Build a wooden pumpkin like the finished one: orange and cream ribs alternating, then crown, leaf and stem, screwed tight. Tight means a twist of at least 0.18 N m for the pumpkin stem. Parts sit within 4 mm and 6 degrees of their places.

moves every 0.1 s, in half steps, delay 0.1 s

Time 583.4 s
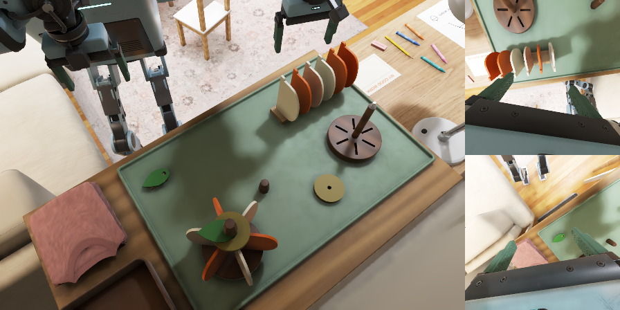C561 R426635372500600500598500519110e352594356 L540636397500600499402500480110e537588474

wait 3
L499502502499498502500
L498504504498496504500
L497504503497496505500
L496504505497494507500e507520508
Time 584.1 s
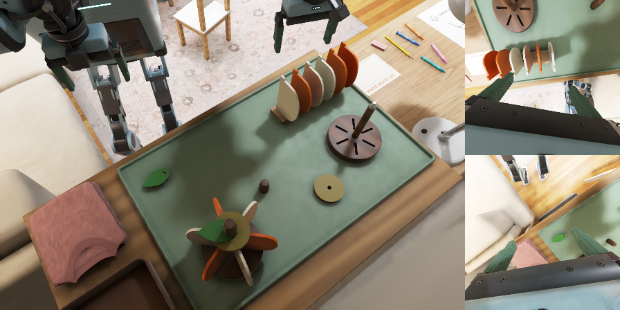C561 R426635372500600500598500519110e352594356 L540637398498600498402498478110e537589475

L496506505496494509500
L494506504496494509500e508526510
L489508504497492512500e509530509
L488508503497492512500e509532509
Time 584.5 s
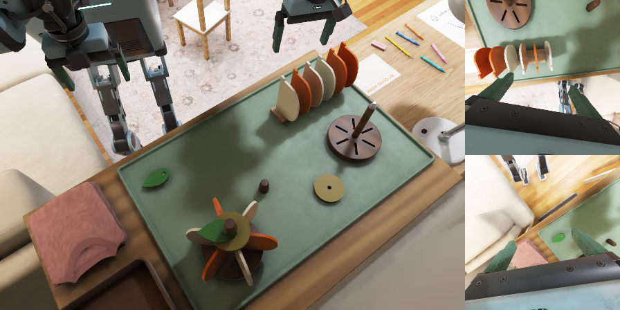C561 R426635372500600500598500519110e352594356 L538638399491599495404489473110e539595478

L487508500496492514500e511534505
L484508497495494515500e511536505
L480510495495494515500e512542503
L475510493497494516500e512544497
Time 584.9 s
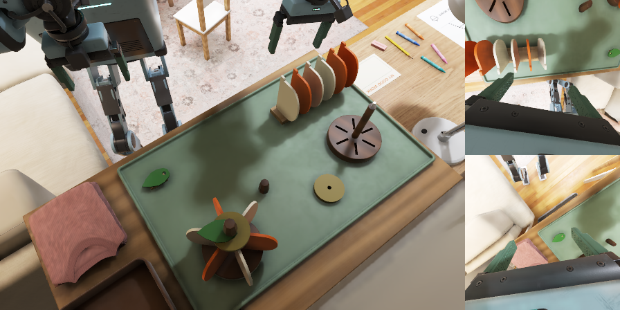C561 R426635372500600500598500519110e352594356 L535640398480597490408478469110e541604479

L472506489497496516500e512542492
L469504486496498518500e512544488
L464502483496500518500e512544479
L460500481497500516500e511542476
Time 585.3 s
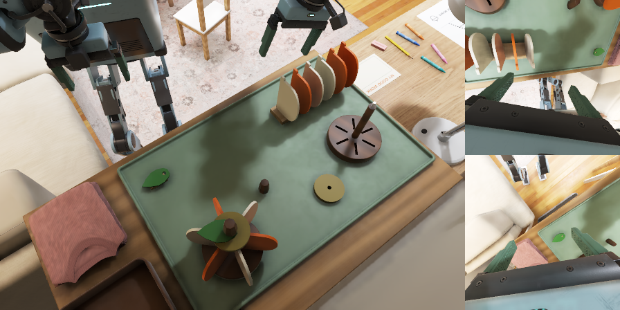C561 R426635372500600500598500519110e352594356 L528641395467594487412465468110e544613476

L456496480498502514500e512540470
L454492476500504513500
L452488475500506513500
L449486476501506512500
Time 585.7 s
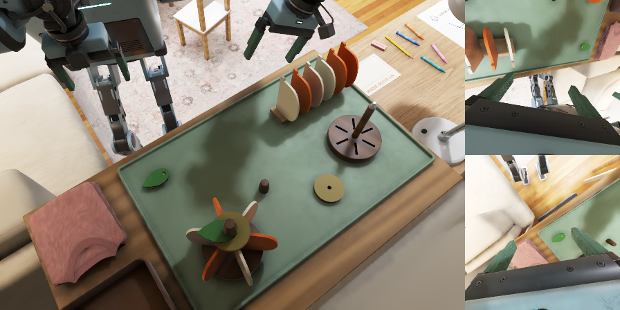C561 R426635372500600500598500519110e352594356 L518639390457590487415456470110e546621468

Re499500502 L447480477500508509500e505516452
L446476479502510505500e506506450
L445472481501510503500e503500446
L444472483502510501500e500496447
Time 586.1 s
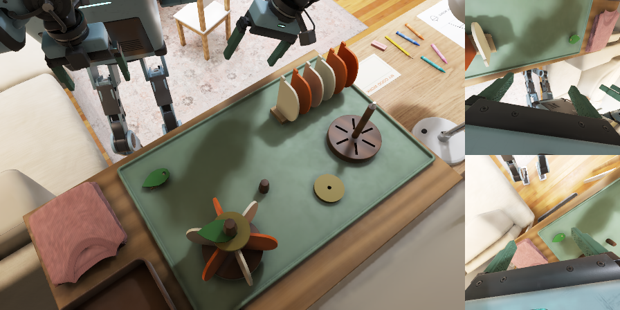C561 R426635372500600500598500519110e352594356 L505634386453588491416452476110e547623456

L447470486503510499500e497488444
L448468489504510495500e496480447
L451468493503510493500e493474448
L452464495502510490500e491466452
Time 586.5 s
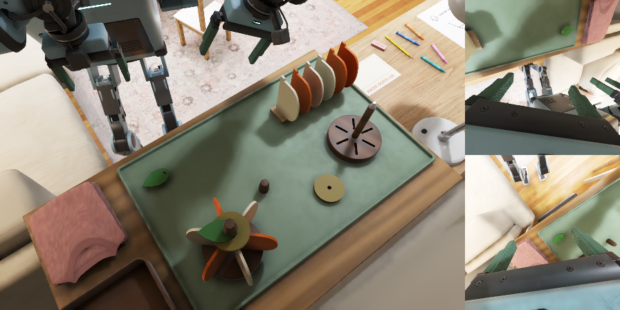C561 R426635372500600499598500519110e352594356 L494627383455589497412456481110e546619444

Re502500501 L454468499503508488500e488464455
L457468502502506486500e485460460
L463470505502504486500e485458466
L466468506501504483500e484452473
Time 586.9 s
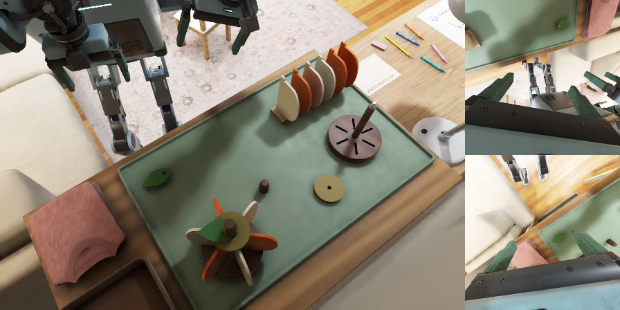C561 R426635372500600500598500519110e352594356 L485620384465594501407466485110e543610435

L468472507501502483500e480448476
L471474506501500483500e481450480
L476476509499500482500e480454482
L480476510499500482500e480456486
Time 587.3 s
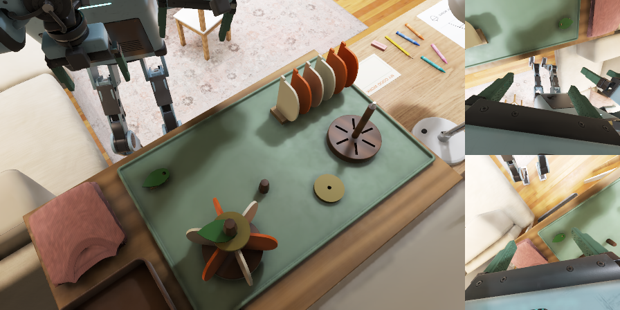C561 R426635372500600500598500519110e352593356 L478614385478598502403479485110e538599431

L482480509500498485500e480458491
L485482508500496485500e482460496
L487482509498498486500e481462498
L490486508498498486500e483466499
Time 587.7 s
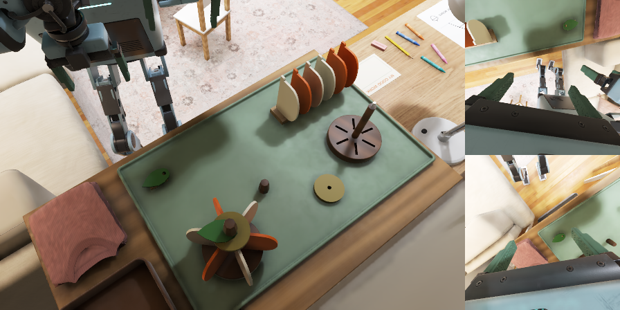C561 R426635372500600500598500519110e352594356 L475610387490600501402490484110e534590429

L492488507499496488500e483470499
L493488506500496491500e488476501
L496492505499498493500e490482502
L496494505498498495500e492484503
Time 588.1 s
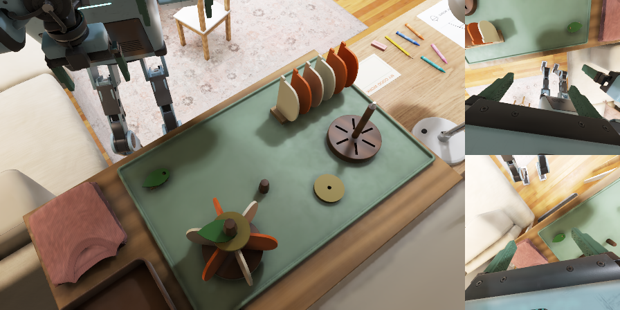C561 R426635372500600500598500519110e352593356 L473608389498600500402498481110e531585430

L497496503500498496500e493488501
hold
L500500500
hold
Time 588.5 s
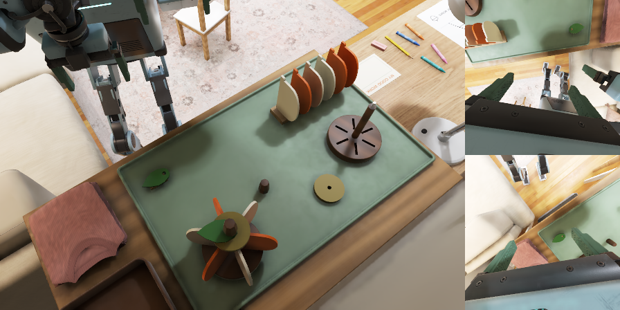C561 R426635372500600500598500519110e352594356 L473607389500600500402500480110e530583430

hold
R500500500500500500460 L500500500500500500460
R498496499500498500460 L501500498500500500460
R492496498500494500464 L500504496500500500460
R480504495500488500500 L501524489500500500460
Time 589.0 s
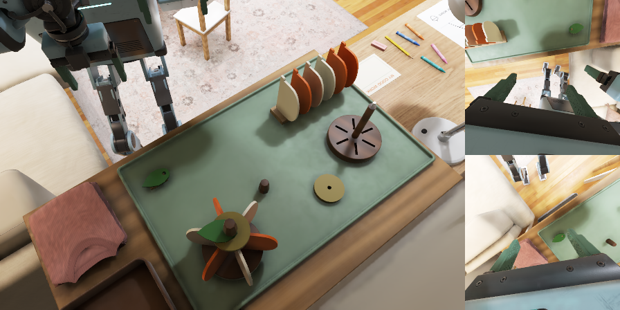C561 R426634372500600500598500520080e351593356 L473607389500600500402500480085e530583430

R468516494500480500500 L504550482500500500460
R458524491500470500500 L505576474500500500465
R450530490500464500500 L505594469
R445532490502464501500 L508602468e514540489
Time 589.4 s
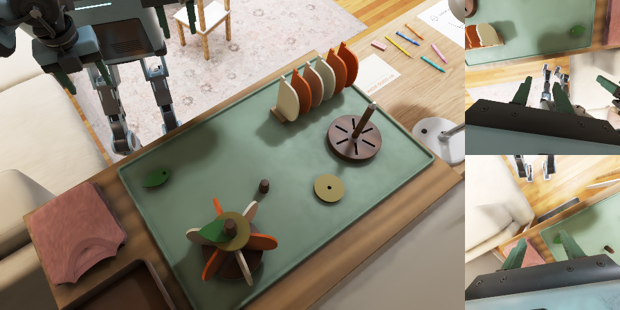C561 R418638371501600499593500538066e343599353 L474620384500600500402500480028e533590427

R443532489502464501500 L508604468e513538491
R443532489500462500500 L505598469e509538485
R443532489500462500500 L505588469e506534483
R443532489500462500500 L504570478
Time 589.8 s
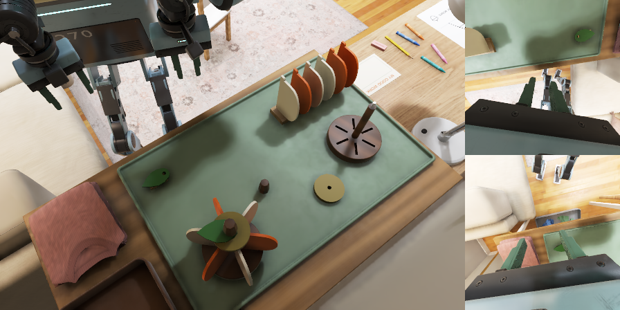C561 R405645368501600500578500562066e330606352 L475642377500600500402500480028e535598424

R443532489500464500500 L503546488
R443532489500464500500 L502522496
R441532488500462500500
R441532488499462502500
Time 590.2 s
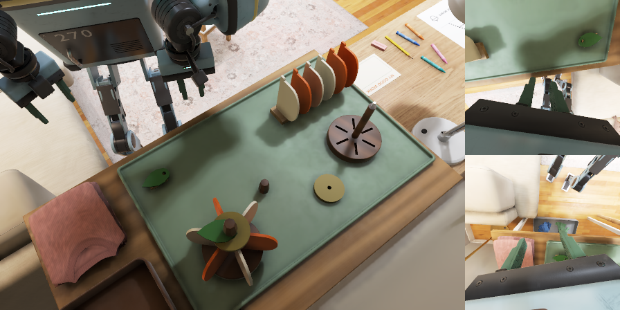C561 R393653366501600500557500582066e316614353 L476651375500600500402500480028e536601423

R441532488501462503500
R441532488502462501500
R441530488500462500500
R442530486500464500500
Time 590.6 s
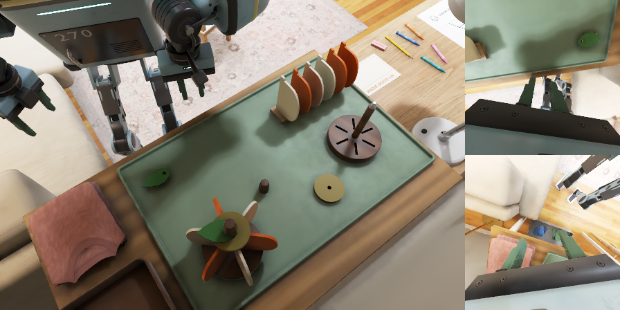C561 R380660363500600500531500595066e303620358 L476651375500600500402500480028e536601423

R442530486500464500500
R444530487500462500500
R444530487500462500500e447512537
R446530488500464500500
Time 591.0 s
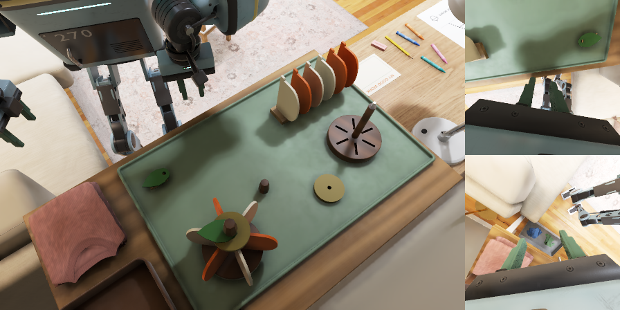C561 R367667360500600500503500600066e290625366 L476651375500600500402500480028e536601423

R450530488498468499500
R462526491500476500500
R476522495500484500500
R488514497500492500500
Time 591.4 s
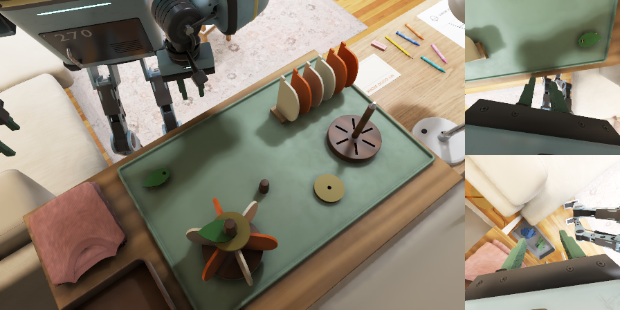C561 R357673358500600500482500598066e282628373 L476651375500600500402500480028e536601423

hold
hold
hold
B501501502
B503505507
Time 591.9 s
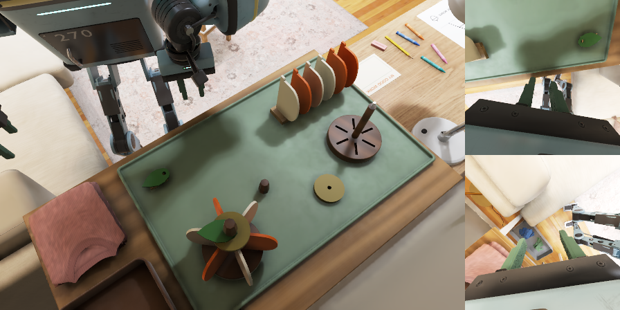C561 R356674358500600500480500598066e282628373 L476651375500600500402500480028e536601423

L501500498 B507512515
B511518522
B514523529
B516528535
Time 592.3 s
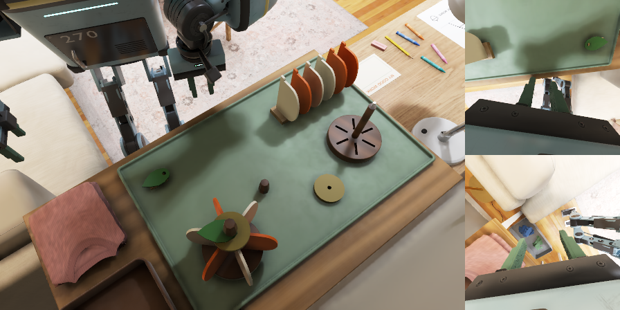C561 R368674353500600500475500597066e296628363 L486651377500600500403500475028e546601429

B518532540
B519534543
B520535545
B520535545
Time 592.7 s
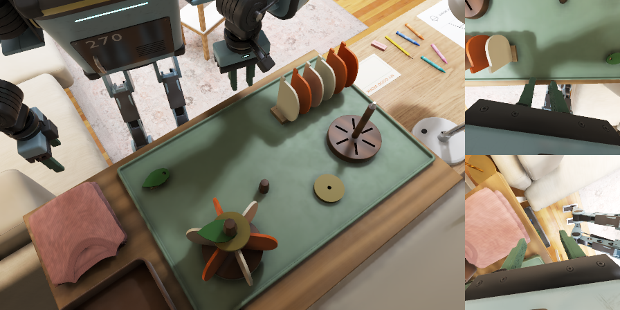C561 R397674346500600500463500593066e325628345 L512651383500600500407500463028e565601443

B520535544
B519533542
B517531539
B515527534
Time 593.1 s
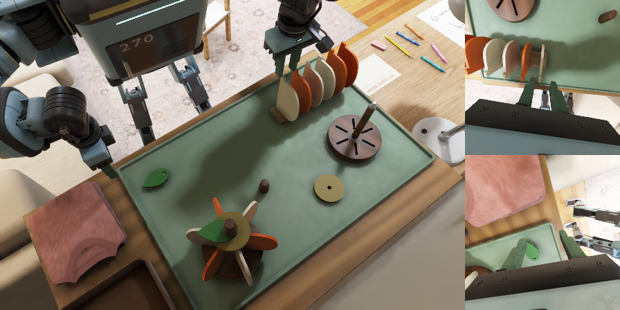C561 R429674341500600500451500587066e357628332 L538651394500600500413500451028e582601460

B513522528
B510516522
B506510514
B503505506
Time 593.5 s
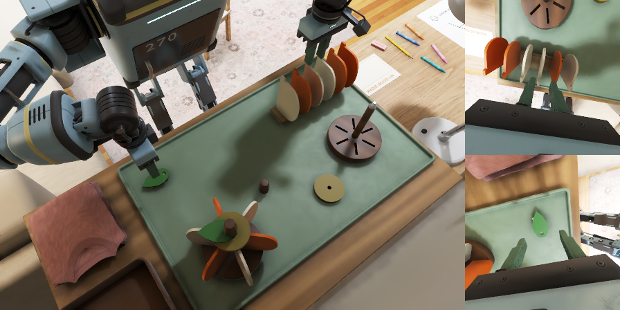C561 R449674341500600500444500583066e375628326 L553651402500600500417500444028e590601470

hold
hold
hold
hold
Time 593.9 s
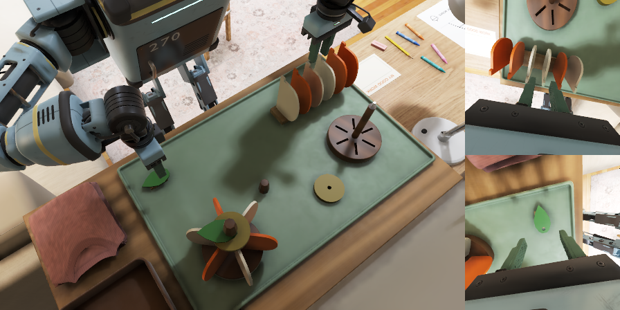C561 R449674341500600500444500583066e375628326 L553651403500600500417500444028e590601470

hold
L497520497
L496542494498502499500
L497566492
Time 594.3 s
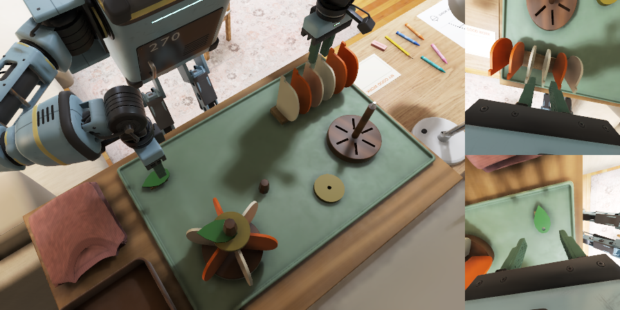C561 R450674341500600500444500583066e375628326 L553654402500600500417500444028e590603469

L498578495
L499568497
L498546499e503516495
L499524502e502506501
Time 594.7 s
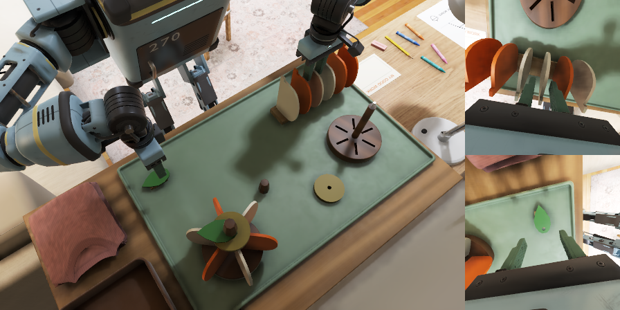C561 R450674341500600500444500583066e375628326 L552668401500600499417500445028e592609467

Le501502503
L500500500
hold
hold
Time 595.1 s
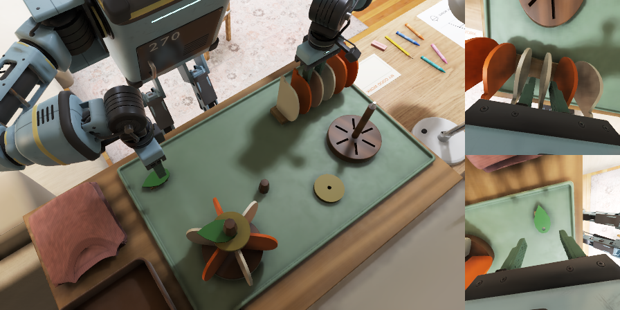C561 R450674341500600500444500583066e375628326 L552670401500600499417500445028e592609467

hold
L500498500500500500472
hold
L500500500
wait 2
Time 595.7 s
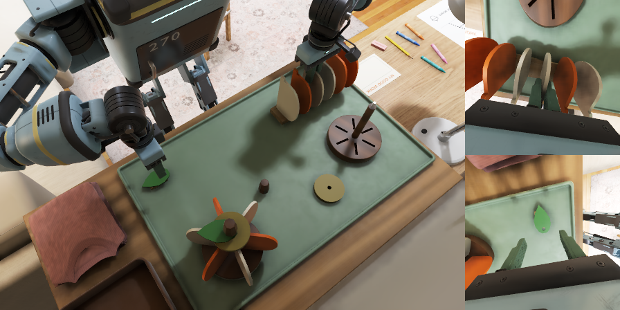C561 R450674341500600500444500583066e375628326 L552670401500600499417500445005e592609467

hold
L500492500
L502474501
L503454499
L504442495
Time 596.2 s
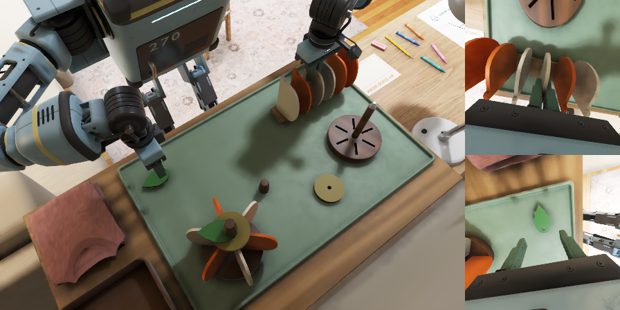C561 R450674341500600500444500583066e375628326 L552666401500600499417499445005e591607468

L511434485e493468497
L522426471e490464489
L533424458e489468477
L541426450e487472470
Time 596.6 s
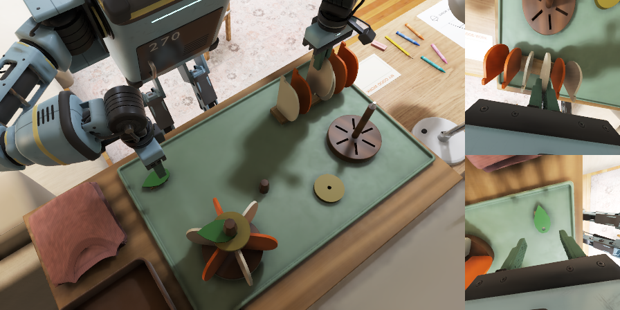C561 R450674341500600500444500583066e375628326 L556651397500600499417500445005e589600465

L552430449500498500500e487474470
L563436450500494500500e487478470
L575448453498488499500e489484471
L586464458499484497500e491492472
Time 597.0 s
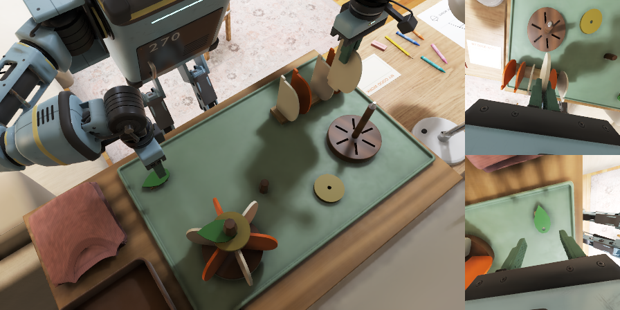C561 R450674341500600500444500583066e375628326 L568636386499600499419499442005e587595459

L590478462499482497500e493498472
L593492466500480500500e492500470
L583508464500478500500e492506465
L563526459499480497500e492510461
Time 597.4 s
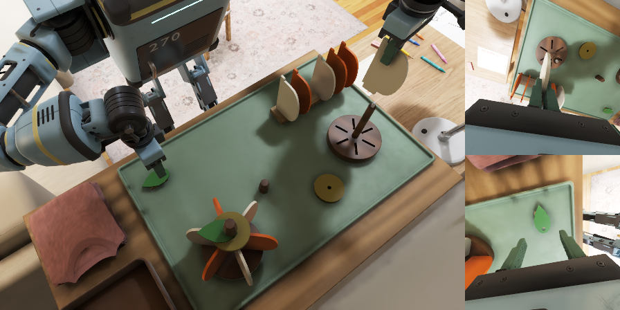C561 R450674341500600500444500583066e375628326 L588632378499600499428499431005e585596451

L540544452499484497500
L515562448499486497500
L498574446501488498500
L490576449500490500500
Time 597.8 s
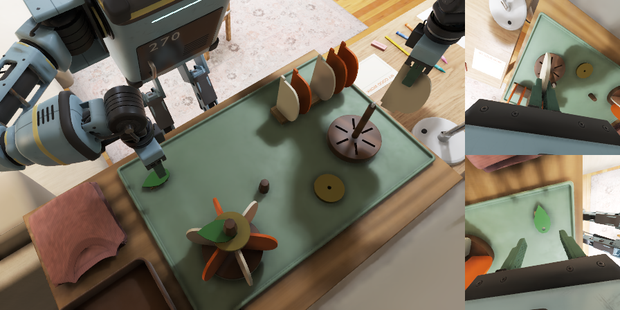C561 R450674341500600500444500583066e375628326 L595642367500600499437499423005e583601441

L488566459498492499500
L489550475
L494528489
L497512497
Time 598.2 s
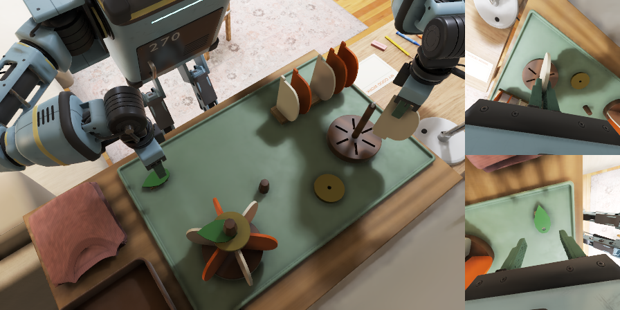C561 R450674341500600500444500583066e375628326 L593655359500600499440499420005e582606436

hold
hold
hold
L492510507e505498509
L486522511e508500512
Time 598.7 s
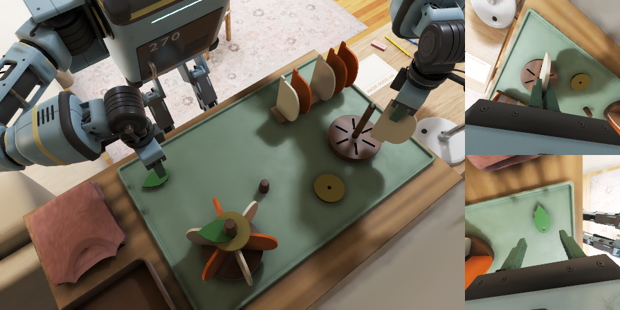C561 R450674341500600500444500583066e375628326 L593656359500600499440499420005e582606437

L489530510e508506512
L496532505
L499530502
L500522500
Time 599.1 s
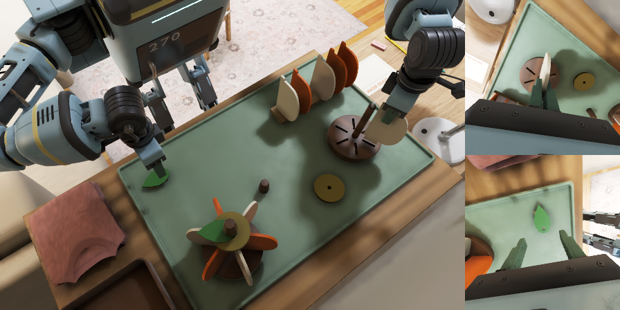C561 R450674341500600500444500583066e375628326 L591663361500600499440499420005e584608438

L500516500
L500516500
L500516500
L500516500
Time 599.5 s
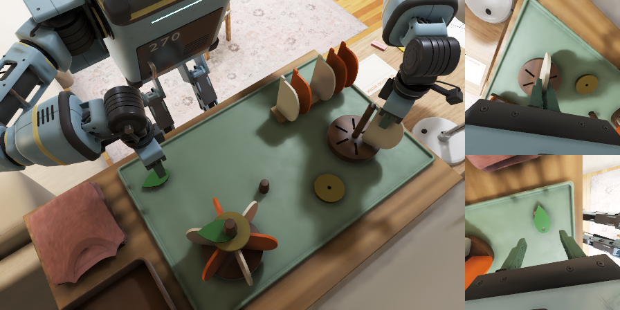C561 R450674341500600500444500583066e375628326 L591667361500600499440499420005e584610438

hold
hold
L500500500
hold
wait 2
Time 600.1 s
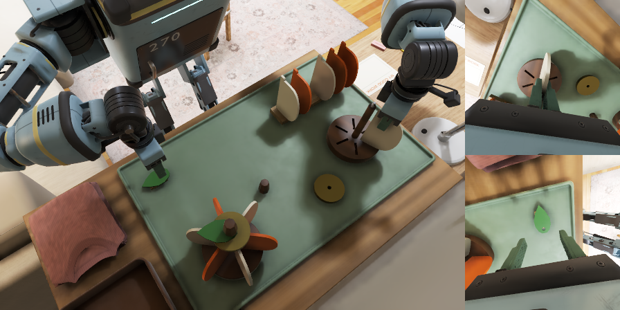C561 R450674341500600500444500583066e375628326 L591668361500600499440499420005e584610438

L500500500500500500513
hold
hold
hold
hold
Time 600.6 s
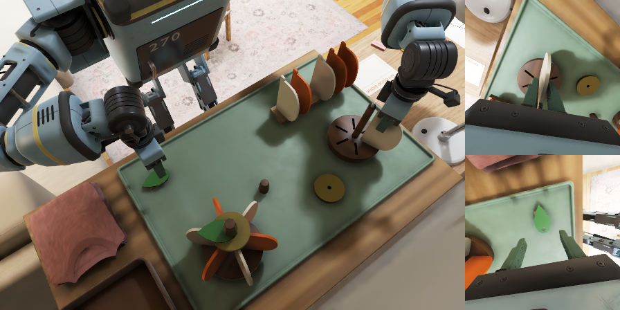C561 R450674341500600500444500583066e375628326 L591668361500600499440499420018e584610438

L500488500
L498472499
L497448501
L496428505500500500510
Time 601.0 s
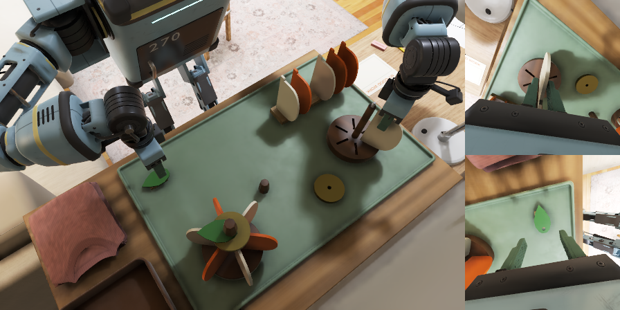C561 R450674341500600500444500583066e375628326 L590664361500600499440499420018e584608438

L488416508500502500500
L477418516502504501500e492456512
L477432527502506501500
L482450538500510500500
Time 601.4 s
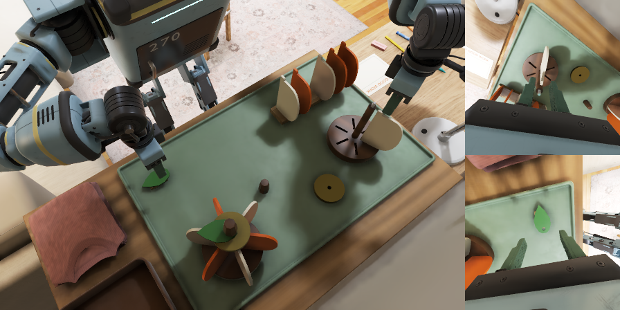C561 R450674341500600500444500583066e375628326 L587646364500600499438499421028e583600441

L489474557500514500500
L495488577500518500500
L502504591502520501500
L506514597501520503500
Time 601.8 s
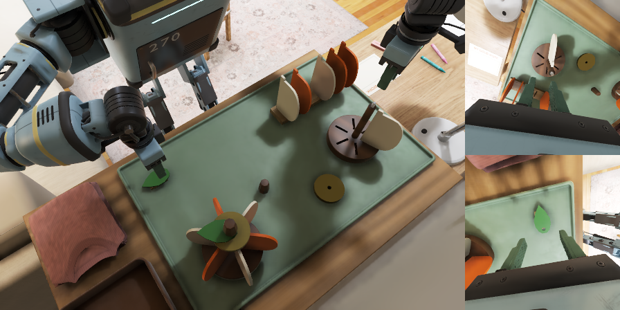C561 R450674341500600500444500583066e375628326 L585641378501600499430500429028e588600457

L505524599501520503500e521522598
L503528598500520500500e514522599
L496534595500518500500e508528596
L487540591502514501500
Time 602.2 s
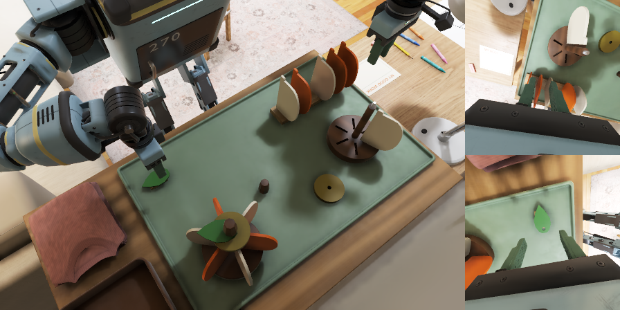C561 R450674341500600500444500583066e375628326 L586646399500600498420499440028e591605478

L476548579502508501500
L471554564
L473564545
L480572528
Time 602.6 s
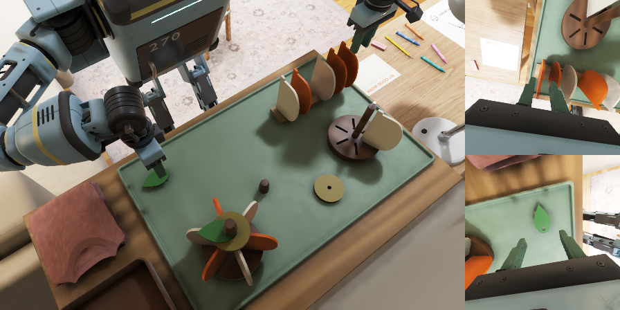C561 R450674341500600500444500583066e375628326 L580658415500600499417500444028e591613493

L491562515
L497546507
L497524501
hold
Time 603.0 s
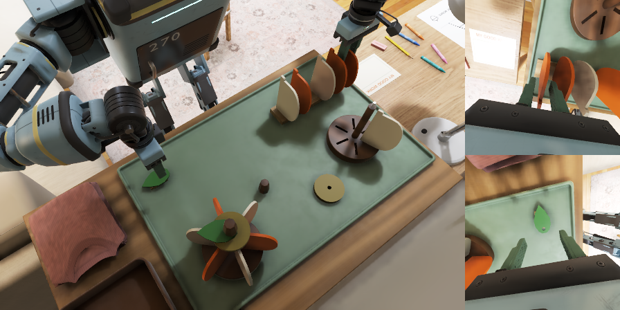C561 R450674341500600500444500583066e375628326 L578670418500600499417500444028e591617495

L501500498500502500500
hold
L500500500
hold
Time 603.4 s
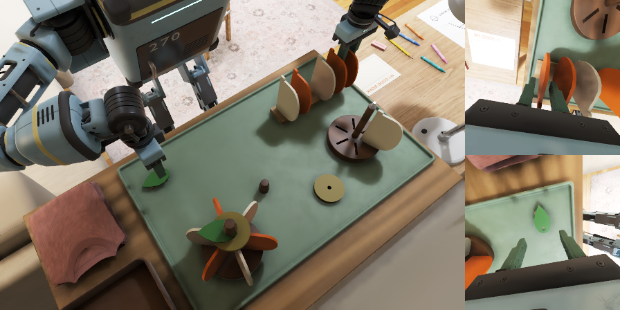C561 R450674341500600500444500583066e375628326 L578670418500600499416500445028e591617495

L500500500500500500472
hold
hold
hold
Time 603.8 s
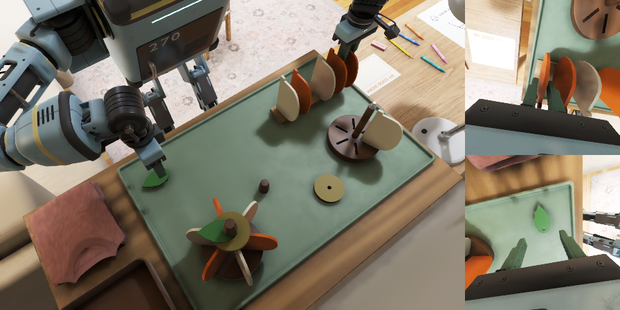C561 R450674341500600500444500583066e375628326 L578670418500600499416500445006e591617495

hold
hold
L500496500
L500480500
L501462498500498500500
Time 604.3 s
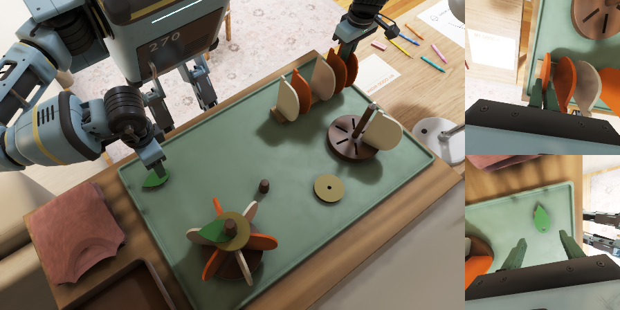C561 R450674341500600500444500583066e375628326 L578669418500600499416500445005e591616495

L501448498500496500500e497480497
L503442495500494500500e499476493
L509450486500486500500e500478485
L514464480500476500500
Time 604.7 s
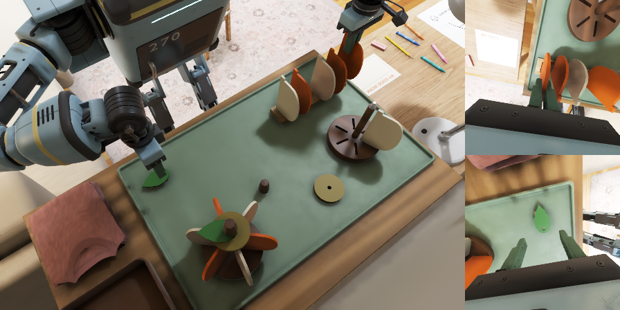C561 R450674341500600500444500583066e375628326 L579658417500600499419500442005e590612493

L518474475500470500500
L520478472500466500500
L522482466500464500500
L522484462500464500500
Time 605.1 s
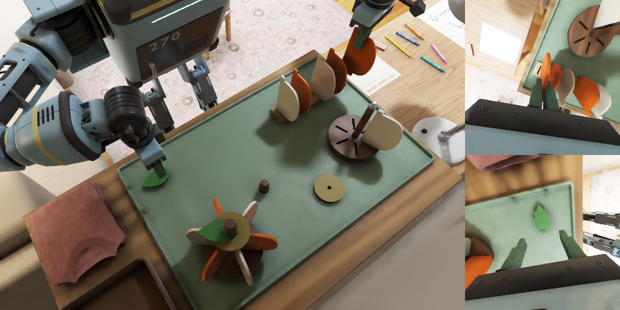C561 R450674341500600500444500583066e375628326 L583652412500600499435499424005e591609487

L520488456500464500500
L520492452500464500500
L521496446500464500500e498478453
L520498443501464498500e497480446
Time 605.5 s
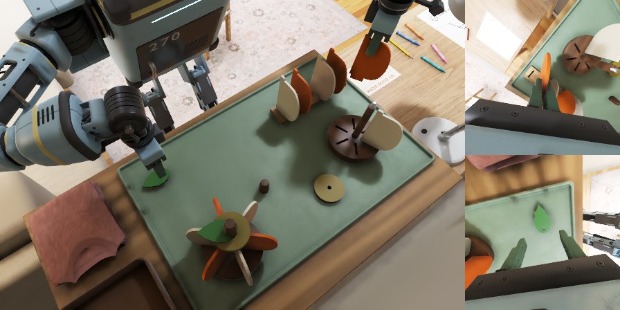C561 R450674341500600500444500583066e375628326 L587650402499600500458499409005e591605477

L517500444499464497500e496486447
L515504448498464499500
L513504453500464500500
L509504456500464500500
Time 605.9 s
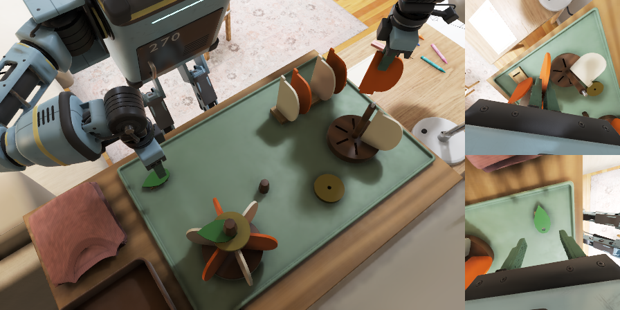C561 R450674341500600500444500583066e375628326 L591650390500600500485500401005e590603465

L508508460498464499500
L507508461498464499500
L505508465500466500500
L503512466500466500500
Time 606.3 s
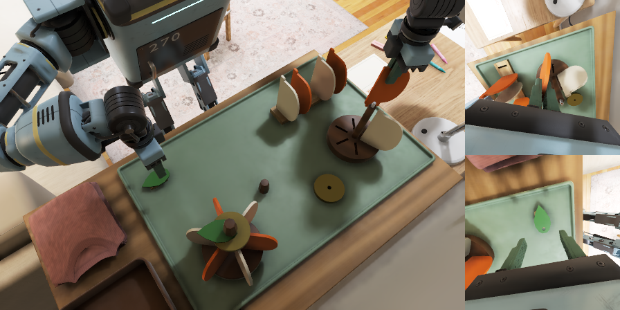C561 R450674341500600500444500583066e375628326 L593651381500600499513499401005e589603457

L503514466500466500500
L503514470498470499500
L499516478498478499500
L498514486500486500500
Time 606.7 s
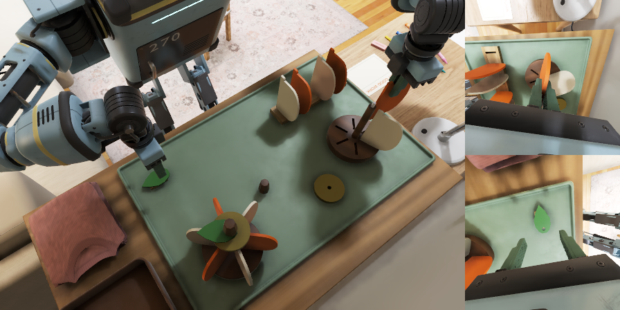C561 R450674341500600500444500583066e375628326 L594655374500600499536499407005e588604451

L499508493
Le497492497
hold
hold
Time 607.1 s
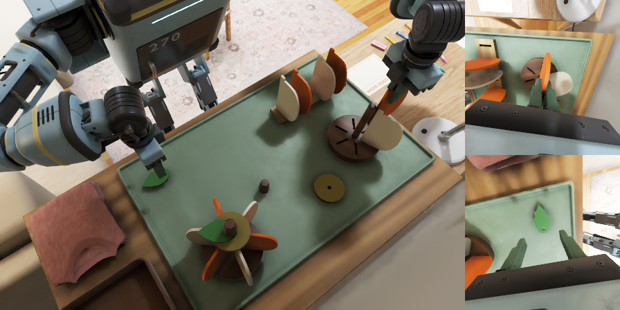C561 R450674341500600500444500583066e375628326 L593656372500600499540499408005e587603450

L495512497
L489524495
L491530496
L496528498
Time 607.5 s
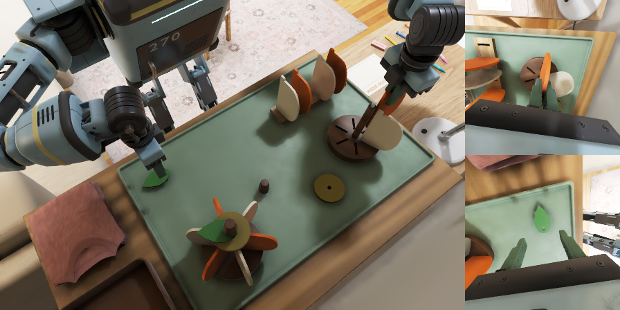C561 R450674341500600500444500583066e375628326 L592660372500600499540499408005e587605449

L500524500
L500518500
L500516500
L500516500
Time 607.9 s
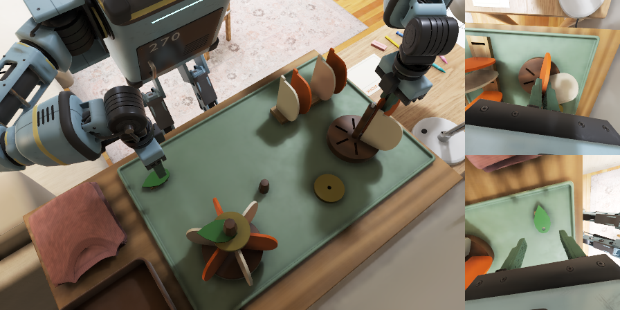C561 R450674341500600500444500583066e375628326 L592664372500600499540499408005e588607449

L499516502
L500514500
L500508500
hold
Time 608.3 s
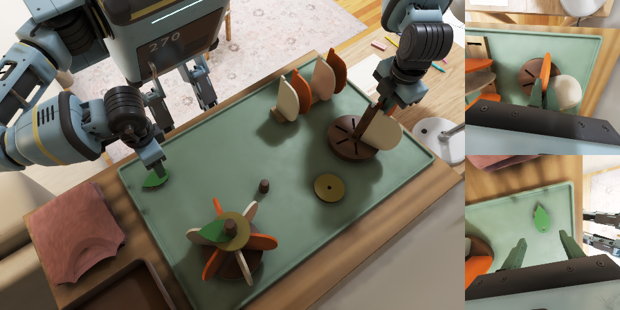C561 R450674341500600500444500583066e375628326 L592668372500600499540499408005e588609449

hold
L500500500500500500513
hold
hold
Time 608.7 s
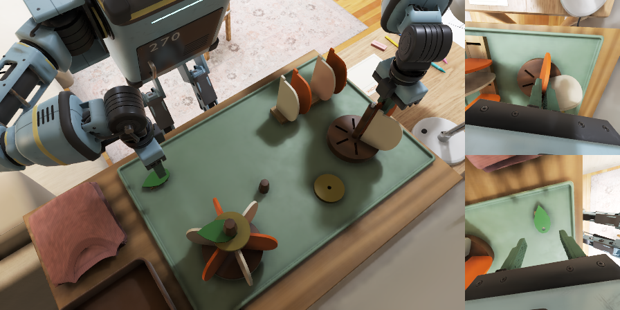C561 R450674341500600500444500583066e375628326 L592668372500600499540499408018e588609449

hold
L500498500
L500480500
L500460500
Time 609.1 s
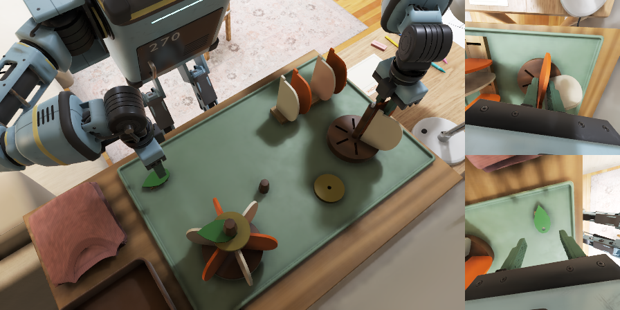C561 R450674341500600500444500583066e375628326 L592666372500600499540499408018e588608449

L498440499500502500500
L498428499500506500510e491466496
L498432499500518500500e490466498
L496442500500528500500
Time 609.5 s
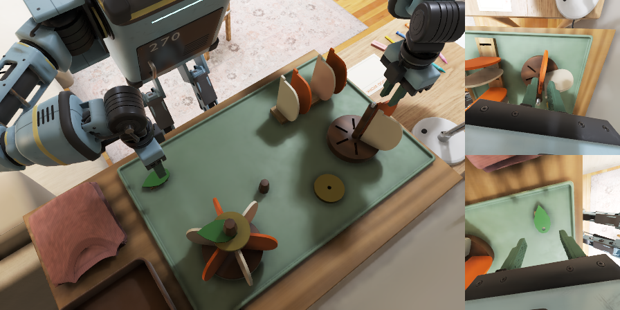C561 R450674341500600500444500583066e375628326 L591652372500600499534499406028e586602449

L493454506500532500500
L486462516500536500500
L480472535500538500500
L475480550500538500500
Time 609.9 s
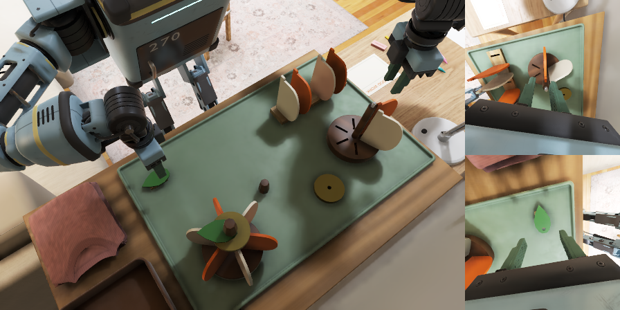C561 R450674341500600500444500583066e375628326 L588643375500600499507499400028e587599452

L469488563500536500500
L464494574502536501500e513500568
L461500579502538501500e511504571
L460504581500538500500e509510570
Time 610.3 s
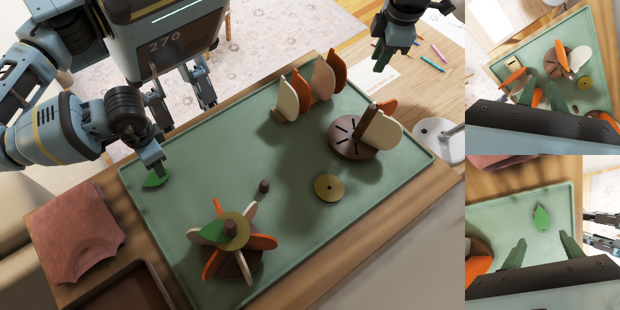C561 R450674341500600500444500583066e375628326 L581642391500600499479499402028e589600467

L463508575500538500500
L467512566502538501500
L472518555502538501500
L477524545502536501500
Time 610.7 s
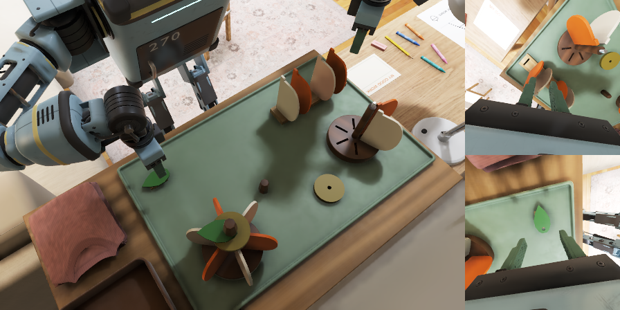C561 R450674341500600500444500583066e375628326 L573644406501600499451499413028e591604480

L482530534502536501500
L487534523500536500500
L493542515500536500500
L494554508500536500500
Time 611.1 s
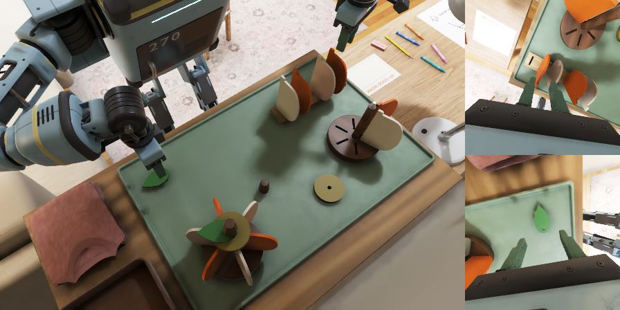C561 R450674341500600500444500583066e375628326 L570652411501600499429500429028e591609485

L495568506500532500500e502520510
L496574505500524500500e503522508
L498564504500514500500e502518505
L499546502500506500500
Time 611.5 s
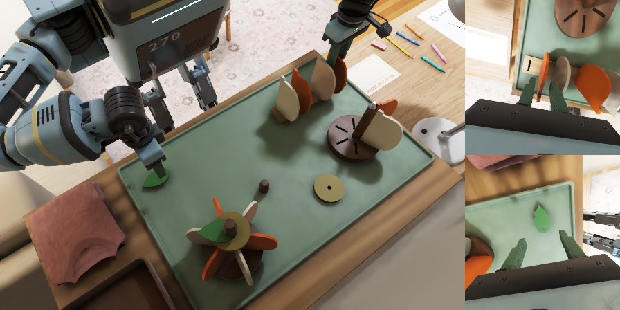C561 R450674341500600500444500583066e375628326 L569667412501600499417500444028e592613486

L500522500
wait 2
L500500500
L500500500500500500472
hold
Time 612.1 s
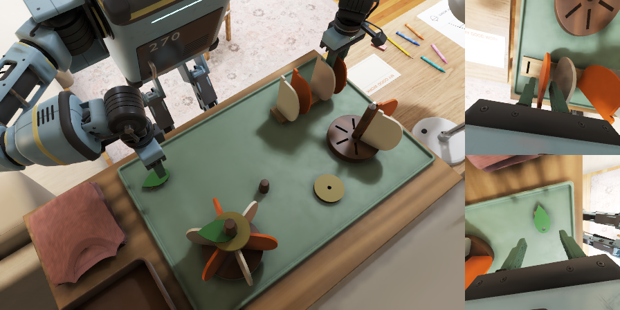C561 R450674341500600500444500583066e375628326 L569670412501600499417500445028e592614487

hold
hold
hold
hold
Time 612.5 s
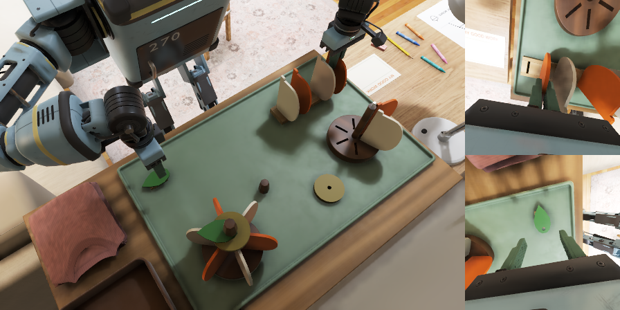C561 R450674341500600500444500583066e375628326 L569670413501600499417500445005e592614487

L500498500
L500482500
L501462498
L502442496
L503424493
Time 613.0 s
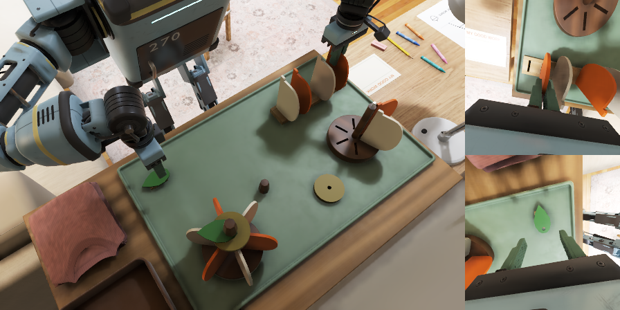C561 R450674341500600500444500583066e375628326 L570663412501600499417500445005e592612486

L506410483
L508406473e495456469
L512406466500502500500
L512408459500504500500
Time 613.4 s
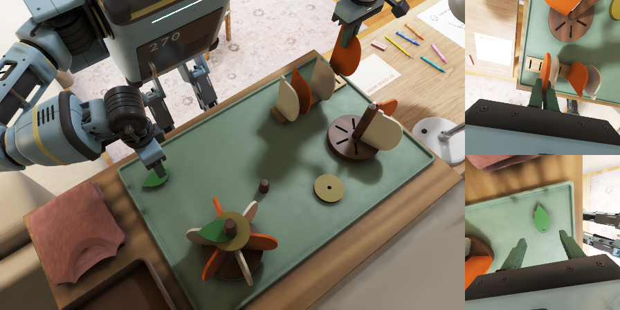C561 R450674341500600500444500583066e375628326 L571642407500600499416500445005e591604480

L510416445500510500500
L507426433500520500500
L506440421500528500500e480458420
L503454413499532497500
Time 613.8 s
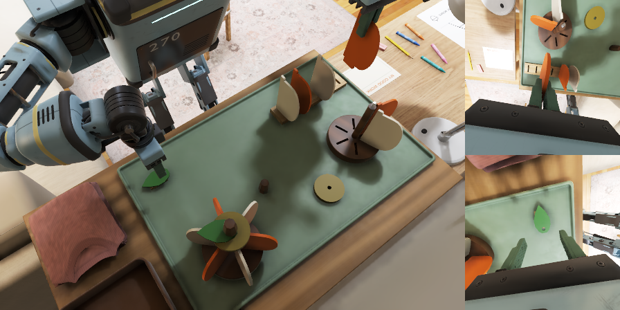C561 R450674341500600500444500583066e375628326 L573625393499600499410499457005e587595465

L502468415499534497500
L501478417498536499500
L500488419500536500500
L502498419500534500500
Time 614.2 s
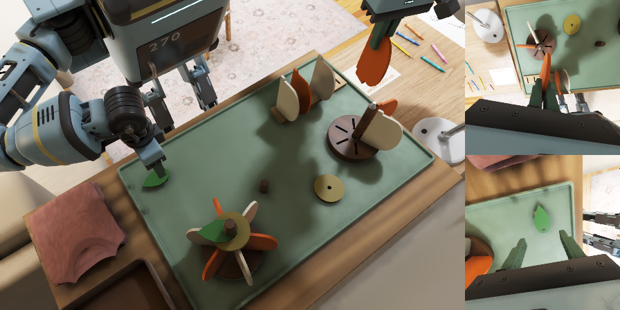C561 R450674341500600500444500583066e375628326 L573620374500600500401500483005e581591447

L503512422498532499500
L506526430498530499500e472506441
L511548443498526499500
L516568457498518499500
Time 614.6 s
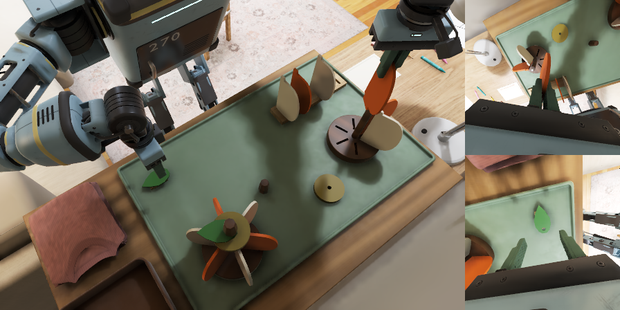C561 R450674341500600500444500583066e375628326 L574625359500600499400500506005e576593433

L519588473498510499500
L517596486
L518594495500502500500e516540503
L515586496e512534503
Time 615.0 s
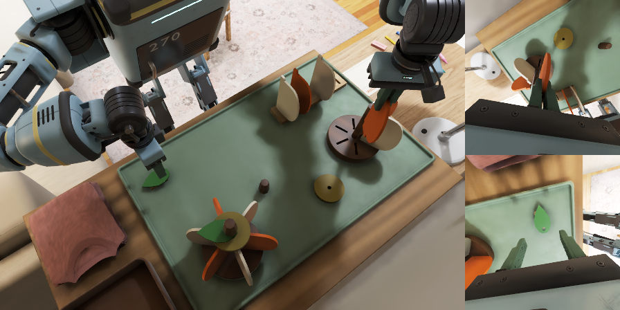C561 R450674341500600500444500583066e375628326 L579646355500600499401500511005e578603431

L510564498
L506544501
L504520502
hold
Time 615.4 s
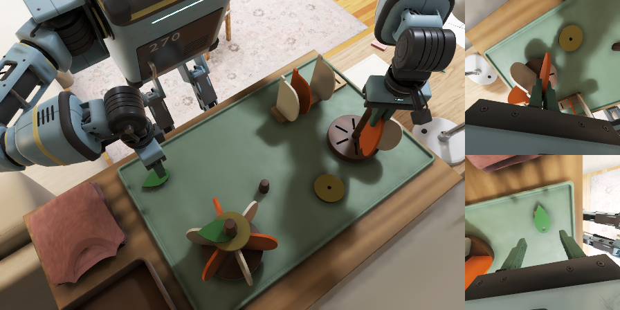C561 R450674341500600500444500583066e375628326 L580656355500600499401500511005e580608432

hold
L499512506
L500524513
L502530510
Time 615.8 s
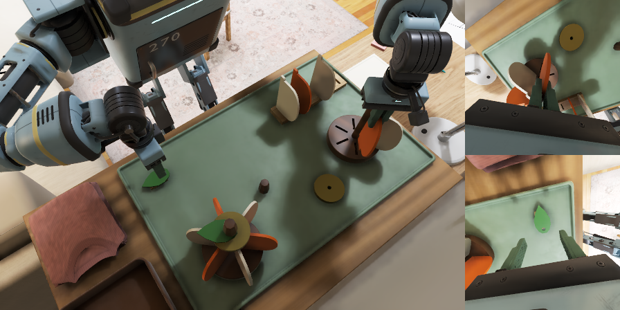C561 R450674341500600500444500583066e375628326 L580659356500600499401500511005e581609433

L501530503
L500526500
L499520502
L499516502
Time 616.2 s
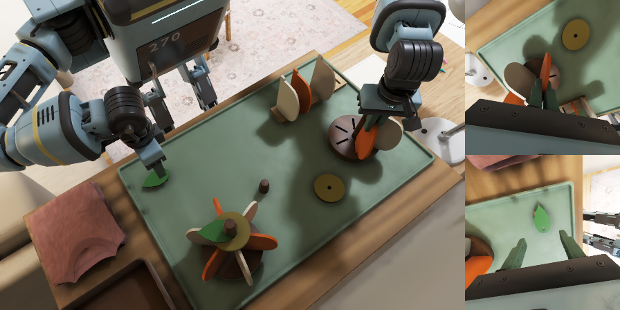C561 R450674341500600500444500583066e375628326 L580664356500600499401500511005e582612434

L502516501
L500518500
L500516500
hold
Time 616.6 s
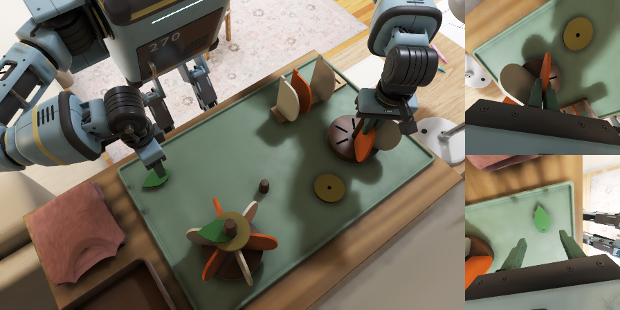C561 R450674341500600500444500583066e375628326 L580668356500600499401500511005e582614434

hold
L500502500500500500513
hold
hold
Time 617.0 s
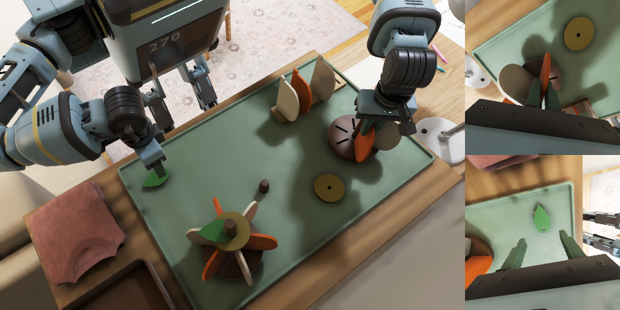C561 R450674341500600500444500583066e375628326 L580668356500600499401500511018e582614434

hold
L500496500
L500482500
L500462500e497476503
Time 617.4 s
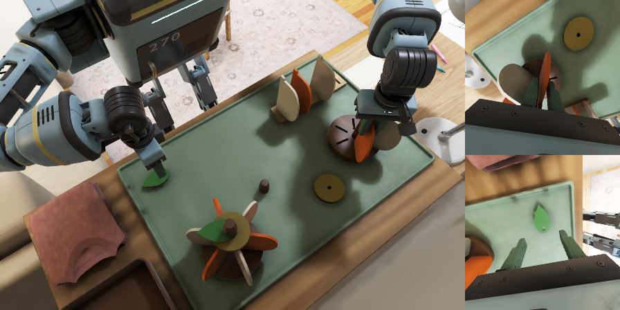C561 R450674341500600500444500583066e375628326 L580667357500600499401500511018e582613434

L499440497e492464498
L499428493500500500510
L497438488
L493456486500498500500
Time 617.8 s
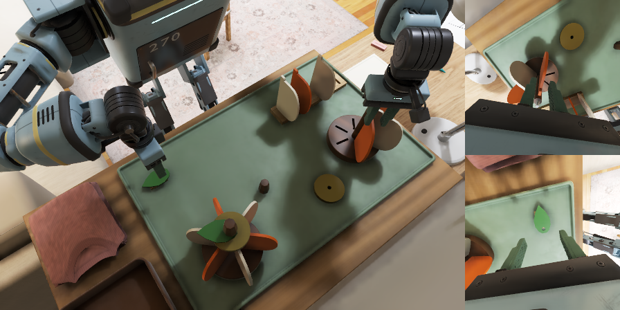C561 R450674341500600500444500583066e375628326 L580653355500600499401500511028e580607432

L485472500500494500500
L472480518500488500500
L454486543500478500500
L441488561500472500500e523486550
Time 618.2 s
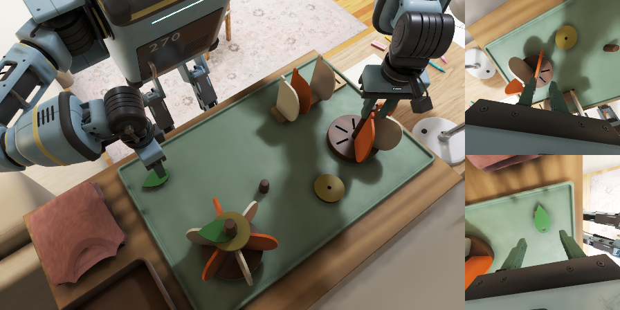C561 R450674341500600500444500583066e375628326 L574648359500600499400500501028e581604436

L436492572502470501500e520482551
L432494576502470501500e519482555
L431500578502468501500
L433502579499466502500
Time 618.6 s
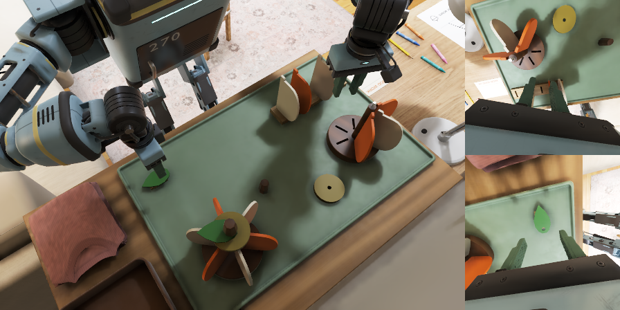C561 R450674341500600500444500583066e375628326 L559647375501600499402501478028e585600447

L435514578501466503500
L440522572502466501500
L453540558502470501500e508504526
L468556545501474503500e509510524
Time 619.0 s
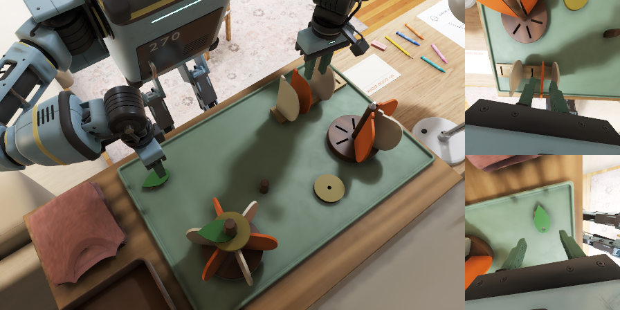C561 R450674341500600500444500583066e375628326 L546652390501600499411500455028e588601455

L479570530501480503500
L488578521502486501500
L493566510500494500500
L496546505
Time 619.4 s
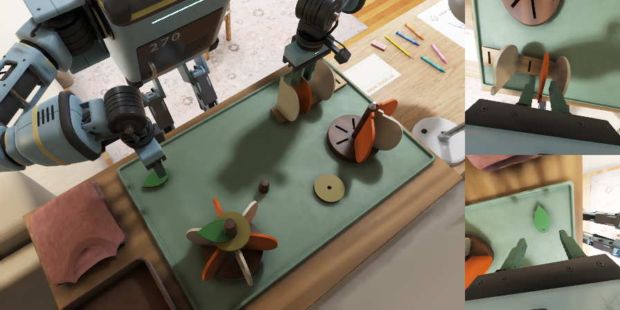C561 R450674341500600500444500583066e375628326 L543667395500600499416500445028e590607456

L499522502
hold
L500500500
hold
L500500500500500500472
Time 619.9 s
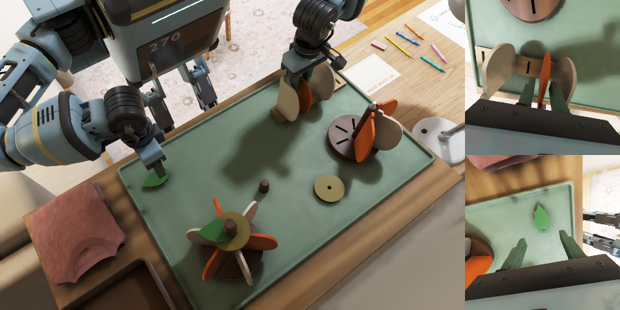C561 R450674341500600500444500583066e375628326 L543670395500600499416500445028e590609456

hold
hold
hold
L500496500
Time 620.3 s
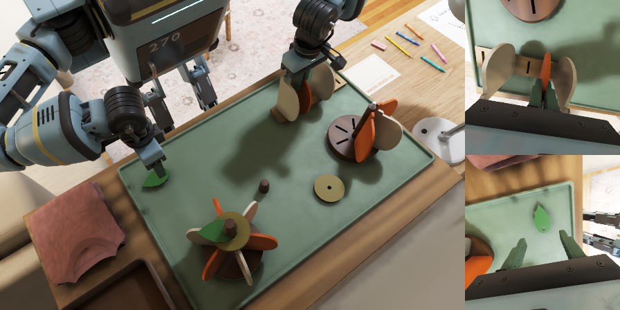C561 R450674341500600500444500583066e375628326 L543670395500600499416500445005e590609456

L500480500
L500462500
L501450498500502500500
L503448497500506500500
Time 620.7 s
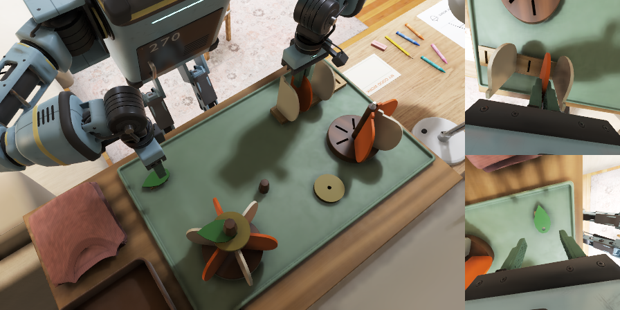C561 R450674341500600500444500583066e375628326 L543665395500600499416500446005e590606457

L510458493500514500500e496478505
L515472492500524500500
L518484489502532501500
L521490488502536501500
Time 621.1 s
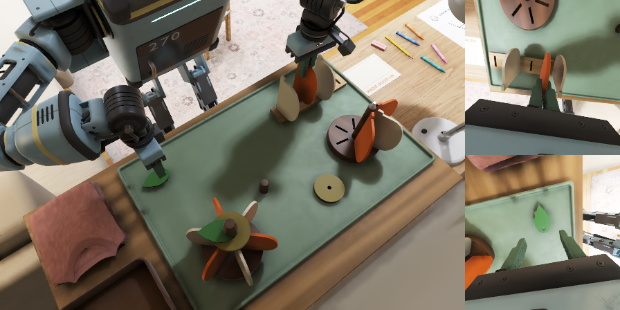C561 R450674341500600500444500583066e375628326 L546656394500600499409499458005e589603458

L522490486500538500500
L519492487498538499500
L519494487498538499500
L518496489500538500500
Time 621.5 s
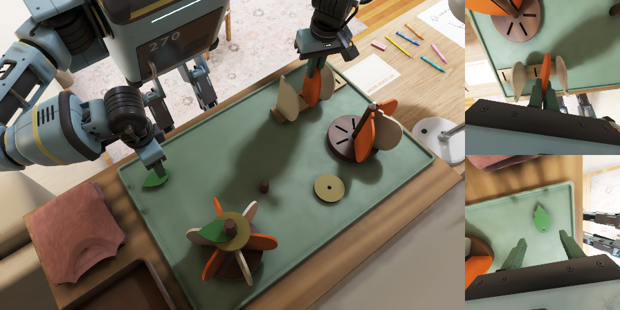C561 R450674341500600500444500583066e375628326 L550654391500600499401500485005e589604458

L517498488500538500500
L517496488501538498500e498498495
L516496490501536498500e499496497
L513498491500538500500e501504498
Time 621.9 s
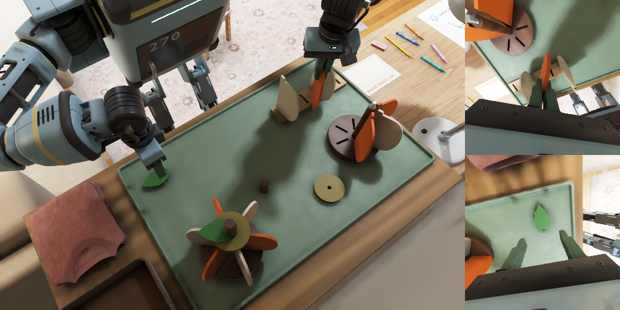C561 R450674341500600501444500583066e375628326 L554654388500600500401500514005e589605457

L513498491500538500500e501504498
L513502491500536500500e500504496
L511498490500538500500
L510500492500538500500
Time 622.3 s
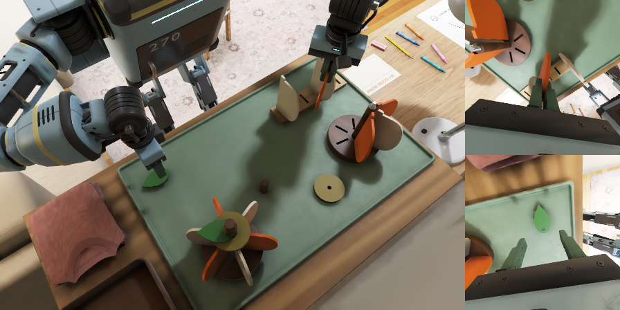C561 R450674341500600500444500583066e375628326 L557653386500600500409500542005e589606456

L510502492500538500500
L512500492500538500500
L513500491500538500500
L511500490500536500500
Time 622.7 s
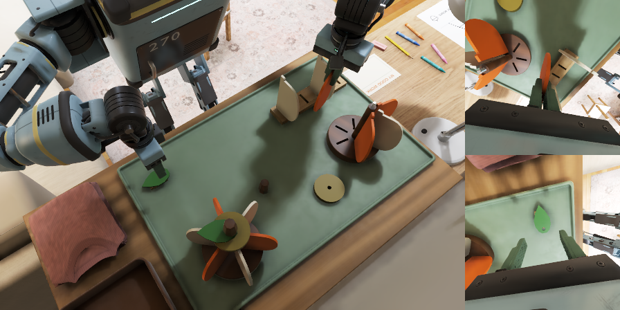C561 R450674341500600500444500583066e375628326 L560654384500600500425500567005e589608455

L510500492500536500500
L510500492500538500500e501498498
L510500492500538500500
L510500492498538499500
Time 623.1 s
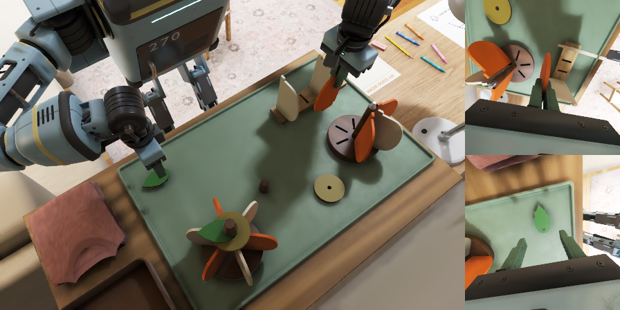C561 R450674341500600500444500583066e375628326 L562654382500600500447500585005e589608454

L510500492498538499500
L510500493500536500500
L510500493500538500500
L510500492500538500500
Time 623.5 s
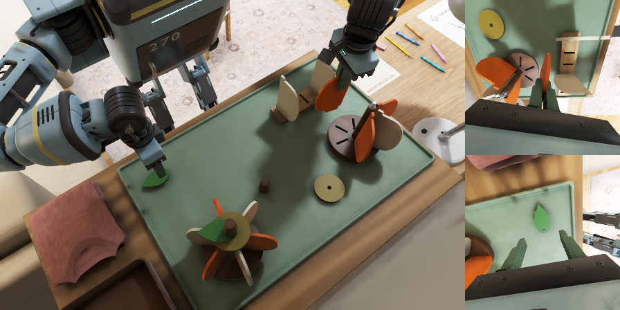C561 R450674341500600500444500583066e375628326 L564654381500600500474500596005e589609453

L510500492500538500500e498496495
L508500493500536500500
L508498493500538500500
L510500492500538500500
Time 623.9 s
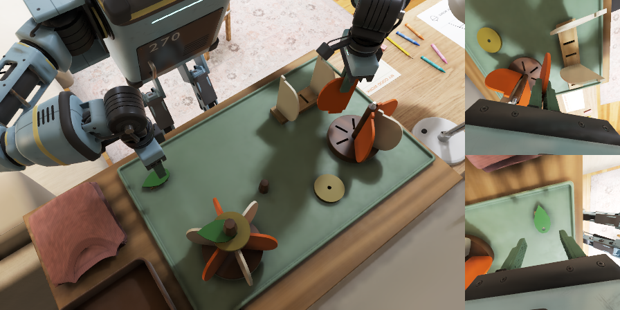C561 R450674341500600500444500583066e375628326 L566654379500600500503500600005e589609452

L510502492500538500500
L510502493500538500500
L510502493500536500500
L510502492500536500500
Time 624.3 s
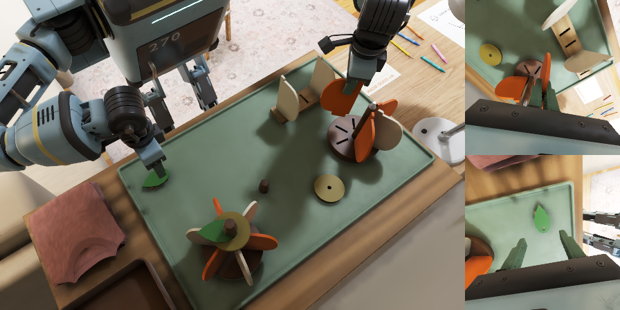C561 R450674341500600500444500583066e375628326 L568654377500600500532500595005e589611451

L510504492500536500500
L509506491499532502500e499500497
L508508493497524501500
L506510496498516499500
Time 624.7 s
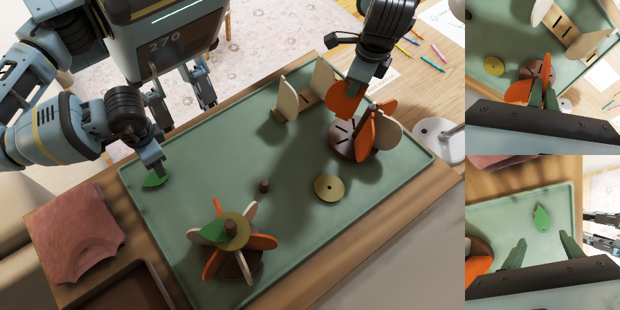C561 R450674341500600500444500583066e375628326 L571655375500600500554501584005e589611450

L503508499500510500500
hold
hold
L500500500
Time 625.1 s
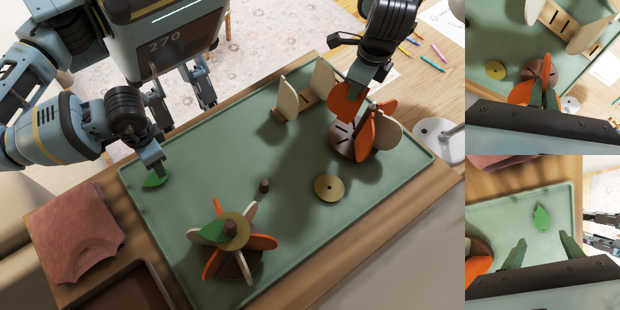C561 R450674341500600500444500583066e375628326 L571656375500600499560501580005e589612450

L503502499
L506512496
L510524493
L509532495
L503532497
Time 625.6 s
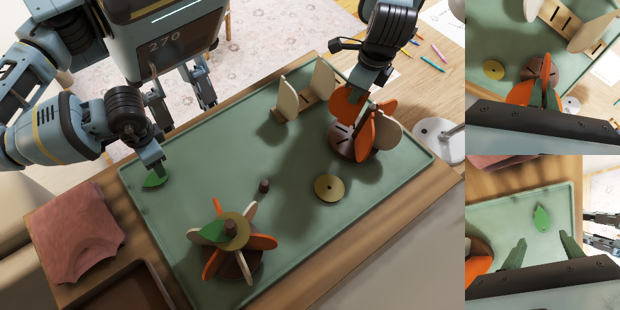C561 R450674341500600500444500583066e375628326 L573661374500600499559501580005e589614449

L500526500
L499520502
L500516500
L500514500
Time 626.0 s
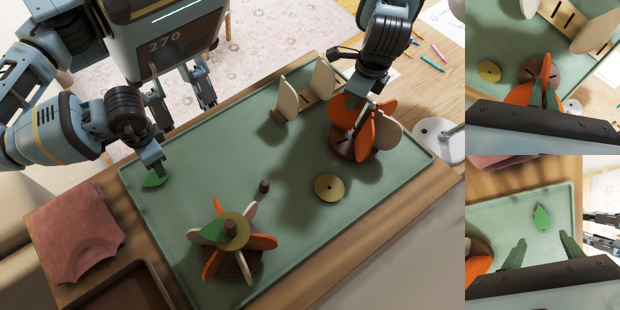C561 R450674341500600500444500583066e375628326 L573665374500600499559501580005e589617450

L500516500
L500514500
L500508500
hold
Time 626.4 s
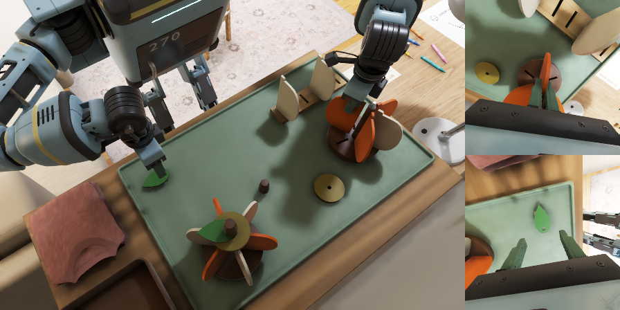C561 R450674341500600500444500583066e375628326 L573668374500600499559501580005e589618450

hold
L500502500500500500513
hold
hold
hold
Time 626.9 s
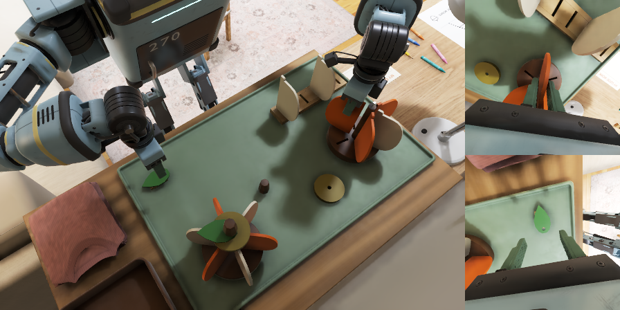C561 R450674341500600500444500583066e375628326 L573668374500600499559501580018e589618450

L500490500
L500472500
L500450500e497472501
L497432501e495460497
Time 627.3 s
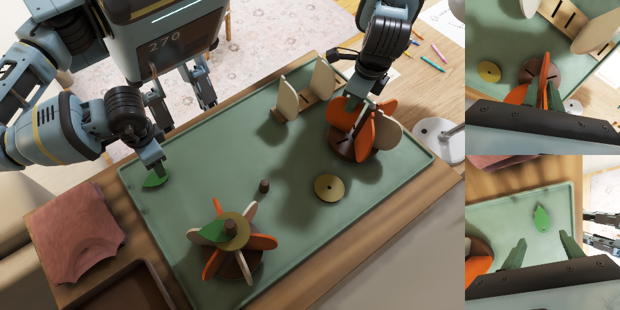C561 R450674341500600500444500583066e375628326 L573662374500600499559501580018e589615450

L491426505501500498510e494464495
L480434510e495472497
L476450522502506501500
L480466539500516500500
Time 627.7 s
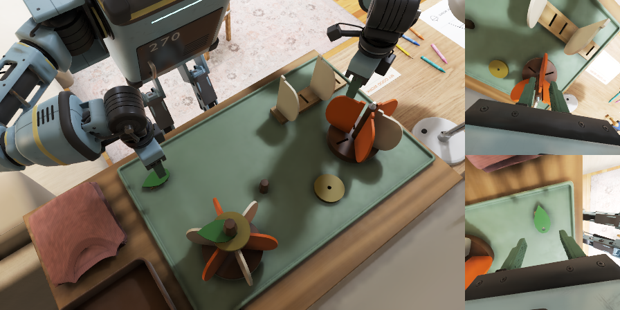C561 R450674341500600500444500583066e375628326 L569648377500600499561500579028e588608450

L484484559500524500500
L490492570500530500500
L491504577502532501500
L488516578502530501500e514514570
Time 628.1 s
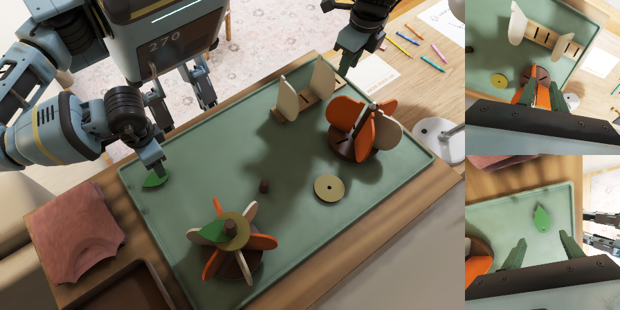C561 R450674341500600500444500583066e375628326 L566646391501600499576500565028e591610462

L482534571502524501500e509514566
L477554560
L478568543500504500500
L485580528
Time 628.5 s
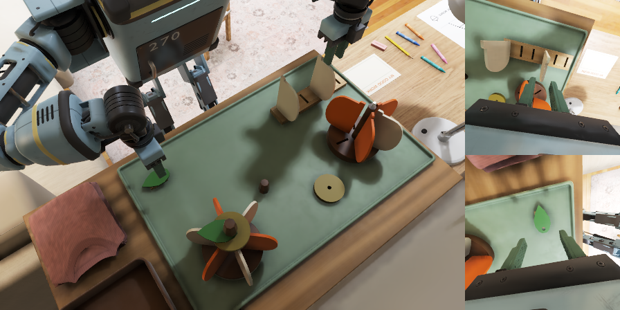C561 R450674341500600500444500583066e375628326 L562657405501600499583500555028e593614474

L491574515
L497556507
L498534504
hold
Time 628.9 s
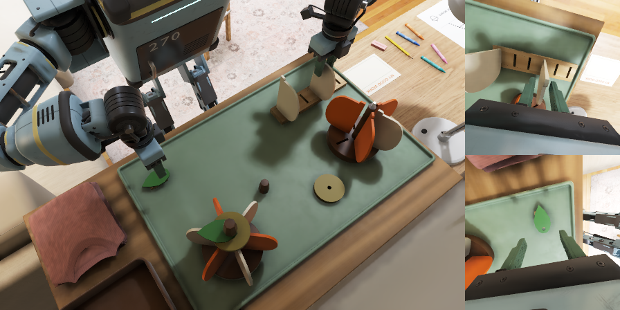C561 R450674341500600500444500583066e375628326 L561670407501600500583500555028e593620477

hold
hold
hold
hold
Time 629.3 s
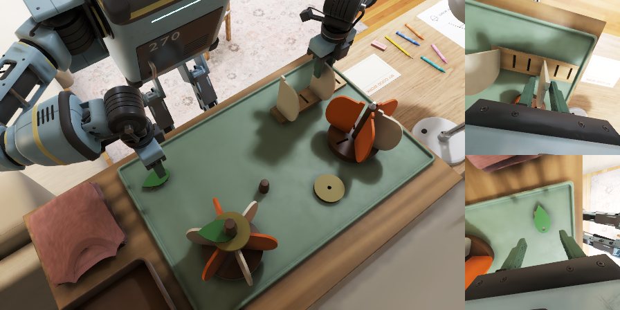C561 R450674341500600500444500583066e375628326 L561670407501600500583500555028e593620477

hold
hold
hold
L500500500500500500472
hold
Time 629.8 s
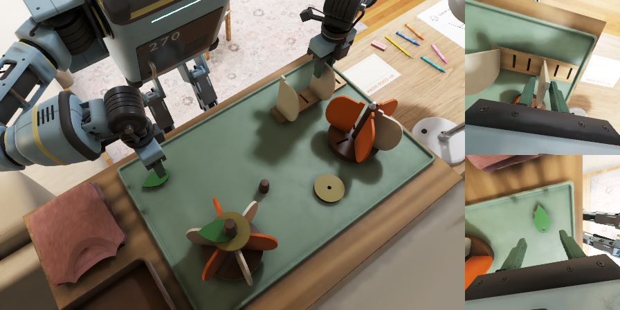C561 R450674341500600500444500583066e375628326 L561670407501600500583500555020e593620477

hold
hold
L500498500
L500482500
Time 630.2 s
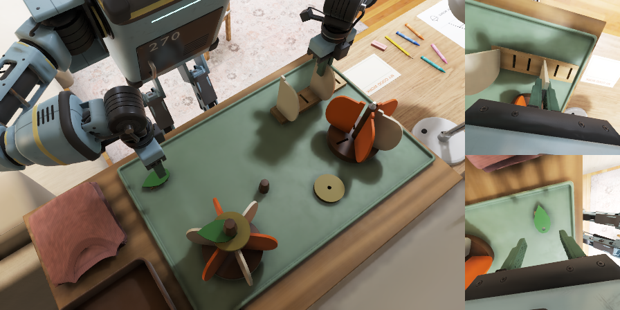C561 R450674341500600500444500583066e375628326 L561670407501600500583500555005e593620477

L501462498
L501452498500498500500e499478497
L501452498502494501500e499474497
L504462495500484500500
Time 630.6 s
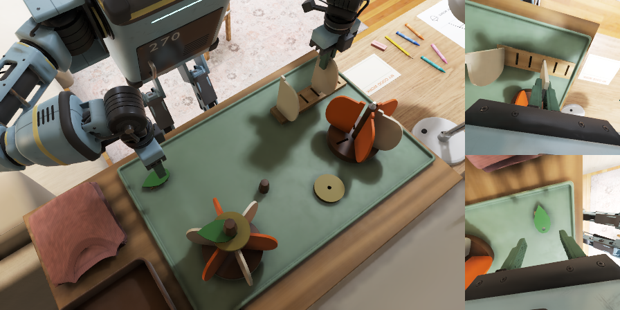C561 R450674341500600500444500583066e375628326 L561661407500600500582500557005e593616476

L507476490500476500500
L508486488500470500500
L510488487500466500500
L510490487500464500500
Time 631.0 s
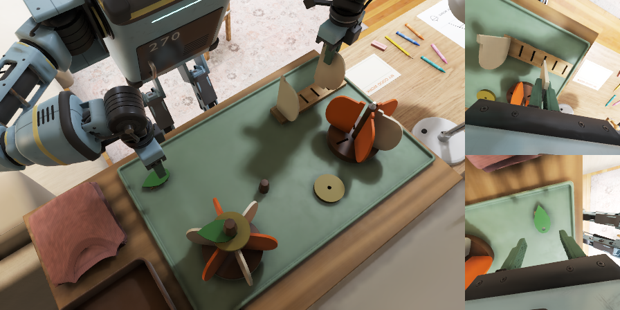C561 R450674341500600500444500583066e375628326 L563656404500600500567500574005e593614474

L510494487500462500500
L511496485500462500500
L511496485501464498500
L510496487501464498500
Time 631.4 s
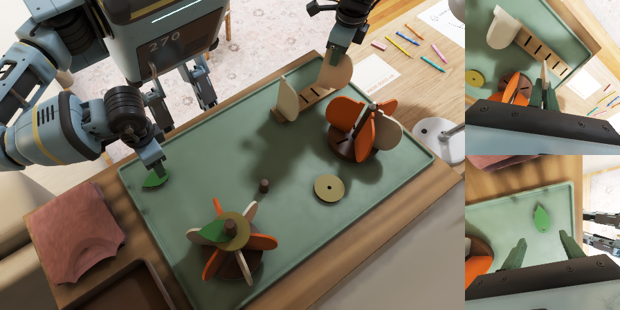C561 R450674341500600500444500583066e375628326 L565655401500600500544500590005e593613472

L510498487500464500500e499490493
L510498487498464499500
L510496487498464499500
L511496485500462500500
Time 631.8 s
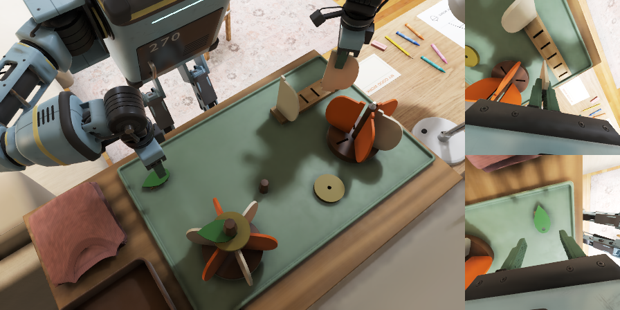C561 R450674341500600500444500583066e375628326 L567654398501600500517500599005e592612470

L513498486500464500500
L512500488500464500500
L512498488500462500500
L514498489500462500500
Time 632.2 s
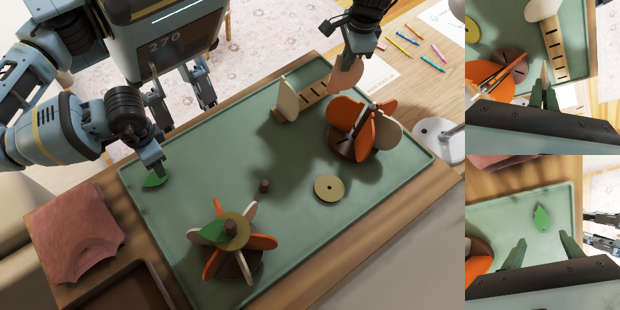C561 R450674341500600500444500583066e375628326 L570654395500600500488500599005e592612468

L514500489500464500500
L513500486501464498500e499492493
L513500486501464498500e498490490
L513498486500462500500e498494490
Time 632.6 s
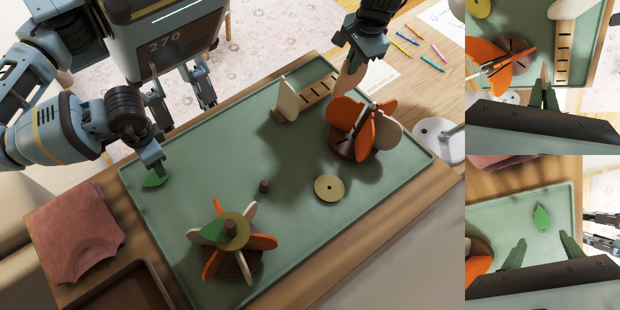C561 R450674341500600500444500583066e375628326 L573654393501600500461500592005e592611466

L513500486500462500500e500496491
L513498486500464500500
L513500486500464500500
L513498486498464499500
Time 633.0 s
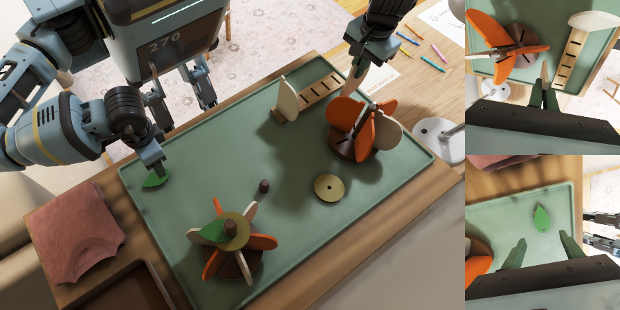C561 R450674341500600500444500583066e375628326 L576654390500600500436500577005e592610464

L513500486498464499500
L511500485500464500500
L511500485500464500500
L511500485500462500500
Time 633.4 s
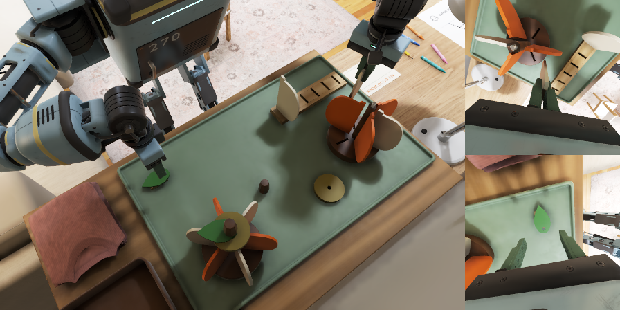C561 R450674341500600500444500583066e375628326 L579654386500600500418500557005e591610462

L512500484500462500500
L512500484501464498500e496492485
L512502484501464498500e496490485
L512504484498466499500
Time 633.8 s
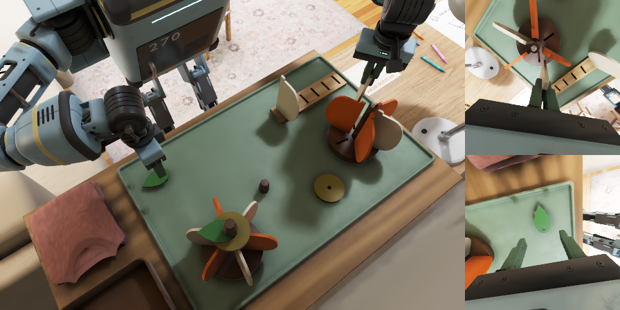C561 R450674341500600500444500583066e375628326 L582654383501600500405500531005e590609458

L509508486500468500500
L506508487500476500500
L504510491500484500500
L503508495
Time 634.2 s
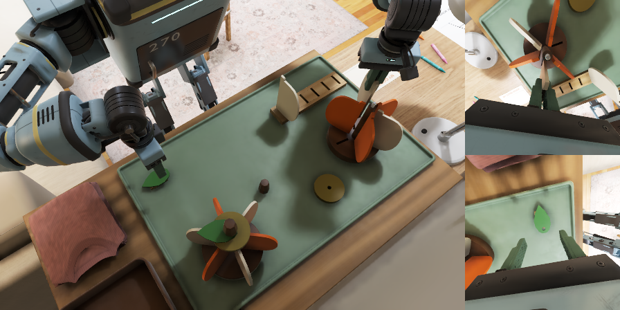C561 R450674341500600500444500583066e375628326 L583656380500600500401500512005e590610456

L501502498
L500500500500500500500
hold
L500502500
L499512493
L497522488
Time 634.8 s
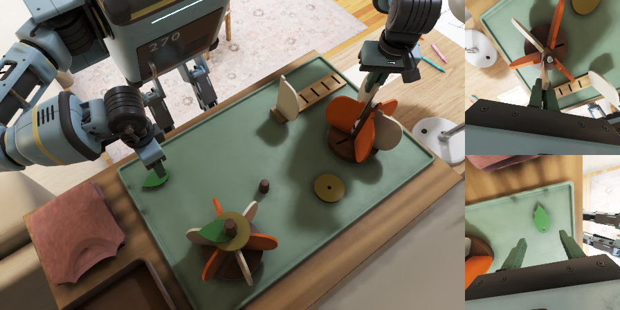C561 R450674341500600500444500583066e375628326 L583657380500600500401500511005e590610455

L498530490
L500530496
L500524500
L499520502
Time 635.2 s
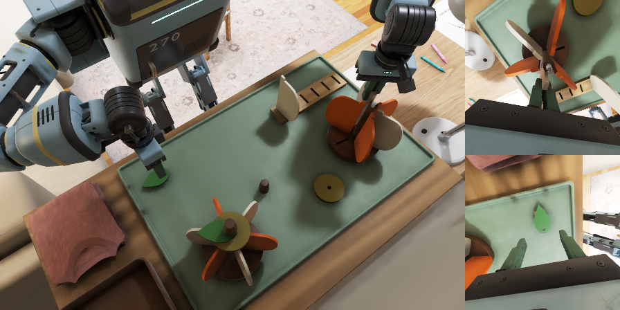C561 R450674341500600500444500583066e375628326 L583663378500600500401500511005e590613454

L500518500
L500516500
L500516500
L500514500e500500500
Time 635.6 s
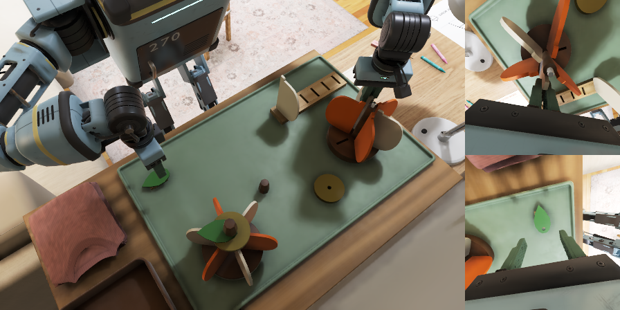C561 R450674341500600500444500583066e375628326 L583667378500600500401500511005e590615454

L500508500e499496497
hold
hold
L500504500500500500513
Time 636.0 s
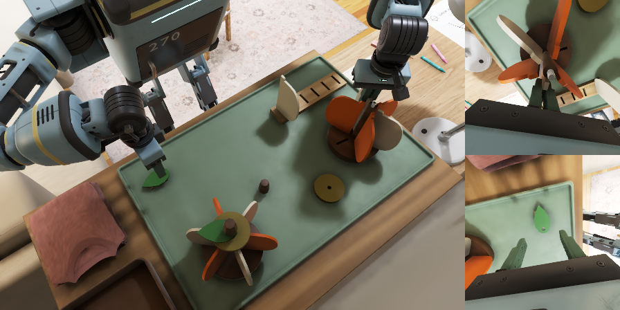C561 R450674341500600500444500583066e375628326 L583668378500600500401500511005e590614454

hold
hold
hold
L500496500
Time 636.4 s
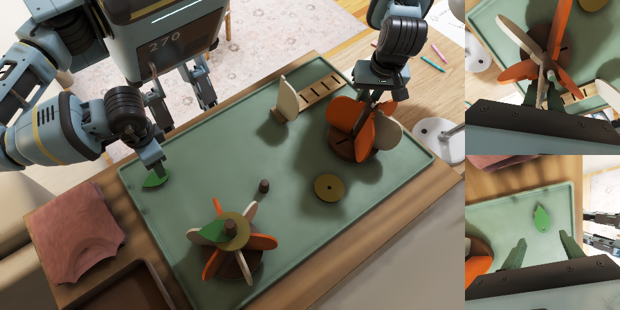C561 R450674341500600500444500583066e375628326 L583668378500600500401500511018e590614454

L500482500
L500462500
L500440500
L499426502500498500510
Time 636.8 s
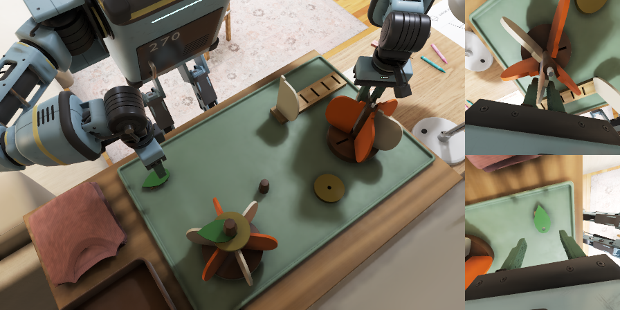C561 R450674341500600500444500583066e375628326 L583663378500600500401500511018e590612454

L498434508500496500500
L493450515500492500500e498474510
L477464516500486500500
L455476512500482500500
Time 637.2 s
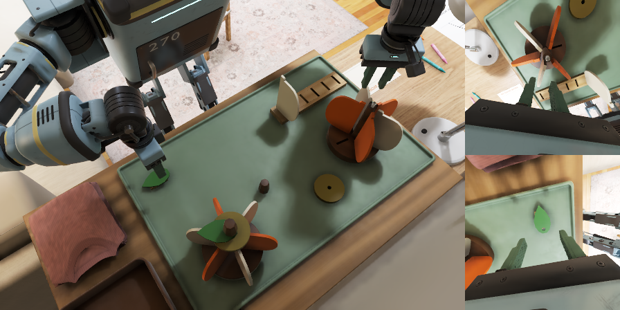C561 R450674341500600500444500583066e375627326 L582649380501600500400501506028e589606456

L427488510500476500500
L409488506500470500500
L400492507500466500500e491482482
L399498508500466500500e488476479
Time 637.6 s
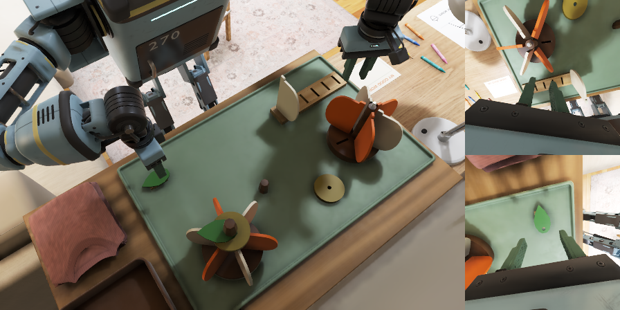C561 R450674341500600500444500583066e375628326 L565646382501600500401501487028e588603454

L399502508499466502500
L403504510499466502500
L419520513502468501500
L436526514500472500500
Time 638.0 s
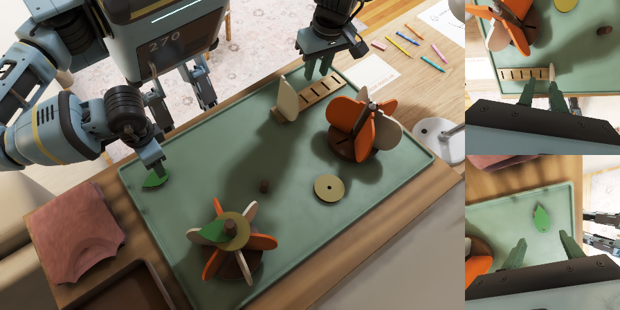C561 R450674341500600500444500583066e375628326 L543647384501600500407501462028e585600448

L458542518499476502500
L478556519499482502500e505514503
L491570515499488502500
L495576511500492500500
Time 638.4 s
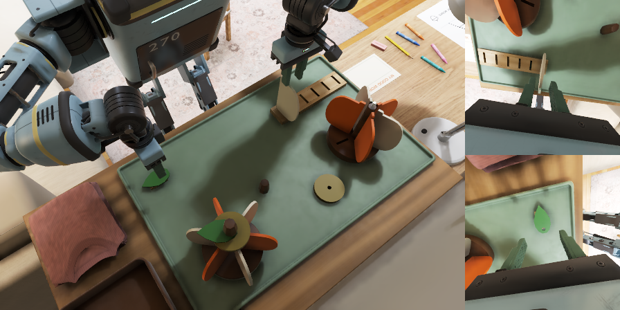C561 R450674341500600500444500583066e375628326 L535658388501600499415500447028e586603447

L497564507
L498542504500498500500
L500520500
L500506500
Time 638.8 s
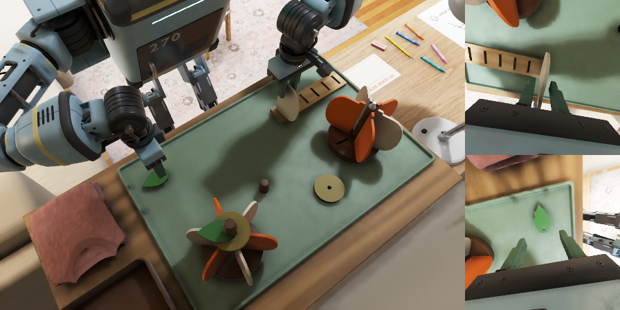C561 R450674341500600500444500583066e375628326 L535670389501600499417500445028e587608446

hold
hold
L500500500500500500472
hold
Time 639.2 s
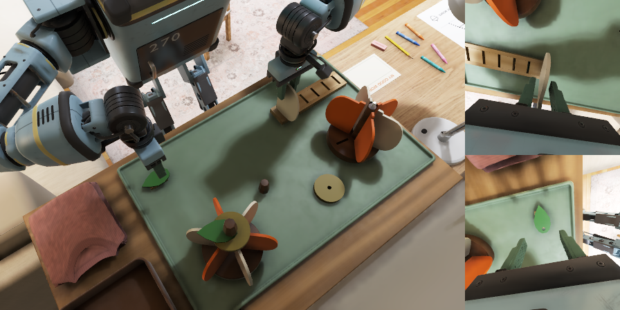C561 R450674341500600500444500583066e375628326 L534670389501600499417500445027e587608446

hold
hold
R500502500 L500496500
R496514498 L500480500
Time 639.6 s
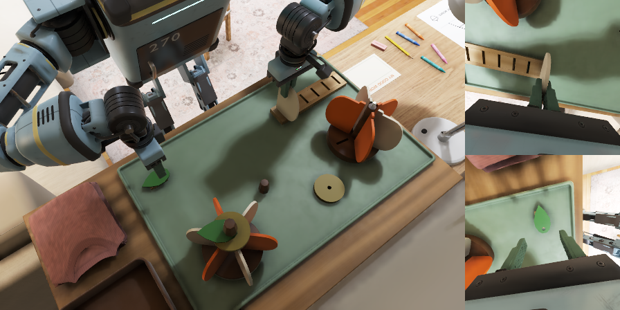C561 R450674341500600500444500583066e375628326 L534670389501600499417500445005e587608446

R491532496500502500500 L501462498
R488548497 L503448497500502500500e495470506
R490558498500502500500 L505444494500506500500
R495560497 L513450486500516500500
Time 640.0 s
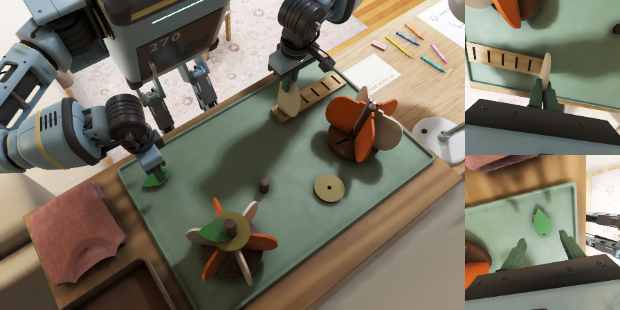C561 R448682340500600500444500583066e372631328 L535661389501600499416500446005e586602447

R496556498 L523464480502526501500
R498538499 L528472473500532500500
R500524500 L531478470500536500500
R500512500 L534482469500536500500
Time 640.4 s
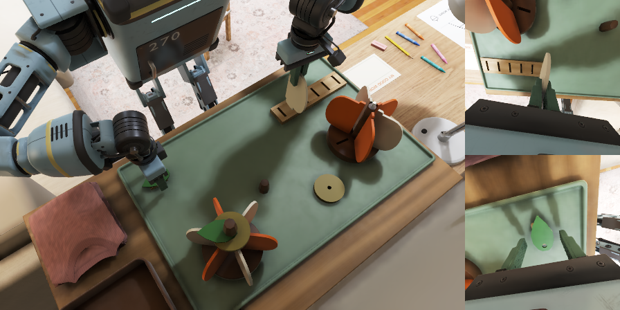C561 R447692340500600500445499583066e372635328 L540653384500600499407500464005e585602446

L534486469500536500500
L535492472500538500500
L534494474500538500500e497502492
L535498472498538499500e497502492
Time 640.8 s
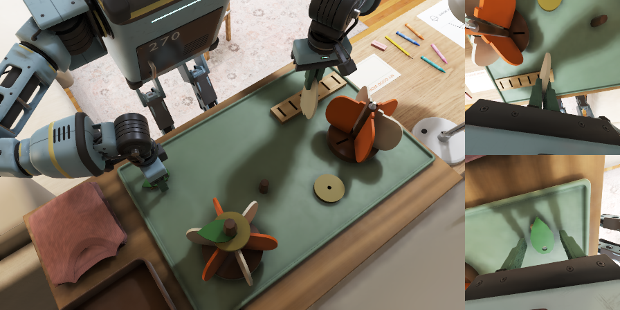C561 R447693340500600500445500583066e371636328 L548651378500600500400500492005e585603445

L536502475498536499500e499506493
L534504478500536500500
L530504479500538500500
L527506480500538500500
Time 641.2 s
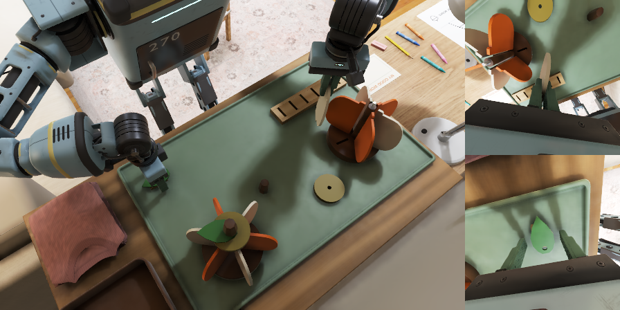C561 R447693340500600500445500583066e371636328 L555651372499600500402500520005e585605443

L526504481498538499500
L523504484498538499500
L520504485500538500500
L520504485501536498500
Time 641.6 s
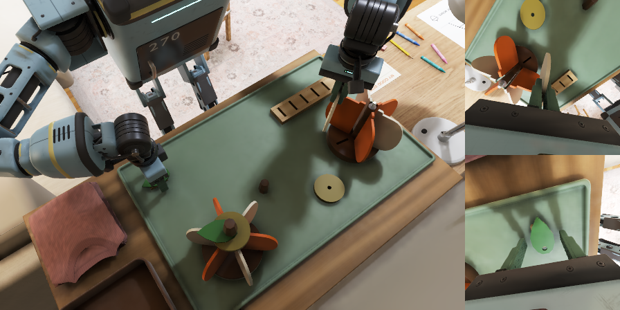C561 R447693340500600500445500583066e371636328 L561652368500600499412500547005e585607441

L517504486498536499500e497500492
L515504487498538499500e498502495
L517504488500538500500e498504495
L517506488500538500500e498504495
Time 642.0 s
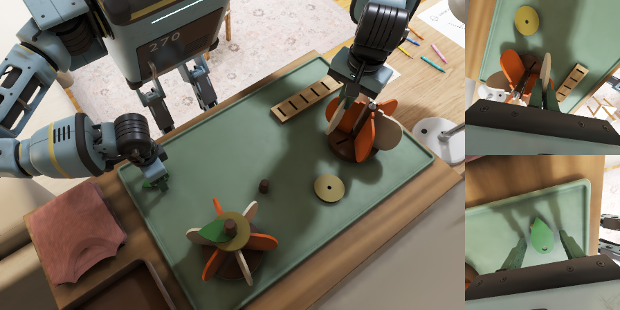C561 R447693340500600500445500583066e372636328 L564653365500600499429501570005e584608439

L517506488500536500500
L514508489500534500500
L514510489500532500500
L514512493498524499500
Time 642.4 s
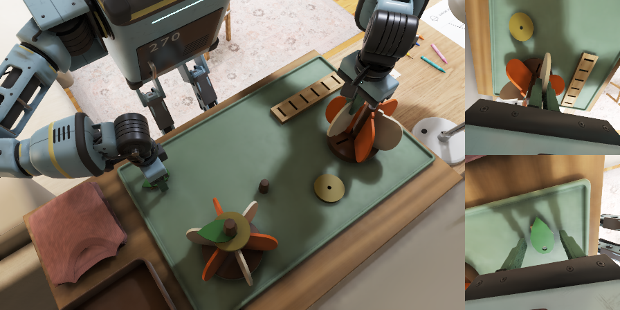C561 R447693340500600500445500583066e372636328 L568654363500600499451500587005e584610438

L510512498498516499500
L504508500500508500500
L501502498
hold
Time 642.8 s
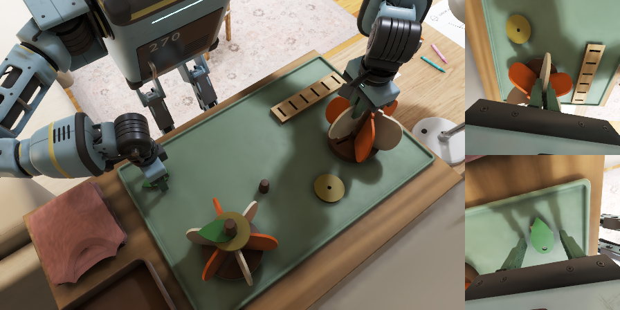C561 R447693340500600500445500583066e372636328 L570657362500600499460501592005e584611438

hold
L507512503
L513524506
L509530504
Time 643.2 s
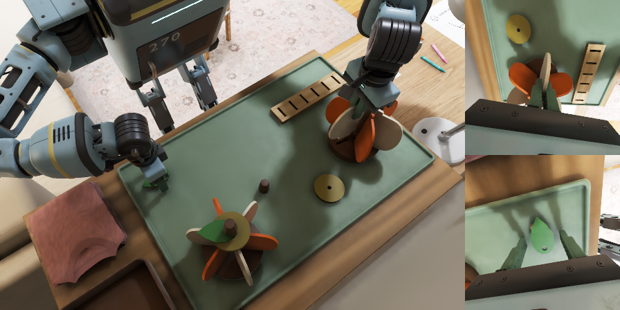C561 R447693340500600500445500583066e371636328 L571658362500600499460501592005e584612439

L503528503
L499526502
L500520500
L500516500
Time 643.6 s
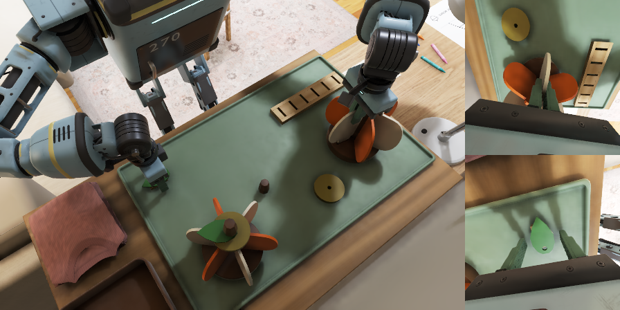C561 R447693340500600500445500583066e371636328 L571664363500600499460501592005e585615439

L500516500
L500516500e500500500
L500514500
hold
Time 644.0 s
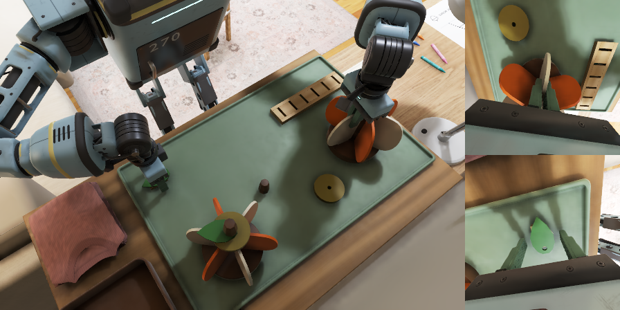C561 R447693340500600500445500583066e371636328 L572668363500600499460501592005e585616439

L499504502
hold
hold
L500502500502502501513
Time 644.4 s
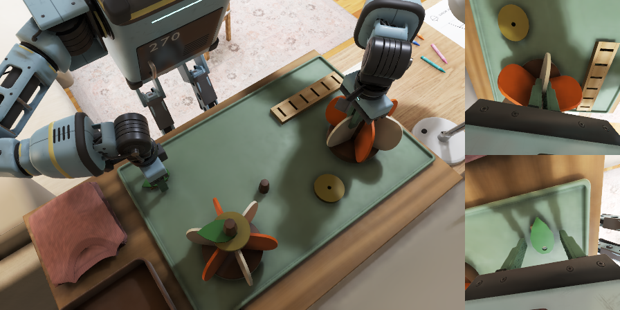C561 R447693340500600500445500583066e371636328 L571668363500600499460501591005e585616439

hold
L500502500500500500500
hold
L500496500
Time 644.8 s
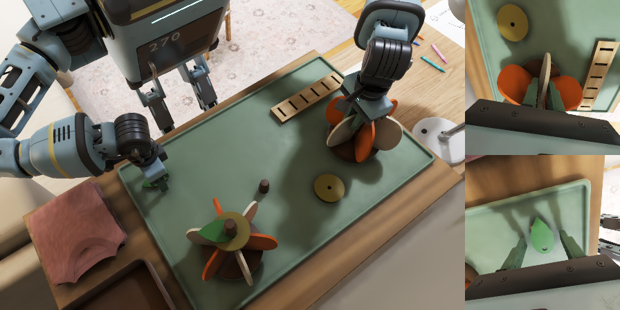C561 R447693340500600500445500583066e372636328 L571668363500600499460501592018e585616439

L500482500
L500466500
L499450497
L498444495500502500540
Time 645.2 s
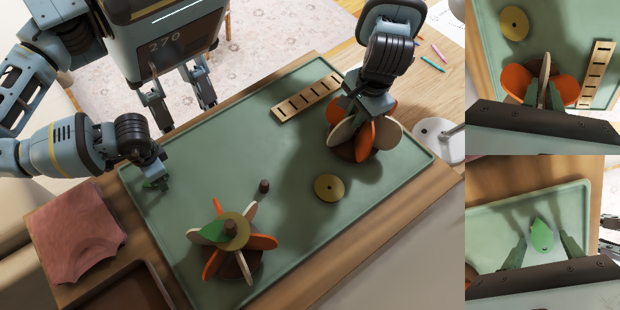C561 R447693340500600500445500583066e371636328 L571663363500600499460501592018e585613439

L494446480500508500540
L489456462500514500540
L480468438500524500540e461480438
L476482423500530500540e449484425
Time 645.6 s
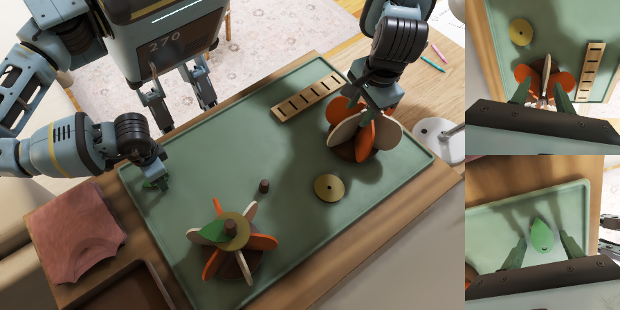C561 R447693340500600500445500583066e372636328 L570652357500600499468501595059e579609431

L473502421501534498533
L474522428501534498500
L475546440500534500500
L481566451498532499500
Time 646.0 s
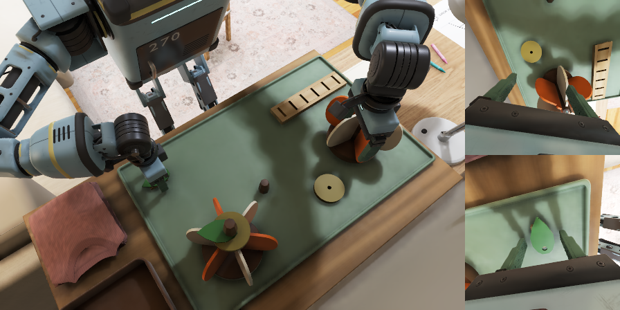C561 R447693340500600500445500583066e372636328 L564654340500600500493500600099e567611415

L484584464498532499500
L488592474498532499500
L490592480500530500500e483542483
L493582486500524500500
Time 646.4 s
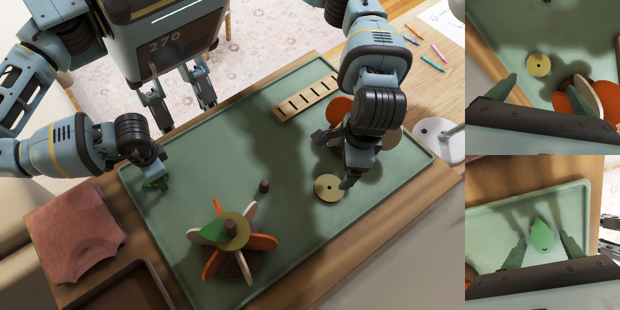C561 R447693340500600500445500583066e372636328 L560673333500600500517500598099e562621409

L493562490498516499500
L496542494498510499500
L499520497
hold
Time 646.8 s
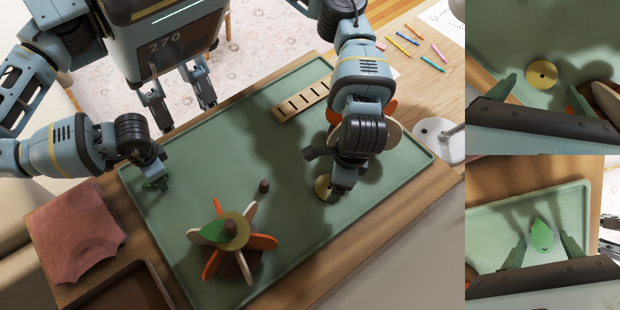C561 R447693340500600500445500583066e371636328 L559685331500600500529500596099e561626408

hold
L502512501
L502526501
L500536500
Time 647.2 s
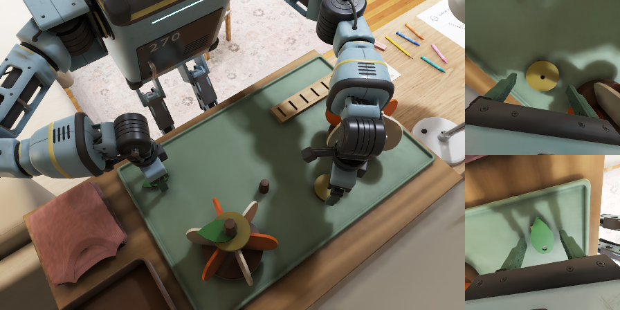C561 R447693340500600500445500583066e371636328 L560687331500600499528501596099e561628408

L500538500
L500532500
L500522500
L500510500
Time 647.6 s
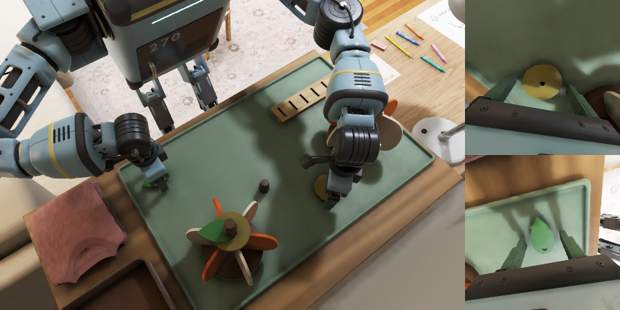C561 R447693340500600500445500583066e371636328 L560694331500600499528500596099e560631408

hold
hold
L500500500500500500460
L500500500500500500460
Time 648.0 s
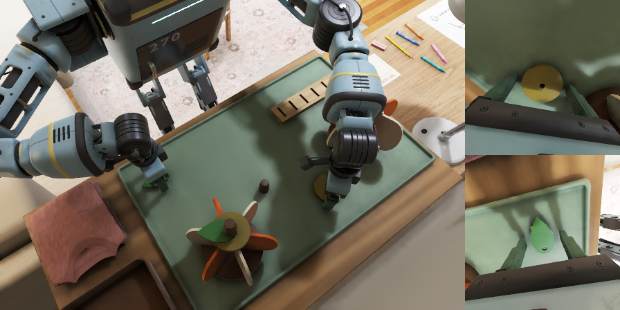C561 R447693340500600500445500583066e371636328 L560695331500600499528500596093e560632408

L500500500500500500460
L500500500500500500460
L500496500500500500490
L500480500500500500490
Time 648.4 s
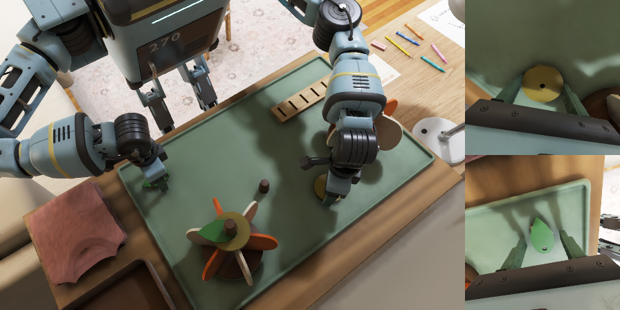C561 R447693340500600500445500583066e371636328 L560695331500600499528500596075e560632408

L500460500500498500490
L503442508500486500500e513462506
L507430514502474501500
L509422518500466500500
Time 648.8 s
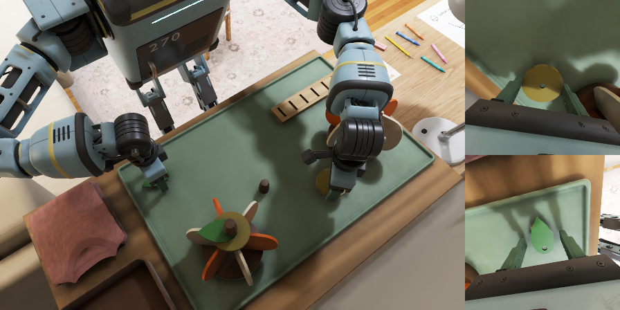C561 R447693340500600500445500583066e371636328 L560683332500600500518500598075e563624410

L510424520500462500500
L510426520500462500500
L510432522502462501500
L511440523502462501500e515466520
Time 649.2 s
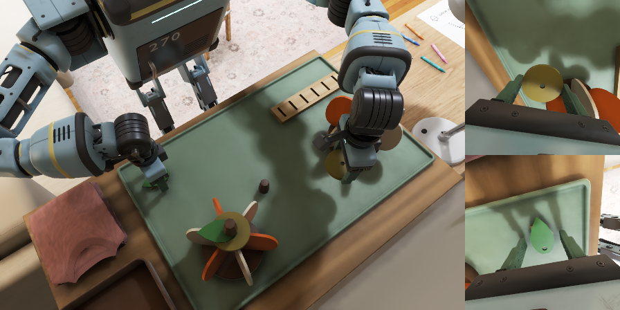C561 R447693340500600500445500583066e371636328 L562667337500600500489501599075e567617414

L513446524500462500500e517468521
L514454526500462500500e519472526
L513460528500462500500
L517466530502462501500
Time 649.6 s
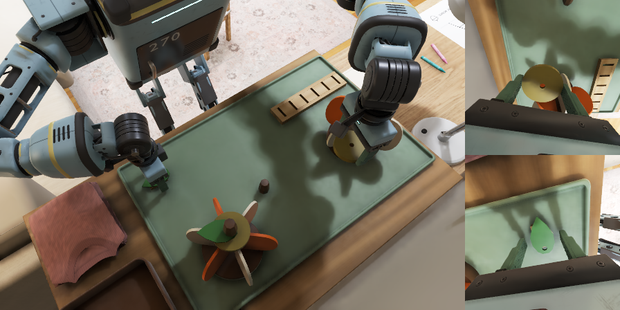C561 R447693340500600500445500583066e371636328 L565656343501600499461501592075e571610420

L516474532502462501500
L518476533500462500500
L520478533500462500500
L521482536500462500500
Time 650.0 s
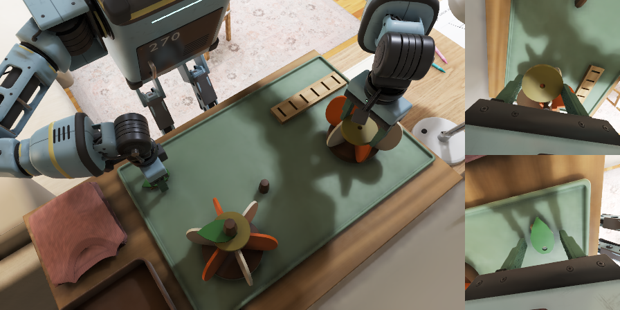C561 R447693340500600500445500583066e371636328 L569651350500600500436500577075e576608426

L524486538500462500500e523488537
L529490542500462500500e524488540
L532494546500464500500
L534502546502464501500
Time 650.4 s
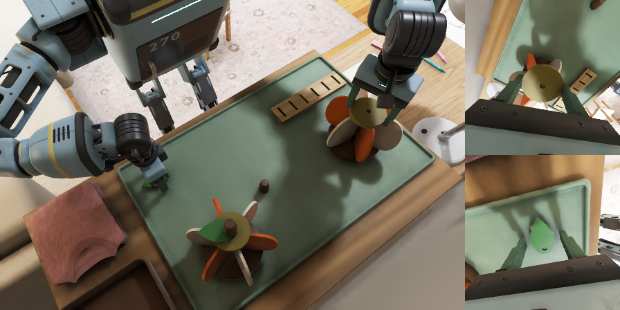C561 R447693340500600500445500583066e371636328 L575648359500600499417501555075e582606435

L534504545502466501500
L526508534500476500500
L517510521500484500500
L508508510
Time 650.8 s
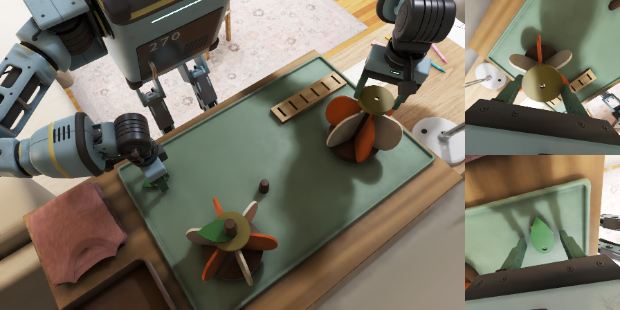C561 R447693340500600500445500583066e371636328 L581650367500600500407500537075e585608443

hold
hold
hold
L500502500
L500508500
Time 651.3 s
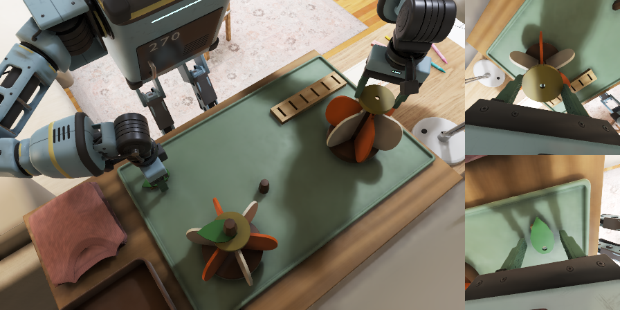C561 R447693340500600500445500583066e371636328 L582650367500600500407500537075e586608443

L500510500
L500510500
L500512500
L500512500
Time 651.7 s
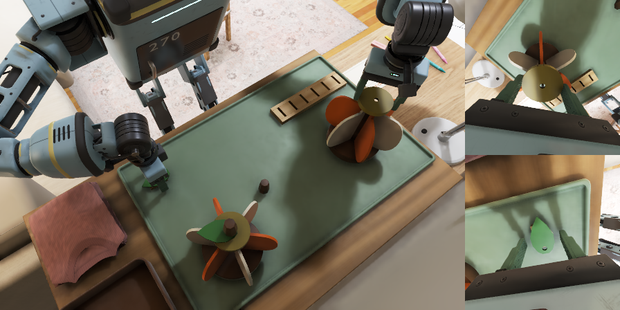C561 R447693340500600500445500583066e371636328 L582653367500600500407500537075e586609443

L500510500
L500510500
L500512500
L500512500
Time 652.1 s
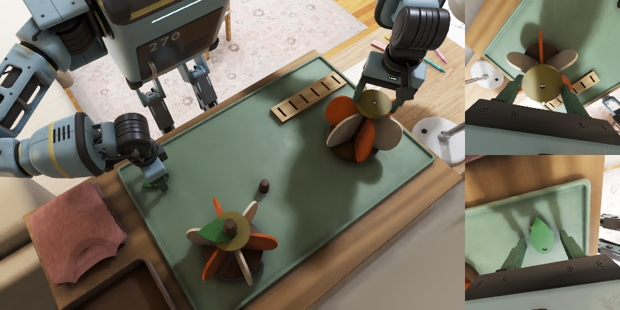C561 R447693340500600500445500583066e371636328 L582655367500600500407500537075e586610444

L500512500
L500510500e500498500
L500508500
hold
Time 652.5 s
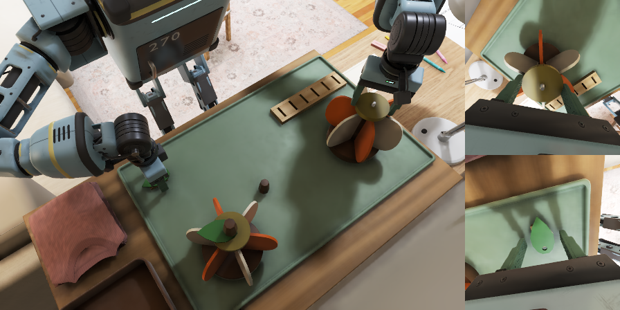C561 R447693340500600500445500583066e371636328 L582657367500600500407500537075e586611444

hold
L500502500500500500516
hold
hold
hold
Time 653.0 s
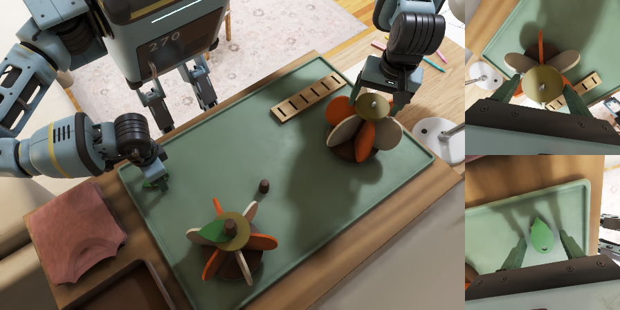C561 R447693340500600500445500583066e371636328 L582658367500600500407500537091e586611444

L500490500
L502470501
L500454500
L496448498
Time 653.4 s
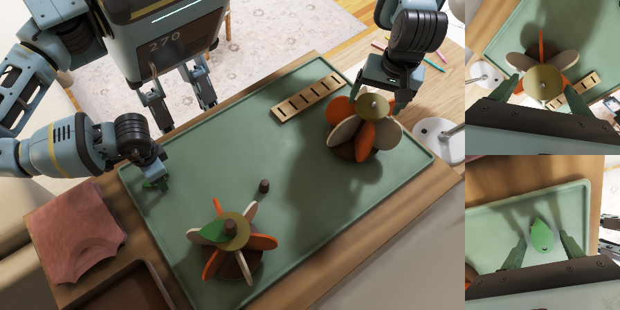C561 R447693340500600500445500583066e371636328 L582653367500600500407500537091e586609444

L484456492500500500460
L466476484500500500460
L445498472500500500460e486488469
L425518461500502500472e478496457
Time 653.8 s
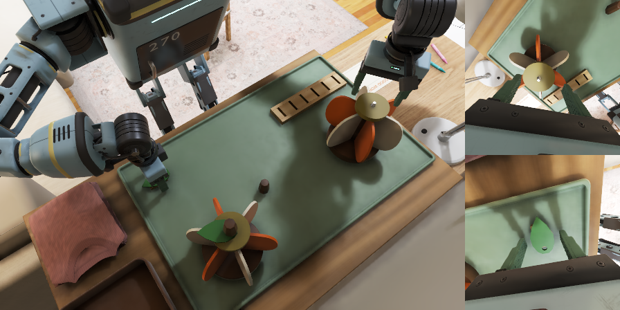C561 R447693340500600500445500583066e372636328 L576646365500600500407500537067e583605439

L413532455500504500500e473504448
L410542452
L411544450500504500500
L413550451500504500500
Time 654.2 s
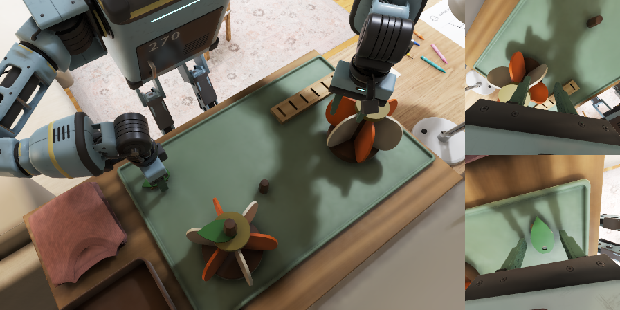C561 R447693340500600500445500583066e372635329 L558653355500600500408500539047e577608427

L413550449498504499500e457520440
L416554448497504501500e453520441
L419552451499504502500e449522443
L419552451500506500500
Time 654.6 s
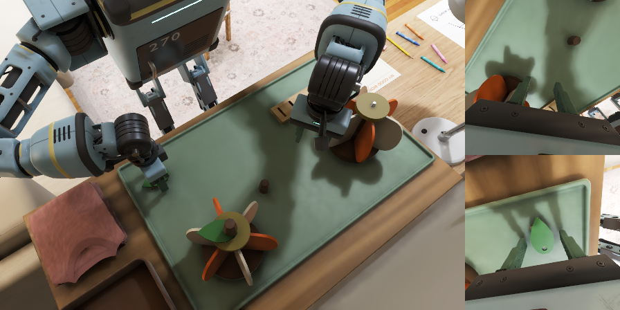C561 R447693340500600500445500583066e372636328 L539665344500600500409500542047e566612414

L419556451
L424554456498504499500
L437548464
L458538476
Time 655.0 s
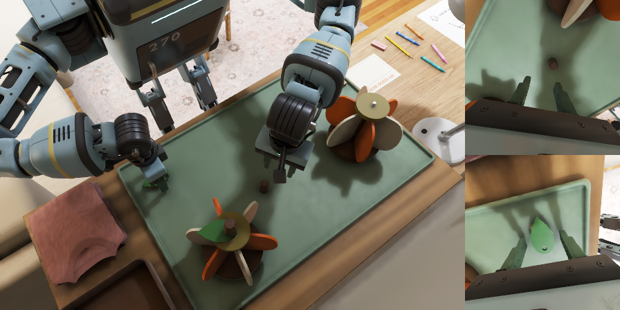C561 R447693340500600500445500583066e372636328 L522677333501600500411501545047e553620403

L477526487499502502500
hold
L498502499500500500500
hold
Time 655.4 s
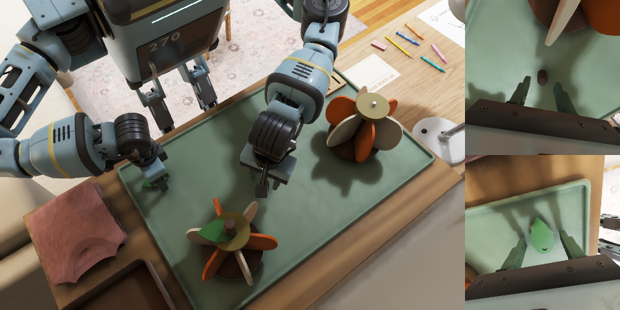C561 R447693340500600500445500583066e372636328 L517681331500600499411500546047e550622401

hold
L503518503500502500500
L502536505e506512505
L501548507500502500500e504518502
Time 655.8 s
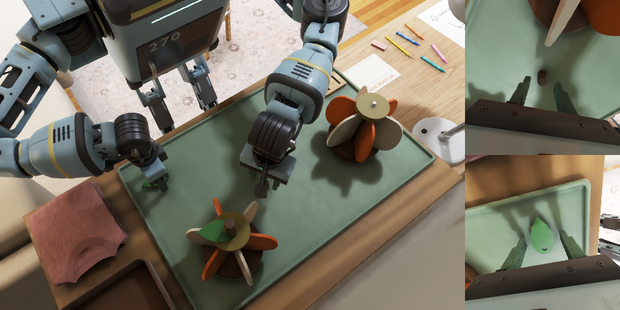C561 R447693340500600500445500583066e371636328 L518684331500600500411500546047e550623401

L500548504e502522501
L499542502500502500500
L500528500
L500514500
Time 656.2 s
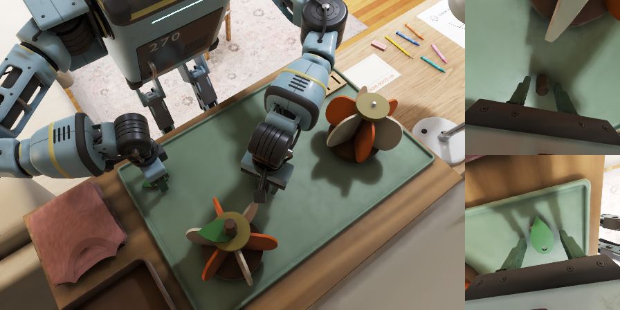C561 R447693340500600500445500583066e372636328 L518693332500600500412500547047e550628401

hold
hold
hold
R500500500500500500460 L500498500500500500460
R500500500500500500460 L500500500500500500460
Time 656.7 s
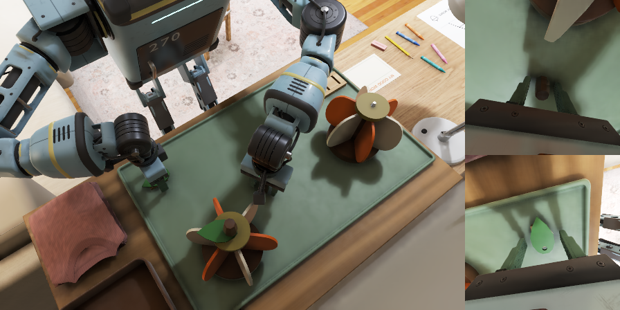C561 R447693340500600500445500583066e371636328 L518694332500600499412501547047e550628401

R500500500500500500460 L500500500500500500460
R500500500500500500460 L500500500500500500468
R500500500500500500490
R500500500500500500490
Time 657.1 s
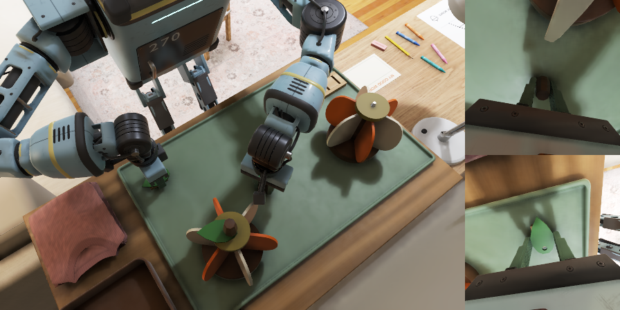C561 R447693340500600500445500583043e371636328 L518694332500600499412501547026e550628401

R500500500500500500490 L500492500
L500476500
L502468505500496500500
L505472513500492500500
R500492500 L511476525500484500500
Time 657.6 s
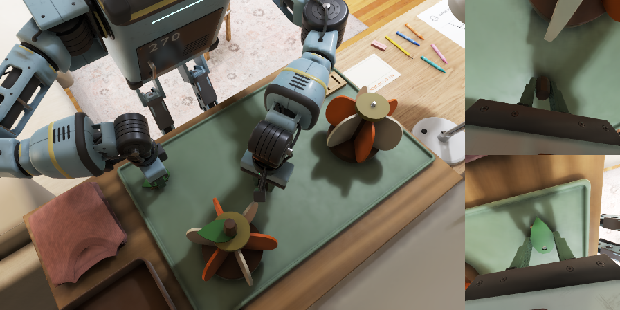C561 R447693340500600500445500583043e371636328 L518689333500600499411501546026e552625402

R500476500 L516478541500474500500
R507466499 L519482553502468501500e549476536
R518462499500496500500 L522484557502464501500e549476538
R536460499500488500500 L522484557502462501500
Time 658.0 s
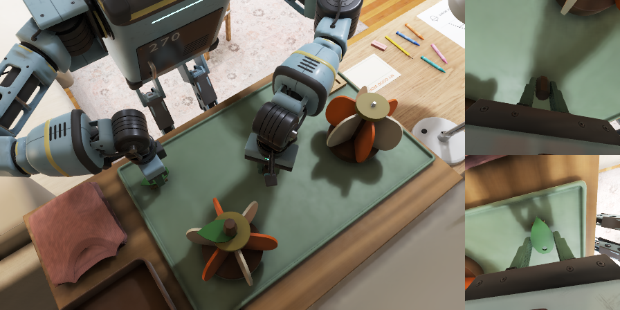C561 R448688340500600500445500583043e373633327 L521685342501600499404501527026e562620409

R559454496499480502500 L523484559502464501500
R575450495499476502500e581478472 L524482557500464500500
R586448496500474500500 L526484558500462500500
R589452497498474499500 L524484557502464501500
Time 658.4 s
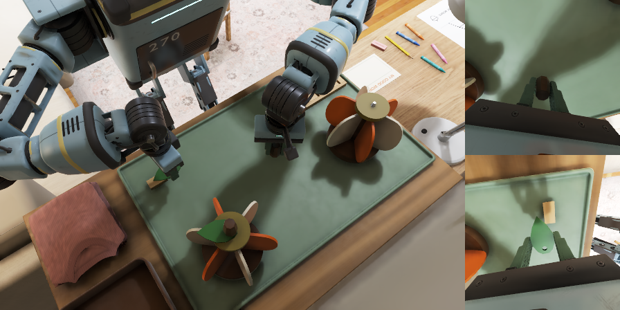C561 R462677339499600500432499574043e390629322 L527681355500600499400500498026e572617419

R591454498498476499500 L524484557502464501500
R591456498501480498500 L526484558500464500500
R591458498501482498500 L526482558500462500500
R593458499498482499500 L527482556502462501500
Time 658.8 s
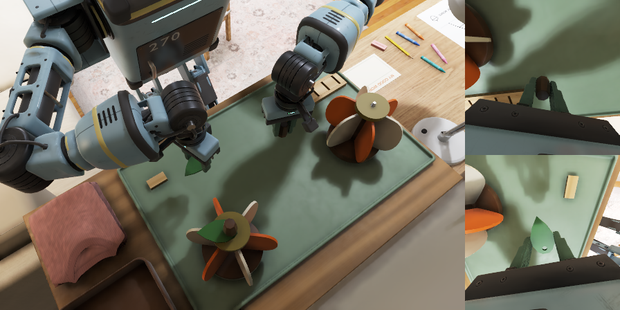C561 R482667339500600501421499561043e412625321 L532678368500600499404500471026e580615430

R593458499498484499500e591468513 L525484556502464501500e527482550
R595458500498484499500 L527484556500464500500
R594458502498484499500 L528484555501464498500
R591460503498486499500 L528484553503464499500
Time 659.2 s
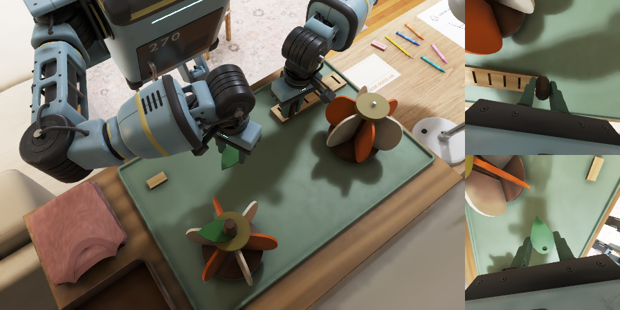C561 R503658339499600500413500550043e432619325 L538674381500600499417500445026e586612443

R591460503498488499500 L527484552502464501500
R591462503499488497500 L527486552500464500500
R582466503499488497500 L526490549500466500500
R565476502498492499500 L519494540500472500500
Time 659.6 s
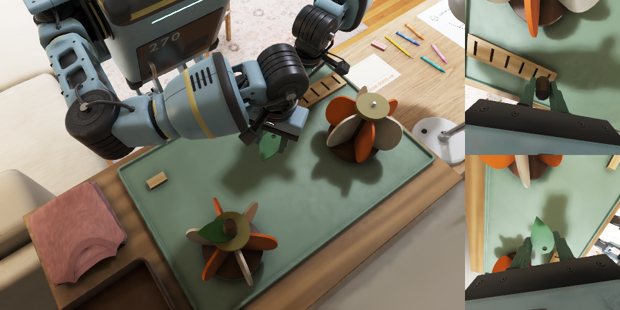C561 R523649339500600500409500541043e451613335 L544671392500600500435500424026e590612456

R545488499500494500500 L512498526502480501500
R525496498 L508502515502490501500
L504502506500496500500
hold
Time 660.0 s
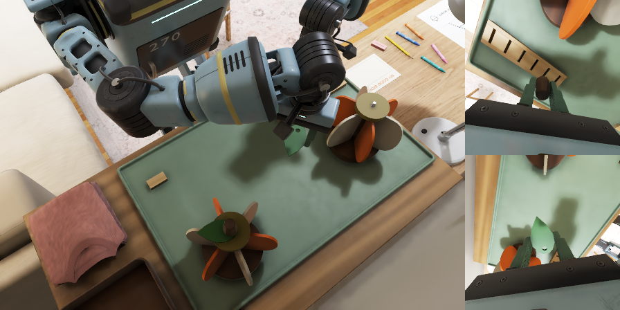C561 R531647340500600500407500537043e457611340 L547671398500600500445500416026e591612460

hold
hold
B502502505
B507508518
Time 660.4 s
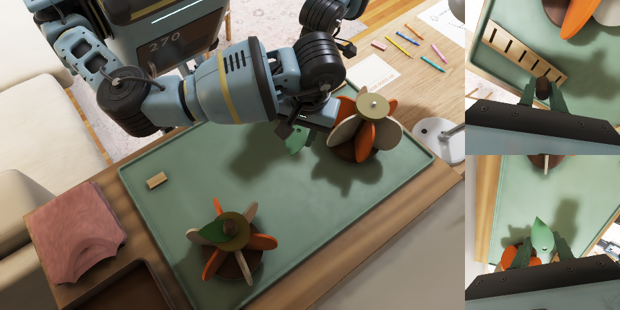C561 R531647340500600500407500537043e458611340 L547671398500600500446500416026e592612461

B514516535
B520523550
B524527558
B524527559
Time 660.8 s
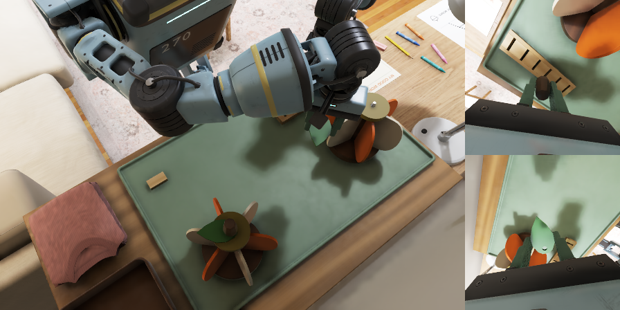C561 R554647349500600500403500526043e485611341 L562671408500600500456500410026e601612479

B521524552
B515517538
B507509519
R495498497
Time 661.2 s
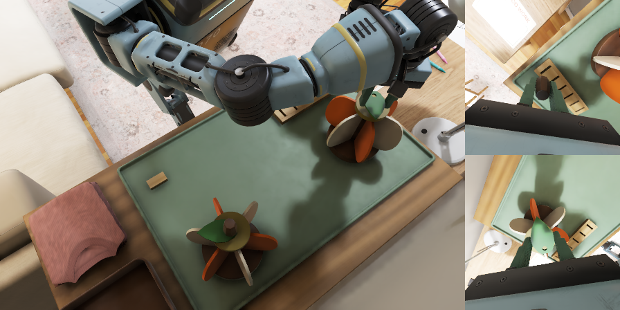C561 R581647364499600500401499512043e509611345 L581671424499600500469499405026e607612496

hold
hold
hold
hold
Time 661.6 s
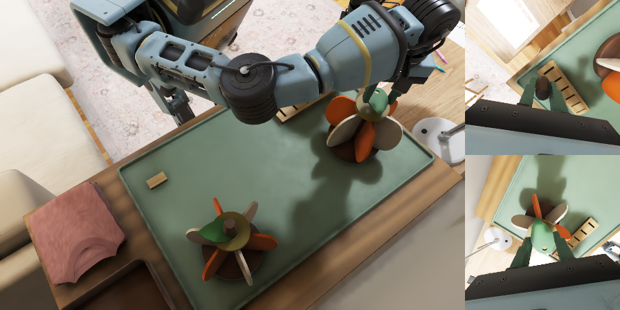C561 R580647364500600500401500512043e508611345 L579671424500600500469500405026e607612496

hold
hold
hold
hold
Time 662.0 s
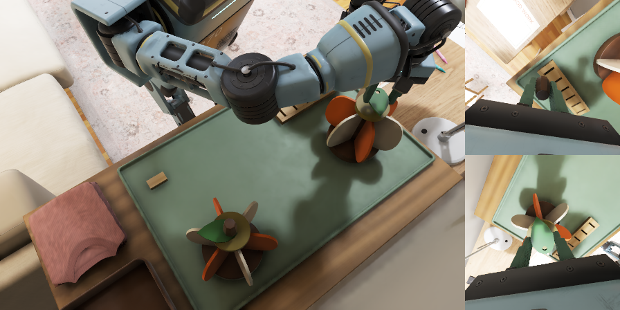C561 R580647364500600500401500512043e508611345 L580671424500600500469500405026e607612496

hold
R501504498
R500508496
R500512496
R502510496
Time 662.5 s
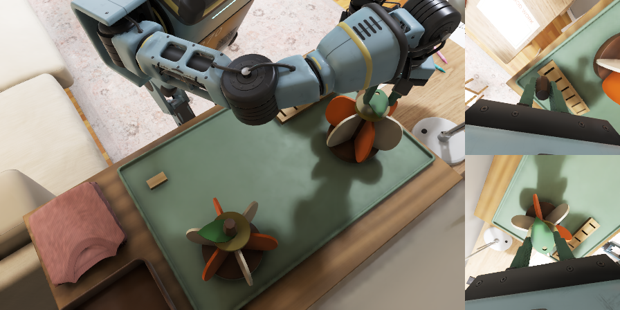C561 R580648363500600500401500512043e508612344 L580671424500600500469500405026e607612496

R502510496
R502510496
R500510496
R500508496
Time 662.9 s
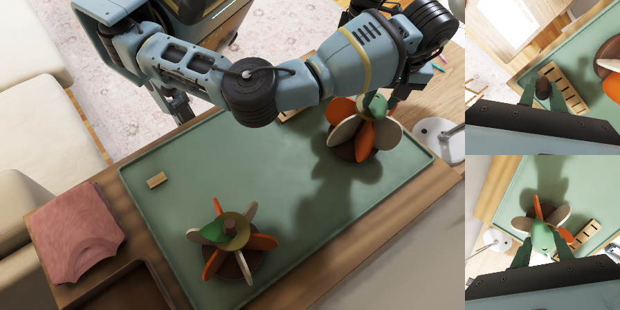C561 R580650362500600500401500512043e508614344 L580671424500600500469500405026e607612496

R501510498
R501510498
R501510498
R500510500
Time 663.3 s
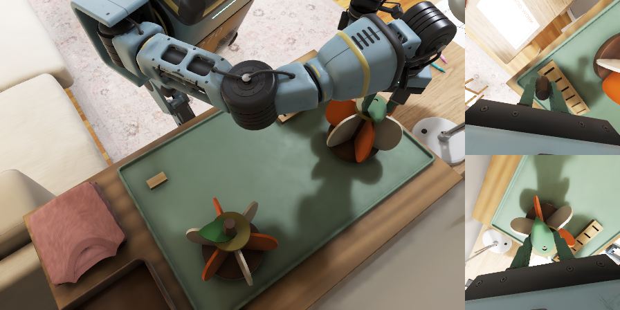C561 R581653362500600500401500512043e508615344 L580671424500600500469500405026e607612496

R500512500
R500510500
R500510500
R500510500
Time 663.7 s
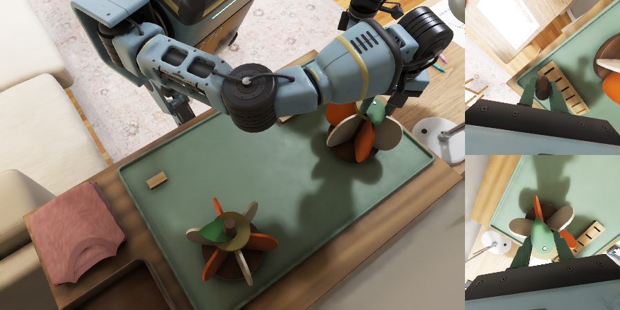C561 R581655362500600500401500512043e508616343 L580671424500600500469500405026e607612496

hold
hold
R500500500
hold
hold
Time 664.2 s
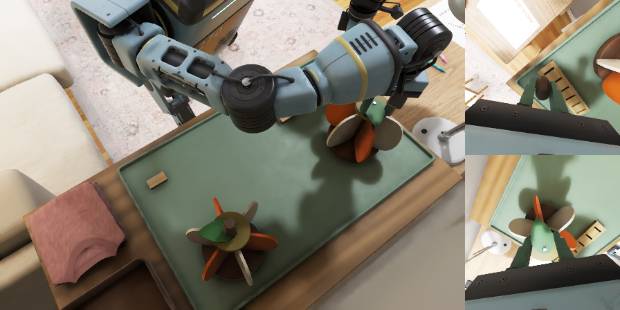C561 R581655362500600500401500512043e508616343 L580671424500600500469500405026e607612496

hold
hold
hold
R500500500500500500515
hold
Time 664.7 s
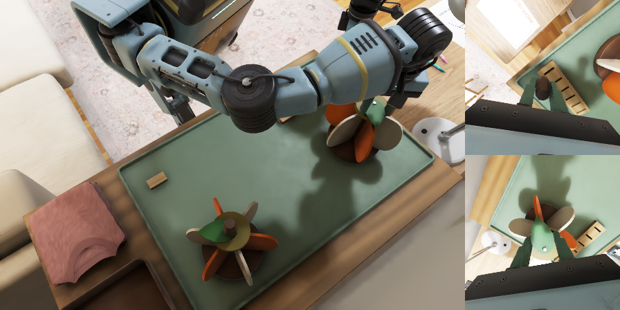C561 R581655362500600500401500512043e508616343 L580671424500600500469500405026e607612496

hold
hold
R498490499 L500498496500496500500
R500472500 L501492487500492500500
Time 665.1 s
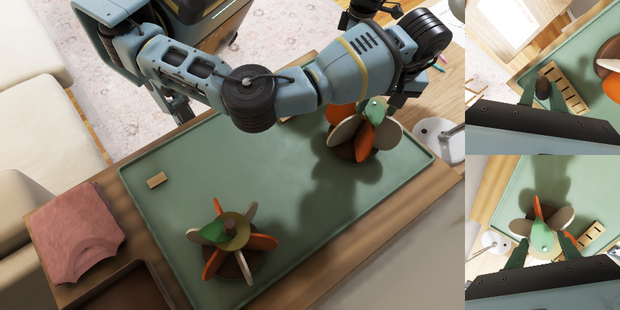C561 R581655362500600500401500512058e508616343 L580671424500600500469500405026e607612496

R500456500 L504486478500484500500
R498446499 L505478465500474500500
R486454491e487464494 L505474456500466500500
R468468483e469466472 L507472451500464500500
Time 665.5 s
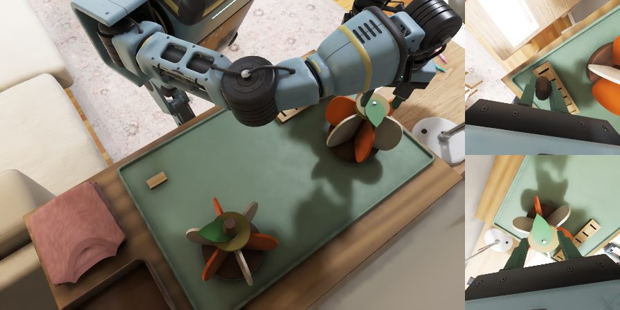C561 R580645362500600500401500512058e507610344 L581667418500600500484500401026e607610489

R445484470e451476449 L507470446500464500500
R424500460e431486430 L506468445500462500500
R407510453e415498423 L505468443500462500500
R405506449 L505460436498462499500
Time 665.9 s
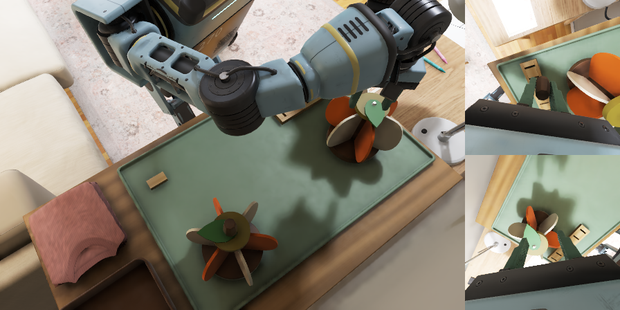C561 R566643355500600500401500512058e493606330 L582660406499600500513500401026e605605478

R405516449 L503466435499464497500
R406516450 L503464431501464498500
R406512450 L503464431500462500500
R405512449e402512459 L502470435498462499500
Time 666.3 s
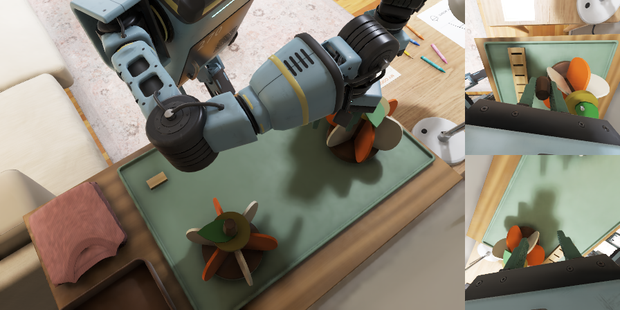C561 R545645343501600500401501512058e473610317 L583652391500600500541500409026e601600464

R406512450e399510466 L502476439498462499500
R406512452e402514474 L504482444498462499500
R406514454e403518481 L504488449498464499500
R409516458e404516489 L502494453500466500500
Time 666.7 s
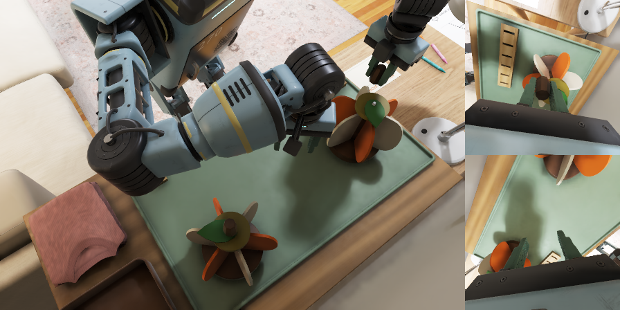C561 R524648333501600499401501512058e450613311 L584647378500600499565499424026e596598453

R426510466 L502496461500472500500
R447508476 L501502474498480499500
R471506487 L501506487498488499500
R489502495 L503504495
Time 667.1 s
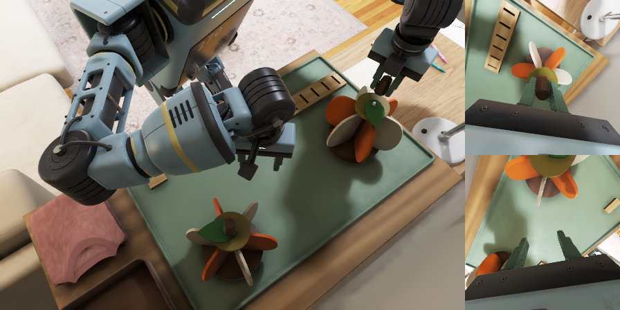C561 R510651326500600500401501512058e437616310 L584647371500600499578499438026e593598448

hold
hold
R500500500
L498500499
L497504497
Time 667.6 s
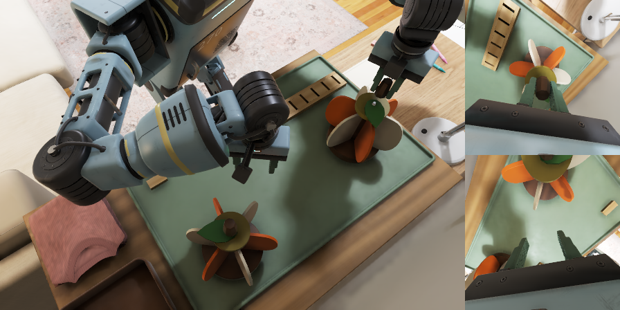C561 R509651326500600499401500512058e437616310 L584647370500600498579499439026e593598447

L494506493
L494506493
L496506494
L495506496
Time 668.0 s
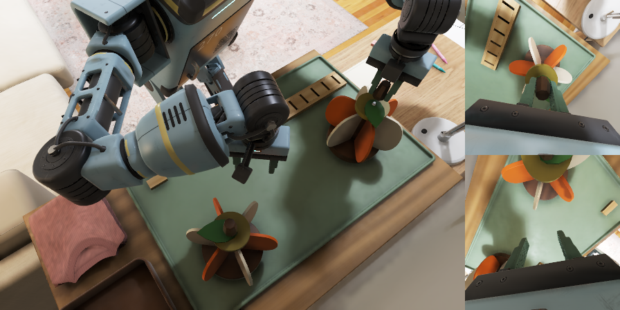C561 R509651326500600499401500512058e437616310 L583648369500600498579499439026e592599446

L495506496e494494493
L496506494
L496506494
L495506496
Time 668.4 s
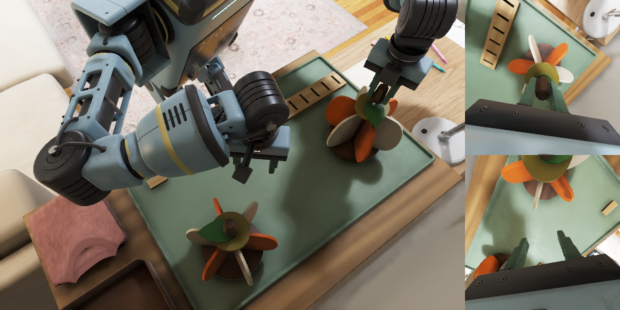C561 R509651326500600499401500512058e437616310 L582650368500600498579499439026e591599445

L497508497
L498510499
L500508500
L500504500
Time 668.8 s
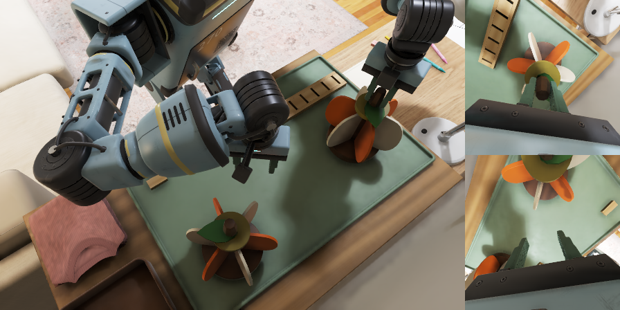C561 R509651326500600499401500512058e437616310 L581651367500600498579499439026e591600444

hold
hold
hold
L500504500500516500500
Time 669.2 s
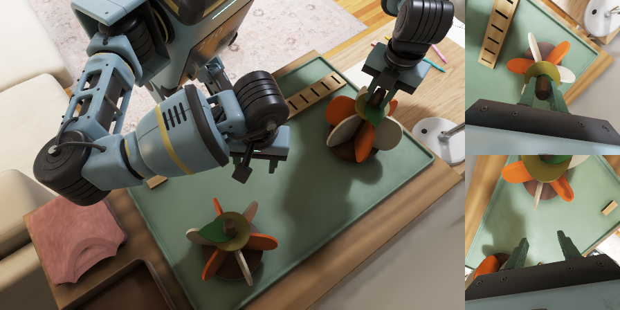C561 R509651326500600499401500512058e437616310 L582651367500600498579499439026e591600444

L500506500500536500500
L499506502500568500500
L499508502501594498500e503512497
L499508502501606498500e503512497
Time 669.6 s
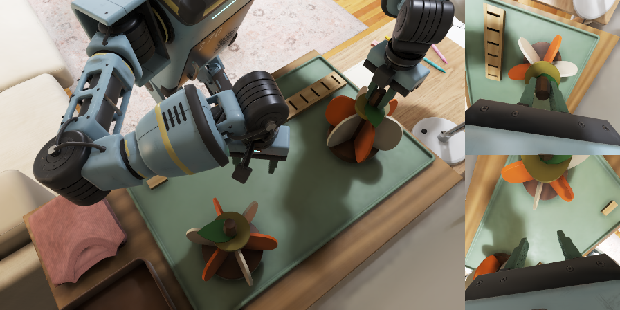C561 R509651326500600499401500512058e437616310 L581651367500600499542499409026e592601444

L499508502500610500500e504514502
L499508502500610500500e504514500
L500508500500610500500e503512499
L500508500500610500500
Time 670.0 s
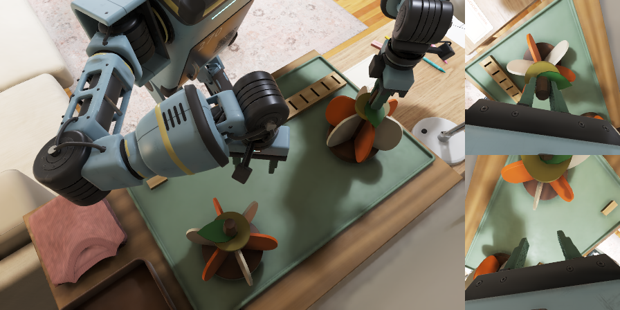C561 R509651326500600499401500512058e437616310 L581651367500600499462499407026e592604444

L500508500500608500500
R501502498502500501500 L500508500500610500500
L500508500500610500500e502510496
R500500500 L500508500500610500500e502506501
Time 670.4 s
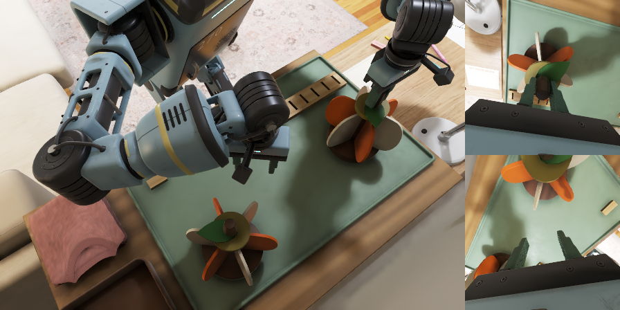C561 R509651326500600500401500513058e437616310 L582651368500600499407499464026e593606444

L500508500501610498500e502510501
L500508500501610498500e502512501
L500508500500610500500e503514499
L500508500500608500500e503514499
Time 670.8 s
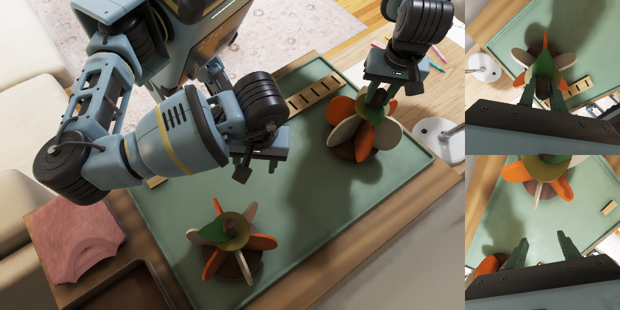C561 R509651326500600500401500512058e437616310 L582652368500600499410500544026e593608444

L500508500501604498500e501510498
L500508500500580500500e501508498
L500508500500554500500e502508501
L500508500500540500500e501502503
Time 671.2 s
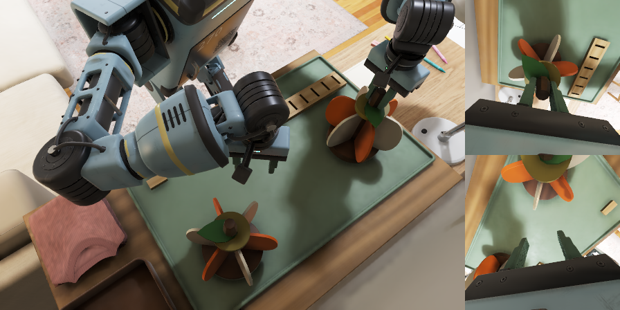C561 R509651326500600500401500512058e437616310 L582652367500600499450501587026e593609443

L500508500500538500500e501504498
L500508500500538500500
L500508500500542500500
L500508500498566499500
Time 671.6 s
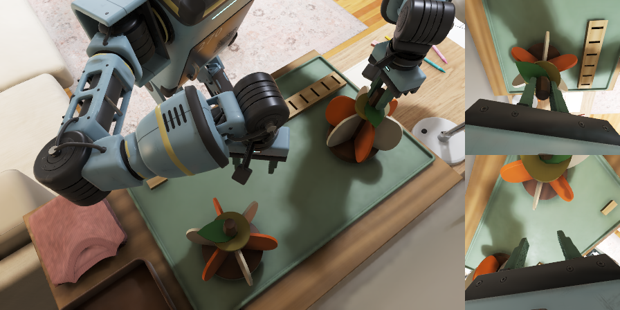C561 R509651326500600500401500512058e437616310 L582652367499600499477501597026e593610443

L498508499498594499500e502508501
L498508499501608498500e499506497
L498508499501606498500e499506497
L498508499500580500500e501504503
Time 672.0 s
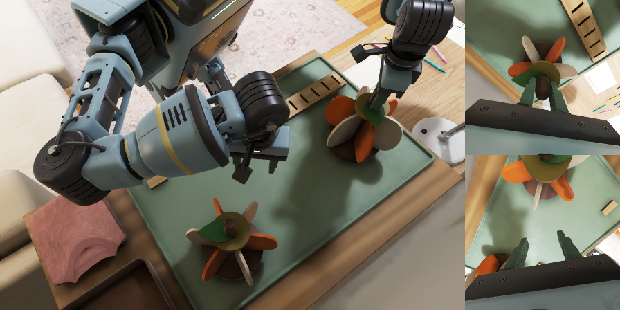C561 R509651326500600500401500512058e437616310 L582652367500600499549501587026e593611443

L500508500500552500500e502506501
L500508500500540500500
L498508499500536500500
L498508499500536500500
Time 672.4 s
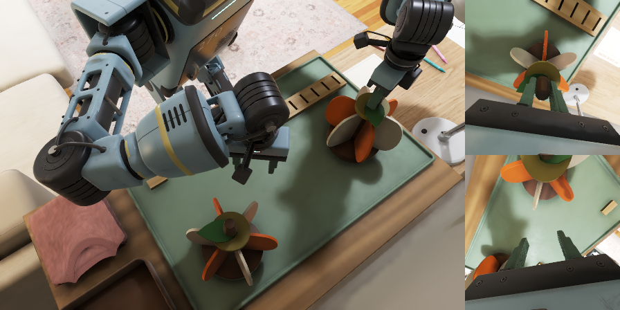C561 R509651326500600500401500512058e437616310 L582652367500600499575501566026e593611443

L498508499500542500500
L498508499500568500500
L498508499500588500500e501504503
L498508499500560500500
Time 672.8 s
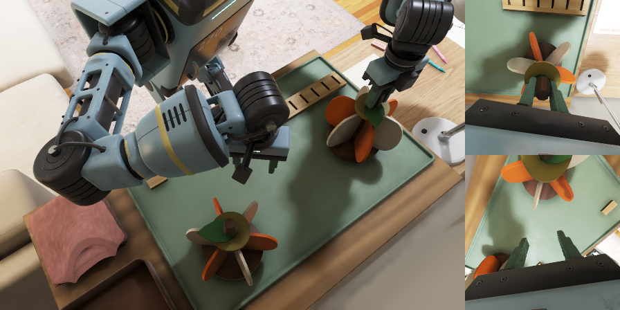C561 R509651326500600500401500512058e437616310 L582652367500600498597500524026e593612443

L500508500500522500500
hold
hold
L500500500
hold
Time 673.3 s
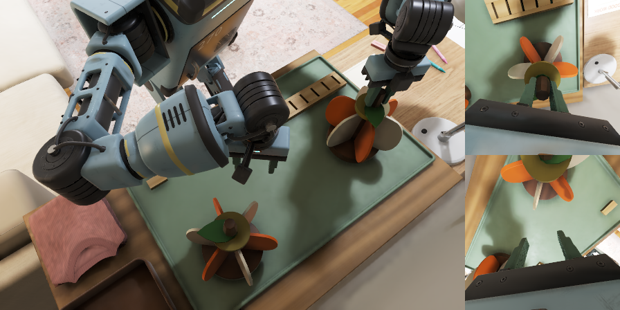C561 R509651326500600500401500512058e437616310 L582652367500600498599501515026e593612443

hold
hold
L500500500500500500511
hold
hold
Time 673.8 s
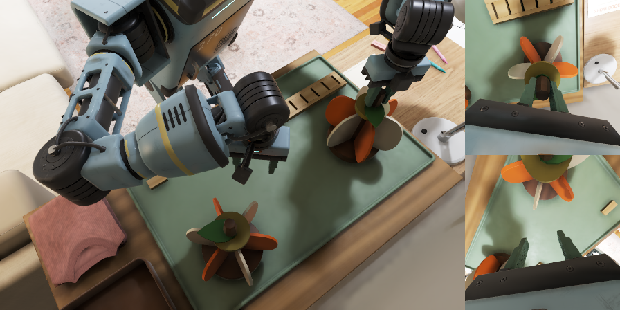C561 R509651326500600500401500512058e437616310 L582652367500600498599501515034e593612443

hold
L500500500500498500500
L500502500502464501500
L500504500502420501500
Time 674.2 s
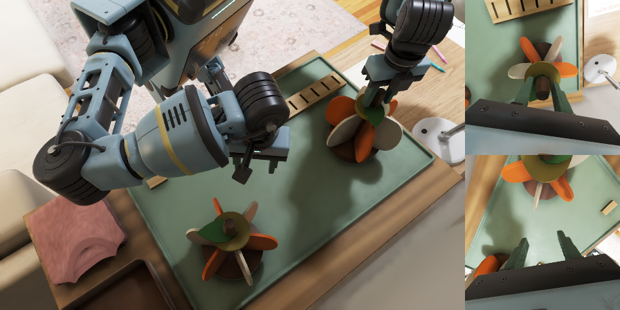C561 R509651326500600500401500512058e437616310 L582652367500600498598501519037e593612443

L498504499500398500500e500496500
L500500500500394500500
L500496500500390500500
L500496500500390500500e498490499
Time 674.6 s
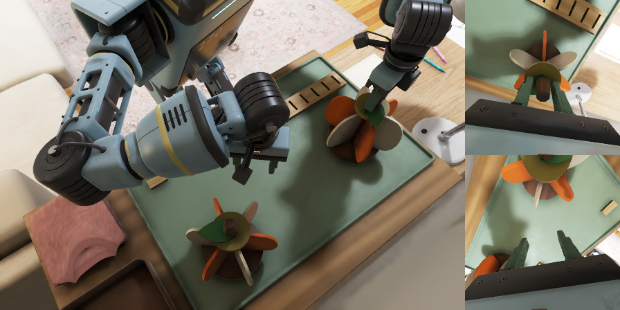C561 R509651326500600500401500512058e437616310 L582652367500600499558501582037e593611443

L500498500502392501500
L500498500502392501500
L500500500500392500500e499492502
L500498500500392500500
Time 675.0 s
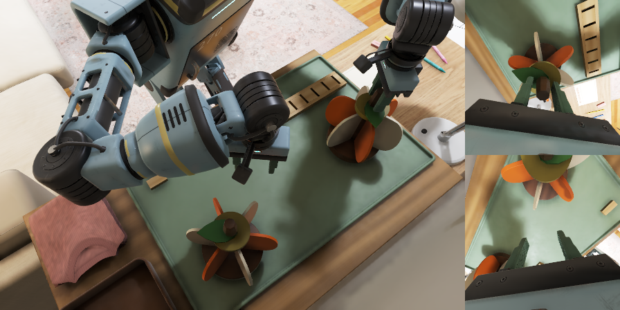C561 R509651326500600500401500512058e437616310 L582652367500600499480501598037e593610443

L500498500499390502500
L500502500499392502500e501494503
L500500500500392500500
L500498500502394501500e497488501
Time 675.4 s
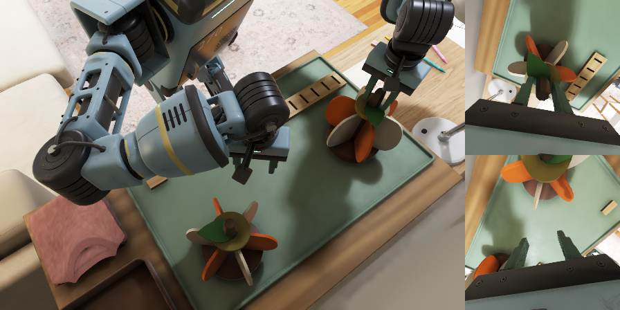C561 R509651326500600500401500512058e437616310 L582651367500600499414501551037e593608443

L500498500502392501500
L500500500500392500500
L500502500500392500500e499488506
L502500501499392502500
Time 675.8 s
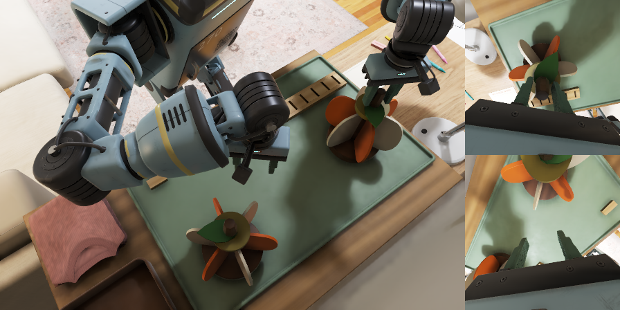C561 R509651326500600500401500512058e437616310 L581651367500600499404500472037e592606443

L500498500499390502500
L500502500502392501500
L500502500502392501500e497490501
L500500500500392500500
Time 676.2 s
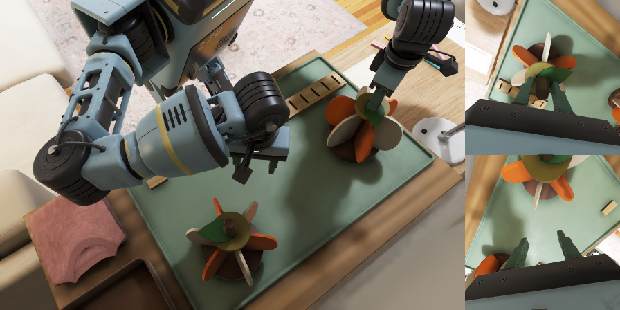C561 R509651326500600500401500512058e437616310 L582651367500600499455499411037e592604444

L500498500500390500500
L500500500500390500500e498488504
L500502500500392500500
L500500500499394502500e498486504
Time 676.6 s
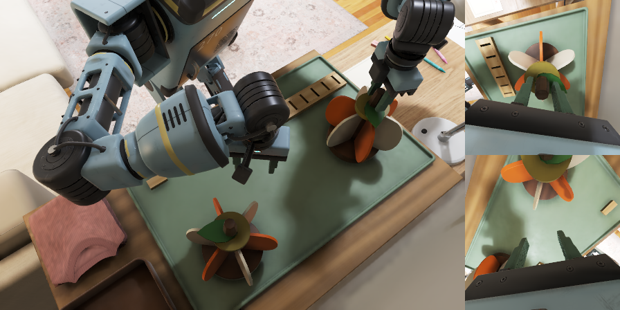C561 R509651326500600500401500512058e437615310 L582651367500600499535499406037e592602444

L500500500499414502500
L500498500500444500500
L499502502502472501500
hold
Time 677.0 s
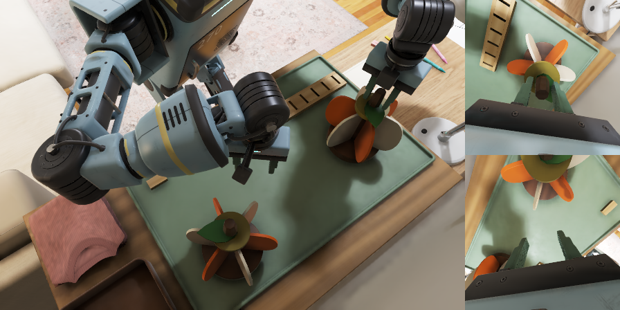C561 R509651326500600500401500512058e437615311 L582651367500600499579500439037e591600444

L500500500
L500500500498500499463
hold
hold
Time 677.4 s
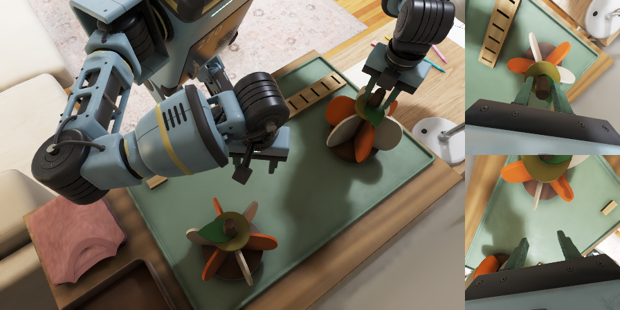C561 R509651326500600500401500512058e437615311 L582651367500600499580499441028e591600444

hold
L500500500500502500500
L500502500500514500500
L500504500500530500500
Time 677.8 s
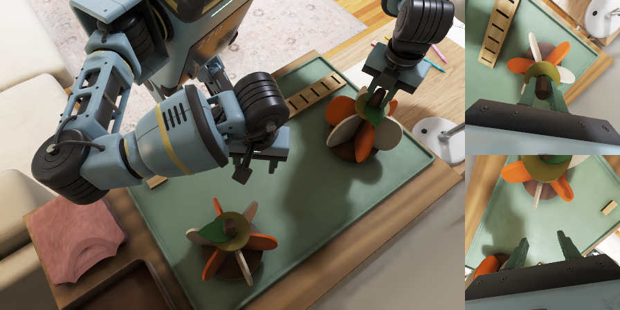C561 R509651326500600500401500512058e437615311 L582651367500600498578499437026e592601444

L500506500500560500500e503508499
L500508500501590498500
L500508500501606498500e502510496
L501508498500610500500e502508501
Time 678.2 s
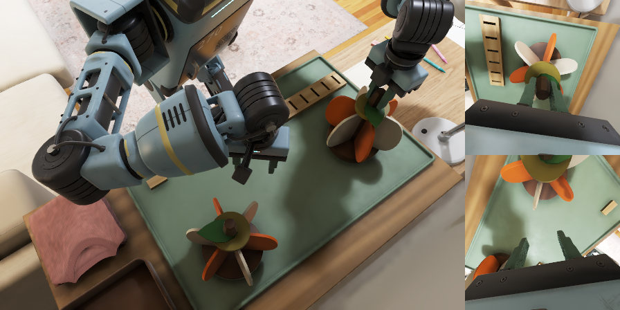C561 R509651326500600500401500512058e437616310 L582651367500600499528499404026e592602444

L501508498500610500500
L501508498500610500500
L501508498500610500500
L501508498498610499500e504510502
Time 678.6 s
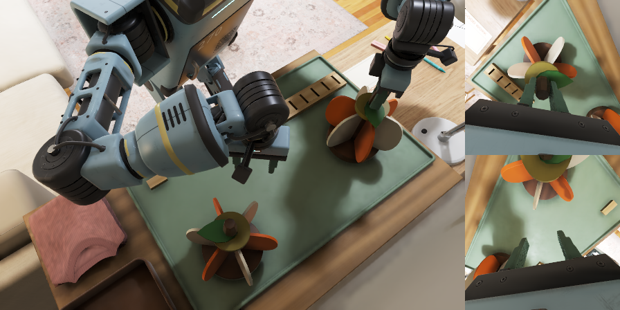C561 R509651326500600500401500512058e437616310 L582651367500600499449499414026e592605443

L501508498498610499500
L501508498500610500500
L501508498500610500500
L499508497500610500500e501508498
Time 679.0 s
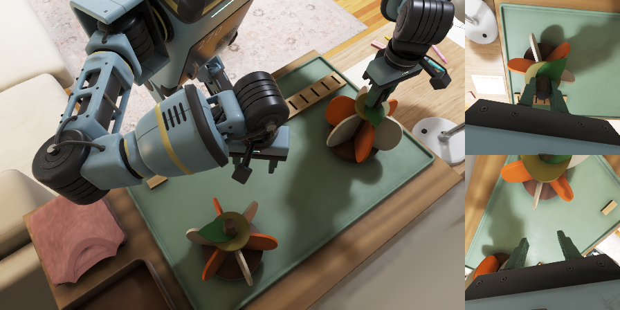C561 R509651326500600500401500512058e437615310 L582651367500600499402500479026e593607443

L499508497498610499500e503506503
L499508497498610499500e503512499
L499508497500610500500e501512498
L499508497501608498500e500508500
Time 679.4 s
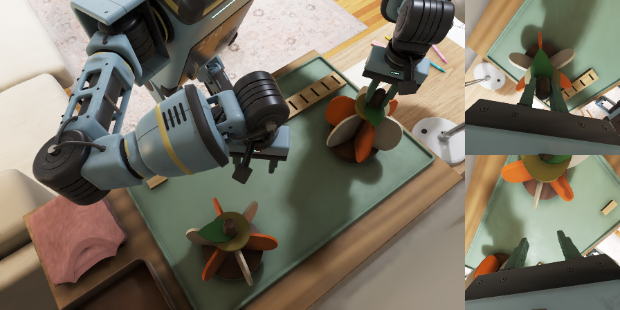C561 R509651326500600500401500512058e437616310 L582651367499600499418500557026e593608443

L499508497499610497500e501508498
L499508497498610499500e503512499
L498508499500610500500e502510501
L498508499500610500500e501508498
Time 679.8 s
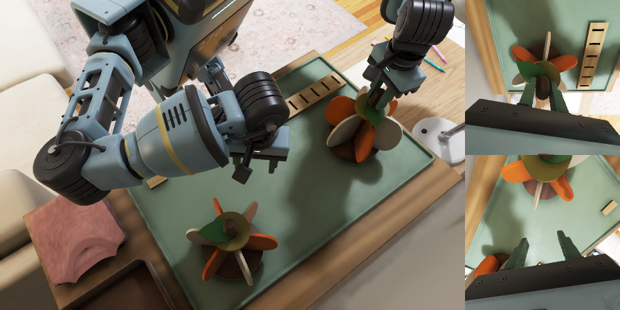C561 R509651326500600500401500512058e437616310 L582652367500600499486501599026e593610443

L498508499498610499500e503510499
L498508499498610499500e503512499
L498508499500608500500e501510498
L498508499500610500500e501508498
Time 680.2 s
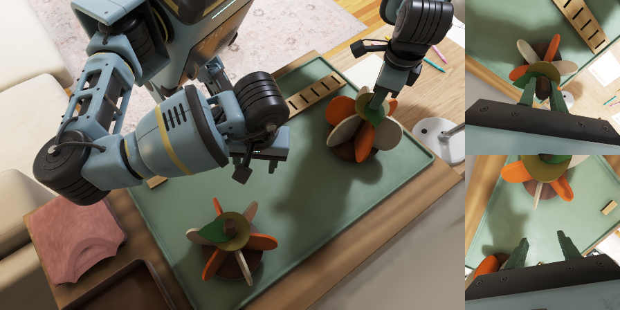C561 R509651326500600500401500512058e437616310 L582652367500600499563501578026e593611443

L498508499500610500500e501510498
L498508499500608500500e501510498
L498508499500574500500e501508498
L498508499500528500500e501502503
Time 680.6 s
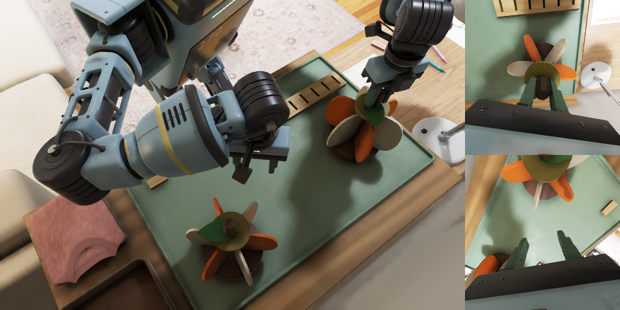C561 R509651326500600500401500512058e437616310 L582652367500600499598500518026e593612443

hold
L500508500500502500500
hold
L500500500500500500500
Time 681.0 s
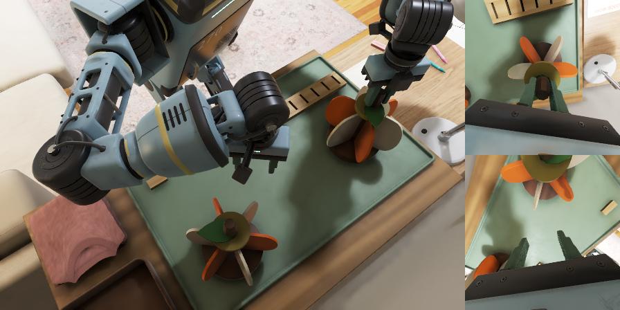C561 R509651326500600500401500512058e437616310 L582652367500600498599500515026e593612443

hold
hold
hold
L500500500500500500511
hold
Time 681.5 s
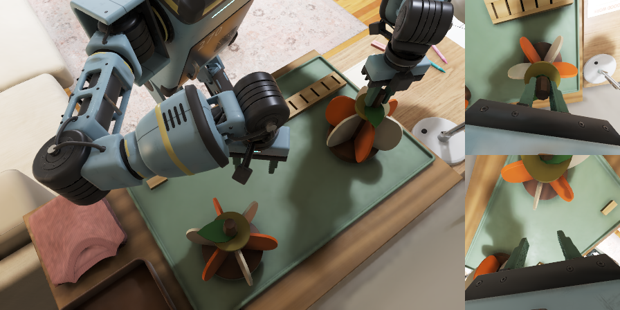C561 R509651326500600500401500512058e437616310 L582652367500600498599500515026e593612443

hold
hold
hold
L500502500500472500500
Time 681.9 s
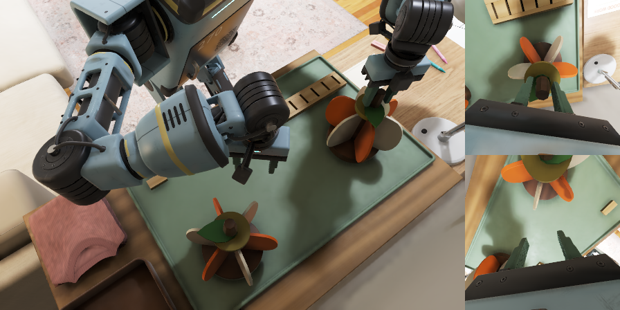C561 R509651326500600500401500512058e437616310 L582652367500600498599500515037e593612443

L500504500502428501500
L498504499502400501500e498496499
L498500499500394500500
L500498500500392500500
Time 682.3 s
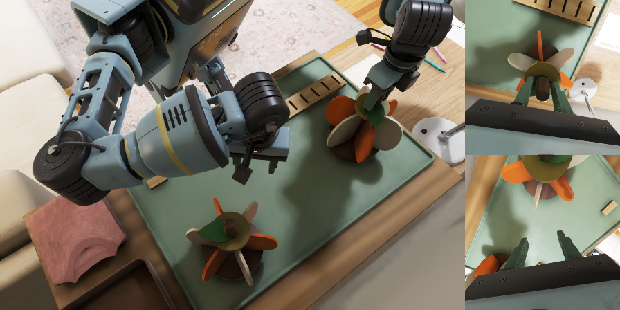C561 R509651326500600500401500512058e437616310 L581652367500600499568501573037e593611443

L502498501499392502500e500492500
L500498500499392502500
L500498500500392500500
L500500500502392501500e498492499
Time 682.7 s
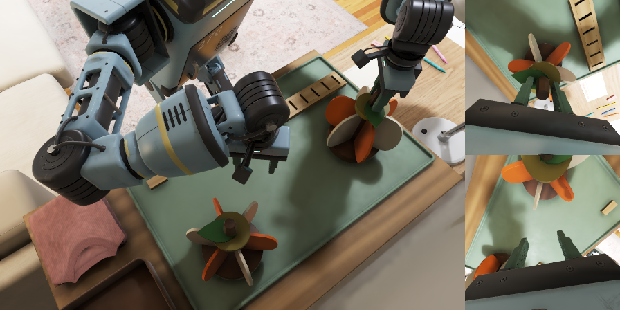C561 R509651326500600500401500512058e437615310 L582652367500600498493502600037e593610443

L500500500502392501500
L500498500500390500500
L500500500500392500500e499492502
L500500500500392500500
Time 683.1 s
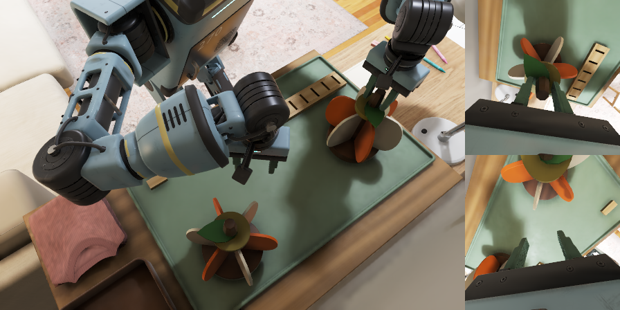C561 R509651326500600500401500512058e437616310 L582652367500600499422501563037e593608443

L500500500499392502500
L500500500501390503500e498488504
L500500500502390501500
L500500500500392500500
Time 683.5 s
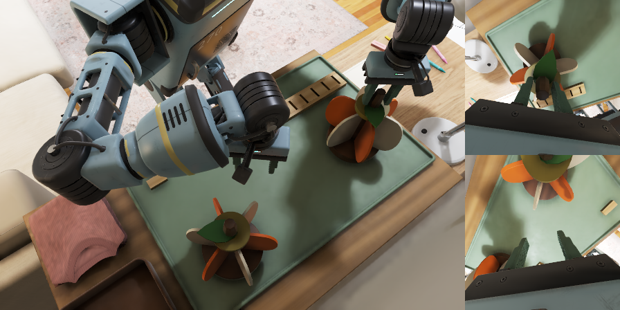C561 R509651326500600500401500512058e437615311 L582651367500600499401500486037e592606443

L500504500500392500500
L502500501500392500500e498490499
L500500500499392502500
L498498499499390502500e498490499
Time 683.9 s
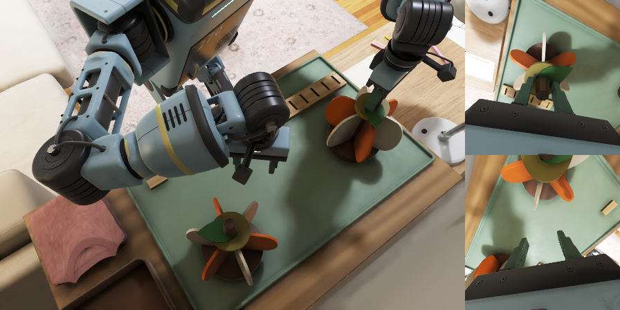C561 R509651326500600500401500512058e437615311 L582652367500600499443499418037e592605444

L500500500502392501500
L500500500500394500500e497486501
L500498500500392500500
L500500500500392500500
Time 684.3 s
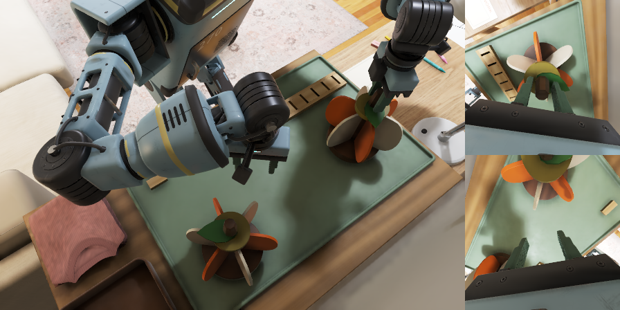C561 R509651326500600500401500512058e437616310 L582651367500600499522499402037e592602444

L500502500499392502500e498488499
L500500500499408502500
L502498501500438500500
L500502500500468500500
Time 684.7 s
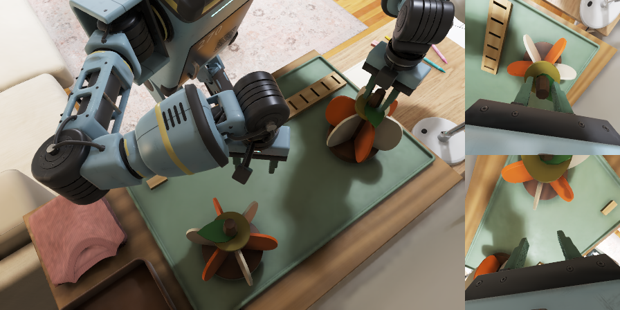C561 R509651326500600500401500512058e437615311 L582652367500600499577499436037e591601444

L500500500500488500500
L500500500
L500500500500500500463
hold
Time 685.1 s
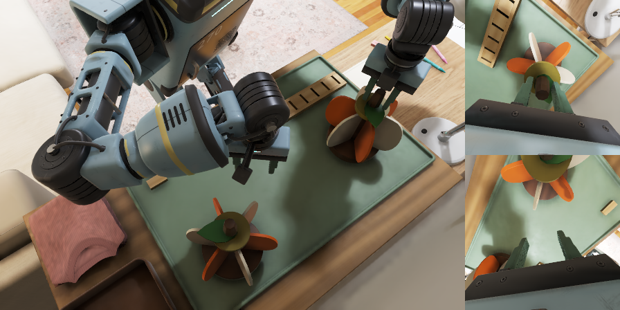C561 R509651326500600500401500512058e437615311 L582652367500600499581499441035e591600444

hold
hold
hold
L500502500500510500500
L500504500500526500500
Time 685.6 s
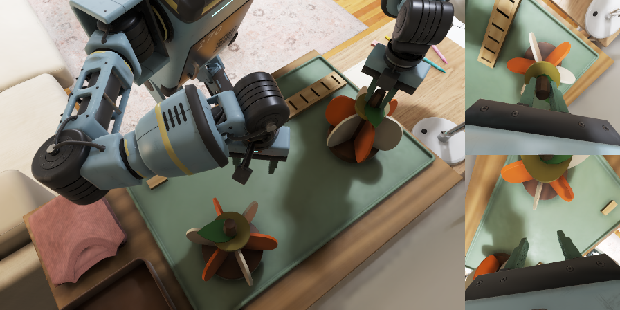C561 R509651326500600500401500512058e437615311 L582652367500600499580499440026e591601444

L500506500500556500500e503504499
L500508500500586500500
L500508500500602500500
L500508500500608500500e504516500
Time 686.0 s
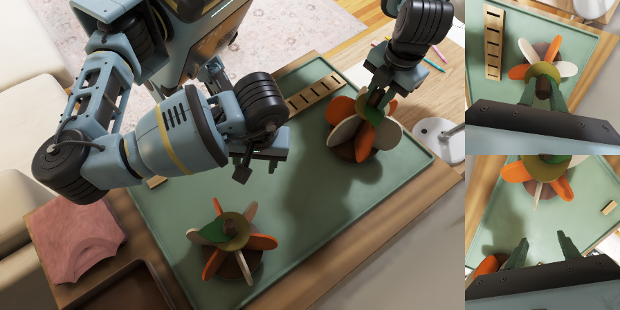C561 R509651326500600500401500512058e437615311 L581652367500600499542499409026e592603444

L501508498498610499500e504510502
L501508498498610499500e504510502
L501508498500610500500e502510501
L501508498500610500500
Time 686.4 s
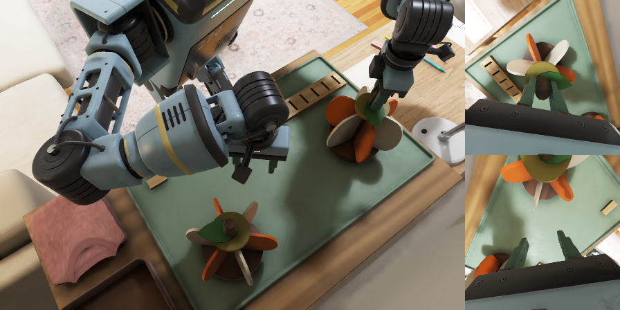C561 R509651326500600500401500512058e437615310 L581652367500600499462499408026e592604444

L501508498498608499500
L501508498498608499500
L501508498501610498500e501510498
L501508498501610498500e500504500
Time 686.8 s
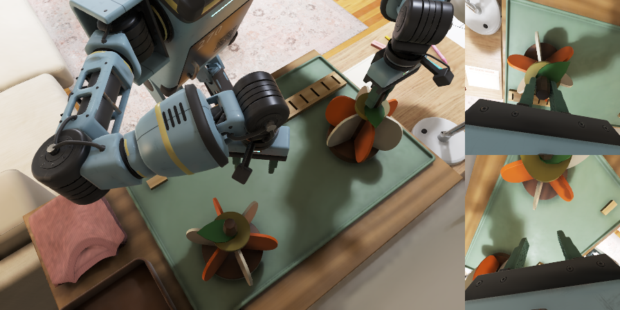C561 R509651326500600500401500512058e437615311 L582652367500600499406499465026e593607444

L499508497500610500500
L499508497500610500500
L499508497498610499500
L499508497498610499500e503510499
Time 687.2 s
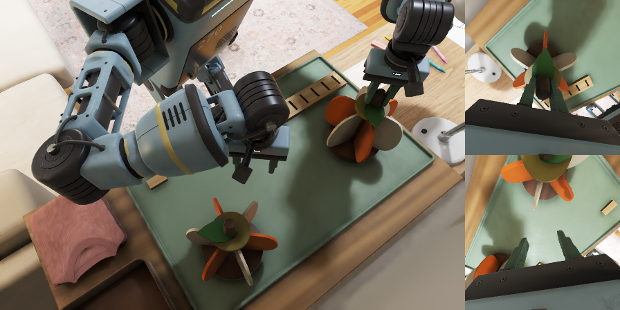C561 R509651326500600500401500512058e437615311 L582652367500600499411500545026e593609443

L499508497498610499500e501502498
L499508497499612497500
L499508497499610497500
L498508499500610500500
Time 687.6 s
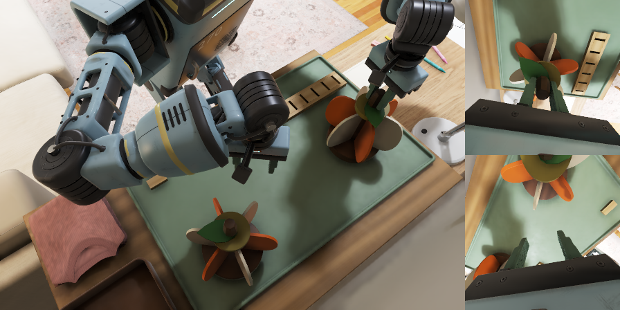C561 R509651326500600500401500512058e437616310 L582652367500600499472501596026e593610443

L498508499500610500500e502510501
L498508499500610500500e501502503
L498508499500610500500
L498508499500610500500
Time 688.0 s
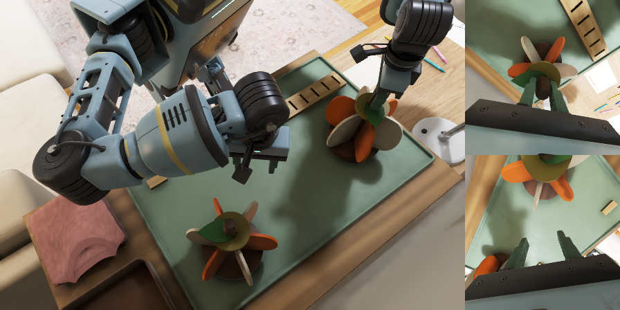C561 R509651326500600500401500512058e437615310 L582652367500600499551501586026e593611443

L498508499500612500500
L498508499500610500500e501506498
L498508499500582500500e501500503
L500508500500536500500e501504498
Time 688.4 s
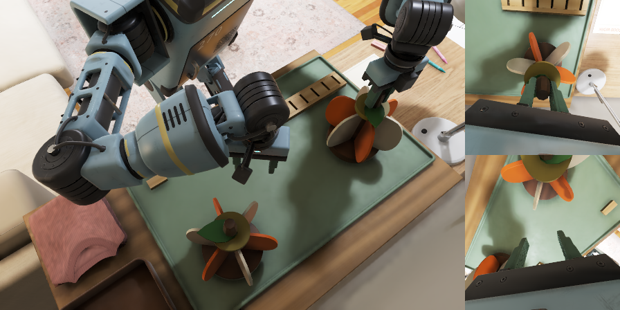C561 R509651326500600500401500512058e437616310 L582652367500600499597500523026e593611443

Le501502503
hold
L500500500
hold
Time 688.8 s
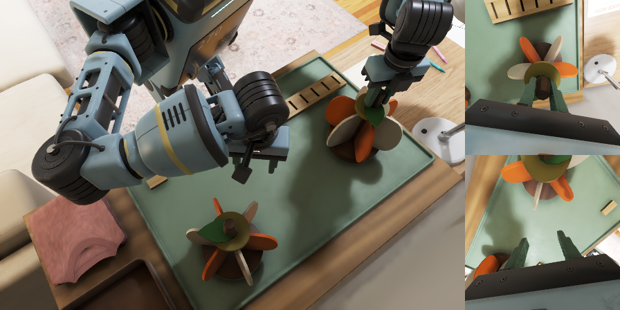C561 R509651326500600500401500512058e437615311 L582652367500600499599500515026e593611443

hold
hold
hold
L500500500500500500511
hold
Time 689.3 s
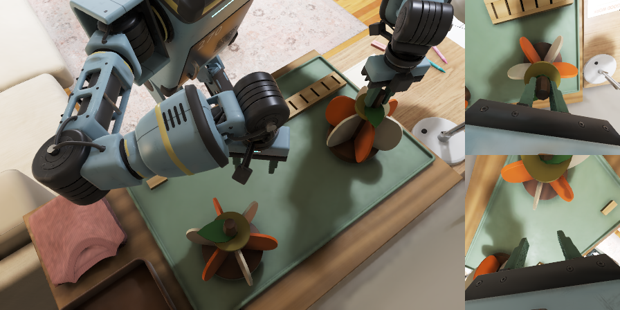C561 R509651326500600500401500512058e437615311 L582652367500600499599500515027e593611443

hold
hold
L500502500500480500500
L500504500500436500500
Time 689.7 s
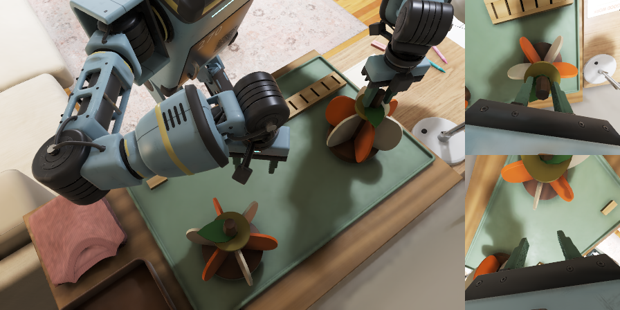C561 R509651326500600500401500512058e437615311 L582652367500600499599500517037e593611443

L500504500500404500500
L500500500500394500500e500496500
L500498500500392500500
L500498500499392502500e500492500
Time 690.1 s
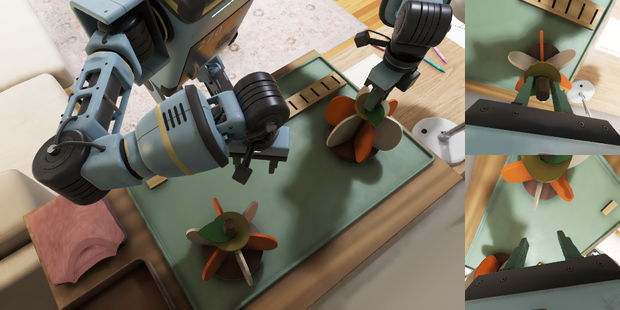C561 R509651326500600500401500512058e437616310 L582652367500600499564501577037e593611443

L500498500499392502500
L500498500502392501500e497490501
L500498500502392501500
L500498500500392500500
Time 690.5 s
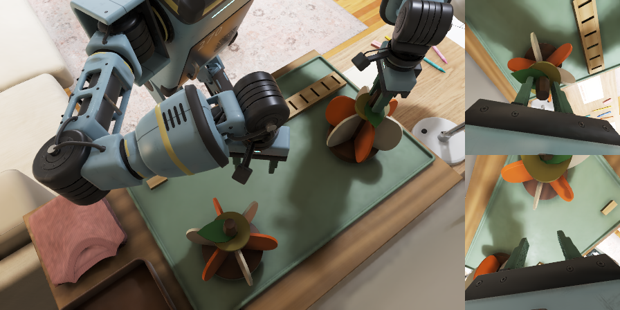C561 R509651326500600500401500512058e437615311 L582652367500600499487501599037e593609443

L500502500500392500500e499492502
L500500500499392502500
L500500500499390502500
L500502500502392501500e498494499
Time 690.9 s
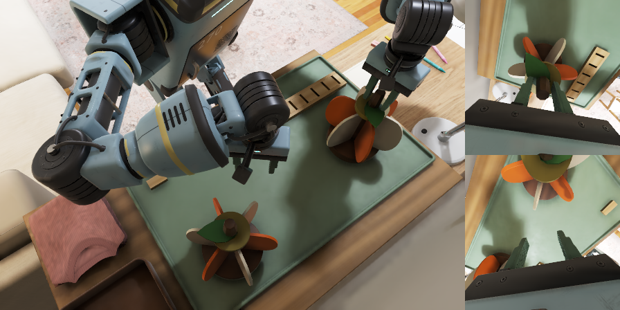C561 R509651326500600500401500512058e437615311 L582652367500600498419501558037e593608443

L500500500502392501500
L500500500500392500500e499492502
L500498500500392500500
L500500500499392502500e498490499
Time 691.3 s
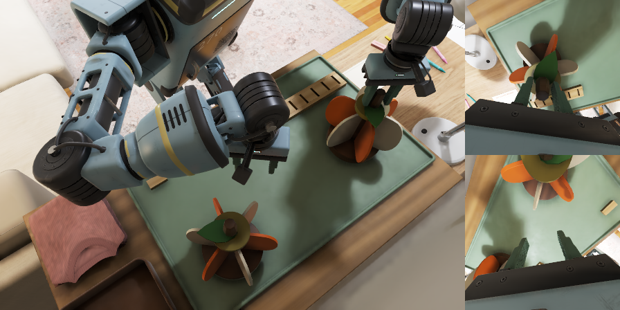C561 R509651326500600500401500512058e437615310 L582652367500600499402500480037e593606443

L500502500499392502500
L500500500500392500500e497486501
L499502502502390501500
L500498500499390502500
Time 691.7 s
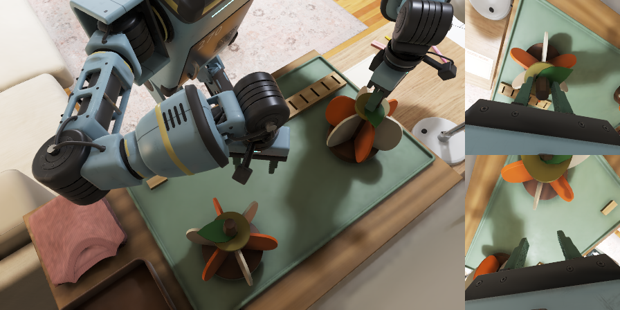C561 R509651326500600500401500512058e437616310 L582652367500600499448499415037e592604444

L500498500499392502500e499490502
L500500500502392501500
L500500500502392501500e496486498
L500500500500392500500
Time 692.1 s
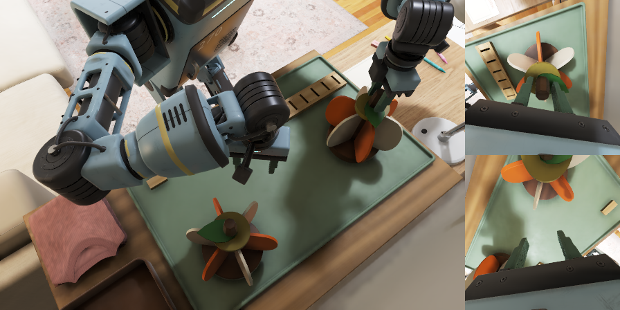C561 R509651326500600500401500512058e437615310 L582652367500600499528499404037e592602444

L500500500500406500500
L500502500500434500500e497492501
L500500500500462500500
L500500500500484500500
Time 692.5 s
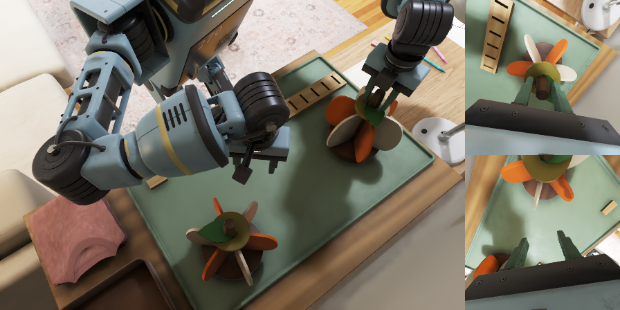C561 R509651326500600500401500512058e437615311 L582652367500600499578499437037e591600444

hold
hold
L500500500500500500463
hold
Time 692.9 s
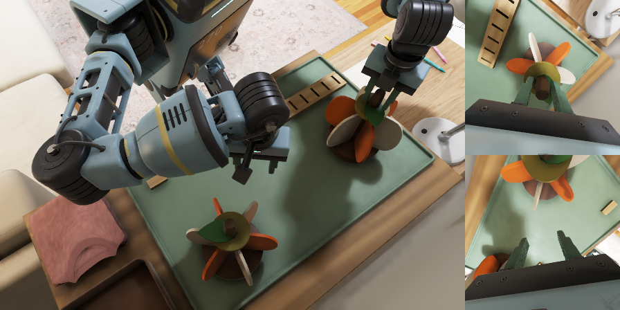C561 R509651326500600500401500512058e437615311 L582652367500600499580500440034e591600444

hold
hold
L500500500500508500500
L500504500500524500500
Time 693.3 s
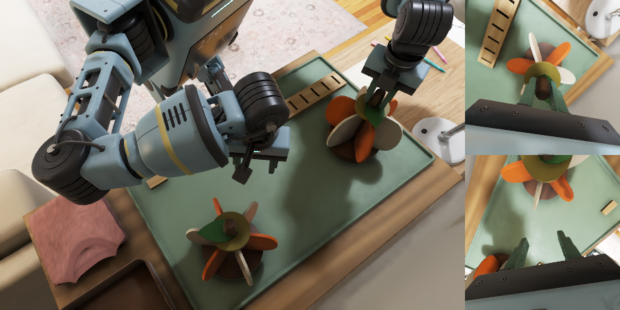C561 R509651326500600500401500512058e437615311 L582652367500600499579500439026e591600444

L500506500500548500500
L500506500500578500500e504508502
L500508500498600499500
L500508500498610499500
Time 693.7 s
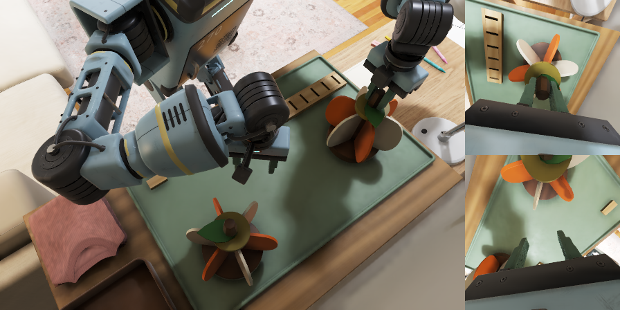C561 R509651326500600500401500512058e437615311 L582652367500600499536499407026e592602444

L500508500500610500500e503510499
L501508498500610500500
L501508498500608500500
L501508498500610500500
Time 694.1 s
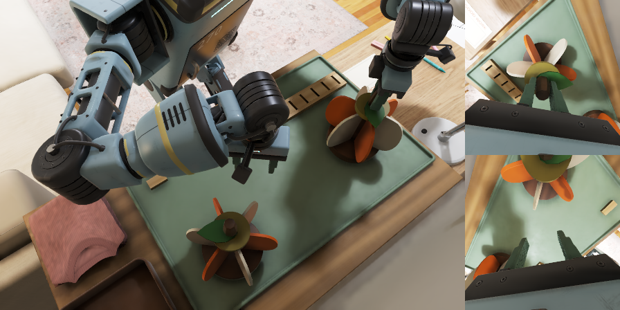C561 R509651326500600500401500512058e437615311 L582652367500600499457499410026e592604444

L501508498500610500500e502508501
L501508498498610499500
L501508498498610499500
L501508498500610500500
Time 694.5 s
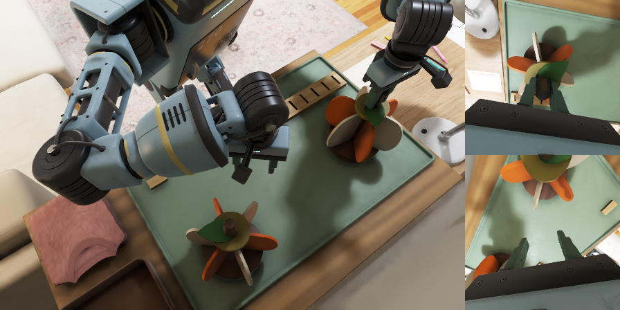C561 R509651326500600500401500512058e437616310 L582652367500600499404499471026e593607444

L501508498501608498500e500506500
L499508497501608498500
L499508497500608500500
L499508497498610499500
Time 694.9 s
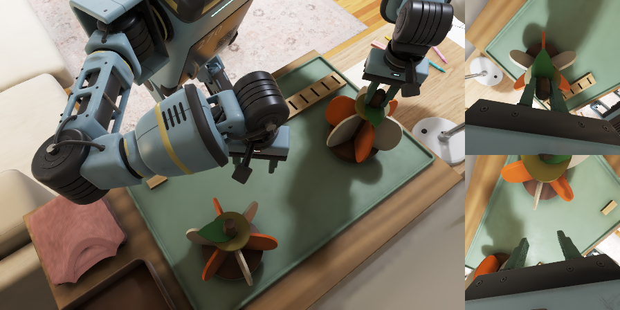C561 R509651326500600500401500512058e437615311 L582652367500600499413500550026e593608443

L498508499498612499500e503508499
L498508499498610499500e502502501
L498508499500610500500
L498508499500610500500
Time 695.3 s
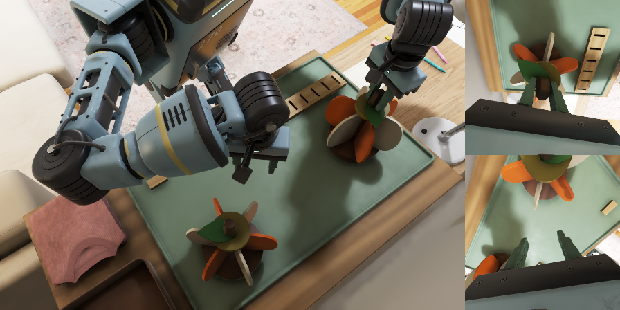C561 R509651326500600500401500512058e437615311 L582652367500600499478501598026e593609443

L498508499498610499500
L498508499498608499500e502504501
L498506499500610500500
L498506499500610500500
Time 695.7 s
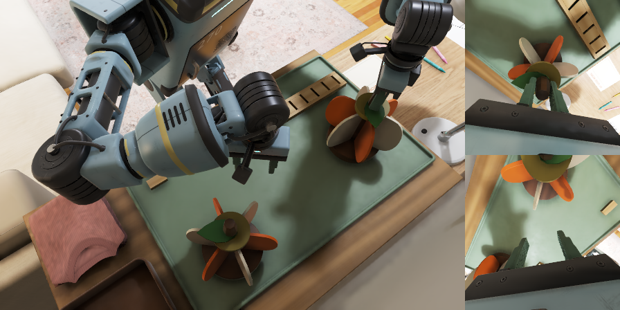C561 R509651326500600500401500512058e437615311 L582652367500600499556501583026e593611443

L498506499500610500500
L498506499500610500500e501506498
L498506499500590500500
L500506500500546500500
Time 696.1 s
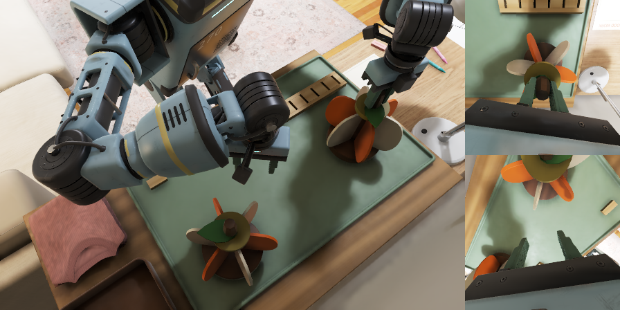C561 R509651326500600500401500512058e437616310 L582652367500600499598501520026e593612443

L500506500500514500500
hold
hold
L500500500
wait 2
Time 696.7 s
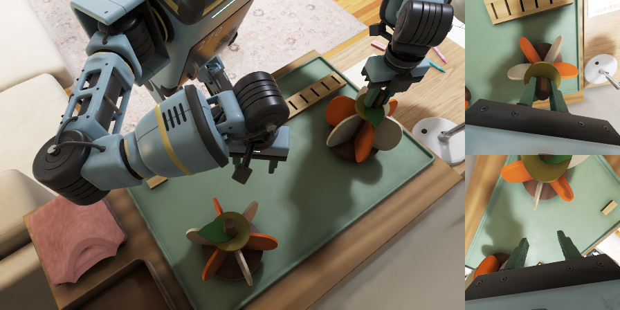C561 R509651326500600500401500512058e437616310 L582652367499600499599501514026e593612443

hold
L500500500500500500511
hold
hold
hold
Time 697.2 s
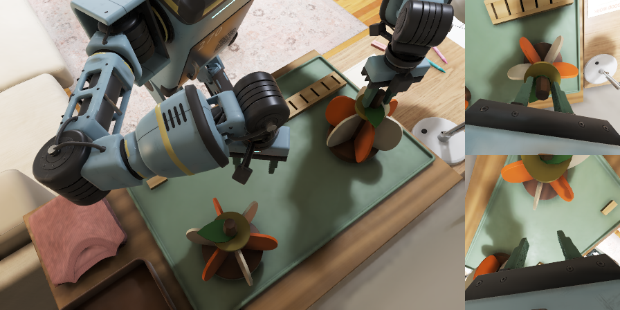C561 R509651326500600500401500512058e437616310 L582652367499600499599501514037e593612443

L500502500500488500500
L500504500500450500500
L500504500500416500500
L500500500500402500500e499492497
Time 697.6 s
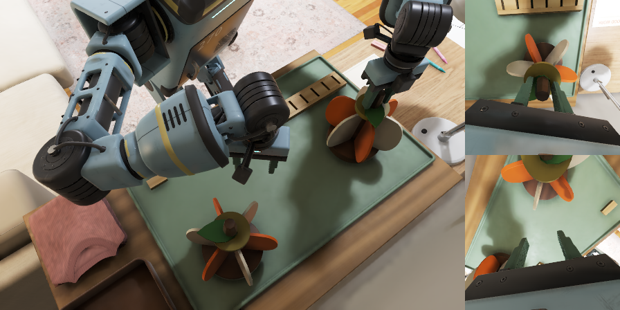C561 R509651326500600500401500512058e437616310 L582653367500600499588501547037e594613443

L500498500500400500500
L500496500500400500500
L500498500502402501500e497490501
L500498500502402501500
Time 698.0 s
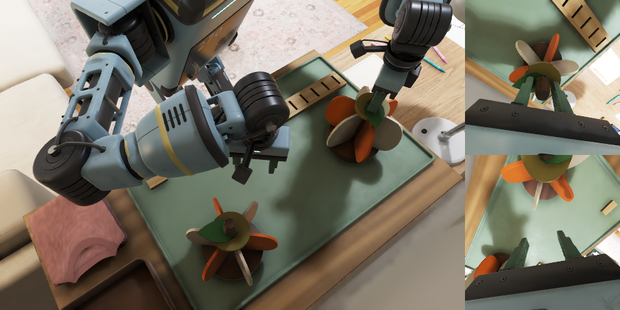C561 R509651326500600500401500512058e437616310 L582652367500600499531501595037e593611443

L500498500500400500500
L498502499500400500500
L500500500500400500500e499492502
L500500500499400502500
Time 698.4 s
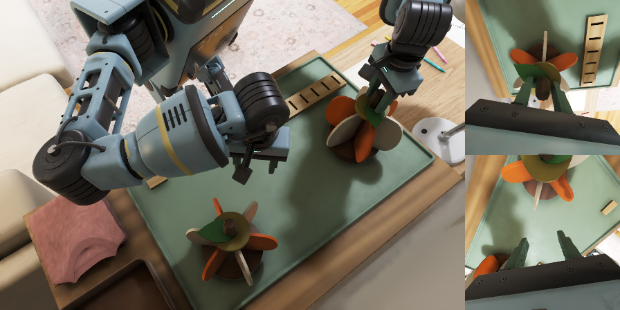C561 R509651326500600500401500512058e437615310 L582652367500600499458501591037e593610443

L500498500499400502500
L500502500502402501500e498494499
L500500500502402501500
L500500500500400500500
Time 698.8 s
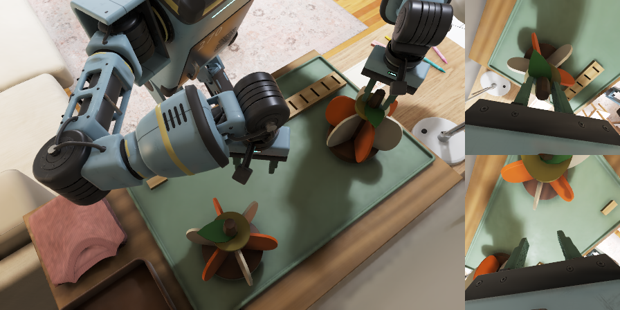C561 R509651326500600500401500512058e437616310 L582653367500600499407500537037e593609443

L500498500500402500500e499492502
L500500500500402500500
L500500500500400500500e498488504
L500500500499400502500
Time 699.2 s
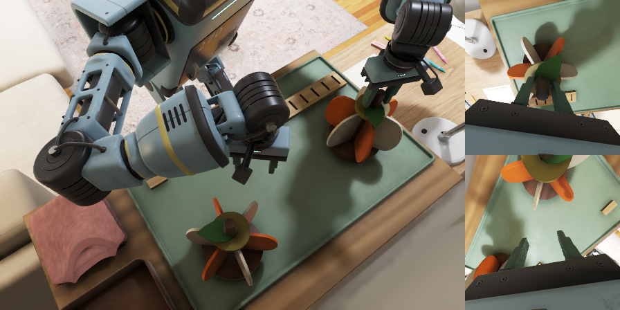C561 R509651326500600500401500512058e437616310 L582652367500600499407500463037e593607443

L500500500499408502500
L500504500502432501500
L500500500500456500500
L500498500500480500500
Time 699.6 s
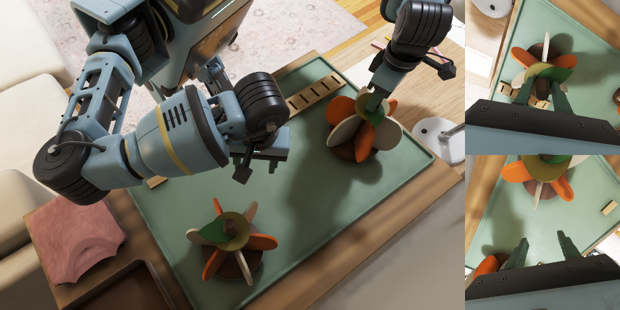C561 R509651326500600500401500512058e437616310 L582652367500600499439499421037e593606443

hold
L500500500
L500502500500502500463
hold
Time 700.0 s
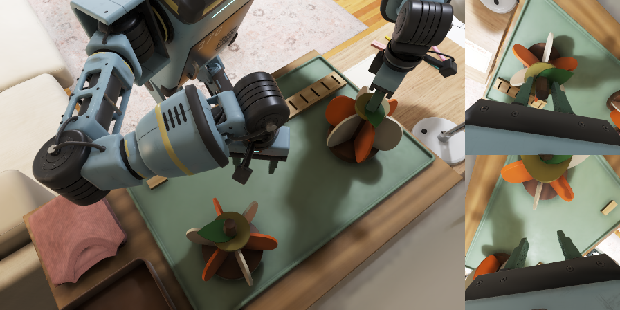C561 R509651326500600500401500512058e437616310 L582652367500600499440499420029e593606443

L500500500500500500500
hold
L500500500500504500500e500494504
L500502500500520500500e499494502
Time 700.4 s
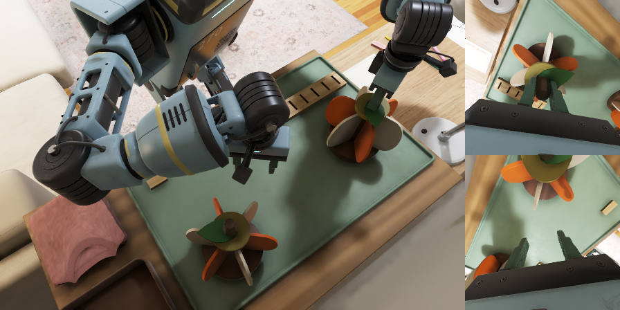C561 R509651326500600500401500512058e437616310 L582652367500600499439499420026e593606444

L500506500500542500500
L500506500500572500500
L500508500500596500500
L500508500500606500500e502510496
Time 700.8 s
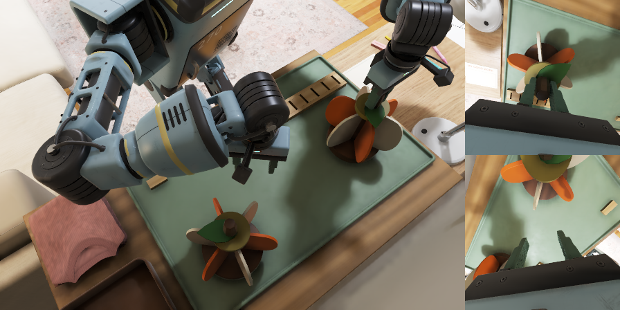C561 R509651326500600500401500512058e437615311 L582652367500600499409499459026e593607443

L500508500500608500500e502506501
L500508500500608500500e502508501
L500508500500608500500
L500508500501606498500
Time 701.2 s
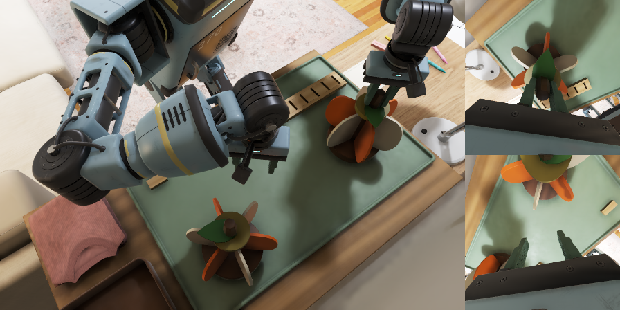C561 R509651326500600500401500512058e437615310 L582652367499600499408500539026e593608443

L500508500499608497500
L500508500498610499500e503508499
L500508500500608500500e501504498
L500508500500606500500e501506498
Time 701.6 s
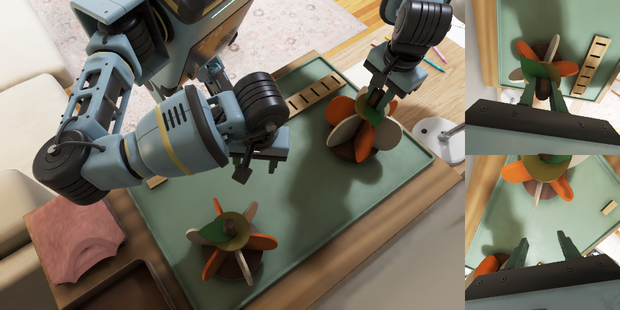C561 R509651326500600500401500512058e437616310 L582652367500600499464501593026e593610443

L500508500500604500500e501508498
L500508500500592500500
L500508500500578500500
L501508498500558500500
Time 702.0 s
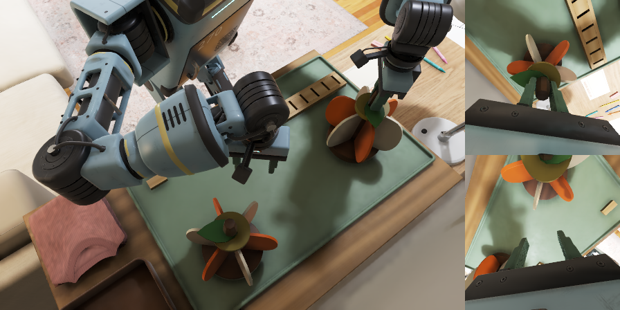C561 R509651326500600500401500512058e437616310 L582653367500600499532501595026e593611443

L501508498500544500500
L500508500498540499500
L500508500498538499500
L501508498500530500500
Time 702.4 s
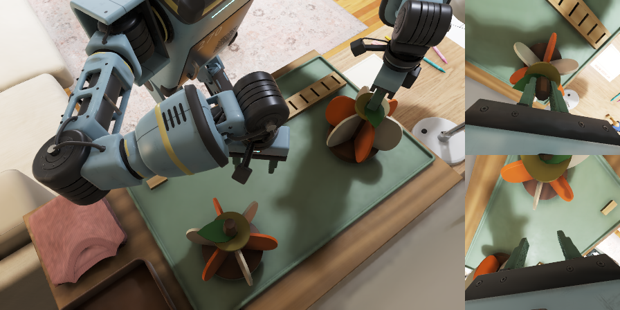C561 R509651326500600500401500512058e437616310 L582653367500600498560501580026e594612443

L501508498502520501500e498498499
hold
hold
L500506500500512500500
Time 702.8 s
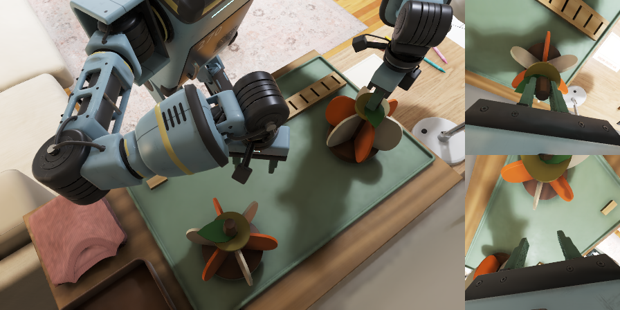C561 R509651326500600500401500512058e437616310 L582653367500600499566501575026e593611443

L500508500500522500500
L500506500500518500500
hold
hold
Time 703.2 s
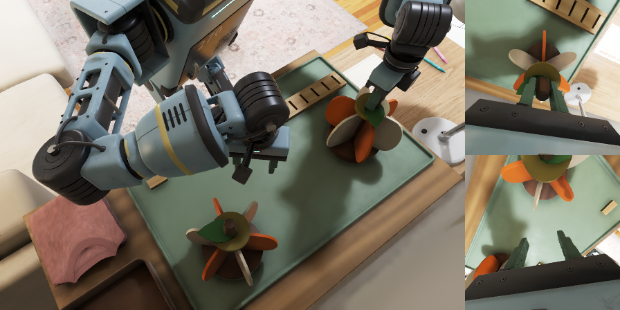C561 R509651326500600500401500512058e437616310 L582653367500600499574501568026e593612443

L498508499500510500500
L498510499500518500500
L500510500500514500500
hold
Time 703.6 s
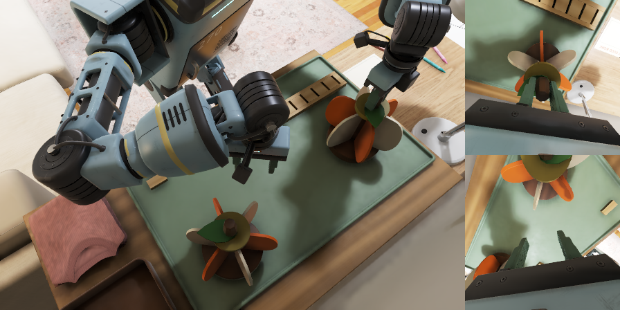C561 R509651326500600500401500512058e437615310 L582653367500600499579501561027e593612443

hold
L500500500500500500500
hold
hold
hold
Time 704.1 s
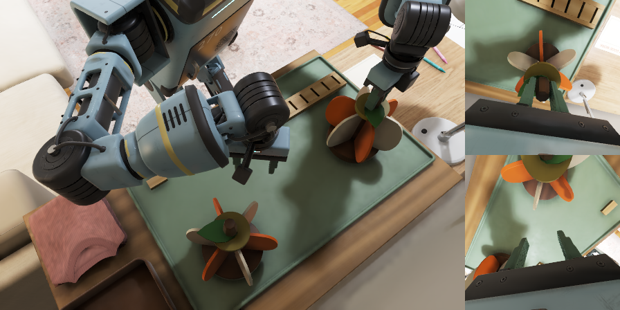C561 R509651326500600500401500512058e437616310 L582653367500600498579501561027e594612443

L501500498500500500517
hold
hold
hold
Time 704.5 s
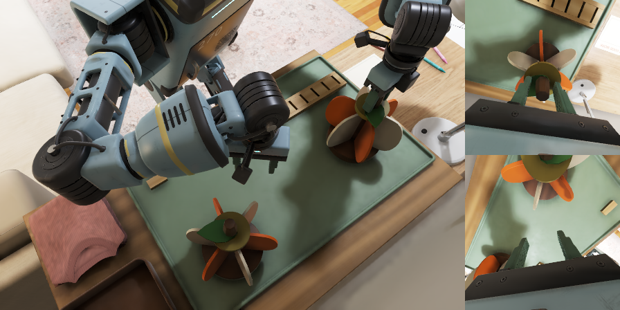C561 R509651326500600500401500512058e437615310 L582653367500600499579501561044e593612443

hold
L499490502
L499476502502502501500
L497456501
L497440503500500500500
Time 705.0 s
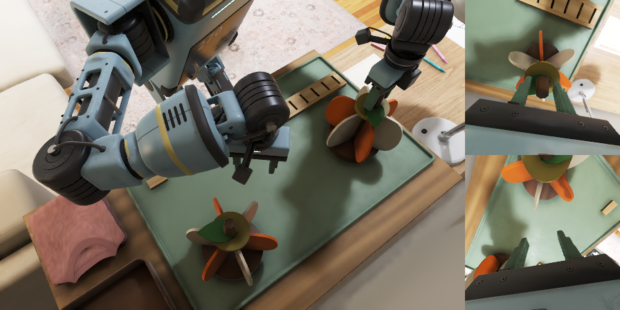C561 R509651326500600500401500512058e437615310 L582649367500600499580501560044e593610442

L496442509
L493458515
L486472531e510468527
L475482550e518466546
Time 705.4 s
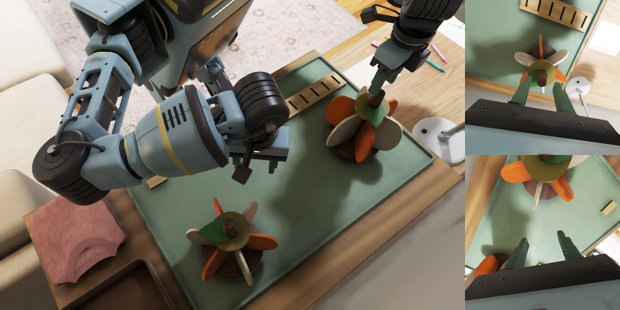C561 R509651326500600500401500512058e437616310 L580638370500600499580501561044e593603445

L463486571e526480558
L457490584e529490562
L457498584e526496558
L459496578
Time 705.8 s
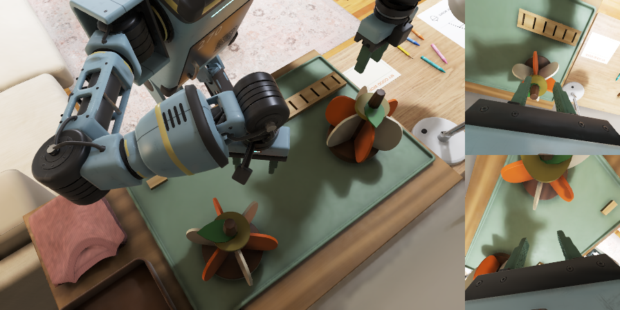C561 R509651326500600500401500512058e437615311 L572636386501600498580501561044e598600458

L467498562
L478500543
L488500521
hold
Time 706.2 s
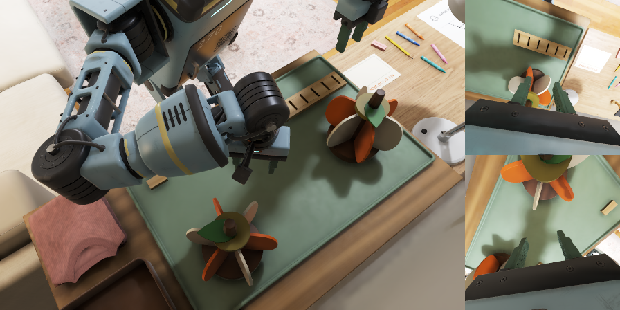C561 R509651326500600500401500512058e436615311 L566635398500600498580501561044e601600464

L500500500
hold
hold
hold
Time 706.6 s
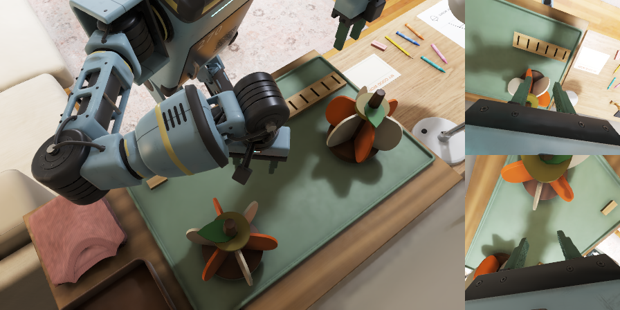C561 R509651326500600500401500512058e437615311 L565635398500600499580501561044e601600464

hold
hold
hold
hold
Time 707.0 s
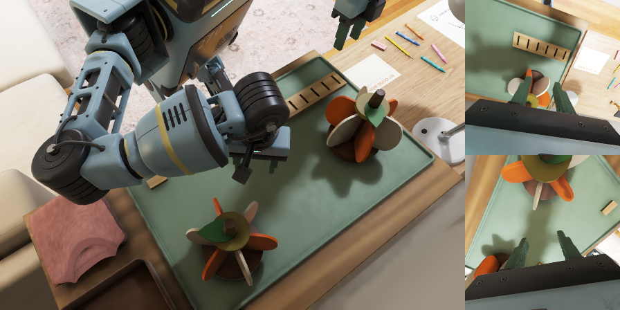C561 R509651326500600500401500512058e437615311 L565635398500600499580501561044e601600464

hold
hold
hold
hold
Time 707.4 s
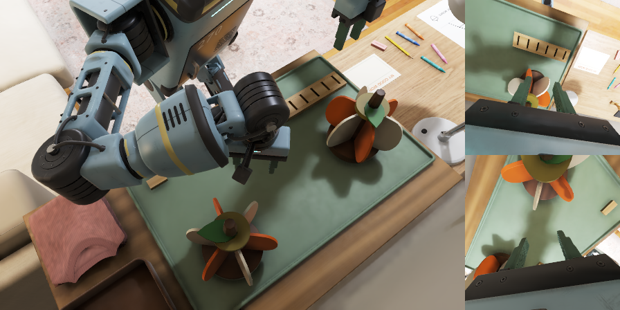C561 R509651326500600500401500512058e437615311 L565635398500600499580501561044e601600464

done
